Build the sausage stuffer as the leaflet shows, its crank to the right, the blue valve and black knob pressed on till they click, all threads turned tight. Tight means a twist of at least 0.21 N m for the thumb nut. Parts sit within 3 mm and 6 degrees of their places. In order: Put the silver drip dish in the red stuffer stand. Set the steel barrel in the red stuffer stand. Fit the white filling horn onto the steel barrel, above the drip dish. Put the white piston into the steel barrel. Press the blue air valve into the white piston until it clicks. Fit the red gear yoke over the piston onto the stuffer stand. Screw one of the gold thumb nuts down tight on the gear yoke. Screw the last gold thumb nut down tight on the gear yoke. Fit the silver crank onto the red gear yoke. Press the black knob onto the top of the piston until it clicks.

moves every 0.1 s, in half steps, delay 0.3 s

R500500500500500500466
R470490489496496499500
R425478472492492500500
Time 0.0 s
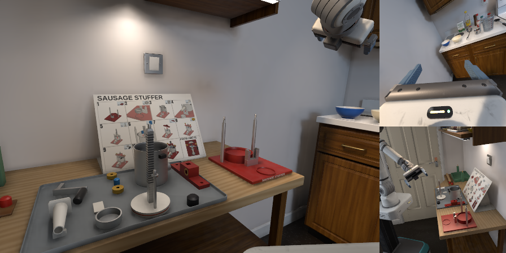C513 R610474401564517575566538435110e568415279

R389476458488488499500
R378490454486488498500
R379504459485488500500
R377512458485488500500
R377516456488486499500
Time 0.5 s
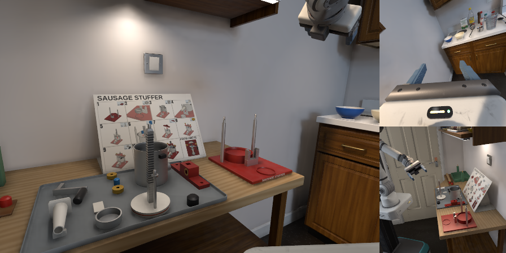C513 R593470395560521577570533437080e569416269

R377522456488486499500
R379526457485488500500
R379528459485488500500
R379532459486488498500
R379536457486488498500
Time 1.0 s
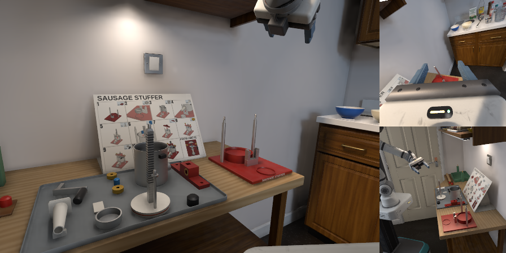C513 R561474383551530581577525442076e578417266

R379540459487488501500
R381542459487486501500
R383546460485486500500
R385552459485488500500
R386556461485488500500
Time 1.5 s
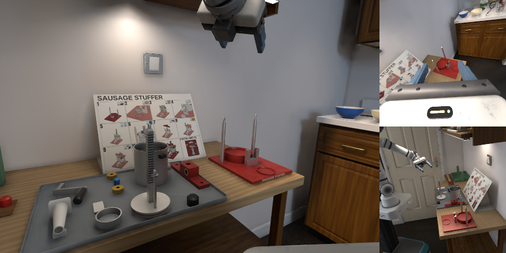C513 R529484372542540581583518448076e573415279

R386562461488488499500
R390568462487488501500
R392572465485488500500
R397578466485486500500
R401586467485486500500
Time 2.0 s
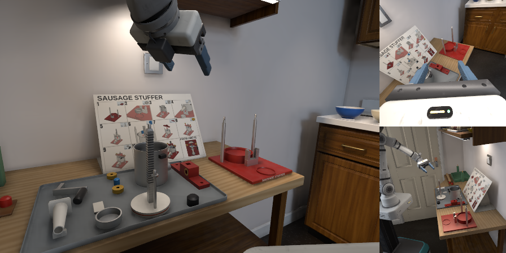C513 R499498361534549580589511456076e553416288

R409594470487488501500
R416600474487488501500
R425608478485488500500
R435614481485488500500
R448620485485486500500
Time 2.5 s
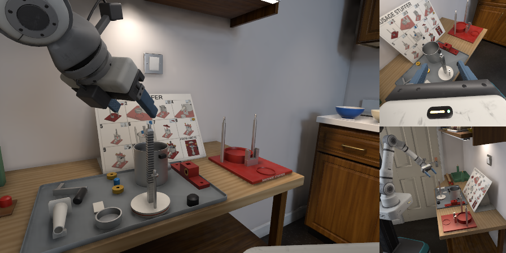C513 R473520352525559577593506465076e528424292

R459624490487486501500
R476620497487488501500
R489608503489490501500
R498576508494494500500
R500544508
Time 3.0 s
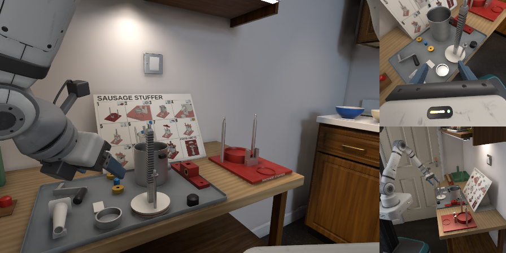C513 R458552348517568572597501475076e506437295

R500520506
hold
hold
hold
hold
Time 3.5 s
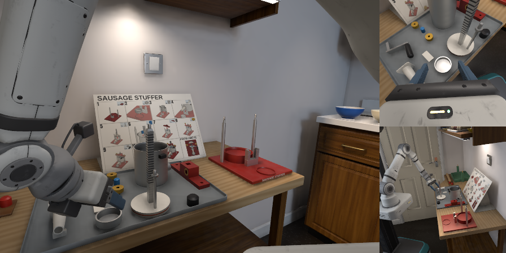C513 R457567350515570570598500479076e496447298

R501520511498500499500
R504540522
R504546524
R503538518
R503528511
R502520509
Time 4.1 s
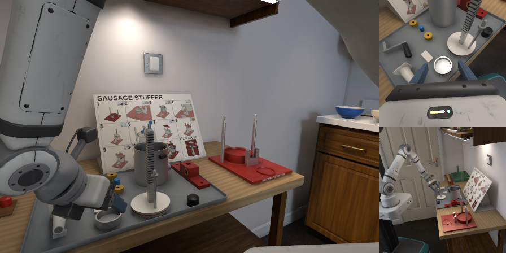C513 R457571352515571569598500479076e495449300

R501512504
hold
hold
R500498500500500500475
hold
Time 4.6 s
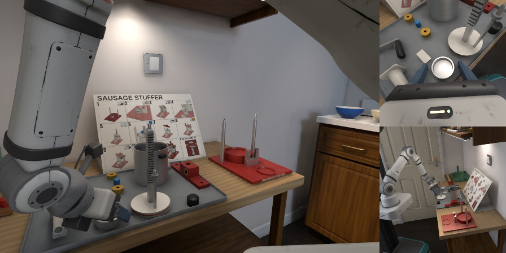C513 R458578356515571569598500479076e491454303

hold
hold
hold
hold
hold
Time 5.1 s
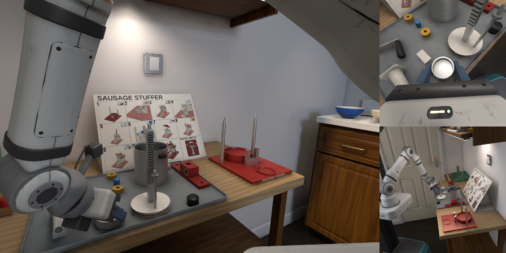C513 R458578356515571569598500479055e491454303

hold
R500486500
R501468498
R506440493
R516418488500504500500
R535402481500508500500
R554398478500512500500
R577404487500514500500
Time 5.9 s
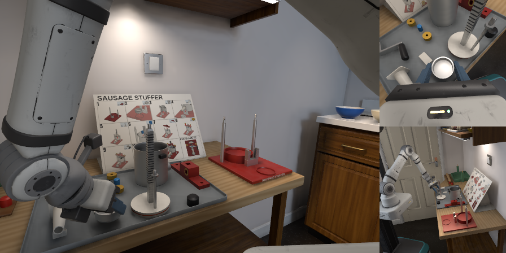C513 R458571355515571569598500479055e495449302

R591416501500514500500
R604430515501514498500
R609440525501514498500
R612452536501514498500
R614462543500514500500
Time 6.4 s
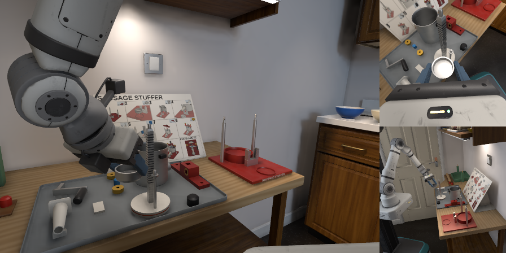C513 R474546352521571567595501470055e516431297

R615474550500514500500
R614480552501514498500
R613488557501514498500
R609496561500514500500
R608504565500514500500
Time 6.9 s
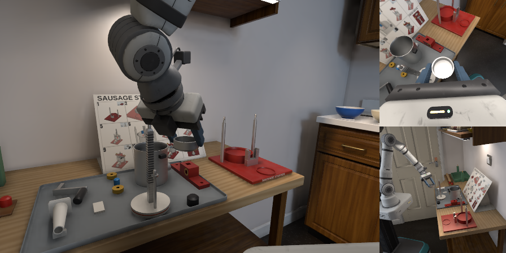C513 R504534361529571564591500458055e539420297

R608510566501514498500
R605516570501514498500
R600524572502512501500
R595532575502512501500
R590540576501514498500
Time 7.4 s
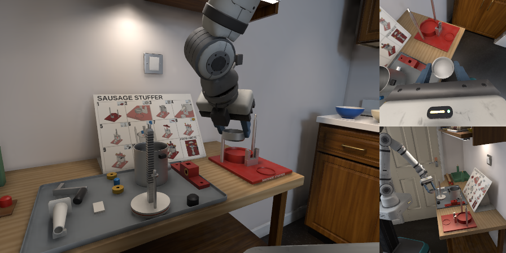C513 R534534377537571559585500447055e551418301

R584552578501514498500
R574562582500514500500
R562572580500512500500
R549580576502512501500
R529582567502510501500
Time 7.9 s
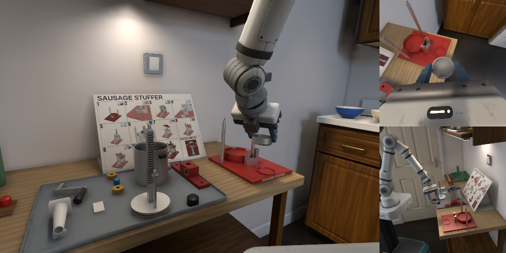C513 R559543397545571554578499437055e552423319

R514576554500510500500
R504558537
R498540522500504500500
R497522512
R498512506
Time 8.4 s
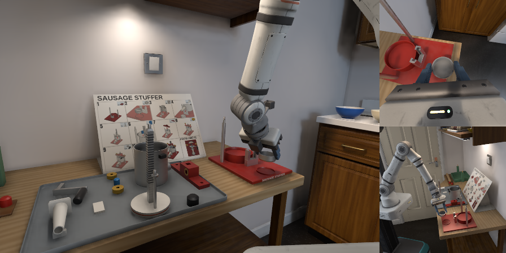C513 R570563415550571549570500429055e552438345

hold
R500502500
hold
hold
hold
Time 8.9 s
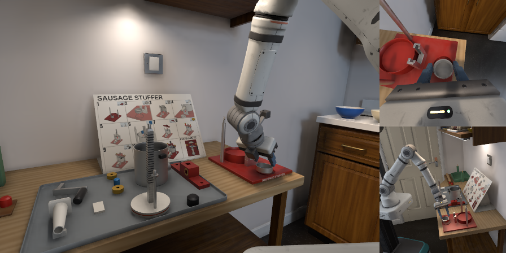C513 R570569419551571548569500428051e550443350

hold
R500500500500500500521
hold
hold
hold
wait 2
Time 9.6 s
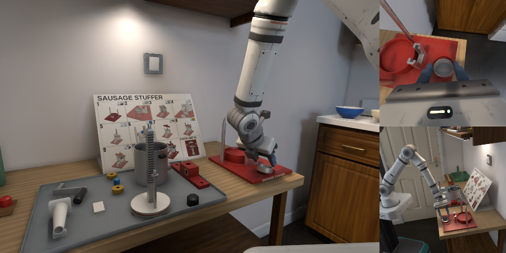C513 R570569419551571548569500428058e550444350

R500502500497500503500
R501506498491500510500
R502512499485500515500
R502516501485500515500
R501518504490500512500
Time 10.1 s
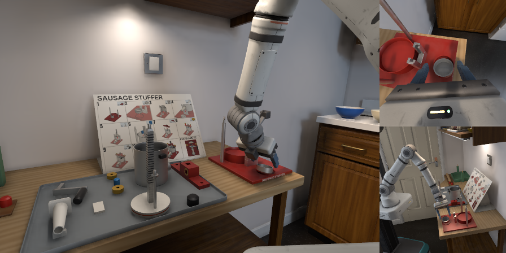C513 R570569419550573547569499428072e550444350

R503520505
R503518503498500501500
R502510501
hold
hold
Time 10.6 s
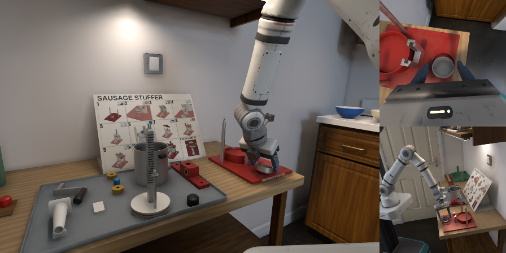C513 R571574419542581540569500428072e554444352

R500498500500500500478
hold
hold
hold
hold
hold
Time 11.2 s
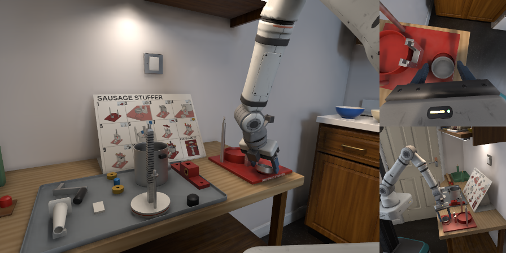C513 R571575419542581540569499428071e554445353

hold
hold
R502492501503500497500
R505486504508500494500
R509486507512500487500
R512492510517502484500
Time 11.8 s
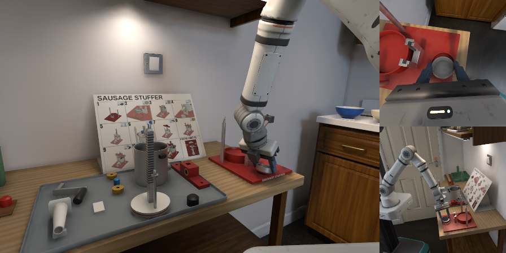C513 R571574419543581540569499428054e554445353

R510496509514502487500
R507498504509500492500
hold
R500498500
hold
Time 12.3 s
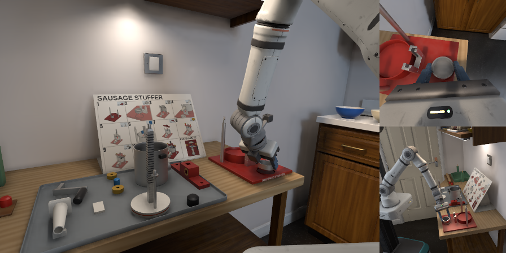C513 R573572421551572548568500427054e552446354

hold
hold
R500508500
R500516500
R500518500
R501516498
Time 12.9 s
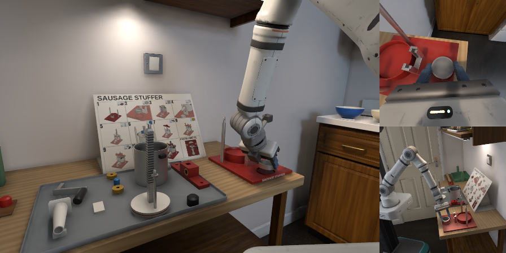C513 R573572421551571549569500427054e552447354

hold
hold
R500502500498500501516
hold
hold
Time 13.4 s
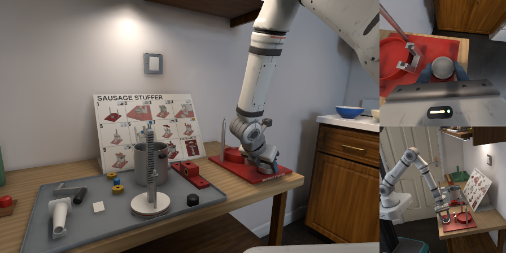C513 R573575421552570549569500427054e551449356

hold
hold
R500502500
hold
hold
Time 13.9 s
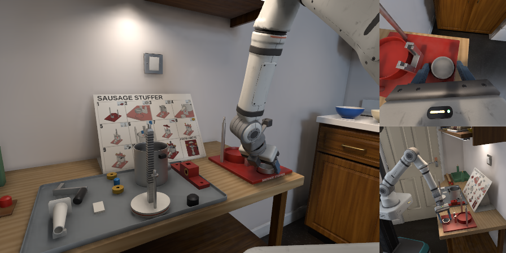C513 R573576421551571548569500427070e551449356

hold
R492470491
R482440484500498500500
R467414484499484504500
R451406490493468509462
R426412497490448512500
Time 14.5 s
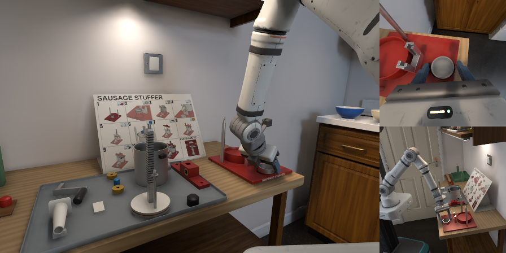C513 R573574421551571548569500427070e551448355

R399426502488432513500
R382442506488422511500
R372454505491418508500
R366462503494416507500
R362468502496414505500
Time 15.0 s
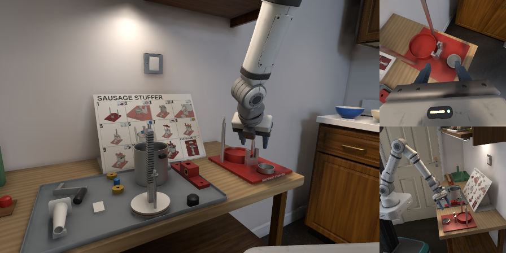C513 R556552419527577558590502456056e554430334

R362474502501412504500
R360476501505410506500
R359482499509410507500
R359490497510410507500
R364500496514412510500
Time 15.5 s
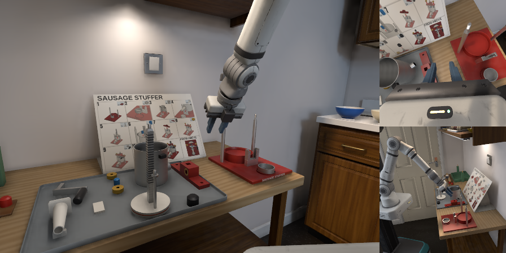C513 R521542419478580555595505531032e554426327

R376514498514418510500
R404534500510438509500
R435550502507460506500
R466546503503482505500
R485530502
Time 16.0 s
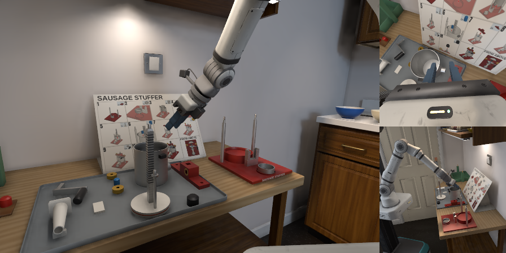C513 R486540418438573529544502590032e546434337

R494514500
R498506499500500500500
hold
hold
hold
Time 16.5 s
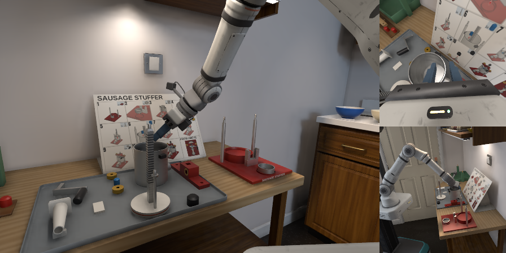C513 R476549419432571519527500596032e541442346

R498516506
R497532510
R495536509
R493524504
R492518500
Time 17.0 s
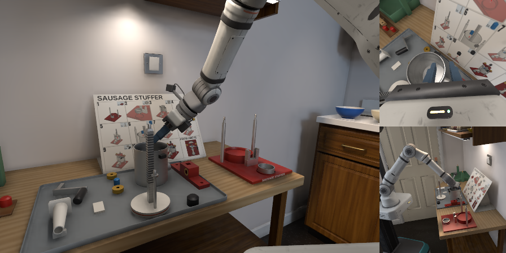C513 R476551419432571519527500596032e541443347

R494514500
R498510501
hold
hold
R500498500500498500468
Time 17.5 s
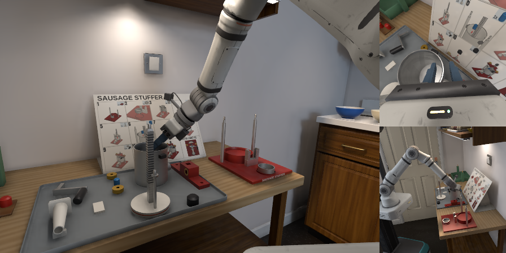C513 R474557420432571519527500596032e539448351

hold
hold
hold
hold
hold
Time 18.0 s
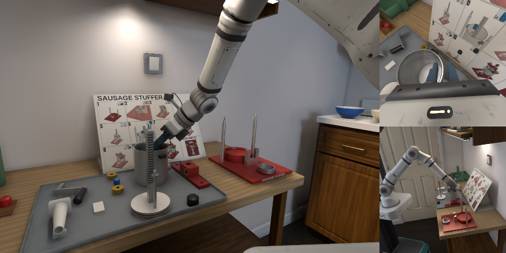C513 R474557421432571518526500596018e539448351

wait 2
R500488500
R500472500
R503444497
R510418493502502501500
R532402482504508501500
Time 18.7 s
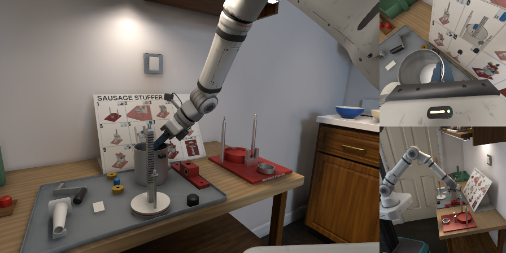C513 R474557420432571518526501596007e539448351

R555402476503518503500
R579416479499536502500
R598434486496556499500
R612456495494566498500
R621472498492570500500
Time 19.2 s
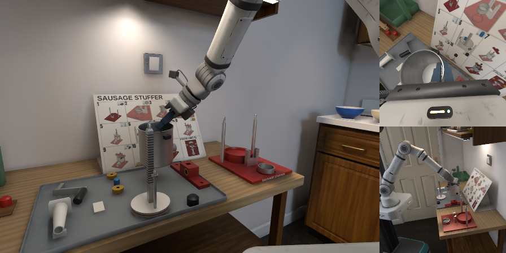C513 R481537417433570525533498595006e546435338

R627488505489572501500
R629498508491572502500
R630502510492572500500
R632504511494572500500
R633500515497574503500
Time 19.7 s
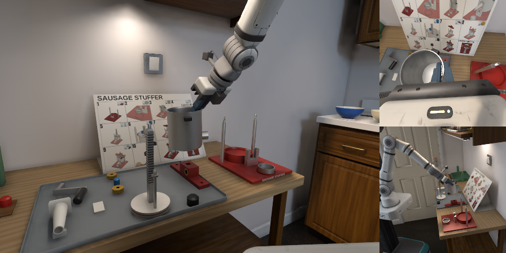C513 R510526416457573554579501561006e556422318

R634500518499576504500
R635494529501578504500
R631492544505578506500
R607502568507568504500
R578516589507552504500
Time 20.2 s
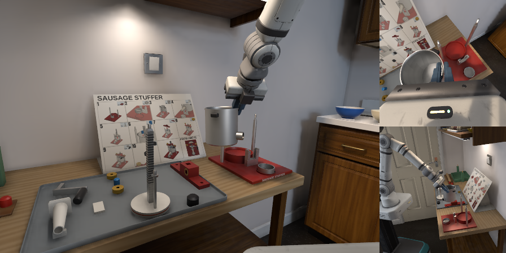C513 R545526420498574567600504499006e561420314

R537532594503528503500
R505540585501510502500
R486534563
R484524541
R490512522
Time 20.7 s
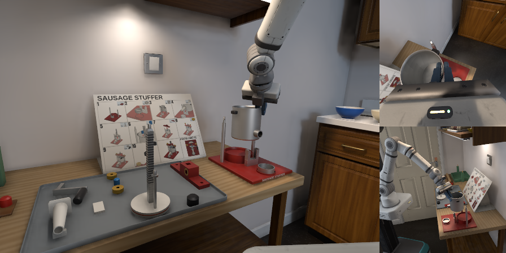C513 R570529438530572562586508449006e561428331

R493506509
R495500503
hold
hold
hold
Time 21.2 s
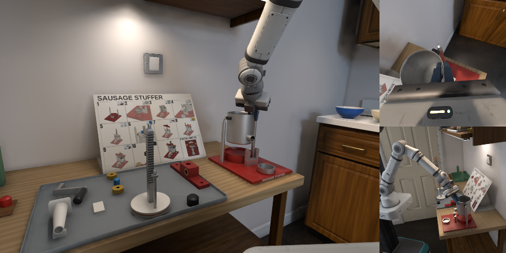C513 R567536448531572562585508448006e559434341

hold
R501510498503500503500
R503522497
R503526497503498503500
R501520498
R499518498
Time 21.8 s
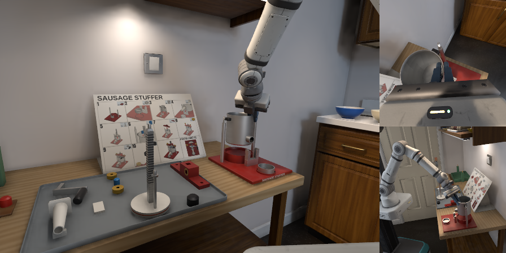C513 R567538448530572563585509449006e559435342

R499514498
R499508498
hold
R500496500
hold
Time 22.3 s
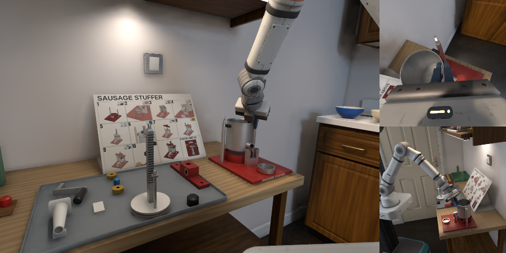C513 R568544448529572563586510449006e559437345

R500498500
R499512498
R499526498
R500528500
R500518500
R501506498
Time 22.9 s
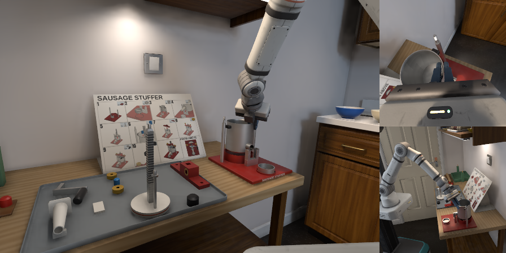C513 R568545448529572563586510449006e559438346

hold
hold
R498504499498500499514
hold
R500504500500500500500
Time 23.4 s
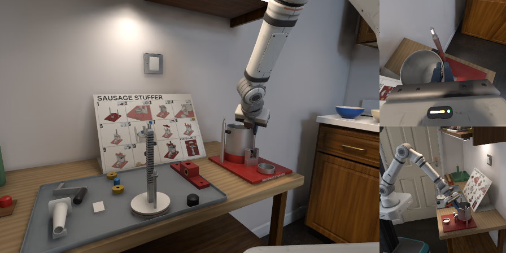C513 R568549448529571564586510449006e559440348

hold
R501500498
hold
hold
R500498500
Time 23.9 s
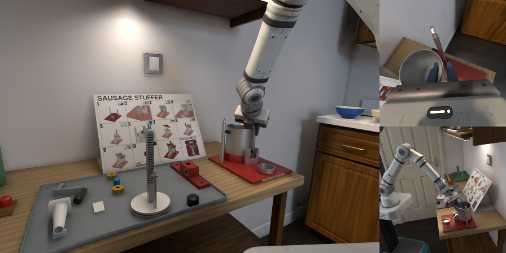C513 R568550448530571563586510449020e559440348

hold
R499494498
R495470488
R492442477
R492418456500494500500
R491410437501490498500
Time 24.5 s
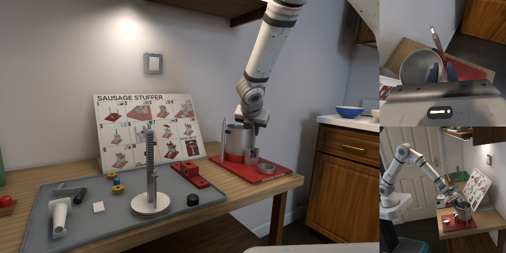C513 R567549448529571563586510449020e559440348

R480416419501486498500
R460430407499482498531
R441446402499480498500
R429458400501480498500
R419470404501480498500
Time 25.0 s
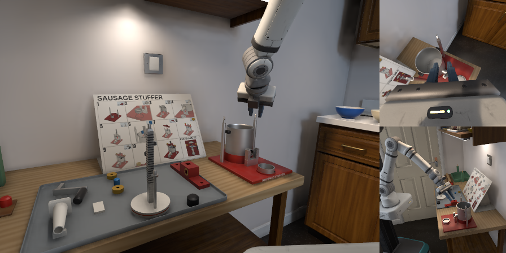C513 R563528432525571566590509457020e560426328

R414476407499480498500
R410484409499480498500
R405488410498480499500
R403494412500478500500
R400498413501478498500
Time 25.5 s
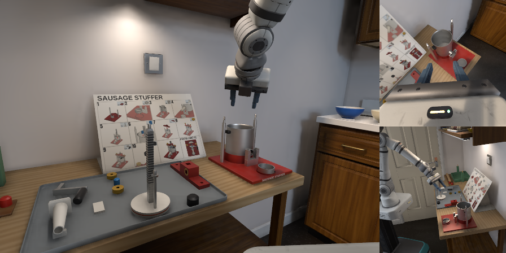C513 R543518407514570570596507474051e561417302

R397504416499480498500
R394508420499480498500
R394512421501480498500
R393514423500480500500
R390518427498478499500
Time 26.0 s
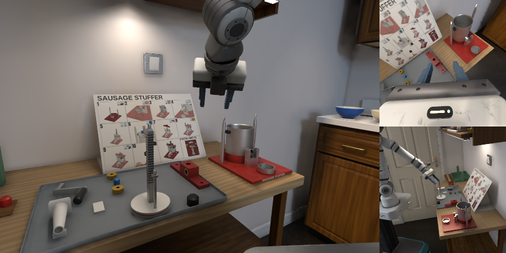C513 R516517384502570572600505492051e562415290

R389524429499478498500
R389532431501480498500
R386536434501480498500
R386542440500478500500
R387548445500478500500
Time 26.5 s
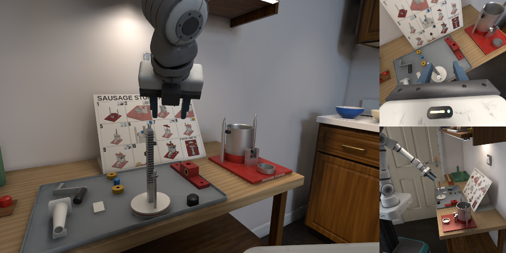C513 R488522364490570571599503511051e554416290

R389558451499480498500
R389568458499480498500
R394580471500478500500
R403590484500478500500
R416600501500480500500
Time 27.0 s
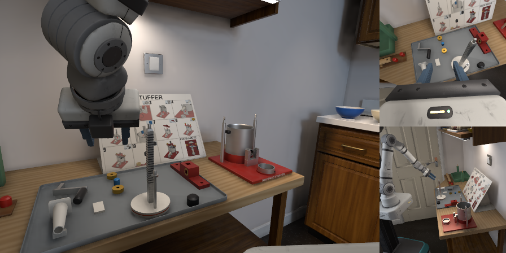C513 R459534349479570568596501528051e532422293

R431604516501480498500
R452596524500484500500
R469582527500490500500
R484558520
R492534512
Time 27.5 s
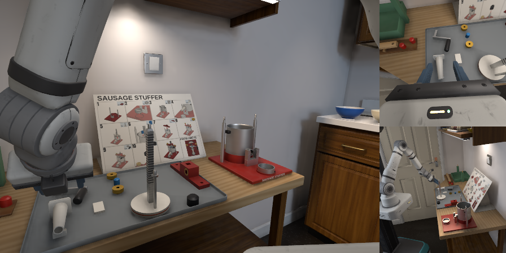C513 R437559348468570564589499545051e506438298

R497514503499498502500
hold
hold
hold
hold
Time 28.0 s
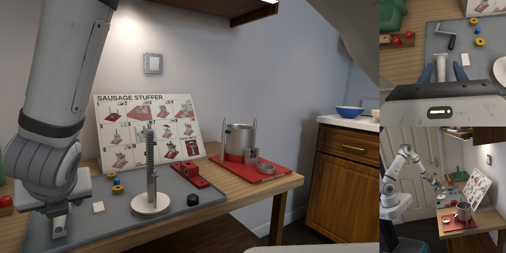C513 R434570352465570563588500548051e497447303

R491516504499502498500
R483530508
R485532510
R493524509
R498518508
R498516506
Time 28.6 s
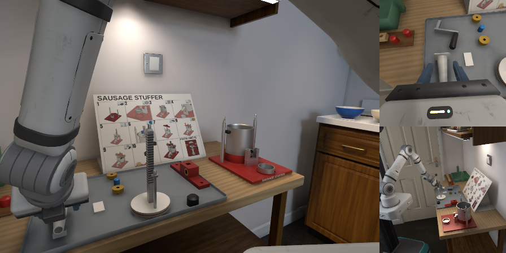C513 R431574353467571562588499548051e495450303

hold
R500502500
hold
R500500500500500500460
R500498500500500500460
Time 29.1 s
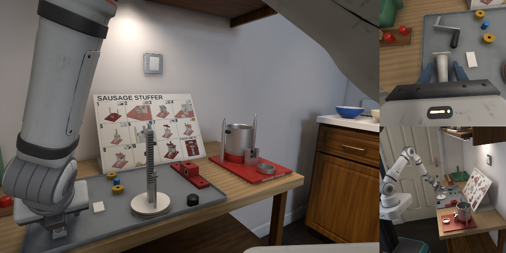C513 R431578355467571562588499548051e492454305

R500498500500500500460
R500500500500500500463
hold
hold
hold
hold
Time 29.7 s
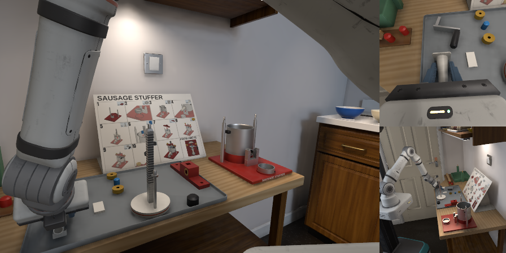C513 R431578354467571562588499548027e492454305

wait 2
R500484500
R499466502
R502438509
R510418517
R522400533
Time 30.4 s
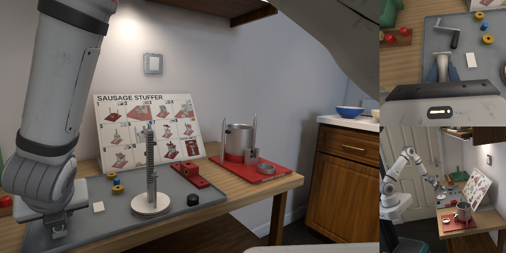C513 R430575355467571562588499548026e492453305

R537394544
R553396548499502502500
R564400544501504504500
R574406540502508509500
R583410538502510513500
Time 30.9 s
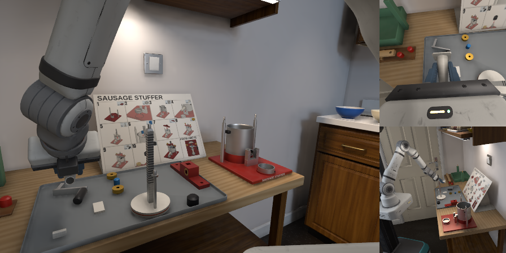C513 R437552362466571562588500548026e507439305

R591420537500502506500
R598430535499492498500
R605444534498490493500
R610458536496490493500
R613476541496492493500
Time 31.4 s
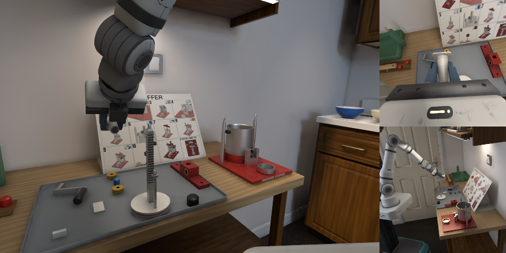C513 R458528373464568564589505545026e533423302

R611490542496494493500
R580502531498496493500
R548506520499498496500
R529508515499498498500
R529508515499500498500
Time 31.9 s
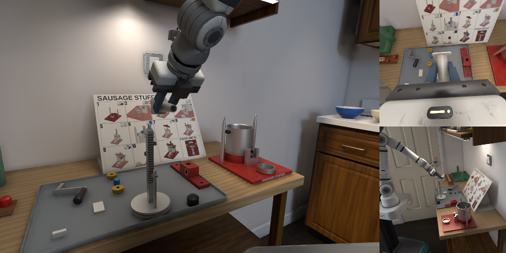C513 R488520383463572558585502552026e555417296

R531508515499500498500
R530508513499500498500
R530510513497498497500
R527508514499498498500
R523504513
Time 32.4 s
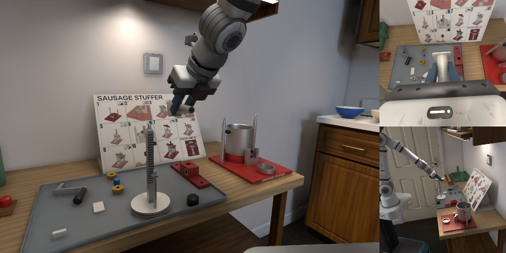C513 R496522387464574557585500553026e557417297

R518504509
R518506509498500499500
R518508509
R518506509
R518506509498498499500
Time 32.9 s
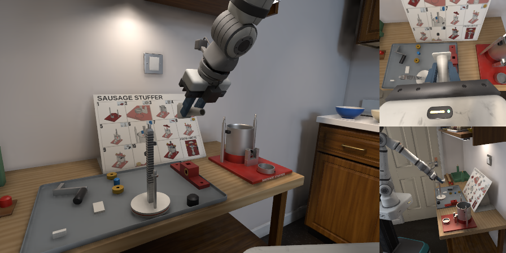C513 R503524390465575556584499554026e558417298

R518506509
R518506509
R518506509501500498500
R521508512
R548518528498498499500
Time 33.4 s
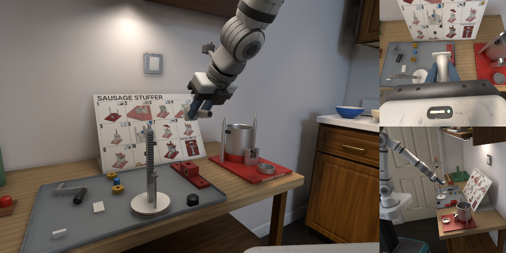C513 R508526393464576554584500555026e559417300

R578530545498496499500
R592534556501496502500
R592532558505496504500
R592528558508496502500
R595526559508498502500
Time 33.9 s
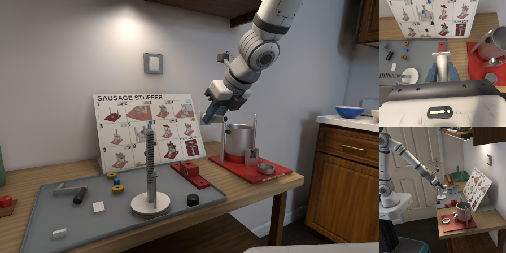C513 R521531400464577553582500557026e560418306

R597528559506510502500
R596528557504520501500
R593532554502518501500
R589534551500510500500
R575540544
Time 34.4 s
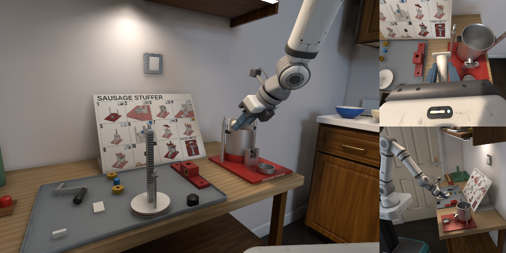C513 R546539416463573558584499555026e567423322

R557544533500502500500
R536538521
R521530512
R510518507
R505510504
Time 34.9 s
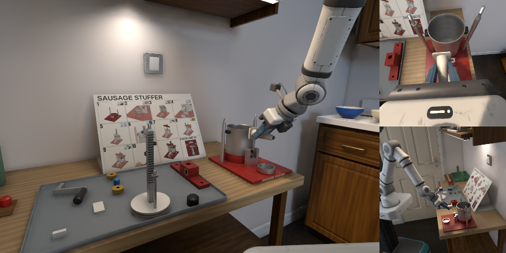C513 R566549427466572560587500549026e576431337

hold
hold
hold
hold
hold
R493508509
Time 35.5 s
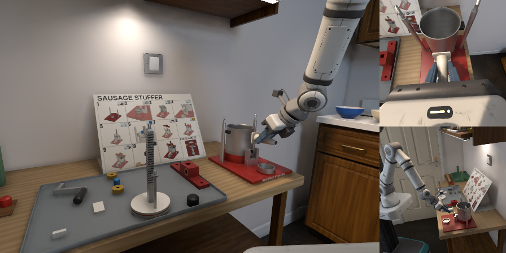C513 R569553429467572560587499549026e578434341

R487518515499500502500
R490526514
R496524505
R500522500502500501500
R501520498
R501512498
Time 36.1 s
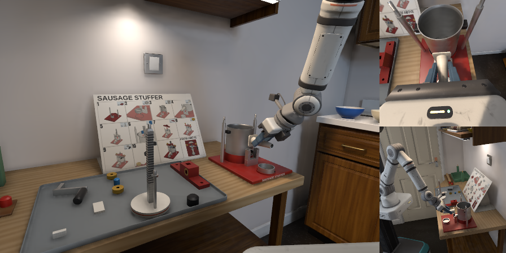C513 R567557431466572560587500549026e578437344

R501504498
R500500500
hold
R500504500
R500522500
R500540500
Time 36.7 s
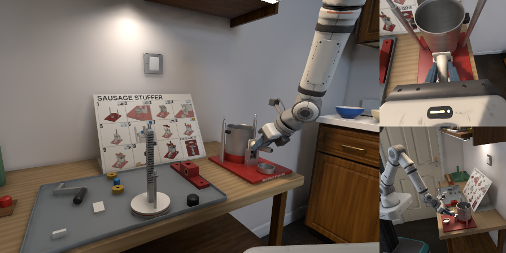C513 R567560431466572561587500549026e579439347

R500540500
R501528498
R501512498
hold
hold
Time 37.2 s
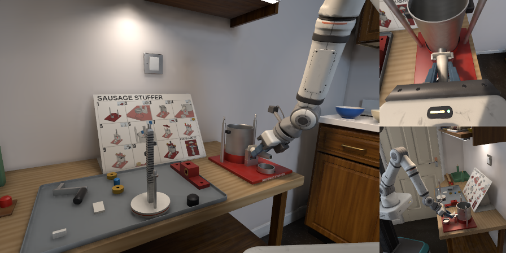C513 R567567431466572561587500549026e579443352

R500502500498500499515
hold
hold
hold
hold
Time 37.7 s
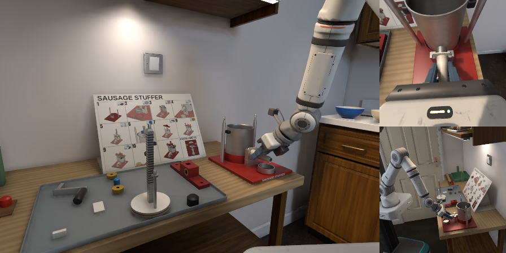C513 R567569431466572561587500549027e579444353

hold
R500498500
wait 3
R505476491
R509446482
R510418478500504500500
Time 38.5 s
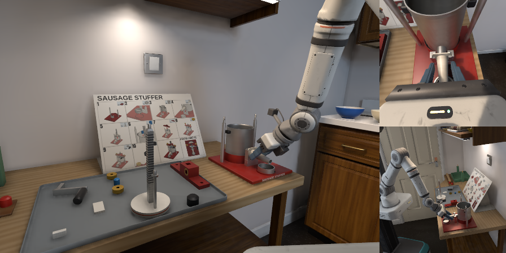C513 R567569431466572560587500549041e579444353

R506404481501506498505
R492398479501510498500
R474396476503512497500
R456402466503510497500
R443412459501508498500
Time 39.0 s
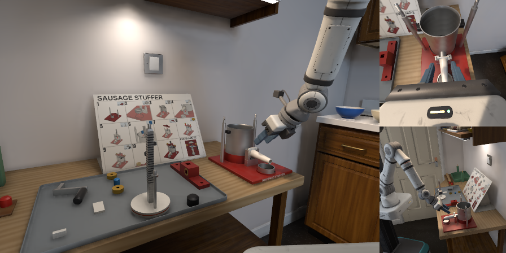C513 R568551427468572562589499546041e578434340

R433424452500506500500
R424434445500504500500
R417446441500502500500
R416456438
R412464437
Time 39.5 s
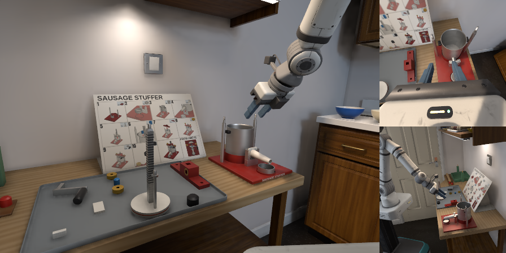C513 R554527416475572565592497539046e569420314

R408470436501496502500
R407478434
R407484434501494502500
R404488435501492504500
R404494435501492504500
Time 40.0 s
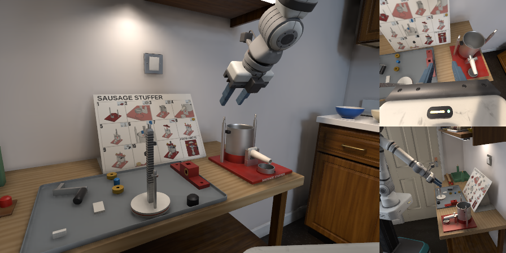C513 R530516399474571566592497539046e565416293

R404500435501492504500
R402506434501492504500
R402514436499492504500
R405522439499492502500
R412536450498494499500
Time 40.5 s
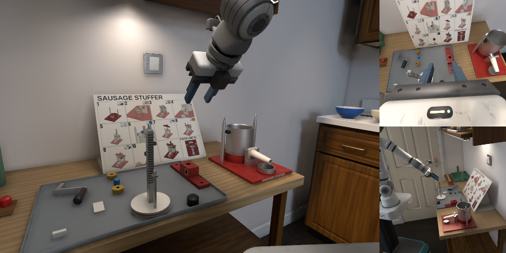C513 R505514381468569565590499544046e566415285

R422548459496496499500
R445558482496498499500
R468560501498500499500
R487546509
R494526507498500499500
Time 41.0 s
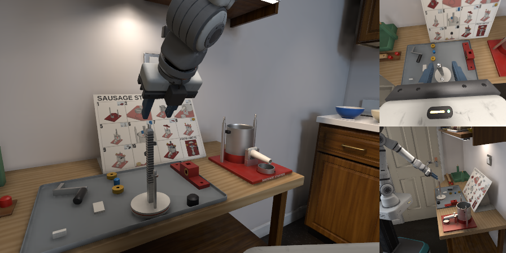C513 R481523368465570562588500548046e557416291

R499510504
hold
R500500500
hold
hold
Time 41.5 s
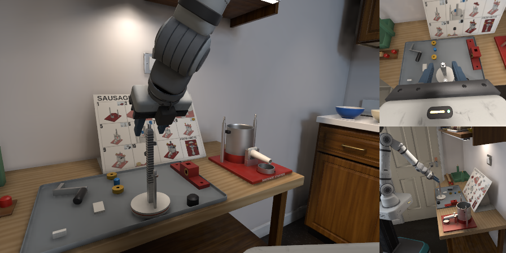C513 R478532369466571562588500548046e546419298

hold
R499518504
R498532508
R497534512
R497524510
R498518506502500501500
R496516505
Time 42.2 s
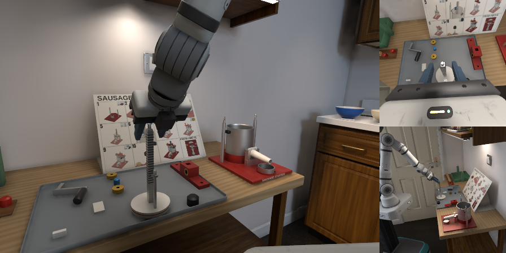C513 R478535370466571562588500548046e544420300

hold
hold
hold
R500500500500500500460
R500500500500500500460
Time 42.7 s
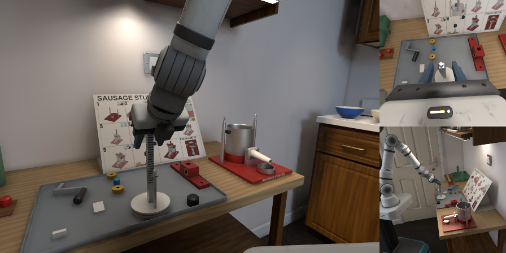C513 R477540372466570562588500548046e539422304

R500500500500500500460
R501500498500500500461
hold
hold
hold
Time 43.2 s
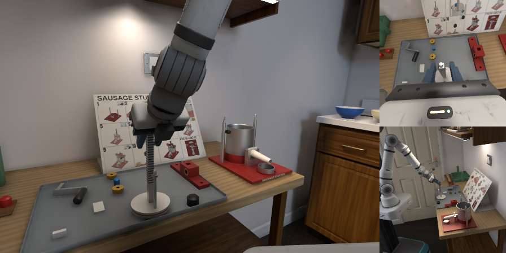C513 R477540372466570562588500548030e539422304

hold
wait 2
R500484500
R502464499
R510438488499496502500
R524420476499492504500
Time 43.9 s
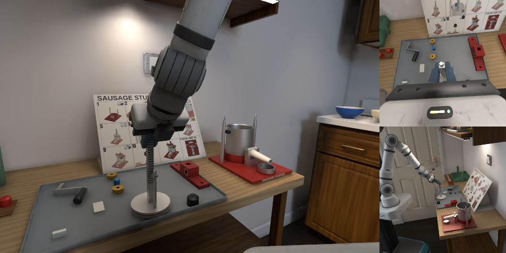C513 R477540372466570562588500548014e539422304

R556416481500494506500
R585422500502500509500
R602430529504506509500
R604438551504510507500
R602446567505514506500
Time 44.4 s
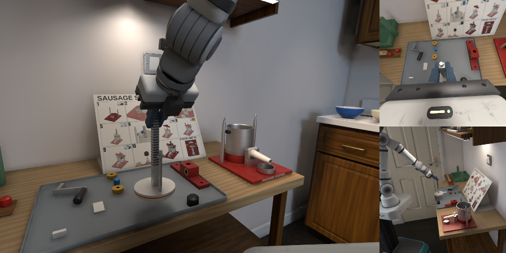C513 R483525368462571560586502551014e555416293

R599450576505516506500
R595454582503514503500
R592458585502512501500
R587462588502512499500
R584464591501510498500
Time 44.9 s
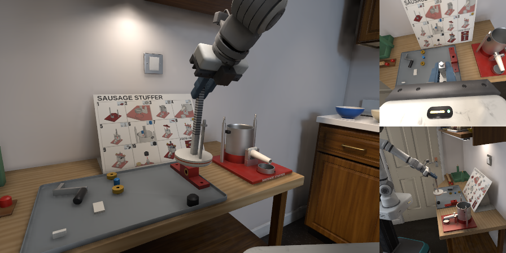C513 R510510381463567565589507544014e570415279

R581468596501506498500
R578470599501504496500
R573474602501500496500
R566478602499498496500
R559486606499496496500
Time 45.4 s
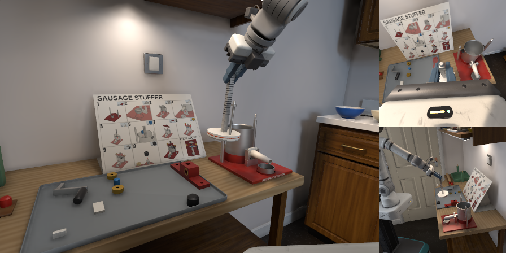C513 R533500405469567567593506537014e567415286

R548492608499492496500
R534498599499490496500
R521504587499488496500
R507506562501490498500
R499506539501492498500
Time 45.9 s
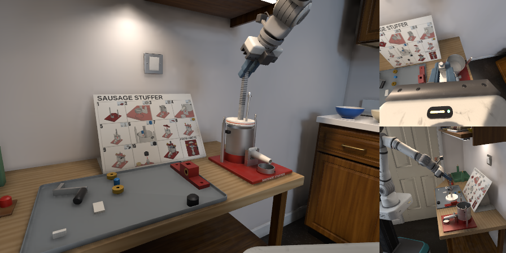C513 R550496433470570565591502540014e568419309

R497502518
R498500508500498500500
R499498502
hold
hold
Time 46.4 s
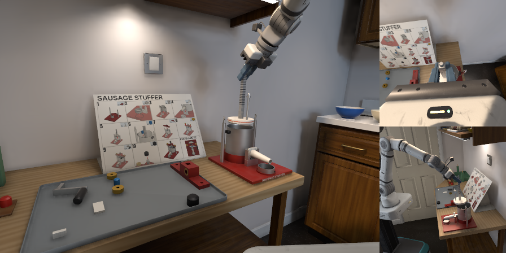C513 R552498448466571562588500548014e569424325

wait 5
R501496498
hold
hold
R505500512
R509504526
R511512532
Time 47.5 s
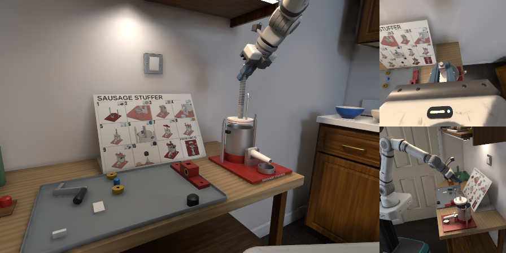C513 R552499449466571562588500548014e569425325

R509518526
R506520514
R503520503
R501518498
R501516498
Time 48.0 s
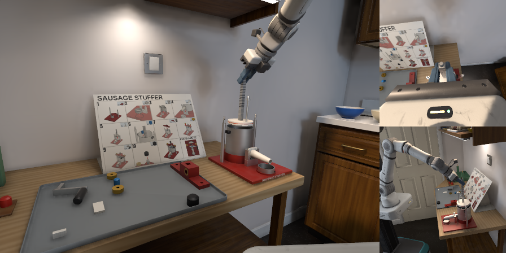C513 R554502455466571562588500548014e570427331

R499510498
hold
hold
hold
R501520498
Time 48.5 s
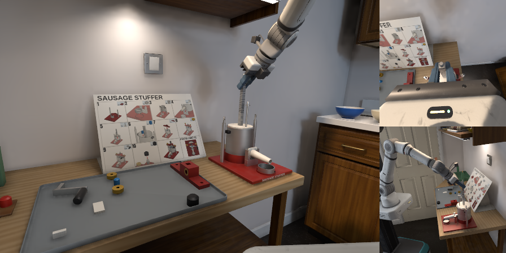C513 R555507455466571562588500548014e570429333

R501542498
R502554499
R502554499
R501554496
R499552496
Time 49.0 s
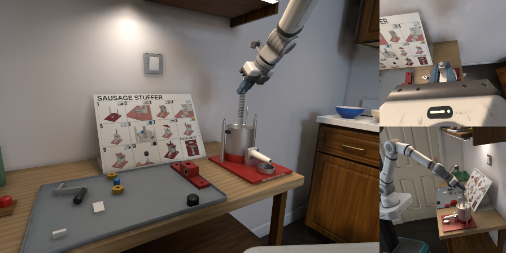C513 R554513455466571562588500548014e570430335

R501550498
R501544498
R501534498
R501520498
R501508496
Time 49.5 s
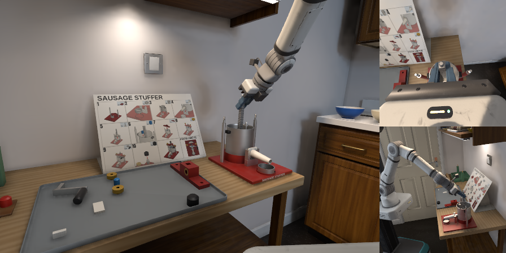C513 R555527455466571562588500548014e571434341

R501502496
R501502498
hold
R500504500498500499514
hold
hold
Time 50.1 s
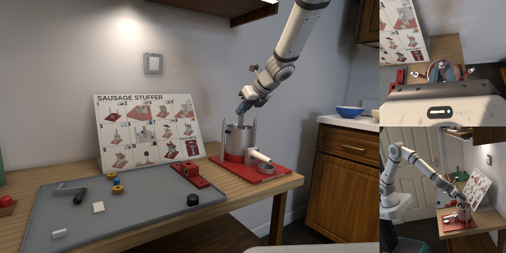C513 R555531455466570562588500548014e571436343

hold
hold
hold
hold
hold
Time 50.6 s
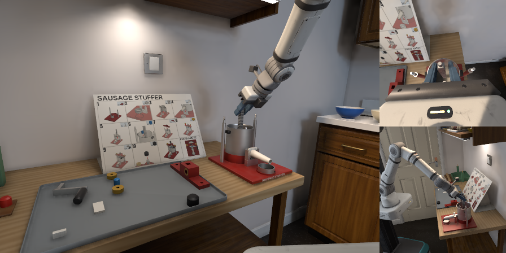C513 R555532455466571562588500548028e571436344

R510476480
R519454456
R519444426500496500500
R504454406500492500514
R469476397500488500500
R437500394500484500500
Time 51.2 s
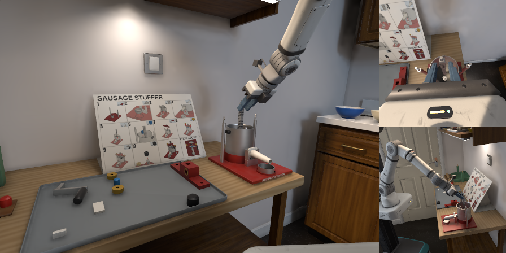C513 R557526449466571562588500548028e571432339

R414518402498482499500
R404528414498484499500
R397534423500484500500
R394538426500482500500
R393540432498482499500
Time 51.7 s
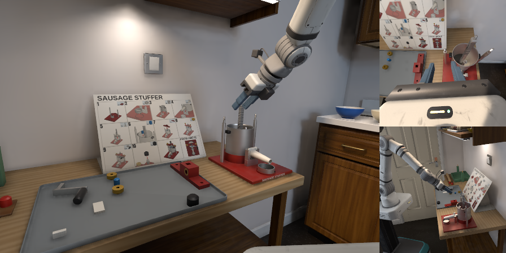C513 R544523423459571557581500559042e569422320

R389542437498484501500
R390544441499484502500
R389544445500482500500
R387546451500482500500
R386548455499484502500
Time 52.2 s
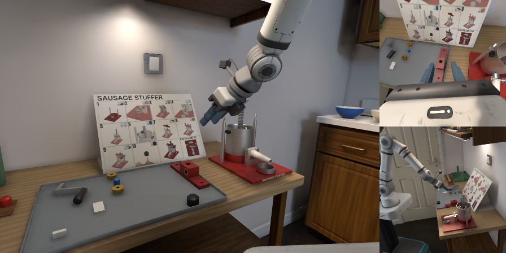C513 R515534405451571550572500570042e560421317

R384552462499484502500
R384552469500484500500
R384554477500482500500
R383554487501482502500
R388556507501484502500
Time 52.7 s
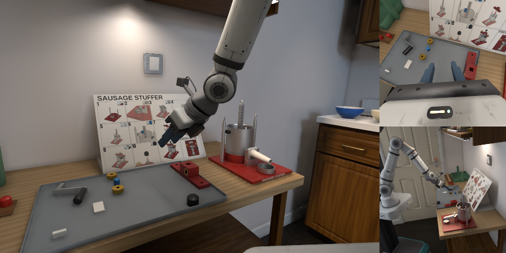C513 R484547393444571542560500580042e545427323

R398558523500486500500
R422558534500488500500
R448552535499492502500
R472538525
R488526513
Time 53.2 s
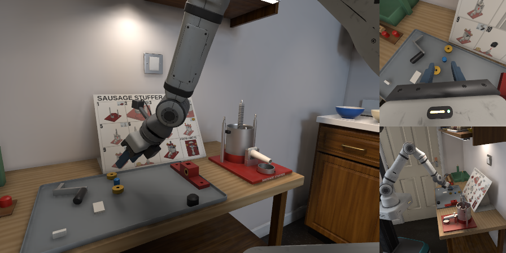C513 R455562393439571534548499588042e525440334

R496512505
hold
hold
hold
hold
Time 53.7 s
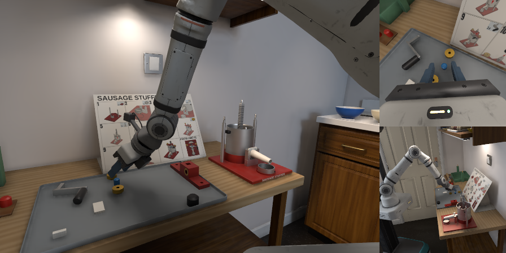C513 R449570398437571532546500589042e518450341

hold
R496516505
R493532509
R491534508500498500500
R492524506
R493516504
R493514502
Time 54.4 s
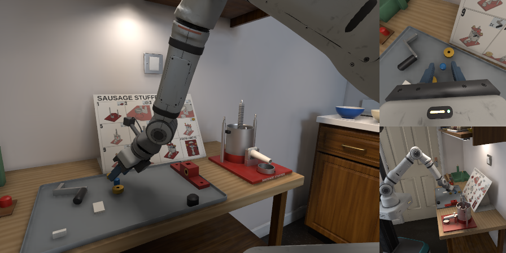C513 R448574399437571532546500589042e517453342

R498510501
R500502500
hold
R501500498500500500460
R501500498500500500460
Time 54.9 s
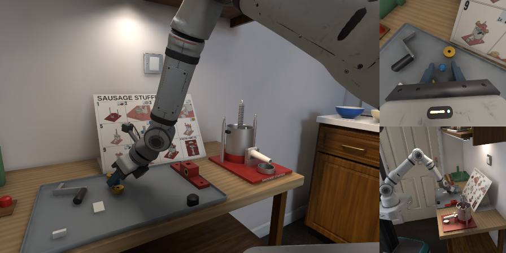C513 R447578400437571532545500589042e515457345

R500500500500500500460
hold
R500500500500500500468
hold
hold
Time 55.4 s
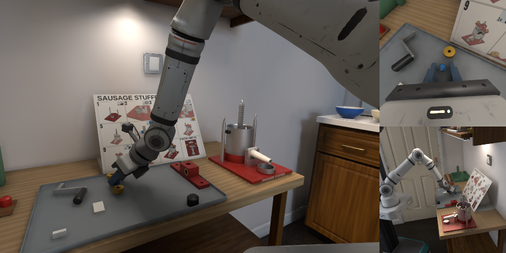C513 R447578400437571532545500589027e515457345

hold
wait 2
R500486500
R500470500
R502442501500502500500
R509420505500504500500
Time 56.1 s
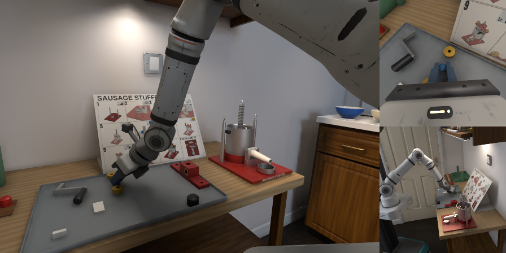C513 R447578400437571532545500589017e515457345

R530406513500510500500
R552404523500514500500
R574416534500514500500
R588430540500516500500
R598442543500516500500
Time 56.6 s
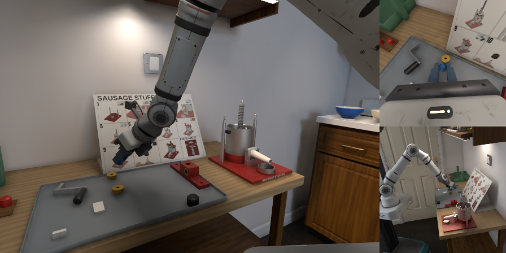C513 R451560402438571535549500587017e521446338

R604450544501516498500
R605458547501516498500
R605462547500516500500
R607466547500516500500
R609472548500516500500
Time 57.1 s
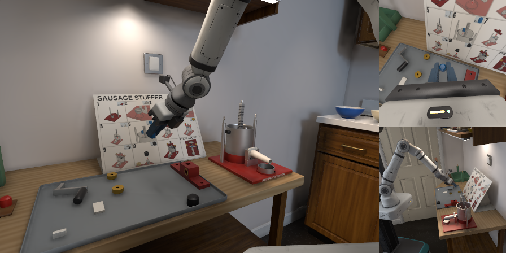C513 R476543413444571544561500579017e538433332

R611476549500516500500
R611478549500516500500
R611480549500516500500
R611484549501516498500
R611488549501516498500
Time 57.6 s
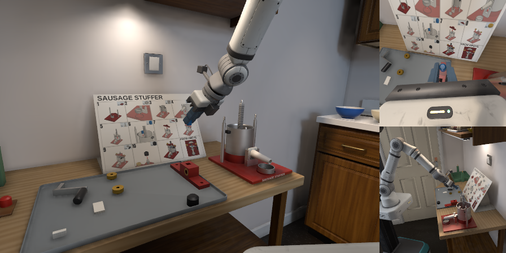C513 R506535425451571551572500569017e552429331

R611490549500516500500
R611494547500516500500
R610500546501516498500
R596506542501514498500
R581514536500512500500
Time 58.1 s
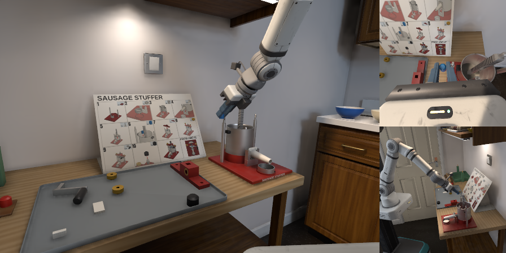C513 R536531438459571557581500558017e563429333

R557518525500508500500
R533518514500506500500
R517512507
R508508502
hold
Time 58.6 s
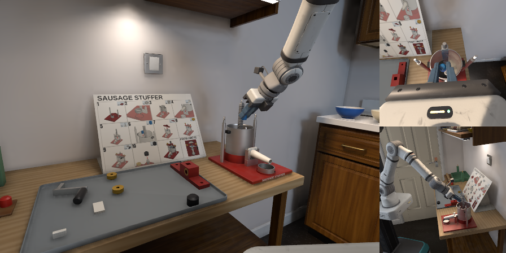C513 R557534447465571561587500550017e572433339

hold
hold
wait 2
R501512496502502501500
R500524492
R500528494
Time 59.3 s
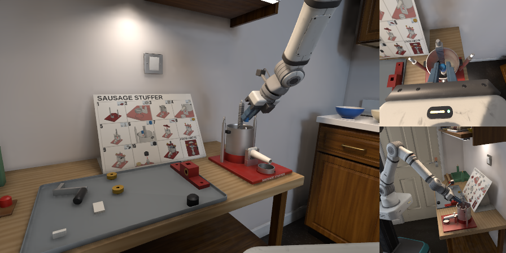C513 R559536448466571562587500549017e573434341

R501522498
R501520498
R501518498
R500512500
hold
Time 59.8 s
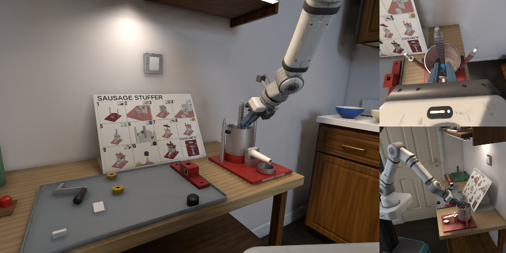C513 R559541447466570563588500548017e573435343

hold
hold
R501514498
R501522498
R501528498
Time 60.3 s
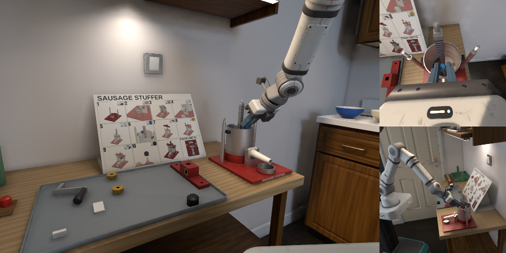C513 R559543447466570563588500548017e573436344

R501534498
R500540500
R501540498
hold
R500538500
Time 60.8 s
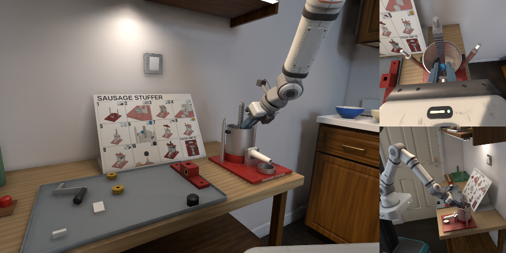C513 R559544447465568564588499548017e573437345

hold
hold
R500522500
R500510500
R501500498493502496500
R501492498
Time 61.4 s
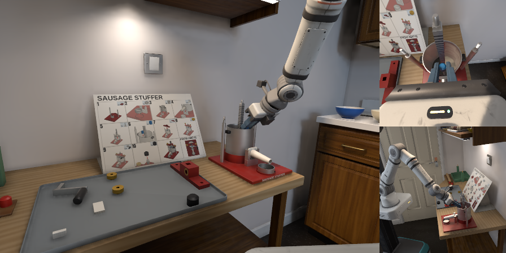C513 R559545447465568565588499548017e574438346

R501490498
hold
hold
hold
hold
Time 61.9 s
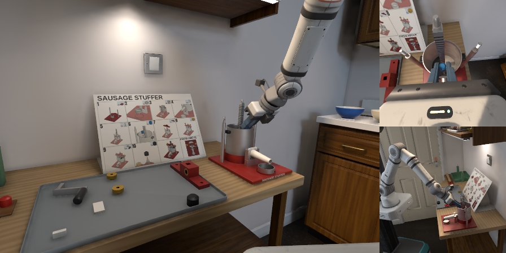C513 R559544447467571562588499547017e573437345

R500500500
R501506498
R501506498
hold
hold
R500502500499500502515
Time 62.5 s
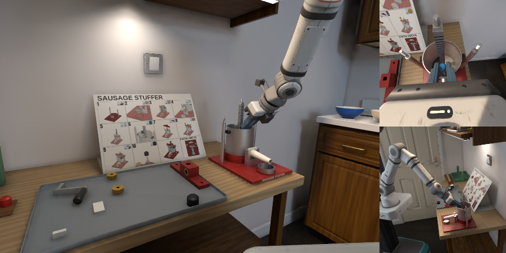C513 R559545447467571563588499548017e573437345

hold
R500502500500500500500
hold
hold
hold
hold
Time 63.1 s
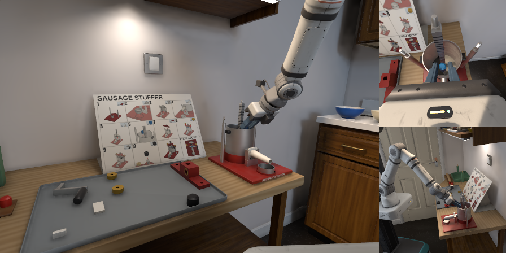C513 R559545447466570563588500548029e573437345

hold
R505470489
R507442477500502500500
R489428468498518501500
R466438465495534503540
R462464474498530501540
R473490484498518501540
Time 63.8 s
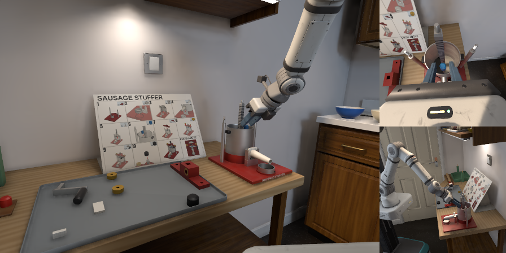C513 R560539444467570563588500547032e573434340

R481504493496512501538
R479506492496512501500
R478504490498512501500
R480504490498512501500
R482506491498512501500
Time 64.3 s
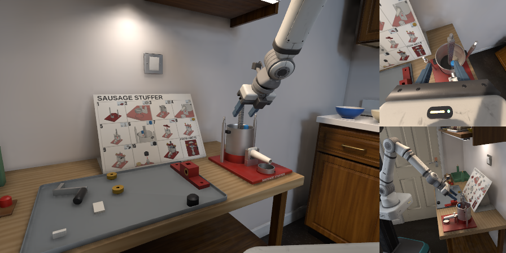C513 R552531439479572566596503527060e566427330

R480506490498510501500
R481506488496510501500
R481506488496512501500
R472506488498516499500
R455512483496526499500
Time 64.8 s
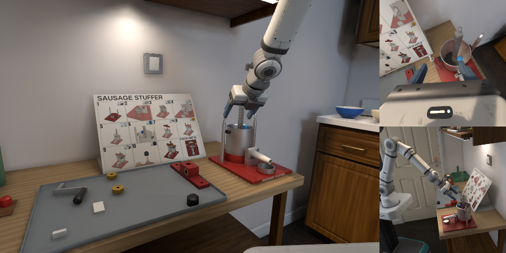C513 R547532436486573566599504517080e563427329

R439520472496536501500
R429530465496544501500
R422536461494550498500
R416540459495554496500
R415544457497556495500
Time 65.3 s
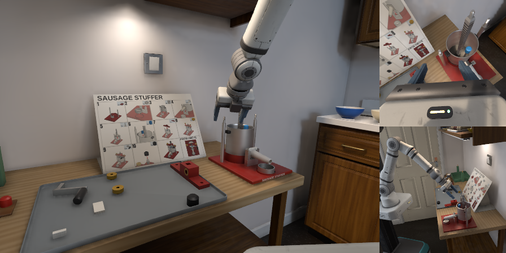C513 R537535432499576565600505496080e555427328

R417546457502558492500
R418550458505560491500
R426556460505560489500
R437560465507560490500
R461564476507550491500
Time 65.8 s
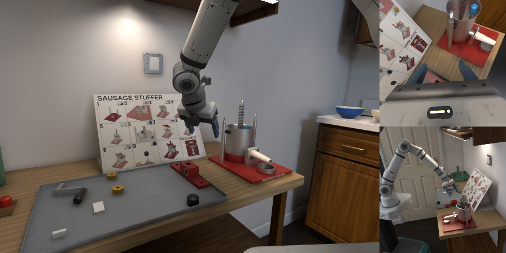C513 R515546421532577556585502448080e533436333

R490564491504534493500
R508550500501518496500
R511532505
R507514504
hold
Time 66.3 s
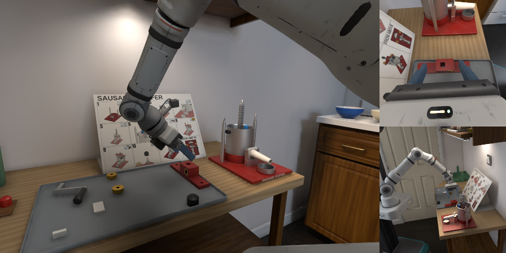C513 R501563413560571537552500415080e512457342

R500502500
hold
hold
R502500501
R508514500
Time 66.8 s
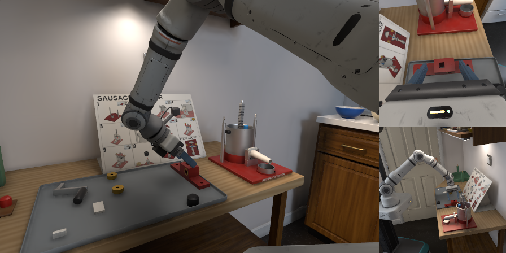C513 R503567414561571535550500413080e511460344

R515530500500498500500
R514532502
R510524503
R508518502
R505516504
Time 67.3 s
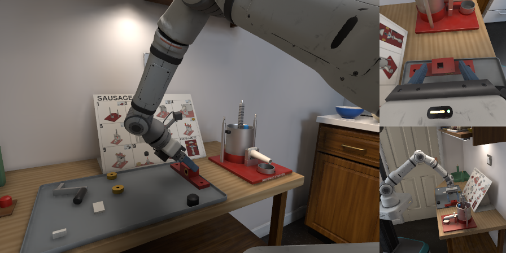C513 R505572414561571536551500414080e511462345

R503508503
hold
hold
R500500500500500500460
R500500500500500500460
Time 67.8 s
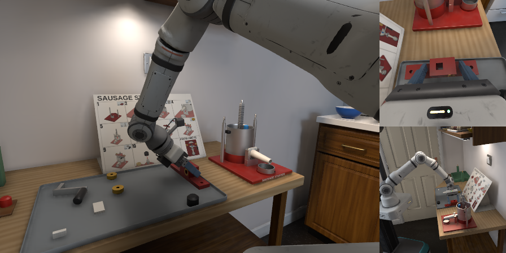C513 R506575415561571536551500414080e511464347

R500500500500500500460
R500500500500500500465
hold
hold
hold
hold
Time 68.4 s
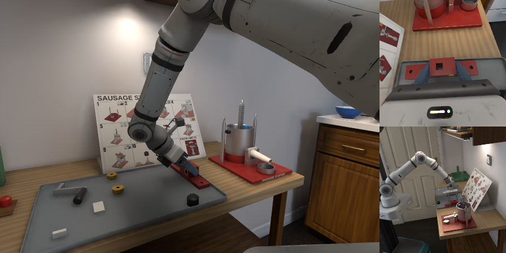C513 R506576415561571536551500414058e511465347

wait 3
R500484500
R500466500
R506436502
R514412502500498500500
R534402512500482500500
R554406522500462500500
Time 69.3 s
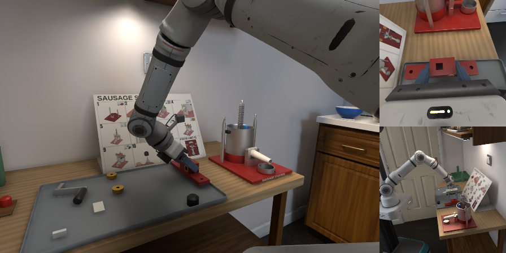C513 R506571415561571536551500414058e511462346

R563414528500444500500
R562420530500434500500
R563424528500432500500
R563428528500432500500
R561430528502430501500
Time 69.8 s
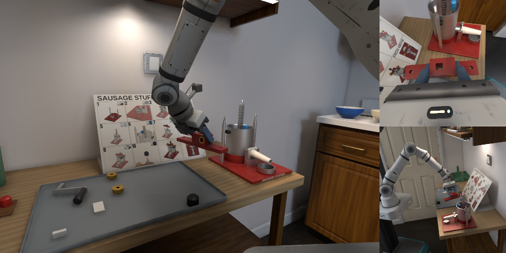C513 R518548420546571553575500434058e526442337

R561430528502430501500
R561432526500430500500
R563434527500430500500
R561436528499432502500
R561436528499438502500
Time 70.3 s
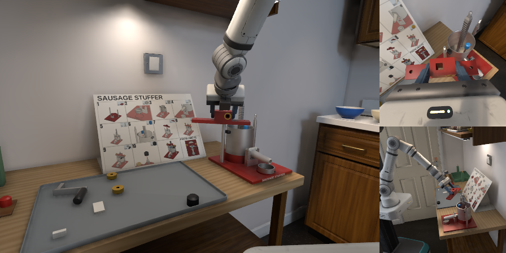C513 R535529428505570571600500493058e552425323

R566438530502454501500
R570442533502472501500
R564452537502486501500
R553466540
R532484534
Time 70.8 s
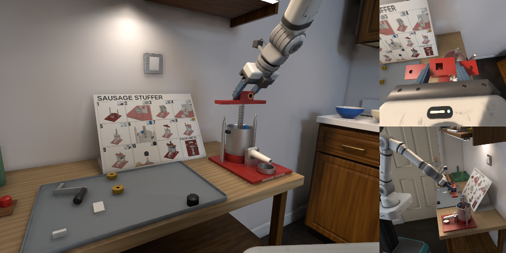C513 R552513435468571563589500545058e568422319

R514496523
R503500511
hold
hold
hold
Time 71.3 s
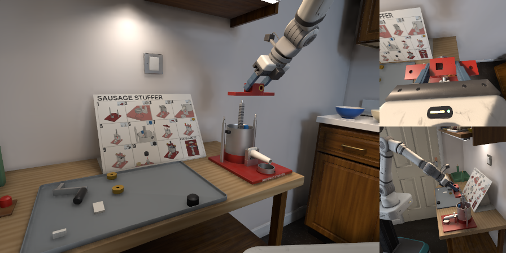C513 R562507443466571562587500549058e573424324

R501496498
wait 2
R488498519
R478500540
R474510549
R477516543
R484518527499500502500
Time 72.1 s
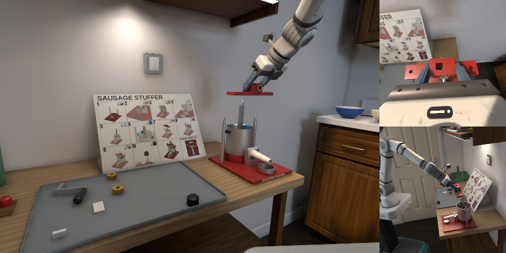C513 R561507446466570562587500549058e572425326

R493522510
R500520500
R502518499
R502516499
R501516498
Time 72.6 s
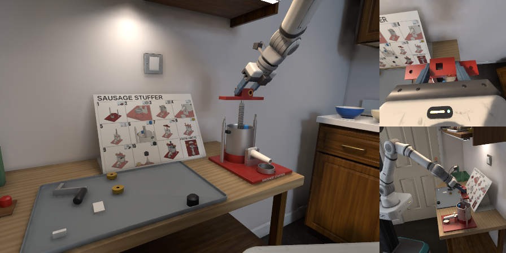C513 R556513454465571562587500549058e571430335

R501508498
R501502498
R501498498
hold
R501500498
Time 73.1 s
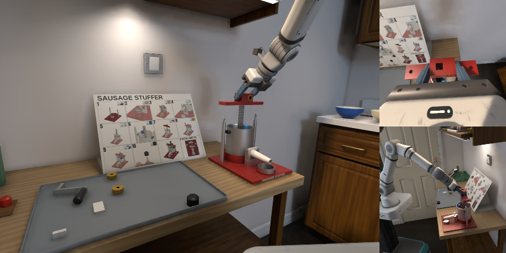C513 R556517454465571562587500549058e571431337

R501524498
R501548498
R500554500
R501542498
R502526501
R503516503
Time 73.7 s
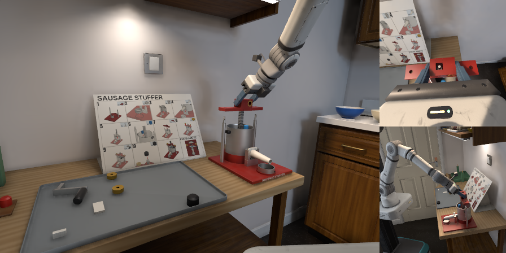C513 R556524455465571562587501549058e571432339

R503508505
R503506503
R502506501
R502504499
R501502496
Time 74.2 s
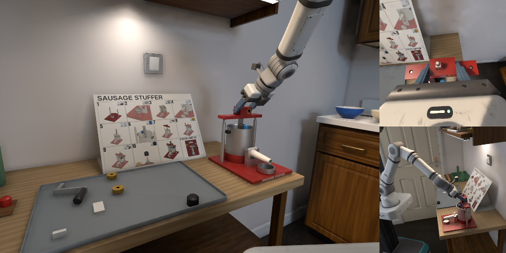C513 R556530455465571562587501548058e572435343

R502502494
R500502492
R498502491
R498504493
R501502496
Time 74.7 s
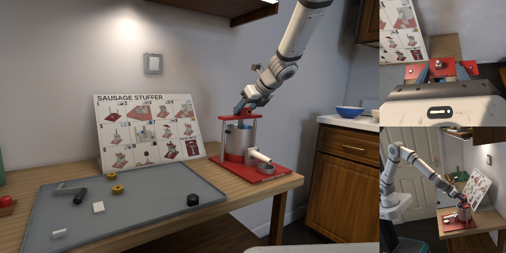C513 R556531454466570563587499548058e572435343

R502502499
R502502501
R502502501
R502502501501500496500
hold
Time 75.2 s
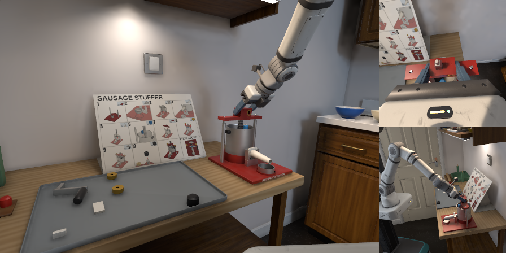C513 R556531454465570562588502548058e572435343

hold
R502508501
R502514501
R502516501
hold
hold
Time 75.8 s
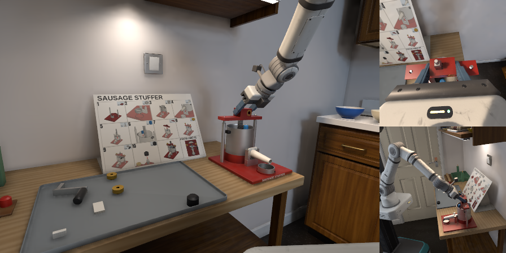C513 R556532454464570562588503548058e572436343

R500506500
R502498501
R502496501
hold
R501498502
R503498503
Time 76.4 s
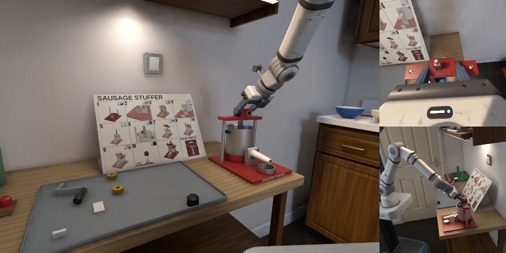C513 R556532454465570562588502548058e572436343

R503498503
R503498503
R503500503
hold
R502502501
hold
R502504501
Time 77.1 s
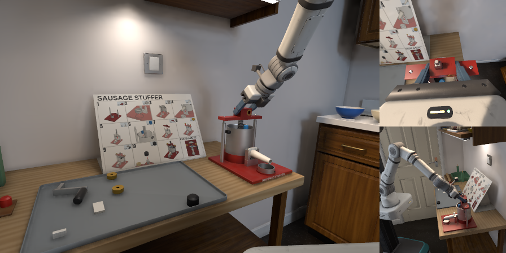C513 R556531455465571561587501549058e572436343

hold
hold
R500500500
R500496500
R498496499
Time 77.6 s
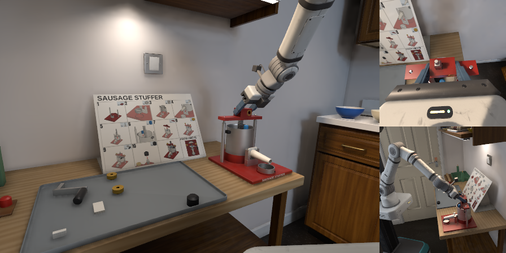C513 R557532454464570562588502548058e572436343

hold
hold
hold
R498500501
hold
hold
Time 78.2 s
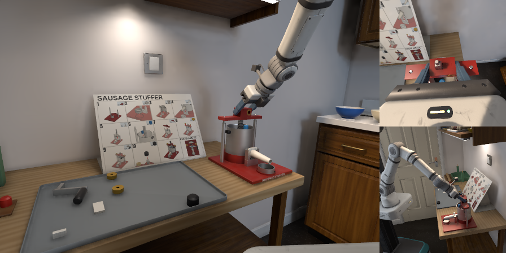C513 R556531454465571562588501548058e572435343

R499496502
R500498500
hold
R501500498
hold
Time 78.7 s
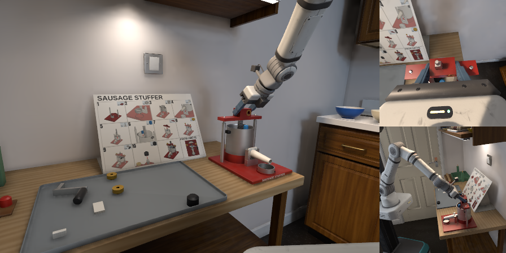C513 R556532455466571562588500548058e571436343

R502500499
hold
R501498498
hold
hold
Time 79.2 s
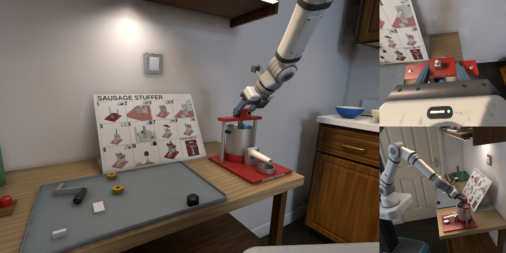C513 R556532455466571562588500548058e571436343

hold
R501502498
R501508498
hold
hold
R501500498
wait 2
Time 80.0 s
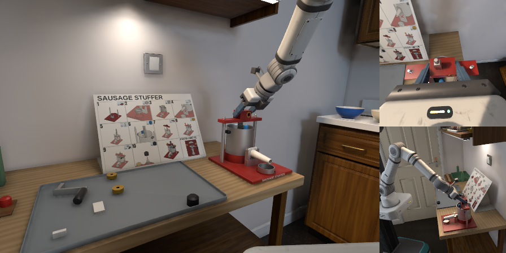C513 R556534454466571562588500548058e571436344

R500500500499500502514
hold
hold
hold
hold
hold
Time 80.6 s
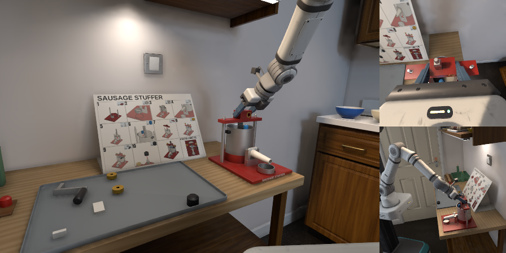C513 R556534454466570562588500548058e572436344

hold
hold
R505472489
R512444474
R511432447502508501500
R501440425502514501482
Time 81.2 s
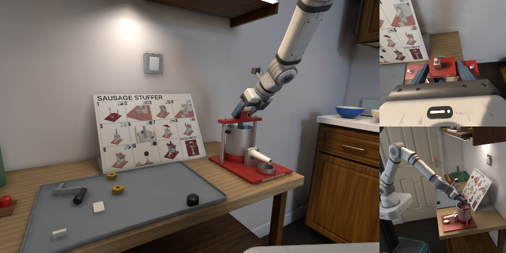C513 R556533454465571562588501548072e572436344

R472466409501518498500
R445494401499516496500
R426514404497512495500
R415522411495510494500
R409528418492506491500
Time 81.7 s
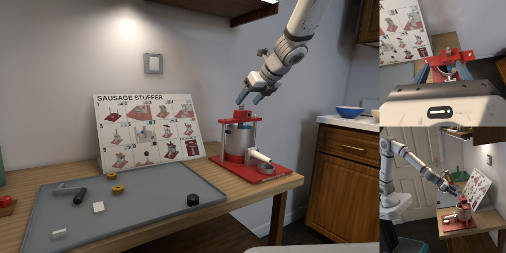C513 R554520437472570566592499539063e570425326

R411532426491504489500
R437526451494502492500
R466516474495500496500
R481510486496498499500
R481508486495498496500
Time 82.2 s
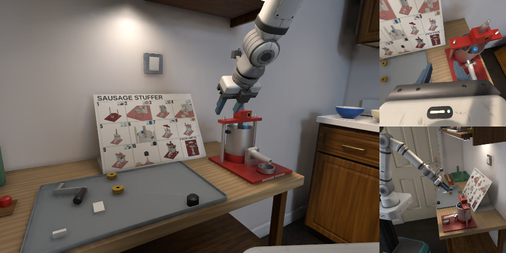C513 R531526415482575564594494532054e561420312

R481508486e492500500
R482506489497500497500
R483508487
R481504486496500499500
R481508486496500499500
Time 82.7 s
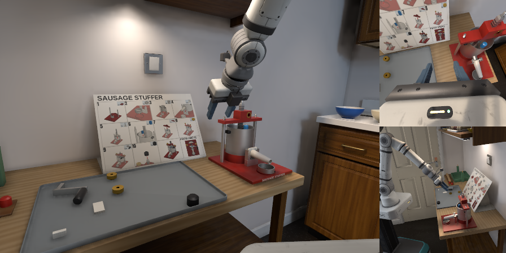C513 R526529411484577562594493533054e558419312

R481508486497500497500
R458516473493500494500
R426530454486498490500
R404540443481498486500
R400544442479498486500
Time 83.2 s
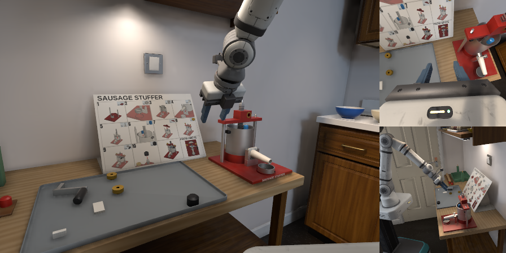C513 R521531407486579559594492533054e556420311

R399544446479498486500
R398544448477500487500
R397546452474502490500
R396550456471502492500
R396552464469504493500
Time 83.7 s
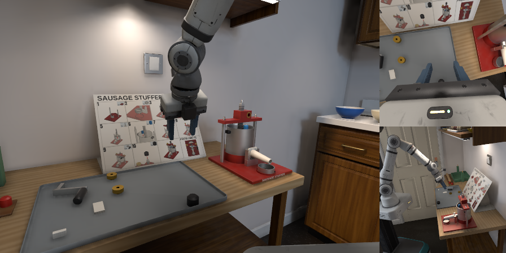C513 R495541393496589545592486536054e542424315

R394554470468506497500
R396556485466508501500
R403556503467508505500
R427558516473508507500
R458558521481508507500
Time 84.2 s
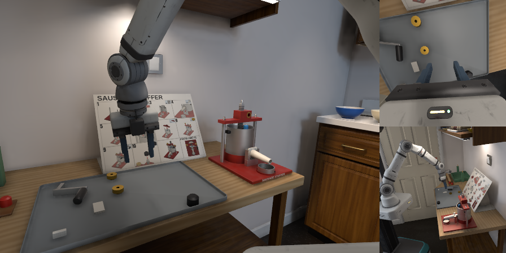C513 R467555383503598518593490536054e521437324

R482546518491506504500
R495530509
R499516502
hold
hold
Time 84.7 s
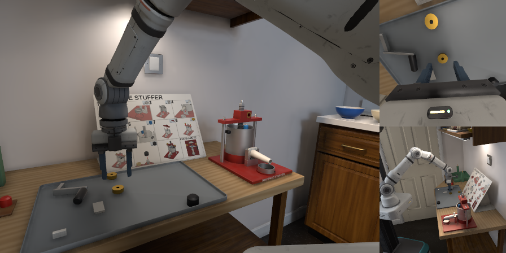C513 R453569386501600500595500531054e508455336

hold
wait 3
R499500502
hold
hold
hold
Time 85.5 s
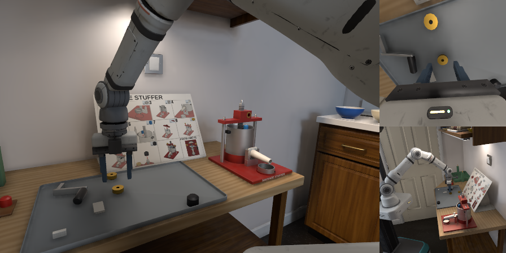C513 R453571386500600500595500531054e508456336

R501518502
R501536504499502502500
R499538504
R500528500500500500500
R501520498
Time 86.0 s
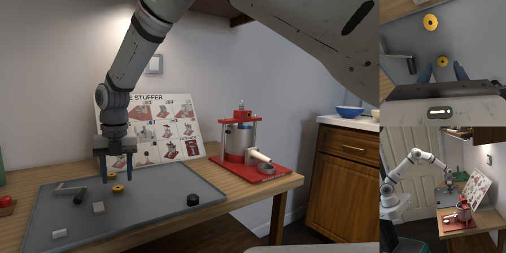C513 R453573387500600500595500531054e507457337

R501518498
hold
R500502500
R500498500500500500460
R500500500500500500460
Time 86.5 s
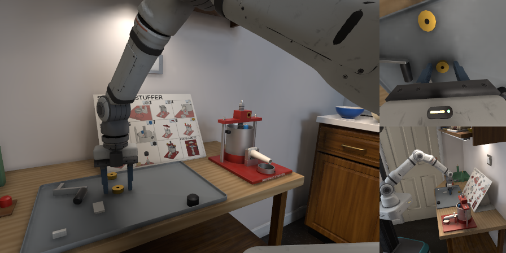C513 R453580387500600500595500531054e505461339

R500500500500500500460
hold
R500498500500500500467
hold
R500500500
hold
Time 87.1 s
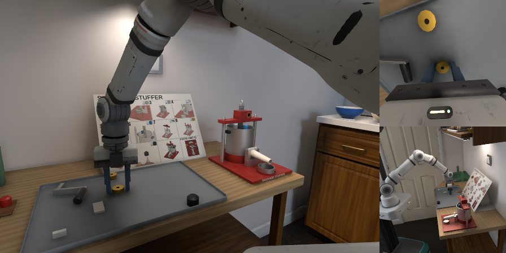C513 R453580387500600500595500531035e505461339

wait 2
R500484500
R502466501
R507438504500502500500
R519418512500506500500
R546410530500512500500
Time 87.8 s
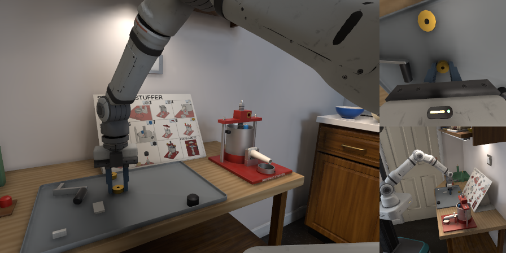C513 R453579387500600500595500531030e506461339

R572416548500516500500
R585426558500518500500
R592432558498520499500
R593436560500520500500
R594438563501518498500
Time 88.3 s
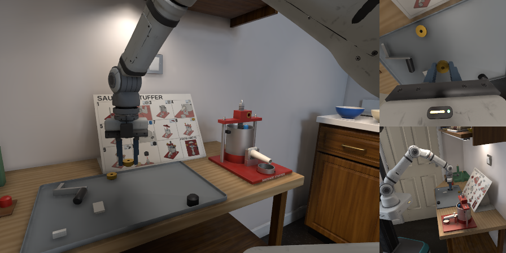C513 R462559393499600500597501523030e516449337

R594442563501518498500
R594444563500518500500
R596446563500520500500
R598448564501520498500
R598450564501518498500
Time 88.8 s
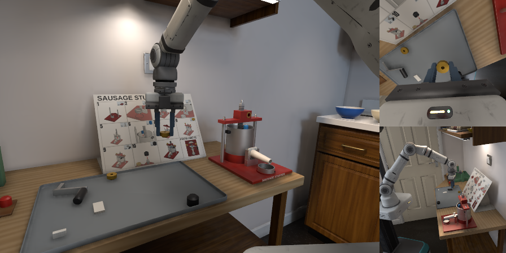C513 R487542409499600500600501506030e532441339

R598452564500518500500
R600456564500518500500
R598462564501518498500
R589470559501516498500
R579480552500514500500
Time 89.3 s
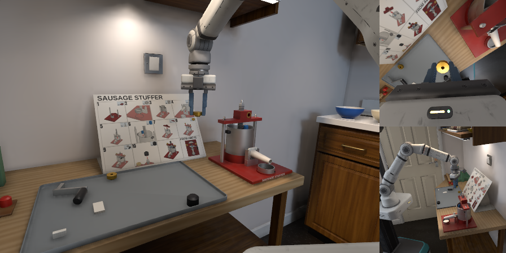C513 R514528426499600500599501488030e545439344

R556498537500512500500
R535508523500508500500
R516510511
R509504507501502498500
hold
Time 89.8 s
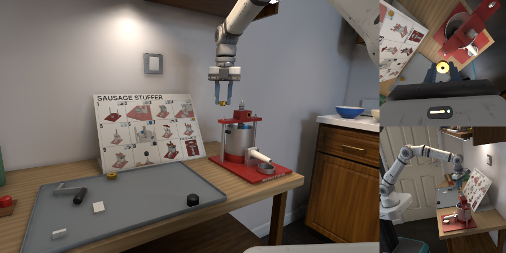C513 R536522440499600500597501474030e554444351

hold
R501500498
hold
hold
hold
R496512499
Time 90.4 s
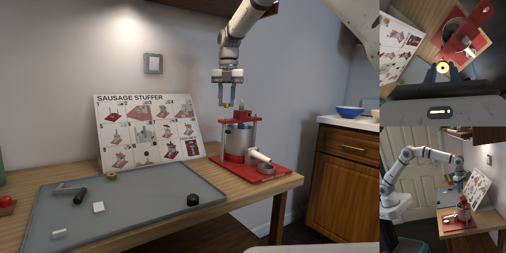C513 R539524442500600500596500472030e555445353

R494526500
R496532501501500502500
R498530501
R501524498
R498522499
R500518500
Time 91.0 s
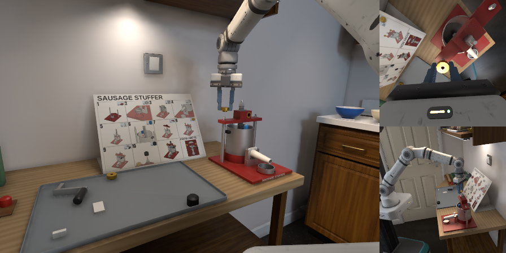C513 R538528442500600500596500472030e554446354

R500516500
hold
hold
R500502500500548500500
R500500500498594499500
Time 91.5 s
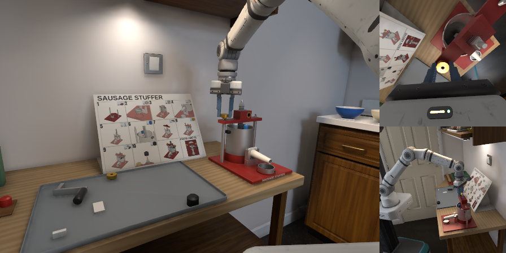C513 R537534442499600500596501472030e554447355

R500500500498616499500
R498500499499618498500
R498500499499618498500
R498500499498616499500
R498500499498616499500
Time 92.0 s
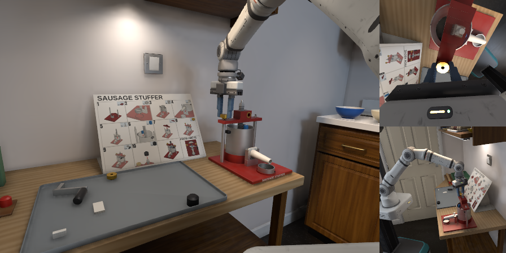C513 R538534442499600500567501426030e554447355

R498500499498616499500
R498500499498618499500
R498500499498618499500
R498500499498616499500
R498500499498616501500
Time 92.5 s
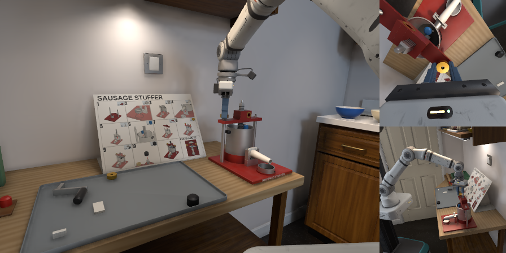C513 R538534442499600501467501406030e554447355

R498500499498618501500
R498500499498618501500
R498500499498616501500
R498500499498616499500
R498500499498618499500
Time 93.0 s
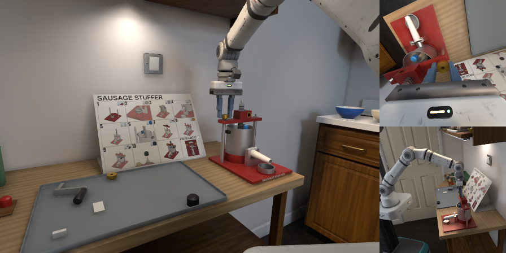C513 R537534442500600501401500484030e554447355

R498500499500618500500
R498500499500616500500
R498500499498616499500
R498500499498618499500
R498500499498618499500
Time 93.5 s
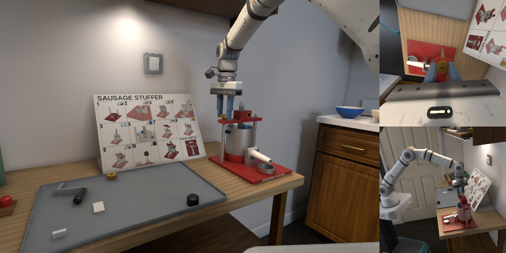C513 R537534442500600501439499580030e554447355

R498500499498616499500
R498500499498616499500
R498500499498618499500
R498500499498610499500
R498500499498568501500
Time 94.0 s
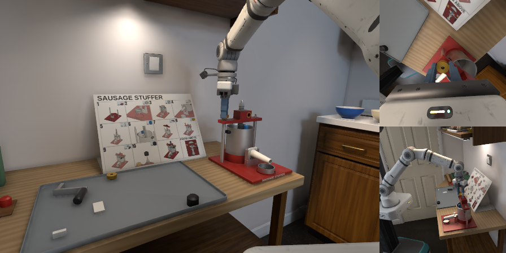C513 R537534442500600501541499591030e554447355

R498500499498526501500
hold
hold
R498500499499482502511
R501500498499458502500
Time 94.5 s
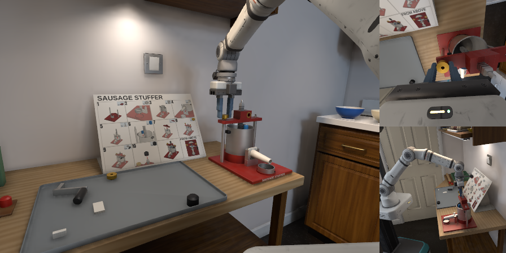C513 R537534442500600500592500540030e554447355

R501500498499424502500
R501500498499398502500
R500500500500384500500
R500500500502382501500
R500500500501382502500
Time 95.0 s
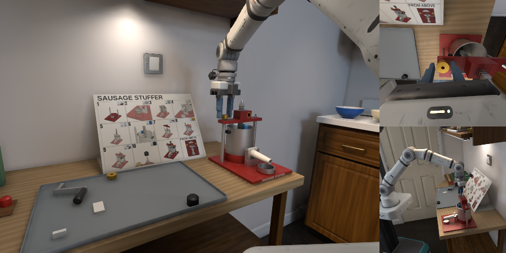C513 R537535442500600500576500565041e554447355

R501498498499380502500
R500498500500380500500
R500500500500382500500
R500500500502382501500
R500500500501380502500
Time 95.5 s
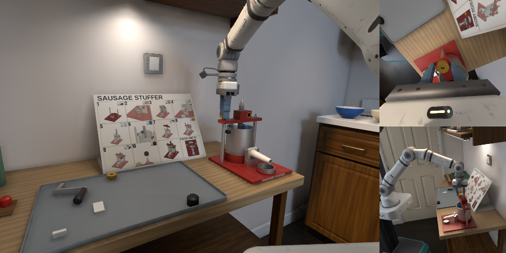C513 R537534442499600500479500598041e554447355

R501498498500380500500
R501500498500382500500
R500500500500382500500
R500500500501382502500
R500500500501380502500
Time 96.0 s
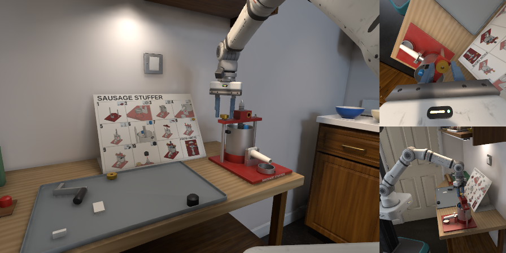C513 R537534442499600500403499526041e554447355

R501498498500380500500
R500498500500382500500
R500500500502382501500
R502500501502380501500
R500498500502380501500
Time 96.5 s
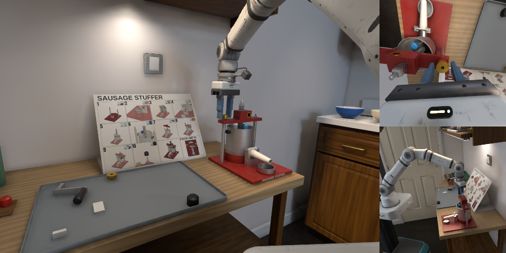C513 R537534442499600500433499426041e554447355

R500500500500382500500
R500500500500382500500
R501500498501382502500
R499500498501380502500
R500498500502380501500
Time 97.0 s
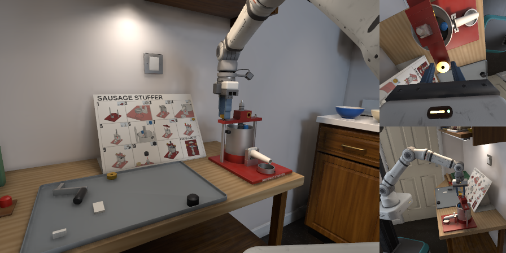C513 R537535442500600500535500406041e554447355

R500498500500398500483
R500500500500480500500
R500500500500568500500
R500500500500614500500
R500500500498622499500
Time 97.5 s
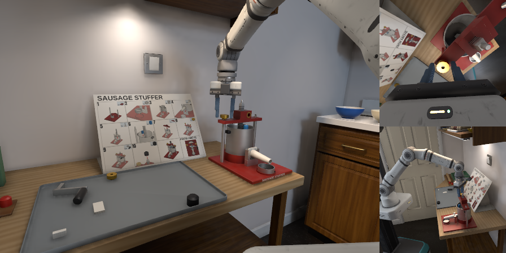C513 R537534442500600500599500484041e554447355

R498500499498622499500
R498500499499622498500
R498500499499622498492
R498500499498622499500
R498500499498622499500
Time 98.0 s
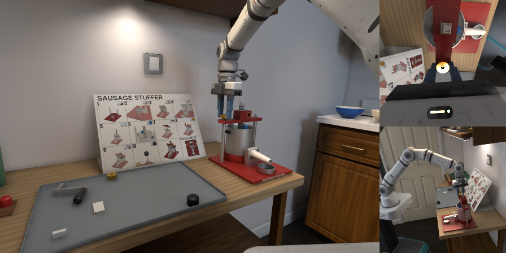C513 R537535442499600500550501413031e554447355

R498500499498622499500
R498500499498622499500
R498500499498622499500
R498500499498622499500
R498500499500622500500
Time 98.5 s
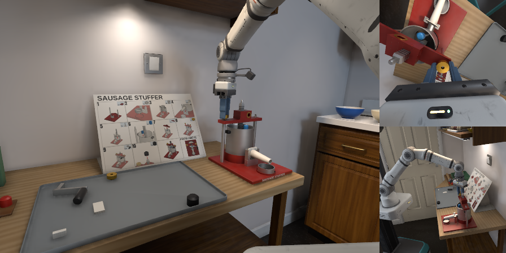C513 R537535442500600501443500418031e554447355

R498500499500622500500
R500500500500622500500
R500500500498622499500
R500500500498624499500
R500500500500624500500
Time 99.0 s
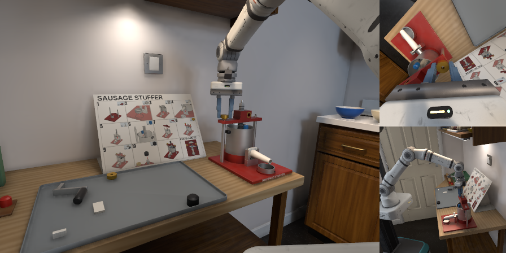C513 R537535442500600500401500515031e554447355

R500500500501622498500
R500500500498622499500
R500500500498622499500
R500500500498622499500
R500500500498622499500
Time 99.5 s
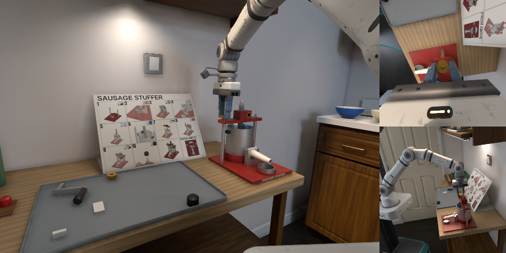C513 R537535442499600501471499596031e554447355

R500500500498622499500
R500500500498614499500
R500500500498572499500
R500500500498528499500
hold
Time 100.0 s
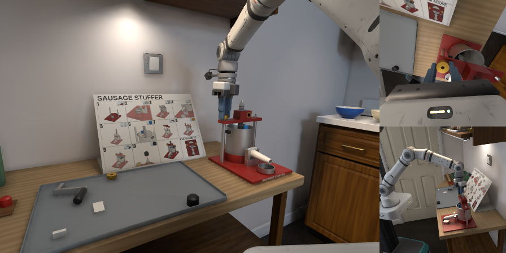C513 R537535442499600501574500567031e554447355

hold
R498500499499482502510
R498500499499460502500
R498500499499426502500
R500500500499398502500
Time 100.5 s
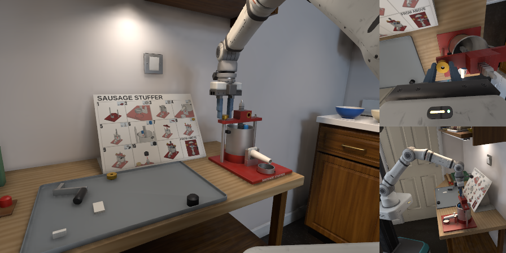C513 R537535442500600500592500540031e554447355

R502500499502384501500
R501500498502382501500
R498498499500382500500
R500498500499382502500
R502500501499380502500
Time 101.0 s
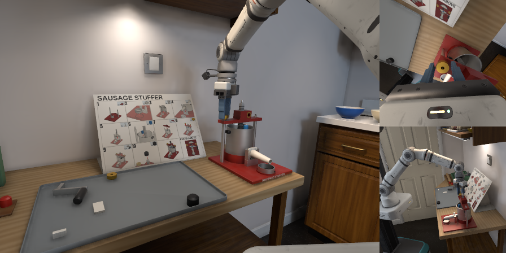C513 R537535442499600500542500591041e554447355

R501500498502380501500
R500500500502382501500
R500498500500382500500
R500498500500382500500
R500500500500382500500
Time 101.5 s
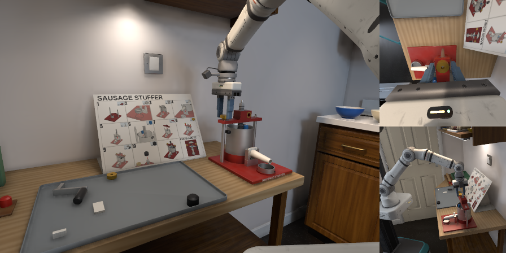C513 R537535442499600500439499579041e554447355

R501500498499380502500
R500500500499380502500
R500500500502382501500
R500500500502382501500
R501498498502382501500
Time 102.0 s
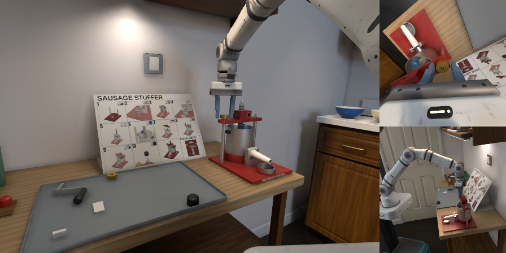C513 R537535442499600500402499482041e554448355

R500500500500382500500
R500500500500380500500
R500500500500380500500
R501498498501382502500
R501498498501382502500
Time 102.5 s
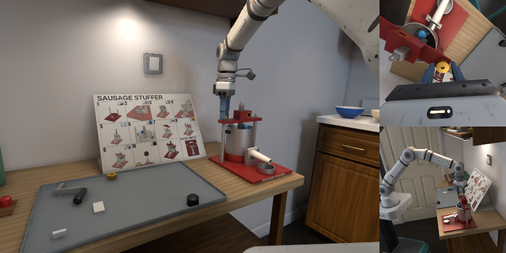C513 R537535442500600500470500405041e554447355

R500500500502382501500
R500500500500382500500
R500500500500380500500
R500500500502396501483
R500500500500480500500
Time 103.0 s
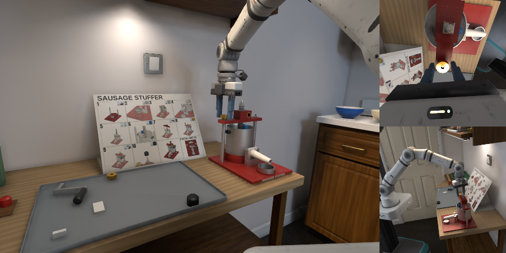C513 R537535442499600500571501430041e554447355

R500498500500570500500
R500500500500614500500
R498500499500622500500
R498500499498622499500
R498500499498622499492
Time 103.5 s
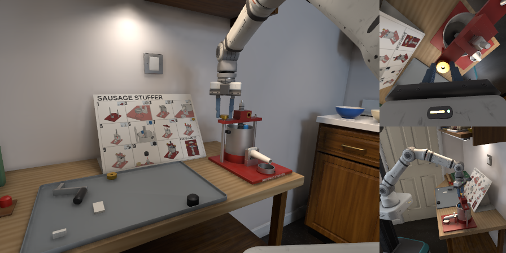C513 R537535442500600500593500463031e554447355

R498500499498622499500
R498500499498622499500
R498500499498622499500
R498500499498622499500
R498500499498622499500
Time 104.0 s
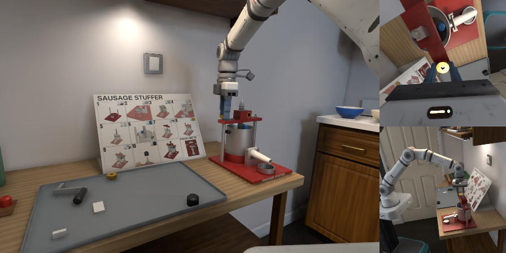C513 R538535442499600500507501400031e554447355

R498500499498622499500
R498500499498622499500
R498500499498622499500
R498500499500622500500
R500500500500622500500
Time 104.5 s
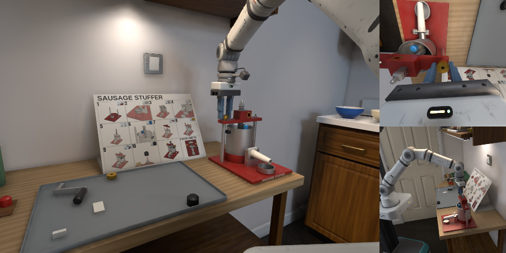C513 R537535442500600501413500451031e554447355

R500500500498622499500
R500500500498624499500
R500500500498624499500
R500500500499622498500
R500500500499622498500
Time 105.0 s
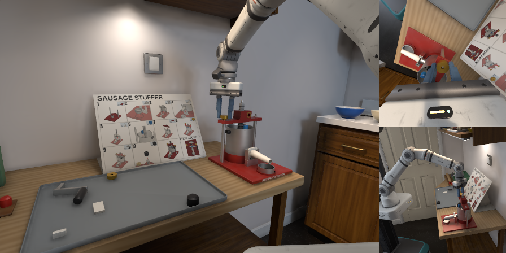C513 R537535442499600500418499557031e554447355

R500500500498622499500
R500500500498622499500
R500500500498622499500
R500500500498622499500
R500500500498614499500
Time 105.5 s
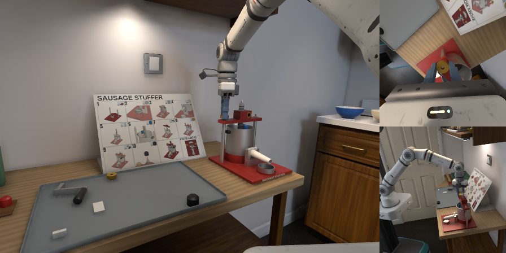C513 R537535442499600501516499599031e554447355

R501500498498572499500
R501500498500528500500
hold
hold
R501500498500482500510
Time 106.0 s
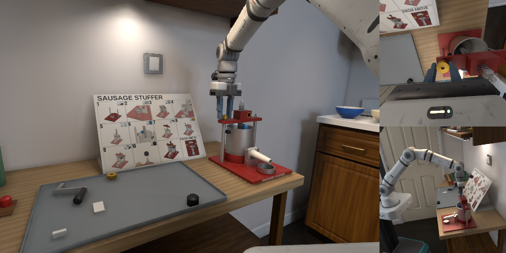C513 R537535442500600500591500542031e554448355

R501500498500460500500
R501500498499426502500
R500500500499396502500
R500498500502384501500
R500500500502382501500
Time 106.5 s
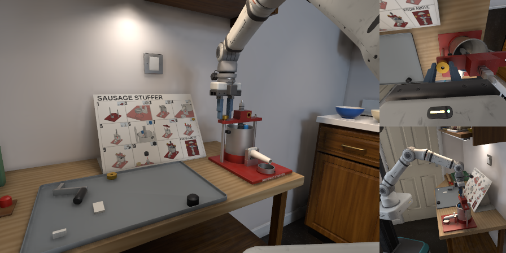C513 R537535442500600500586500552032e554447355

R500498500500382500500
R500500500500382500500
R498500499499380502500
R499498498501380502500
R500500500501382502500
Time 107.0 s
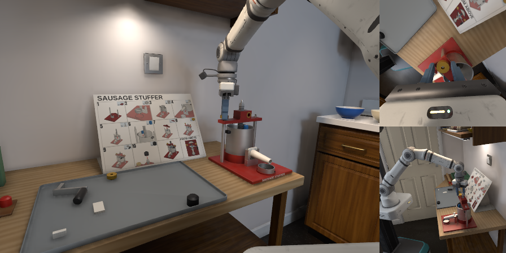C513 R537535442500600500501500600041e554448355

R502500501500382500500
R502500501500382500500
R500500500502382501500
R501498498502380501500
R501498498500380500500
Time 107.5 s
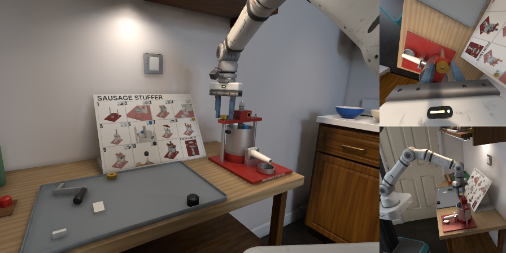C513 R537535442499600500411499546041e554448355

R500500500500382500500
R500500500499382502500
R500500500501382502500
R500500500502382501500
R500500500502380501500
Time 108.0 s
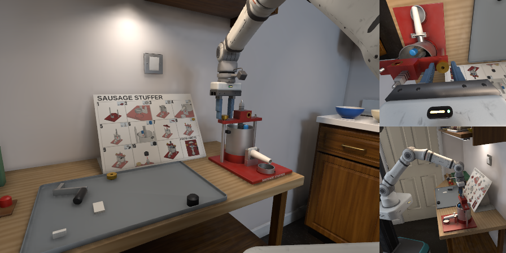C513 R537535442500600500418500443041e554447355

R500498500500380500500
R500498500500382500500
R501500498502382501500
R501500498501382502500
R500500500502382501500
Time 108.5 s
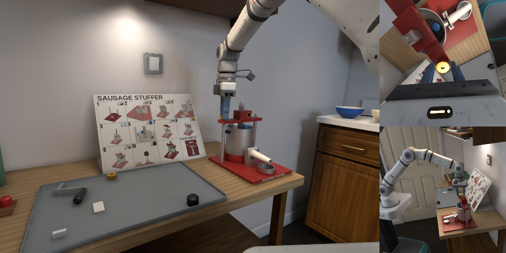C513 R537535442499600500513500401041e554448355

R499500502502380501500
R498500499500396500483
R501498498500480500500
R501500498500570500500
R498500499500614500500
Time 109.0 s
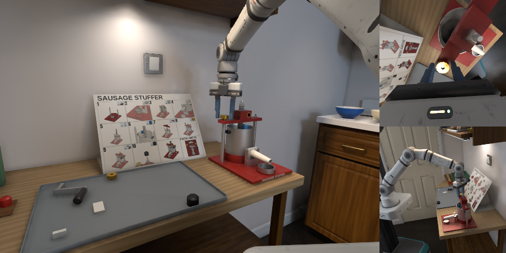C513 R537535442499600500594501466041e554447355

R498500499498622499500
R498500499498622499492
R498500499498624499500
R498500499498624499500
R498500499498622499500
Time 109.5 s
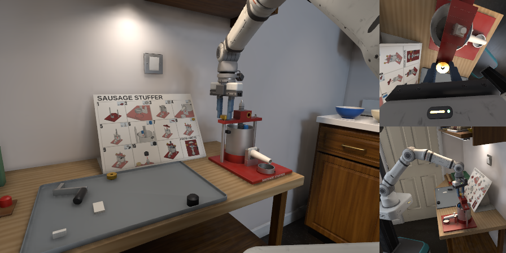C513 R537535442499600500568501426031e554448355

R498500499498622499500
R498500499498624499500
R498500499498624499500
R498500499498622499500
R498500499498622499500
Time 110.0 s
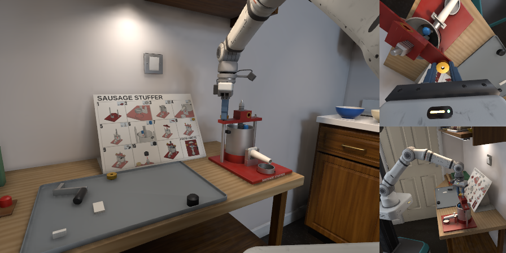C513 R537535442499600501463501407031e554447355

R498500499498622501500
R498500499498622501500
R500500500498622499500
R500500500500622500500
R500500500500622500500
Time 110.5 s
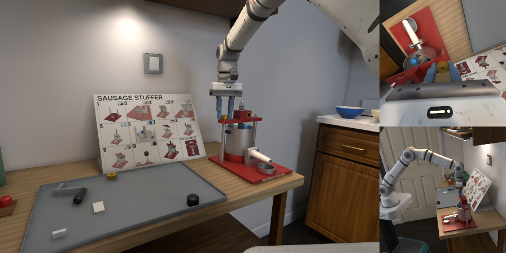C513 R537535442500600501400500494031e554447355

R500500500500622500500
R500500500498622499500
R500500500498622499500
R500500500499622498500
R500500500499622498500
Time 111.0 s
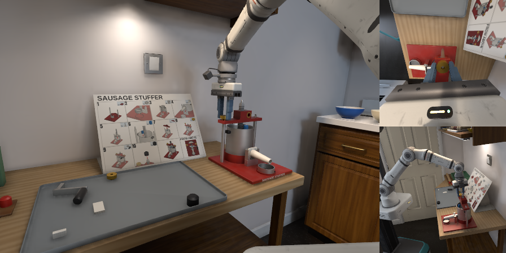C513 R537535442499600500451499587031e554447355

R500500500498624499500
R500500500498624499500
R500500500498614499500
R500500500498572499500
hold
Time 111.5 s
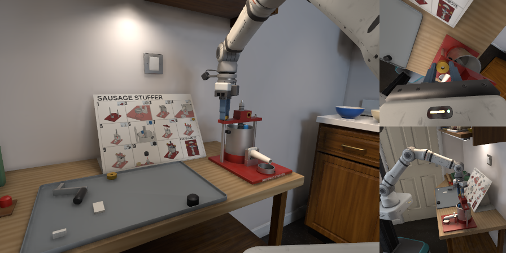C513 R537536442500600501557500582031e554447355

R498500499499504502500
hold
hold
R498500499499482502510
R498500499499460502500
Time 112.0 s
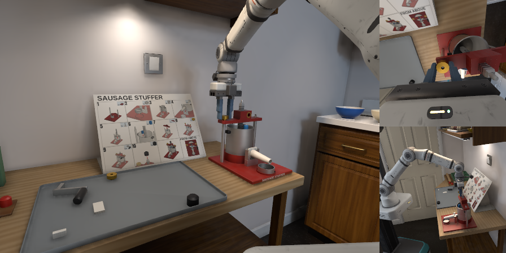C513 R537536442500600500592500540031e554448355

R498500499499428502500
R500500500499398502500
R502498499501384502500
R502498499501382502500
R501498498502382501500
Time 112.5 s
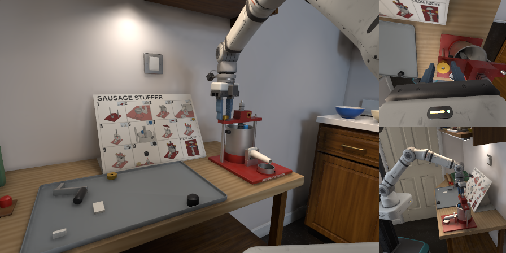C513 R537536442500600500569500572041e554448355

R500500500500382500500
R500500500500382500500
R500500500502382501500
R500500500501382502500
R500498500499382502500
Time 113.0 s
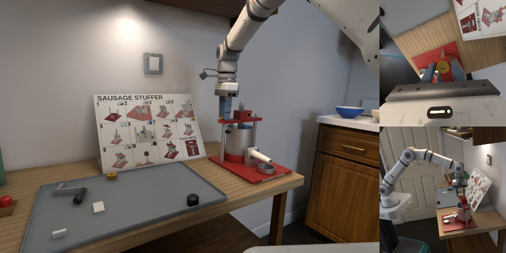C513 R537535442500600500469500595041e554447355

R500500500500382500500
R500500500502380501500
R501498498502380501500
R500498500500382500500
R500500500500382500500
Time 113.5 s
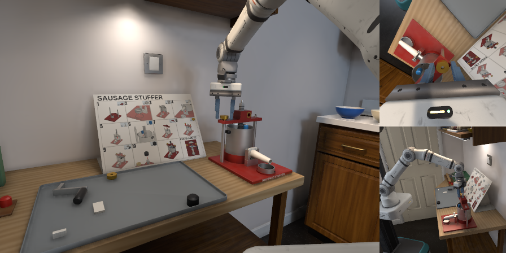C513 R537536442499600500401499516041e554448355

R500500500500382500500
R501500498502382501500
R500500500501382502500
R500500500499382502500
R500500500500398500480
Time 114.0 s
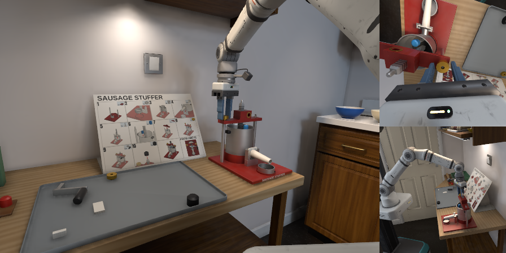C513 R537535442500600500440500420041e554448355

R501500498500478500500
R501498498500568500500
R500498500501612498500
R500500500499620498500
R501500498498622499500
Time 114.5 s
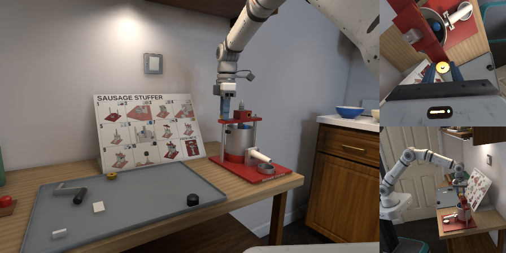C513 R537536442499600500497500400032e554448355

R501500498500622500500
R501500498498620499500
R501500498498620499500
R501500498498622499500
R499500498498622499500
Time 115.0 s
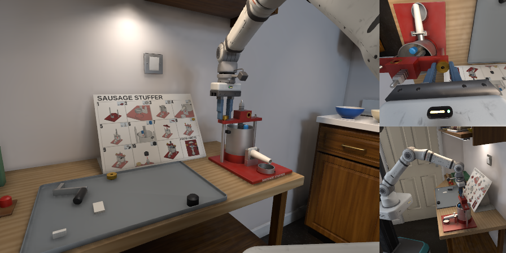C513 R537536442499600501410500457031e554447355

R499500498498620499500
R499500498498620499500
R499500498498622499500
R499500498498622499500
R498500499498620499500
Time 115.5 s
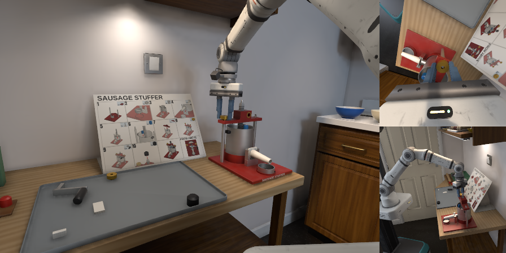C513 R538536442499600501422499562031e554447355

R498500499498612499500
R498500499498572499500
hold
R498500499498504499500
hold
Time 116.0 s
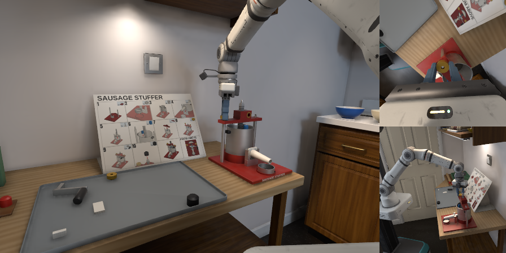C513 R538536442499600501515499599031e554447355

R498500499498504499500
R498500499498522501500
R498500499499538502500
R500500500500530500500
hold
hold
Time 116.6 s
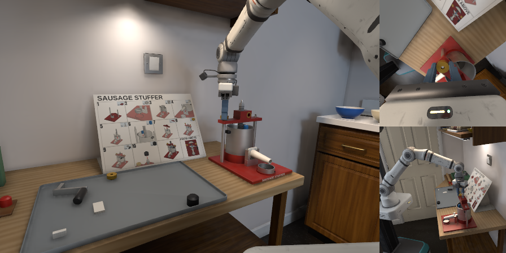C513 R537536442500600500526500597030e554448355

hold
R500500500500522500500
R500500500500540500500
R500500500498532499500
hold
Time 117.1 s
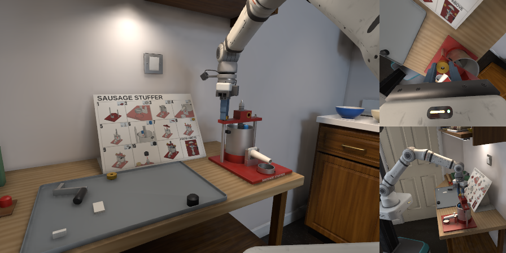C513 R537536442499600500538500593030e554448355

hold
R501500498500502500515
hold
hold
hold
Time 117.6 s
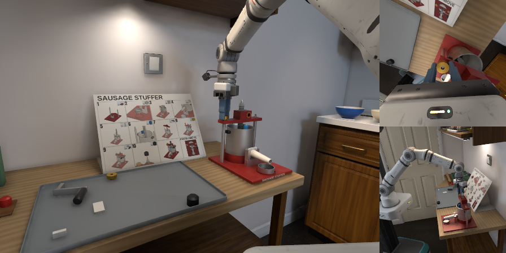C513 R537536442500600500554500584030e554448356

hold
hold
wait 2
R500470500
R496442499500498500500
R477428491500482500500
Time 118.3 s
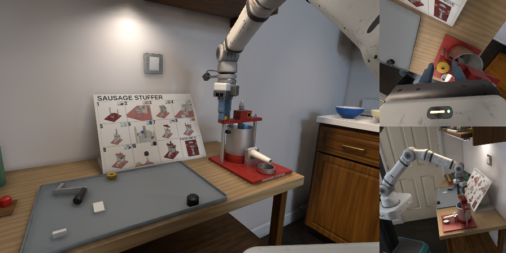C513 R537536442500600500555500584045e554448355

R451436484500464500509
R420470473500446500500
R400504465499432502500
R391526460499426502500
R389534460500424500500
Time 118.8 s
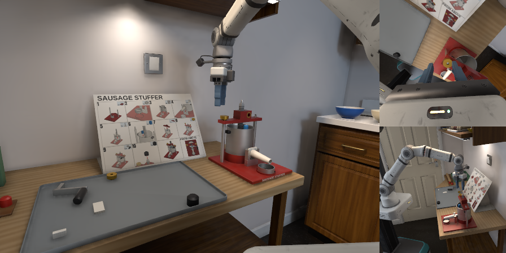C513 R530522440500600500539500592051e552444352

R391538460502424501500
R393538461501424502500
R395540461499426502500
R394544463500426500500
R394548463500426500500
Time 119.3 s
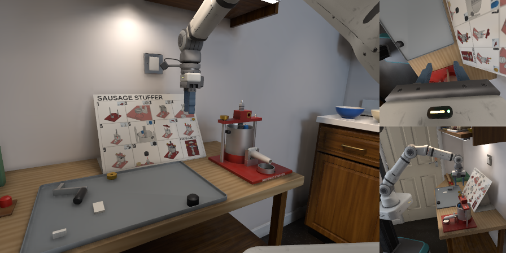C513 R501530430500600501471499596054e539445348

R396548464499426502500
R398548464499424502500
R398550464499424502500
R398556464500426500500
R400558465502426501500
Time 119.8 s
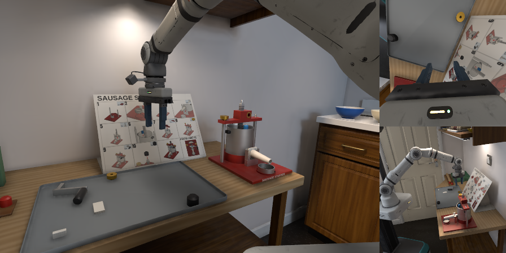C513 R473542420500600500417500555054e524452347

R407564467501426502500
R419566470499432502500
R443568480500450500500
R470566489500468500500
R490550497499484502500
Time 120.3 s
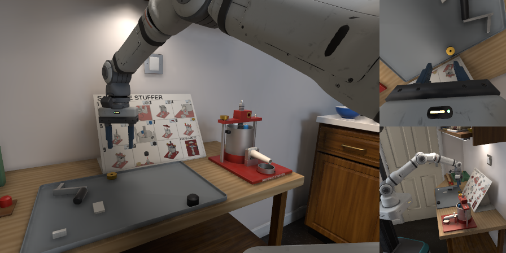C513 R447558411500600500401500489054e508466347

R498530499
R500512500
hold
hold
hold
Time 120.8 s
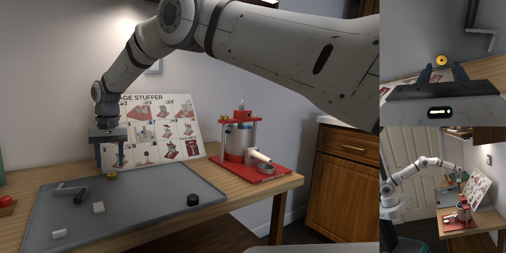C513 R440571409499600500405499469054e502477348

hold
R504518499
R507534498501502498500
R505536497
R501526498
R500522500
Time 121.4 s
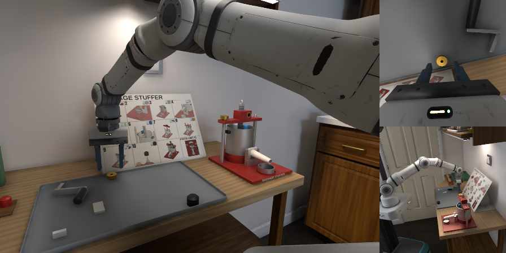C513 R441573409499600500405499469054e502478348

R500518500
R500510500
hold
hold
R500498500500500500460
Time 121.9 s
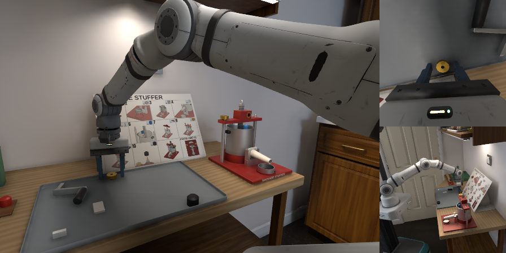C513 R441580409500600500405500470054e501481349

R500498500500500500460
R500498500500500500460
R500500500500500500463
hold
hold
hold
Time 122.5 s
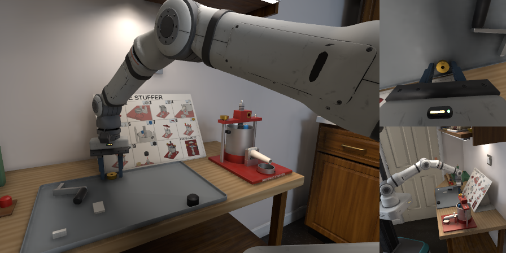C513 R441580409500600500405500470039e501482349

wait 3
R500484500
R503468497
R509446484
R520436466
R545438444500496500500
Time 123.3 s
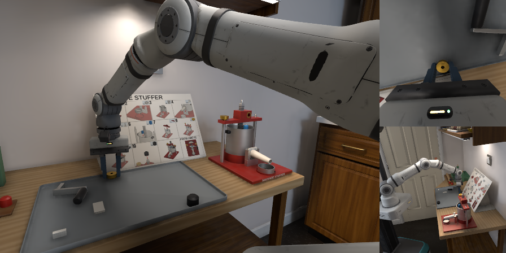C513 R441578409500600500405500470031e501481349

R575448428500490500500
R596452434500474500500
R608450452498458499500
R614450472498448499500
R618450486499444498500
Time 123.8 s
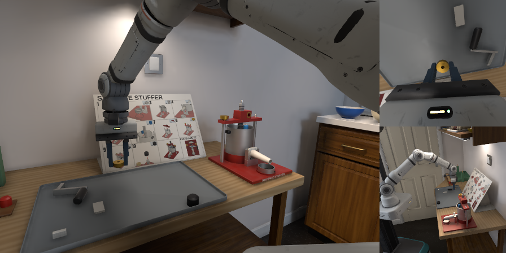C513 R453564396500600501407500464031e508460341

R621450498499444498500
R621452508498442499500
R620454518500442500500
R619454526500442500500
R618456532501442498500
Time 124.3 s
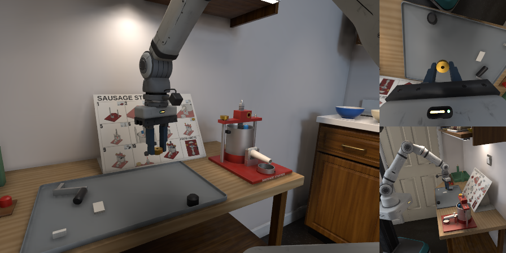C513 R484551390500600500434500425031e528438332

R616458538501442498500
R615458541500442500500
R615458548500442500500
R614460554500442500500
R610462559501442498500
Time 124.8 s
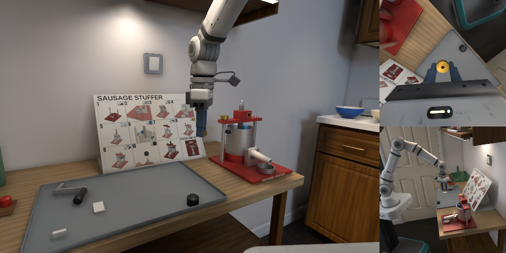C513 R515539398500600500481500402031e546429328

R607464562501442498500
R603466567500442500500
R601468575500442500500
R597470582500442500500
R589474588502442501500
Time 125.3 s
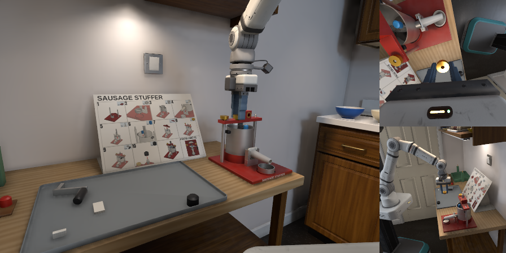C513 R545529412500600500534500406031e558427330

R581478596502444501500
R570486605502450499500
R553494611501458498500
R530502606500474500500
R511506593
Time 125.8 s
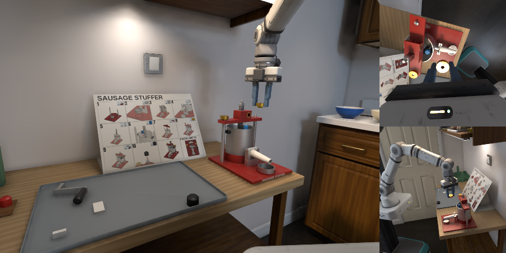C513 R569522435499600500576500435031e567436344

R497508568
R494506544
R493502525
R496500513
R498500506
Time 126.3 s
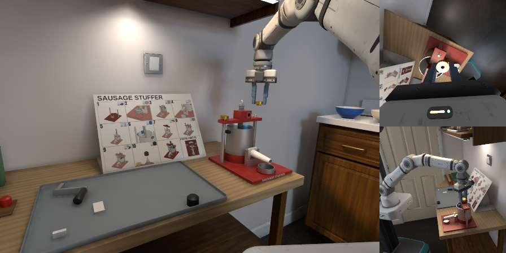C513 R574523459500600499585500448031e571458365

hold
hold
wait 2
R501512498
R501526498
R501534498
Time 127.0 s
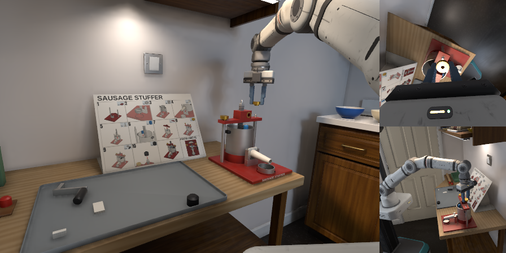C513 R574523461500600500585500448031e570463368

R501532498
R500528500
R500522500502498499500
R500520500
R499514498500500500500
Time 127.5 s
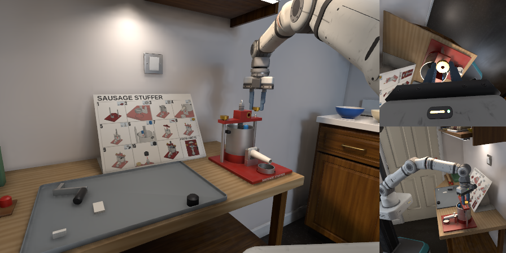C513 R574530461500600500585500448031e571464369

R501510498
R501504498
hold
hold
R500502500500548500500
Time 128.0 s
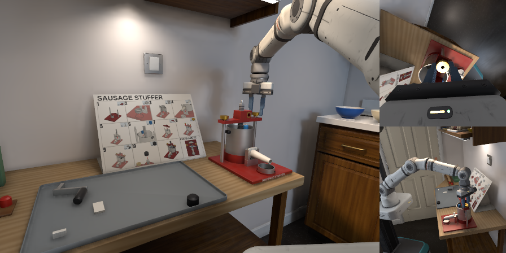C513 R574534461500600501586500448031e570464369

R500500500498594499500
R500500500498614499500
R500500500500616500500
R500500500500616500500
R502500501498616499500
R502500501498616499500
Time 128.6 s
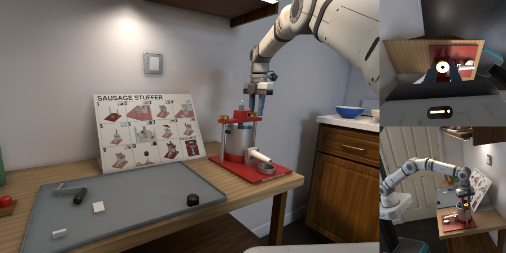C513 R574534461500600501547501411031e570464369

R502500501498616499500
R502500501498616499500
R502500501498616499500
R502500499500616500500
R502500499500616500500
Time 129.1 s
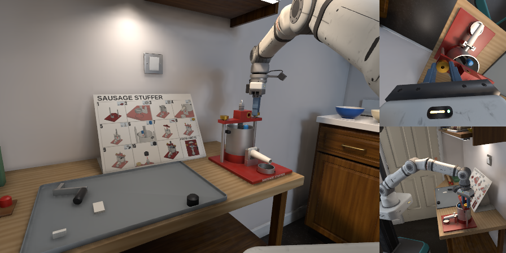C513 R574534461500600501445501417031e570464369

R502500499498618499500
R502500499498618499500
R502500499500616500500
R501500498501616498500
R501500498499616498500
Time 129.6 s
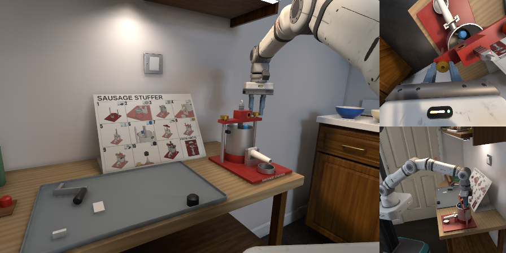C513 R574534462500600501400500508031e570464369

R501500498500616500500
R501500498500616500500
R501500498498616499500
R501500498498616499500
R501500498498616499500
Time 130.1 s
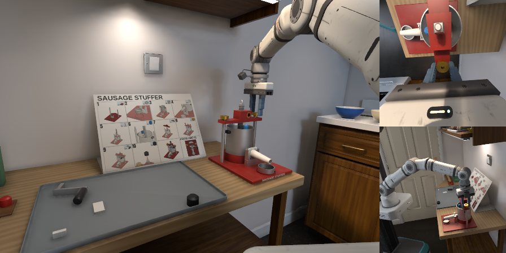C513 R574534461500600501459499591031e571464369

R501500498498616499500
R501500498498616499500
R501500498498616499500
R501500498500608500500
R501500498500568500500
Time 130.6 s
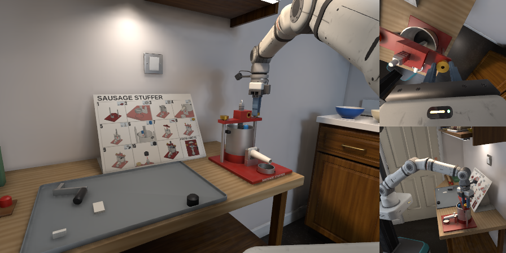C513 R574534461500600501560499580031e570464369

R501500498500526500500
hold
hold
R500500500498482499511
R500500500498460499500
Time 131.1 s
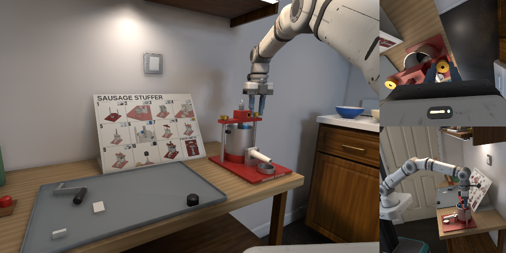C513 R574534461500600501598500519031e570463369

R500500500500426500500
R500500500500396500500
R500498500499384502500
R500498500499382502500
R500500500500382500500
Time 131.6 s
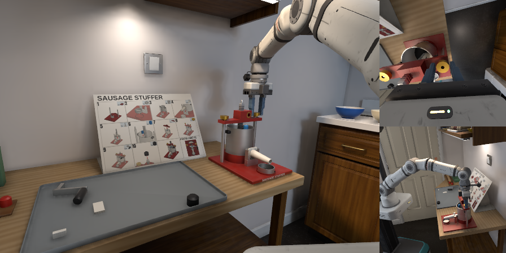C513 R574535461501600500589499546041e570464369

R500500500500380500500
R500498500499380502500
R500500500499382502500
R501500498500382500500
R499500498500382500500
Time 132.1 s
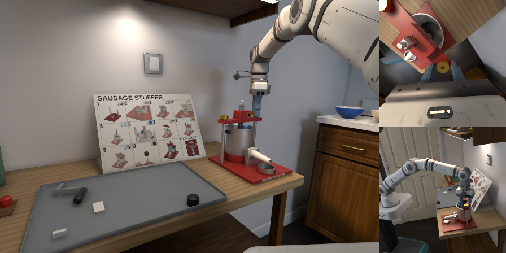C513 R574535461501600500501500600042e570464369

R500498500499382502500
R500498500499380502500
R500500500500380500500
R501500498500382500500
R500500500500382500500
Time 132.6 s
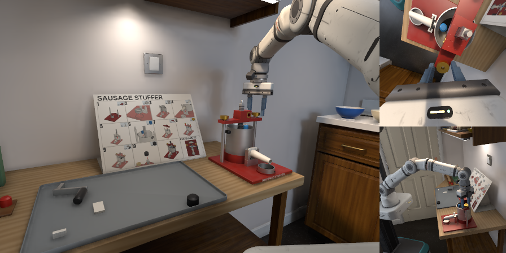C513 R574534461500600500412500547042e570464369

R500500500499382502500
R500498500499380502500
R501498498502380501500
R501500498502382501500
R500500500500382500500
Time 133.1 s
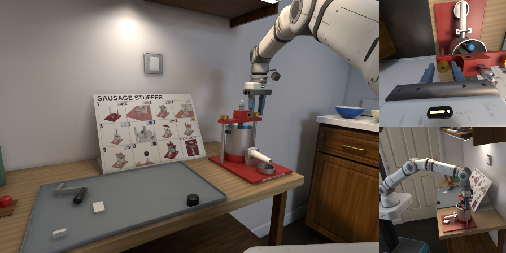C513 R574535461500600500418500443042e570464369

R499500502500382500500
R500500500500382500500
R501498498500382500500
R500498500500380500500
R500500500499380502500
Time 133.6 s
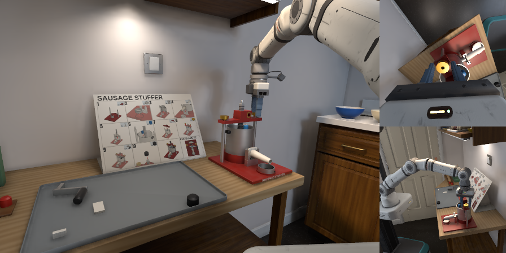C513 R574535461500600500513500401042e570464369

R500500500499398502483
R501498498500480500500
R500500500500568500500
R500500500500612500500
R500500500501622498500
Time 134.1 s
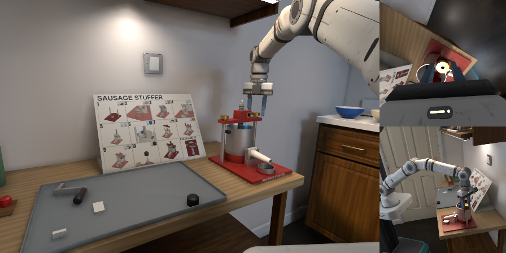C513 R574535461500600500593500462042e570465369

R501500498501624498500
R501500498500624500494
R501500498500622500500
R501500498500622500500
R501500498498622499500
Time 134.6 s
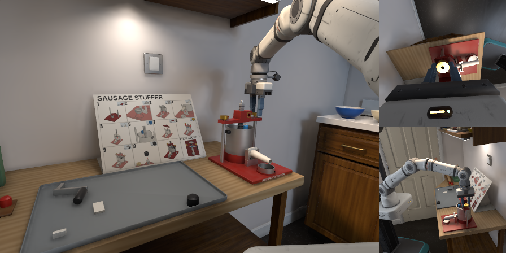C513 R574535461500600501529501404030e570464369

R501500498498622499500
R501500498500622500500
R501500498498622499500
R501500498498622499500
R501500498500622500500
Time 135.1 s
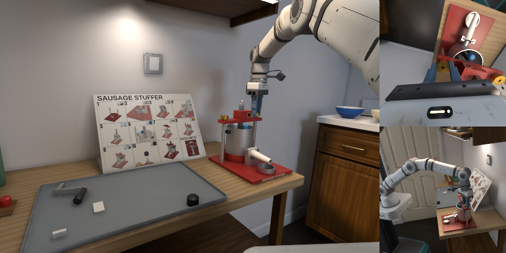C513 R574535461500600501426500432030e570464369

R501500498500622500500
R501500498498622499500
R501500498498622499500
R501500498498622499500
R501500498499622498500
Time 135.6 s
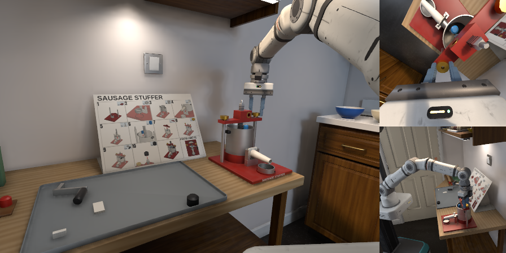C513 R574535461500600501407500537030e570464369

R501500498499624498500
R501500498498624499500
R501500498500622500500
R501500498498622499500
R501500498498622499500
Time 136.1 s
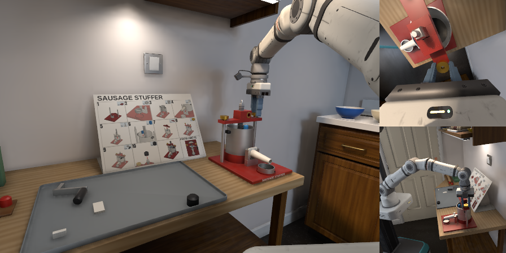C513 R574535461500600501493499600030e570464369

R501500498500622500500
R501500498500614500500
R501500498498572499500
R501500498498528499500
hold
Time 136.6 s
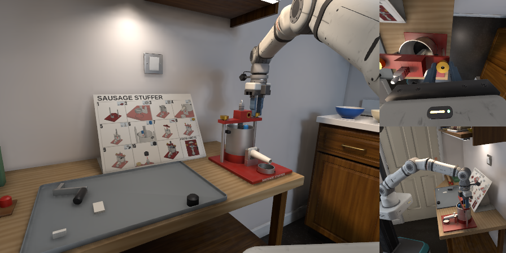C513 R574535461500600501587500549030e570464369

hold
R501500498500482500511
R501500498500460500500
R501500498500426500500
R500500500500396500500
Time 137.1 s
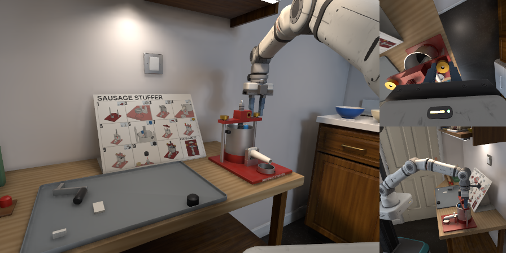C513 R574535461500600501598500519030e570464369

R500498500500384500500
R500500500500382500500
R500498500500382500500
R500498500500380500500
R500500500500380500500
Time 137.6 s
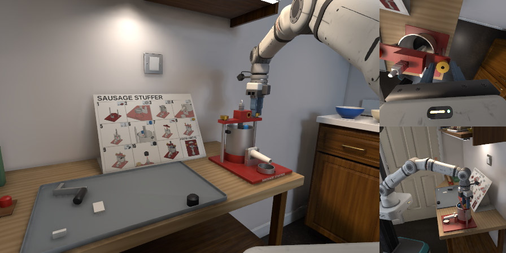C513 R574535461500600501561499579041e570464369

R500500500499382502500
R500498500499382502500
R500500500500382500500
R501500498500382500500
R501498498500380500500
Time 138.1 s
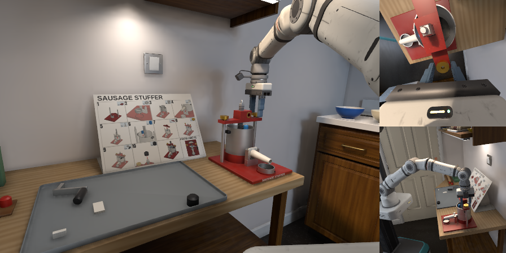C513 R574535461500600501458499591041e570464369

R500498500500380500500
R500500500500382500500
R500500500500382500500
R500500500500382500500
R500498500500382500500
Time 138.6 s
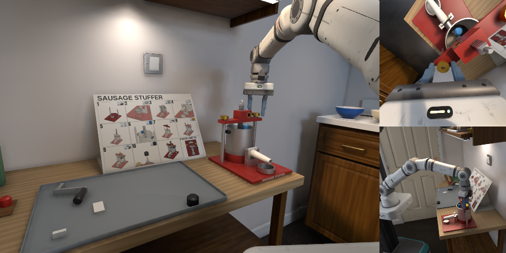C513 R574535461500600501400500504041e570464369

R500500500500380500500
R501500498499380502500
R501500498499382502500
R500498500500382500500
R500498500500382500500
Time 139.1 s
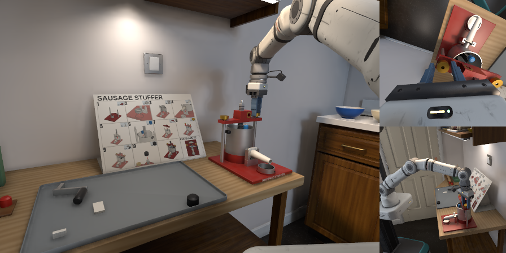C513 R574535461500600501450501413041e570464369

R498500499500380500500
R501500498500380500500
R501500498501382502500
R500498500501398502483
R500498500500480500500
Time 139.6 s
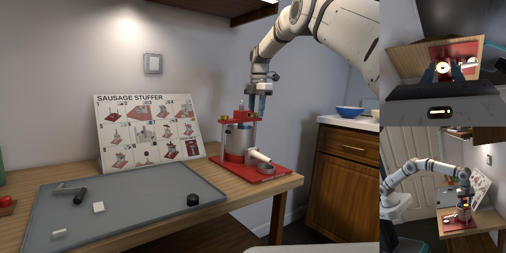C513 R574535461500600500554500416041e570464369

R500500500501568498500
R500500500501614498500
R500500500500622500500
R502500501500622500500
R502500501500622500500
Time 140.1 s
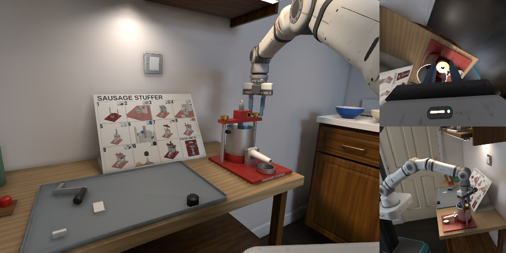C513 R574535461500600501582500443031e570464369

R502500499500622500500
R502500499498622499500
R502500499498622499500
R501500498500622500500
R501500498498624499500
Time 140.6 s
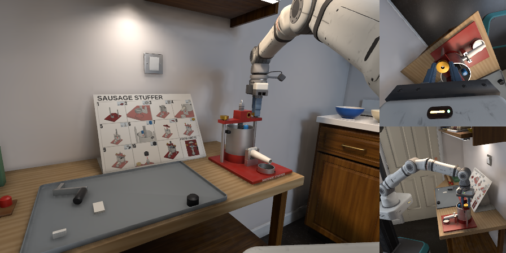C513 R574535461500600501485501401031e570464369

R501500498498624499500
R501500498498622499500
R501500498500622500500
R501500498501622498500
R501500498498622499500
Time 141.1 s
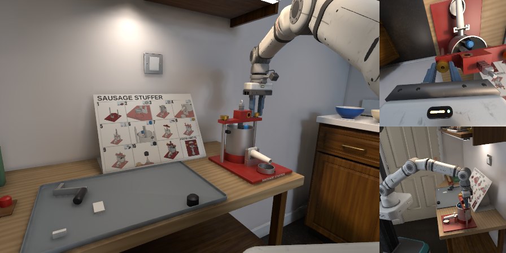C513 R574535461500600501404500471031e570464369

R501500498498622499500
R501500498498622499500
R501500498501622498500
R501500498499622498500
R501500498498622499500
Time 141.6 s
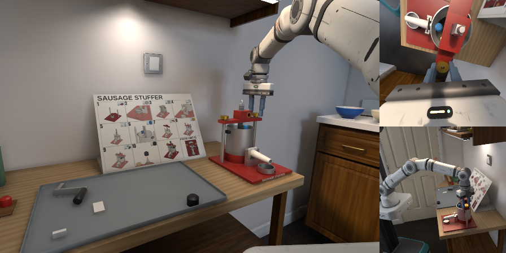C513 R574535461500600500432500574031e571464369

R500500500500622500500
R500500500500622500500
R500500500500622500500
R500500500500622500500
R500500500500614500500
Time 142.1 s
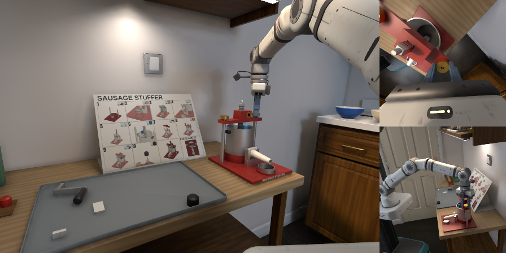C513 R574535461500600501537499593031e570464369

R500500500500574500500
hold
hold
hold
R500500500500482500511
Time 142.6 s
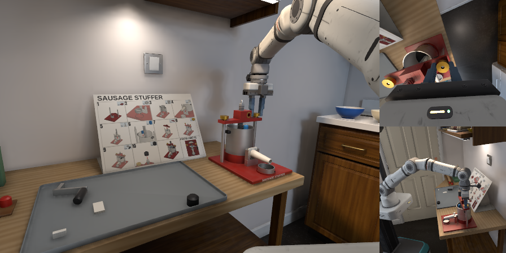C513 R574535461500600501598500521031e570464369

R500500500500460500500
R500500500500428500500
R500500500500398500500
R500500500500384500500
R500500500500382500500
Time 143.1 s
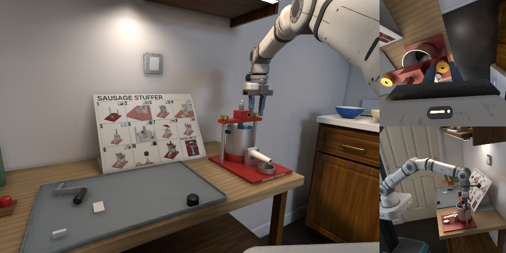C513 R574535461500600501595500532039e570464369

R501498498500382500500
R501498498500382500500
R500498500499380502500
R500500500499380502500
R500500500500382500500
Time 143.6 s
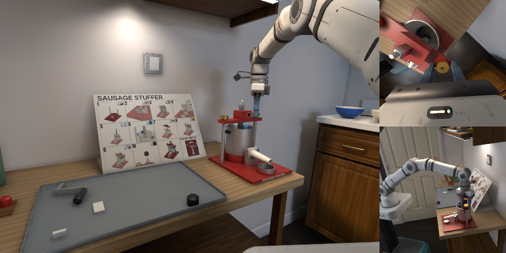C513 R574535461500600501522499597042e570464369

R501500498500382500500
R500500500500382500500
R500500500500382500500
R500498500500382500500
R501498498500380500500
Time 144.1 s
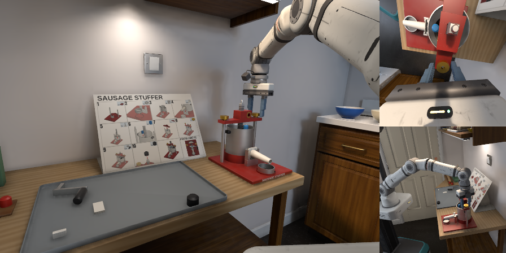C513 R574535461500600500424500565042e570464369

R500500500500380500500
R500500500499382502500
R500500500499382502500
R500500500500382500500
R501498498500382500500
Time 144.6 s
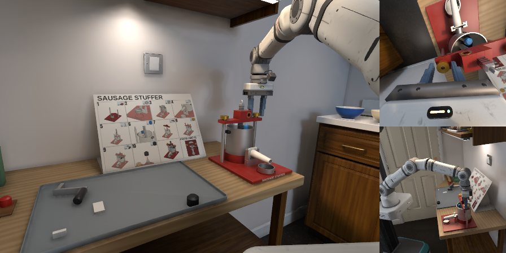C513 R574535461500600501408501462042e570464369

R499498498500380500500
R500498500502380501500
R500500500502382501500
R500500500500382500500
R500500500500382500500
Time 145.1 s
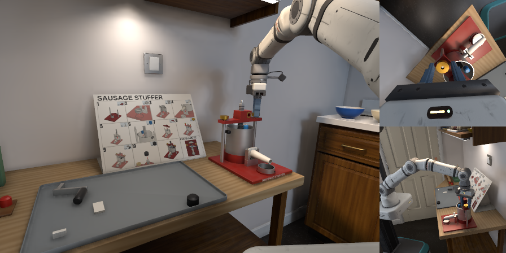C513 R574535461500600500491500400042e570464369

R500500500500382500500
R501498498500398500483
R500498500500480500500
R500500500500568500500
R500500500500612500500
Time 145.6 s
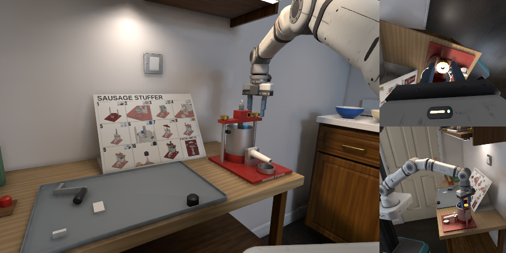C513 R574535461500600501584500446042e570464369

R501500498500622500500
R500500500500622500500
R500500500500622500494
R501500498500622500500
R501500498500622500500
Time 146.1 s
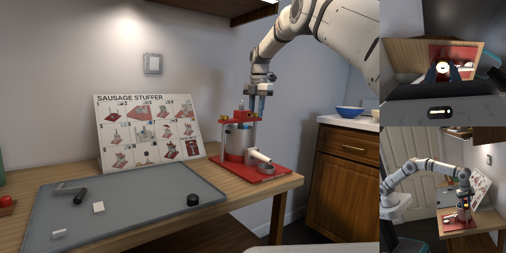C513 R574535461500600501549500413030e570464369

R501500498500622500500
R501500498498622499500
R501500498498624499500
R501500498498624499500
R501500498498622499500
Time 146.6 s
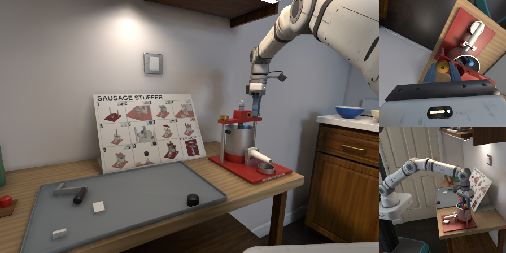C513 R574535461500600501443501418030e570464369

R501500498498622499500
R501500498498622499500
R501500498501622498500
R501500498501622498500
R501500498498622499500
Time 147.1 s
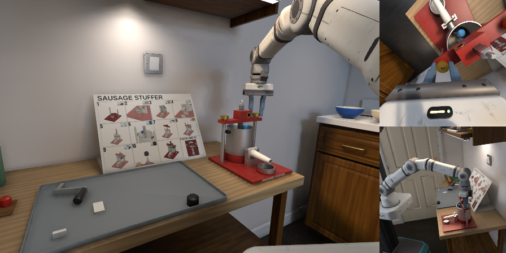C513 R574535461500600501401500516030e570464369

R501500498498622499500
R501500498498622499500
R501500498498622499500
R501500498498622499500
R501500498498622499500
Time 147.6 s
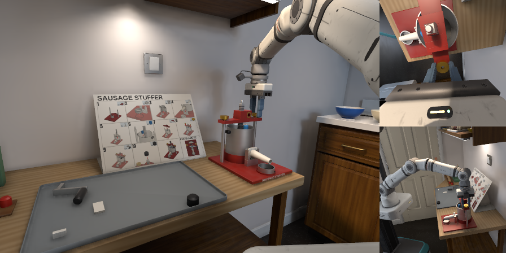C513 R574535461500600501471499596030e570464369

R501500498498622499500
R500500500498622499500
R500500500498614499500
R500500500500574500500
R500500500500528500500
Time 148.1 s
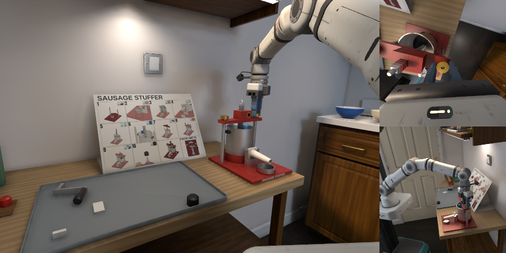C513 R574535461500600501574499567030e570464369

hold
hold
R500500500500482500511
R500500500500460500500
R500500500500426500500
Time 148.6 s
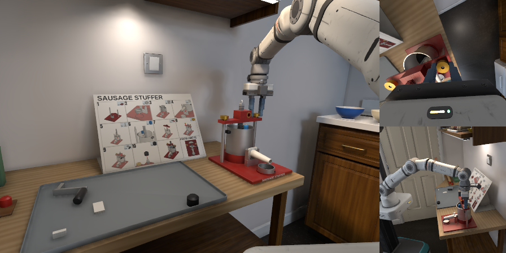C513 R574535461500600500598500519030e570464369

R500500500500398500500
R501500498500384500500
R501500498500380500500
R500498500499380502500
R500498500499380502500
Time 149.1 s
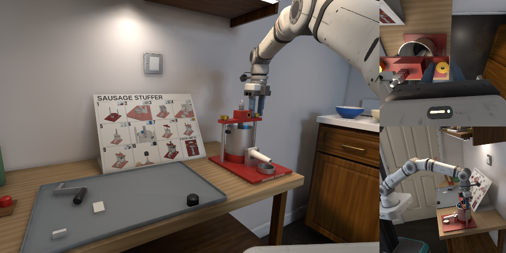C513 R574536461500600500577499564041e570464369

R500500500500380500500
R500500500500380500500
R500498500500380500500
R500500500499382502500
R501498498499382502500
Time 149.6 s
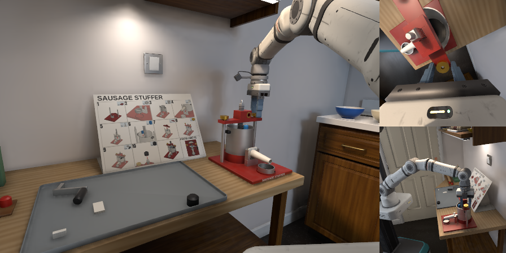C513 R574536461500600500478500598041e570464369

R501500498500380500500
R500500500500380500500
R500500500500380500500
R500500500500380500500
R501498498500380500500
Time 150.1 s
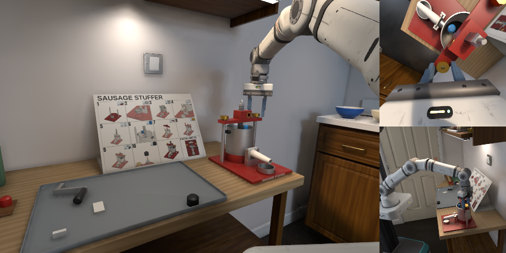C513 R574535461500600500403500525041e570464369

R500498500499380502500
R500500500499380502500
R500500500500382500500
R501498498502396501480
R500498500500474500500
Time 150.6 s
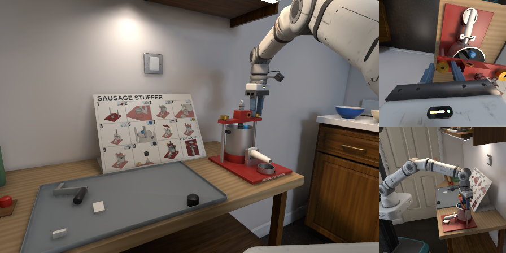C513 R574535461500600500434500425041e570464369

R500500500500558500500
R498502499500600500500
R500500500500608500500
R500500500500610500500
R500500500501610498500
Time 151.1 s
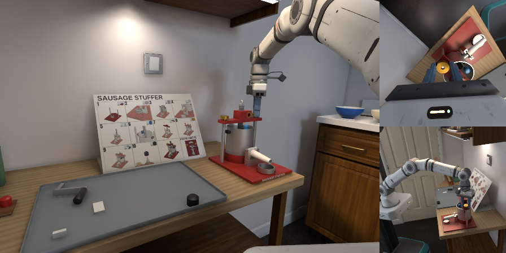C513 R574535461500600500473500404031e570464369

R500500500501608498500
R500500500500608500500
R500500500500608500500
R500500500501610498500
R500500500499610498500
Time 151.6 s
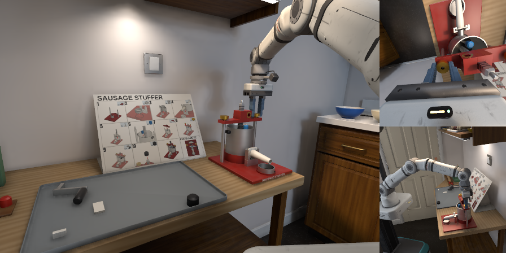C513 R574536461500600500404500471030e570464369

R500500500498608499500
R502500501500608500500
R502500501501608498500
R502500501499610498500
R502500501498610499500
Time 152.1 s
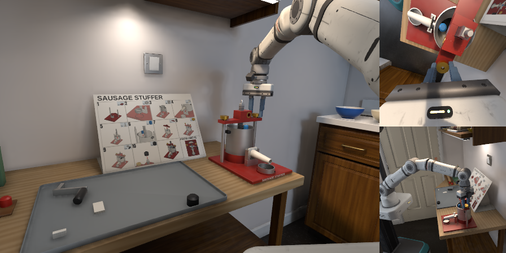C513 R574536461500600500424500565030e570464369

R502500499500608500500
R502500499498600499500
R502500499498564499500
R502500499498526499500
hold
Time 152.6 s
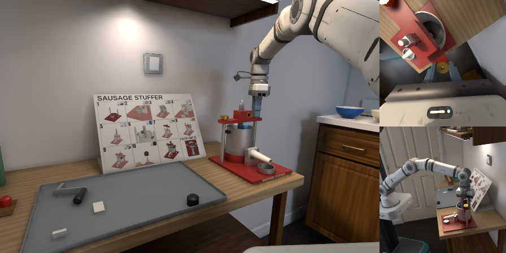C513 R574536461500600501513499599030e570464369

hold
R502500499500520500500
R502500499500538500500
R502500499498530499500
R502500499498514499500
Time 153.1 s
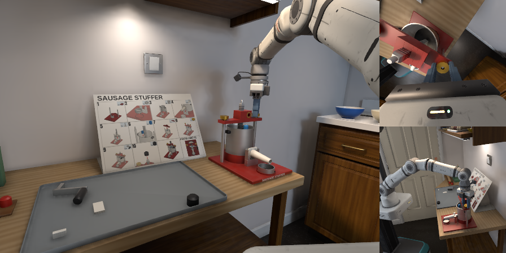C513 R574536461500600501541499591030e570464369

hold
hold
R501500498500502500515
hold
hold
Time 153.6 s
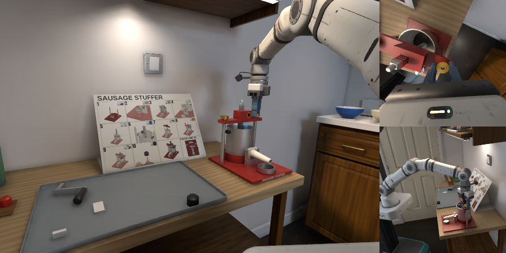C513 R574536461500600500557500582030e570465369

hold
hold
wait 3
R500470500
R499440496
R496420476502504507500
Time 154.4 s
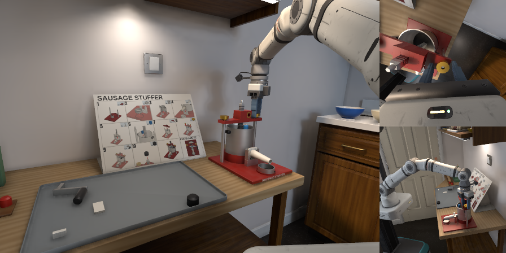C513 R574536461500600500558500582045e570464369

R491420452504508514500
R472432425508510521500
R446452407509510526500
R426466404511512528500
R418474410513512527500
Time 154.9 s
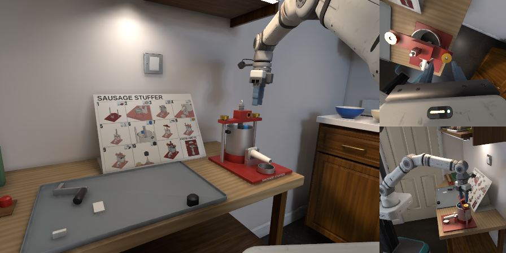C513 R573521456495600502560501580045e571455363

R412482414514512525500
R407488417512512522500
R404492420512512522500
R404494422512512522500
R403496424513512520500
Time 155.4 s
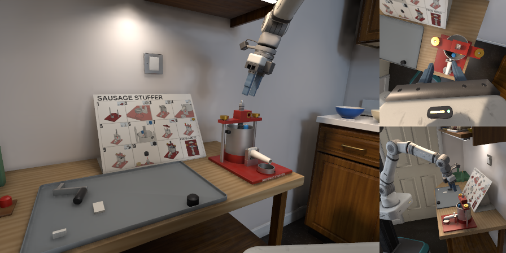C513 R554512433473595516567507574045e568430335

R403500426512512518500
R400504428512512516500
R400506429510510515500
R399508431508508515500
R400512434509508513500
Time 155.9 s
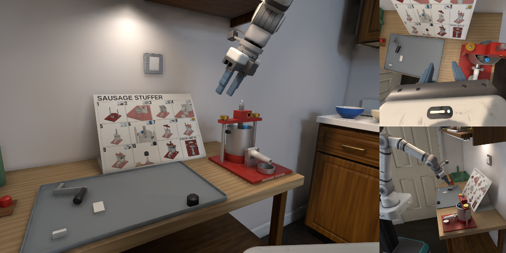C513 R528511412458586531573512567045e564420312

R400516436507506510500
R398520435506506508500
R397522439506506508500
R402524443505504506500
R431518459503502503500
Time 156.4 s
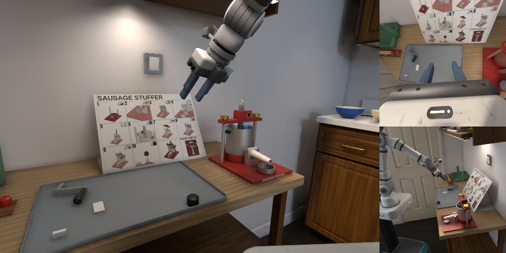C513 R501514394452577542577515562045e560417300

R460512478501502502500
R476506489
R478506490
R476506489500500500500
R476506489502502501500
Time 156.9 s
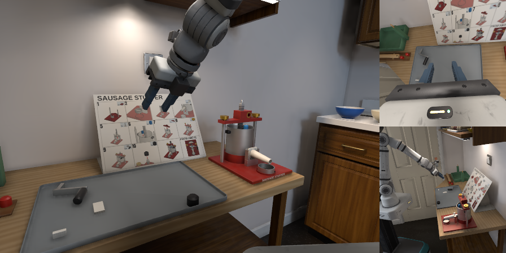C513 R480520382451573547579516559045e554417299

R476506489
R478508490500502500500
R472510488500502500500
R446522476502504499500
R421538463505508497500
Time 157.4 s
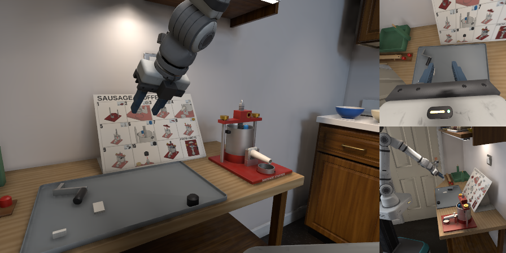C513 R473521379451573548580516558045e551418300

R409552461506512495500
R410558466506514495500
R414564475506516493500
R418572483506520493500
R427582494507524491500
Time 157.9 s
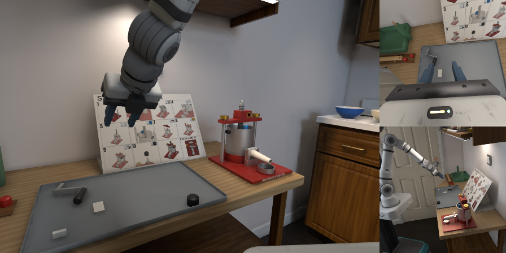C513 R458530372456573552584513553045e538422303

R438588505507528490500
R453590518507530490500
R468590526507530491500
R482580528506524493500
R490568526505516497500
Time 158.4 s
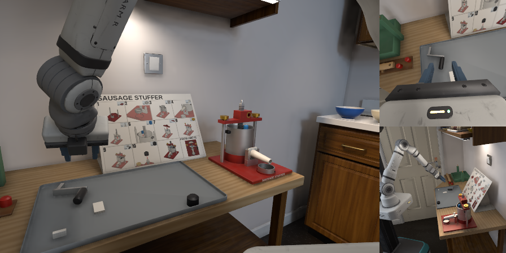C513 R437550369473572564593503536045e509438307

R494546519
R499526512
R500510506
R499502502
hold
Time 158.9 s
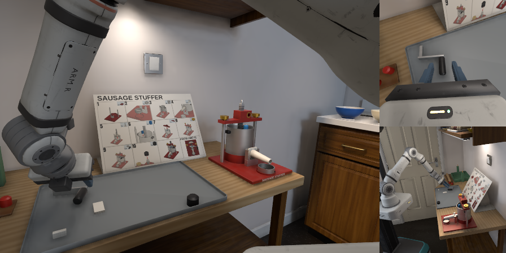C513 R432570375490570570598497517045e492456312

hold
hold
R496518507498500499500
R492536512
R494538515
R497526510
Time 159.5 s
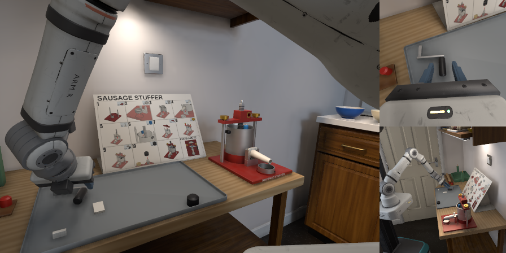C513 R431571376489570570598498518045e492457313

R501512504
hold
hold
R500498500500500500460
R500498500500500500460
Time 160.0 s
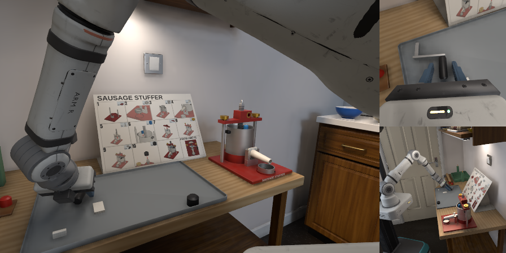C513 R430578379489571570598497518045e489463316

R500500500500500500460
R500500500500500500460
R500500500500500500465
hold
hold
hold
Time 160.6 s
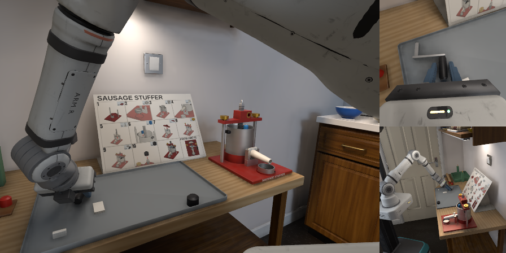C513 R430578379489571570598497518025e489463316

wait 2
R500486500
R500466500
R504438501500498500500
R513416504498494501500
R537406511496488501500
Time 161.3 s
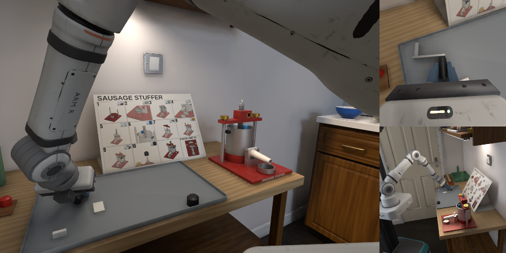C513 R430578379489571570598497518021e489463316

R563408518494484500500
R586424525492484500500
R600440529492486498500
R608452531493490496500
R611460532493492496500
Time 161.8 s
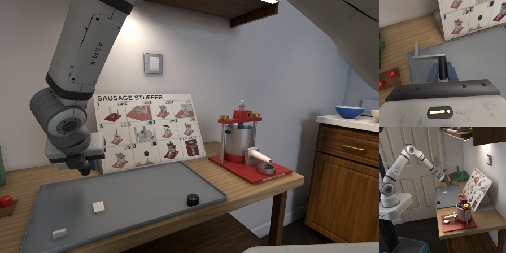C513 R438557381483573567597498526021e503445314

R615466535492492498500
R615470535494494500500
R615472535494496500500
R615476535496496499500
R616478538496498501500
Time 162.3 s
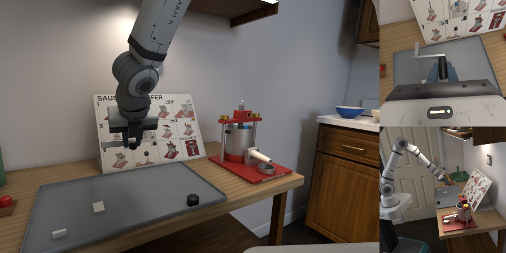C513 R467544389478578559593498536021e527430315

R616480538
R614480539499500502500
R612482538501500502500
R606486537
R599490531499502502500
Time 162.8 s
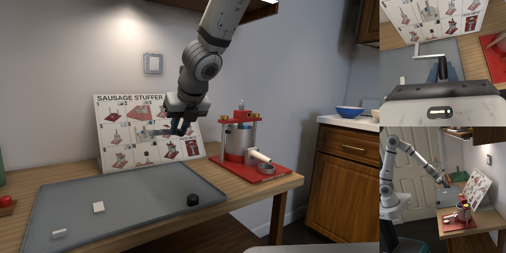C513 R498538399476580555592501539021e546423315

R597490532499502502500
R600488535499502502500
R605488539501502502500
R605490539503502503500
R605492539505500504500
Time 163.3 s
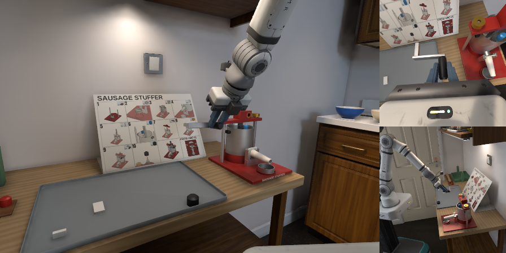C513 R526535408474580555592503539021e559421315

R605492541506498502500
R604492543506498502500
R604494544506498502500
R602496544508496500500
R599496545508494500500
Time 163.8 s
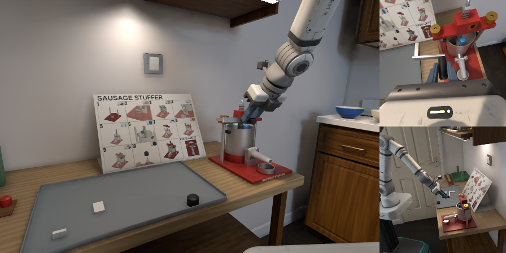C513 R554533419472577557592504539021e569422319

R587496546508494500500
R572500546509494498500
R551502540509494498500
R532502532506494500500
R517500520
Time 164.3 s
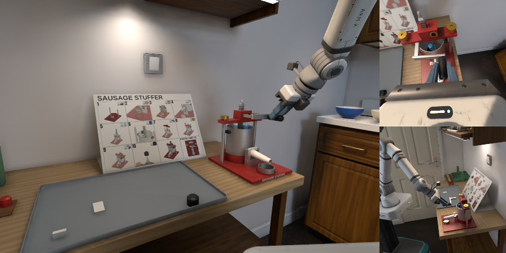C513 R581531431469573560590502544021e580427328

R507500510502498501500
R503498505
hold
hold
hold
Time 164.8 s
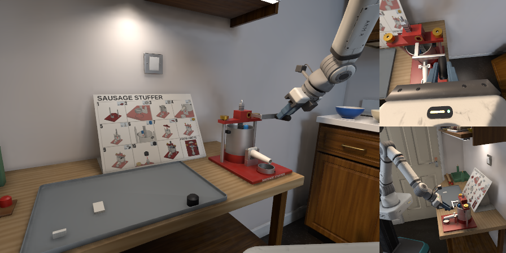C513 R589532438467571562588500548021e586431334

hold
R493500510500498500500
R488502521
R487504523
R491500518502500501500
R495496509
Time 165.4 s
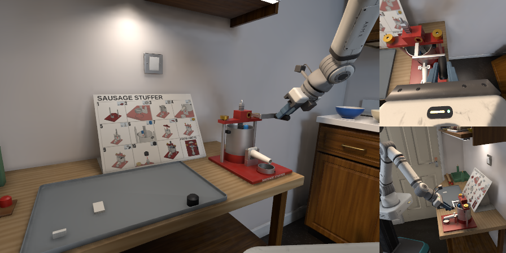C513 R589532440466571562587499548021e586431335

hold
R499498502
hold
hold
R496498505
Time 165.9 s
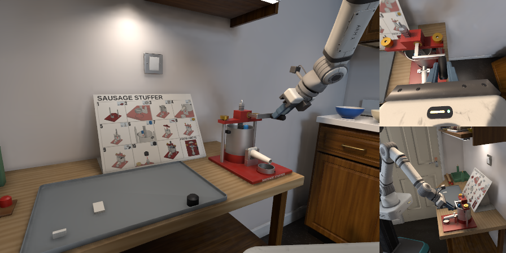C513 R587533443466571562587499549021e585433337

R492498512
R489498518
R489498516
R492498514
R494498515
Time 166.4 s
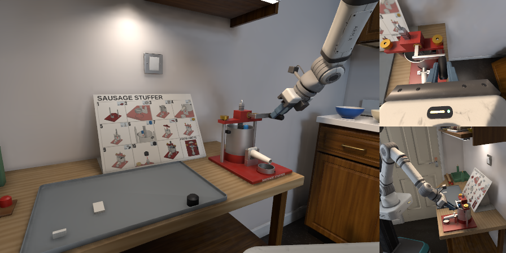C513 R586533445466571562587499549021e585433338

R495498511
hold
hold
R498500499499500502515
hold
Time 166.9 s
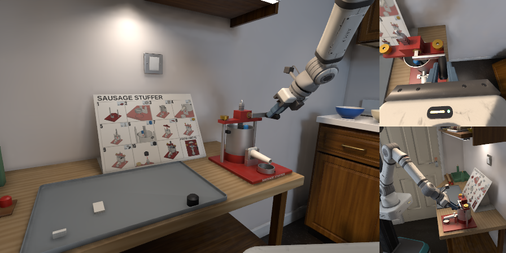C513 R584533448466571562587499549021e584435341

hold
hold
R500500500
hold
hold
hold
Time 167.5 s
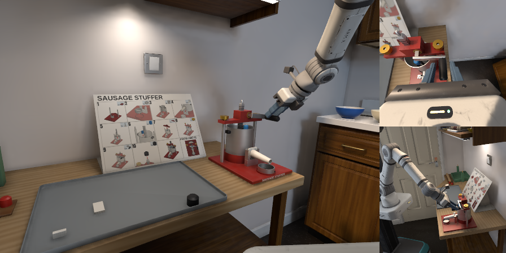C513 R584533448466571562587500549036e584435341

R507472490
R509444477501498498500
R489432459504484487500
R464444444506466471518
R433476431507446460500
R413510421505432454500
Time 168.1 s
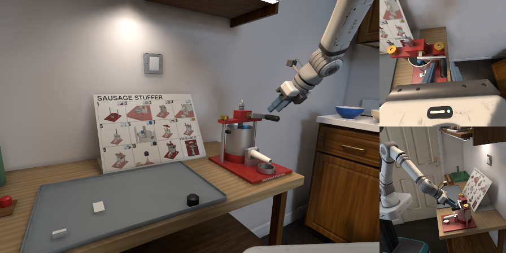C513 R585525445466571562586498550036e584432337

R405532418503424453500
R405538418503420453500
R407540417504418456500
R409544418504414457500
R411546420503412461500
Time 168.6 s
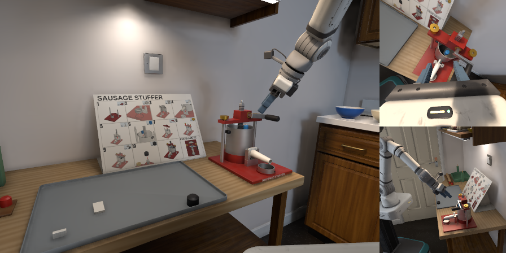C513 R565524426465582546539468586054e575424324

R413548421504410464500
R413548421506406466500
R414548421505404468500
R416550424503402470500
R420554425503402470500
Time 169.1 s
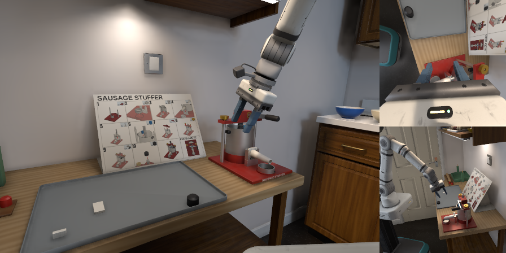C513 R540537404471593523453465581054e565422320

R421554427504400472500
R424556430501400475500
R429560436500402477500
R435566444498408479500
R456568458496430484500
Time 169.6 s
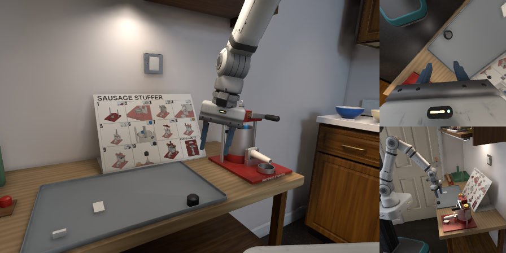C513 R518551384486599506401486507054e552424322

R478568477497456489500
R492550491499480496500
R497530497500494500500
R501512498
hold
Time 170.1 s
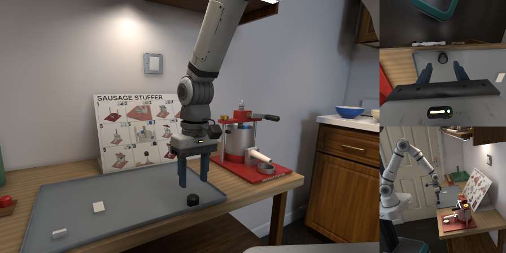C513 R506569374501600500416501446054e536432329

hold
hold
hold
R502518501
R502534501
R502536501
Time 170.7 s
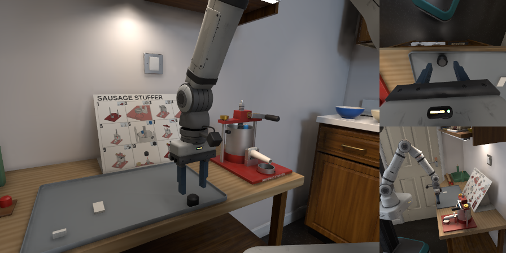C513 R506571373500600500416500445054e534435332

R502526501
R502520501
R500516500
R500510500
hold
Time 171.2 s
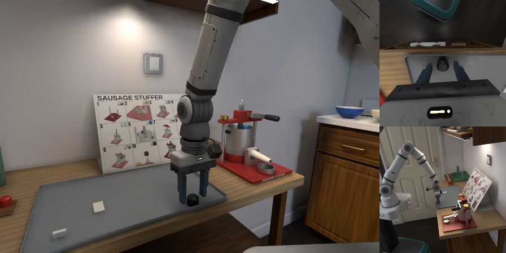C513 R506578374500600500416500445054e532438336

hold
R500500500500500500460
R500500500500500500460
R500500500500500500460
R500498500500500500467
hold
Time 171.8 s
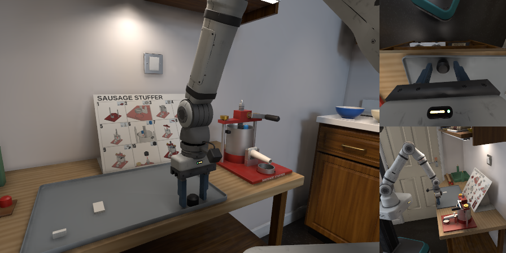C513 R506580374500600500416500445053e531440337

hold
hold
hold
R500486500
R501470498
R504452487
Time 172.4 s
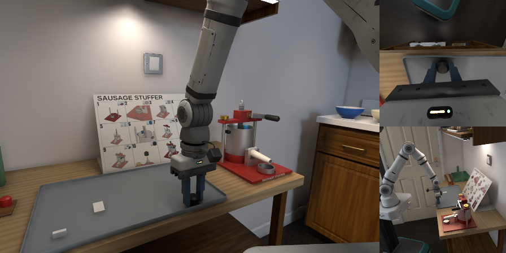C513 R506580374500600500416500445031e531440337

R510438472
R528434446500502500500
R546436428500504500500
R563430439498510499500
R573420469498514499500
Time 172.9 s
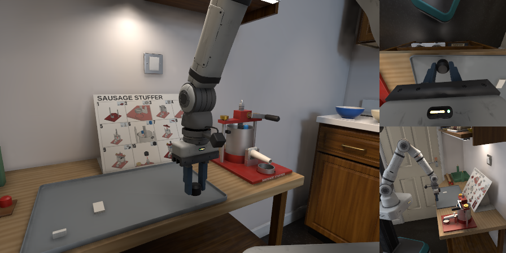C513 R508569370500600500416500446031e535433330

R578414504498516499500
R577414530500518500500
R570418553501518498500
R566424569501518498500
R562428580499518498500
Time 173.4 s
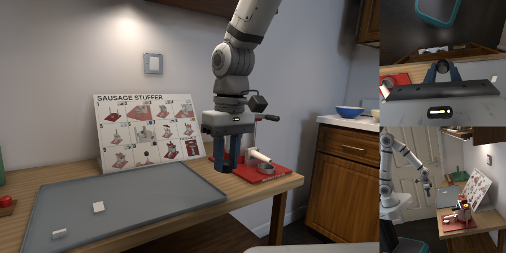C513 R526548361499600500411499455031e553420309

R561432586501518498500
R554438593501518498500
R550442595500518500500
R545446603500518500500
R542450606501518498500
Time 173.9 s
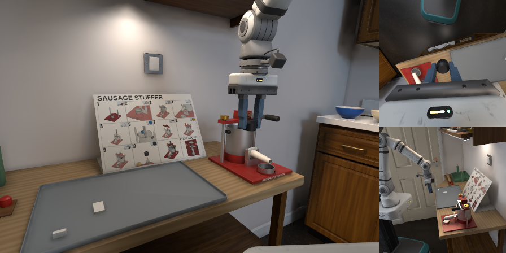C513 R543529380500600500404500470031e562418305

R535456608501518498500
R531462611502518501500
R525468615502518501500
R521474616500518500500
R512484618501516498500
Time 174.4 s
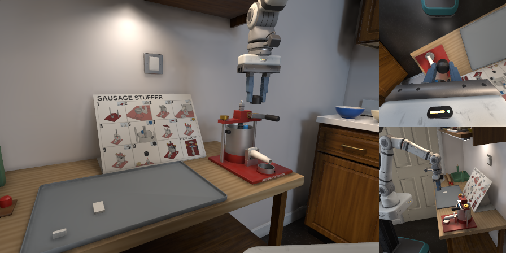C513 R554515407500600499401500487031e563422320

R506492616502514499500
R497500603
R493504590502504501500
R490506564
R492506541
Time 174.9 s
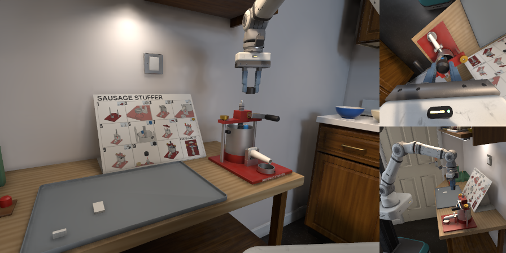C513 R558510438500600499400500502031e564436344

R494502521
R497500512
hold
R500500500
hold
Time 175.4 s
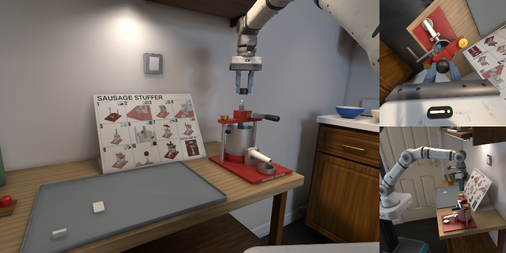C513 R556512451500600500400500503031e562449358

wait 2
R498512499
R496524499500498500500
R498528499
R501522498
R501518498
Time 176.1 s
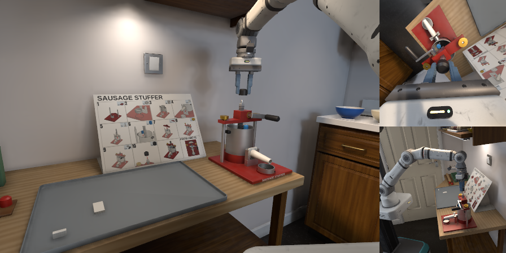C513 R556513451500600500400500502031e562450359

R500514500
R500514500
hold
hold
R502510501
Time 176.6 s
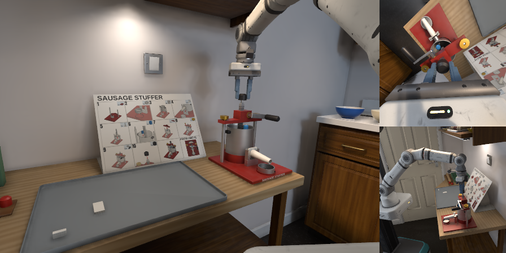C513 R556517451500600501400500502031e562450359

R503508503
R501506504
R499506504
R497506503
R496502499
R497498495
R498498493
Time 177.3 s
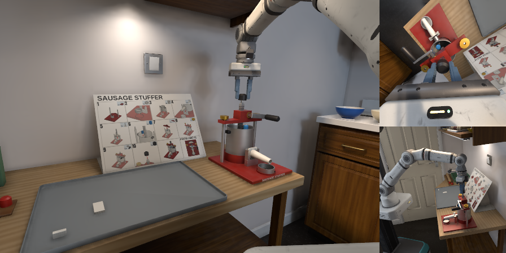C513 R556518452500600500400500502031e562451359

R500498494
R502498494
R503498497
R505498497
R504498501
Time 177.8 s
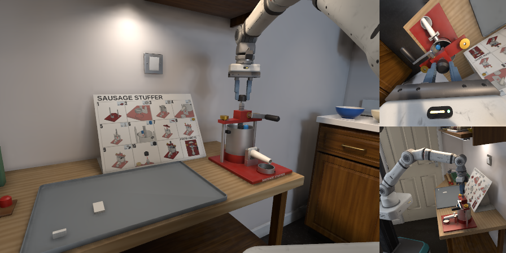C513 R556518451500600500400500502031e562450359

R504500501
R500504500
R496506499
hold
R501502498
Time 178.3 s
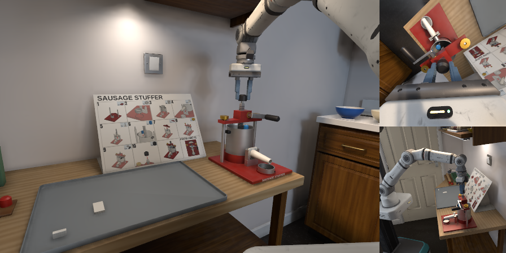C513 R556518451500600500400500502031e562450359

hold
hold
hold
R500508500
R500516500
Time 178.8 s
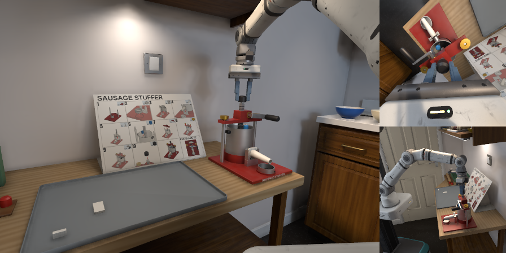C513 R556519451500600500400500502031e562450359

R501520498
R501528498
R501538498
R501544498
R501544498
R501540498
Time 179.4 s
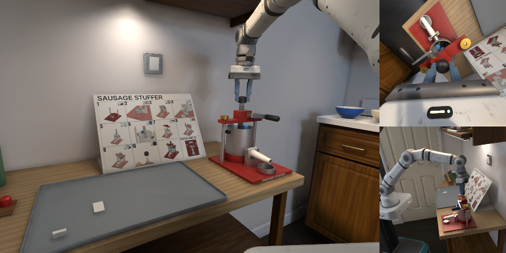C513 R556520451500600501400500502031e562450359

hold
hold
R501522498
R501510498
R501500498
R501492498
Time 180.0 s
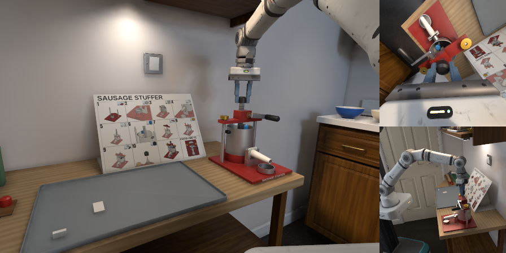C513 R556521451500600502400500502031e562450359

hold
hold
hold
R501498498
R501504498
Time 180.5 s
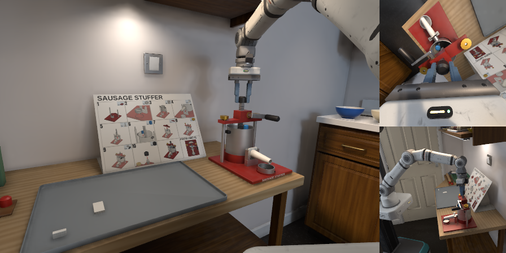C513 R556521451500600500400500502031e562451359

R501504498
hold
hold
R501502498500500500514
hold
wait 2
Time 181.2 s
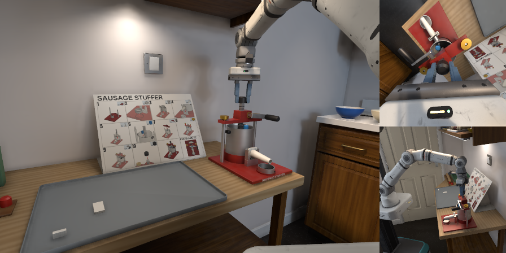C513 R556521451500600501400500502031e562451359

hold
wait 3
R500472500
R500440500500500500535
R500416500
R500414500
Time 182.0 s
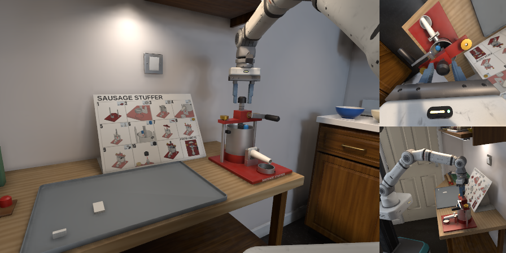C513 R556521451500600500400500502045e562451359

R500436500
R500466500
R500486500
hold
hold
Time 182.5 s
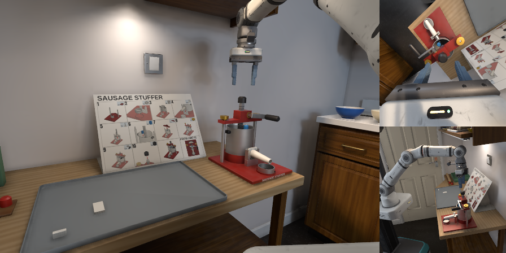C513 R556503451500600501400500502065e562450358

hold
hold
hold
hold
hold
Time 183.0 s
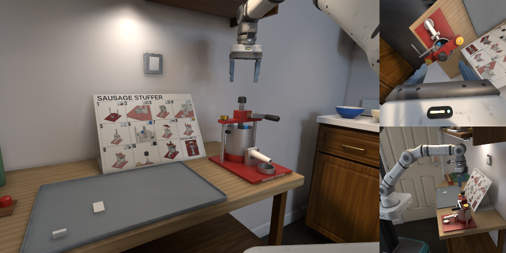C513 R556501451500600500400500502080e562450359

hold
hold
hold
hold
hold
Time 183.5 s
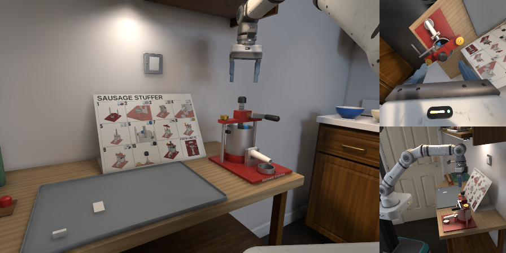C513 R556501451500600500400500502080e562450359

done
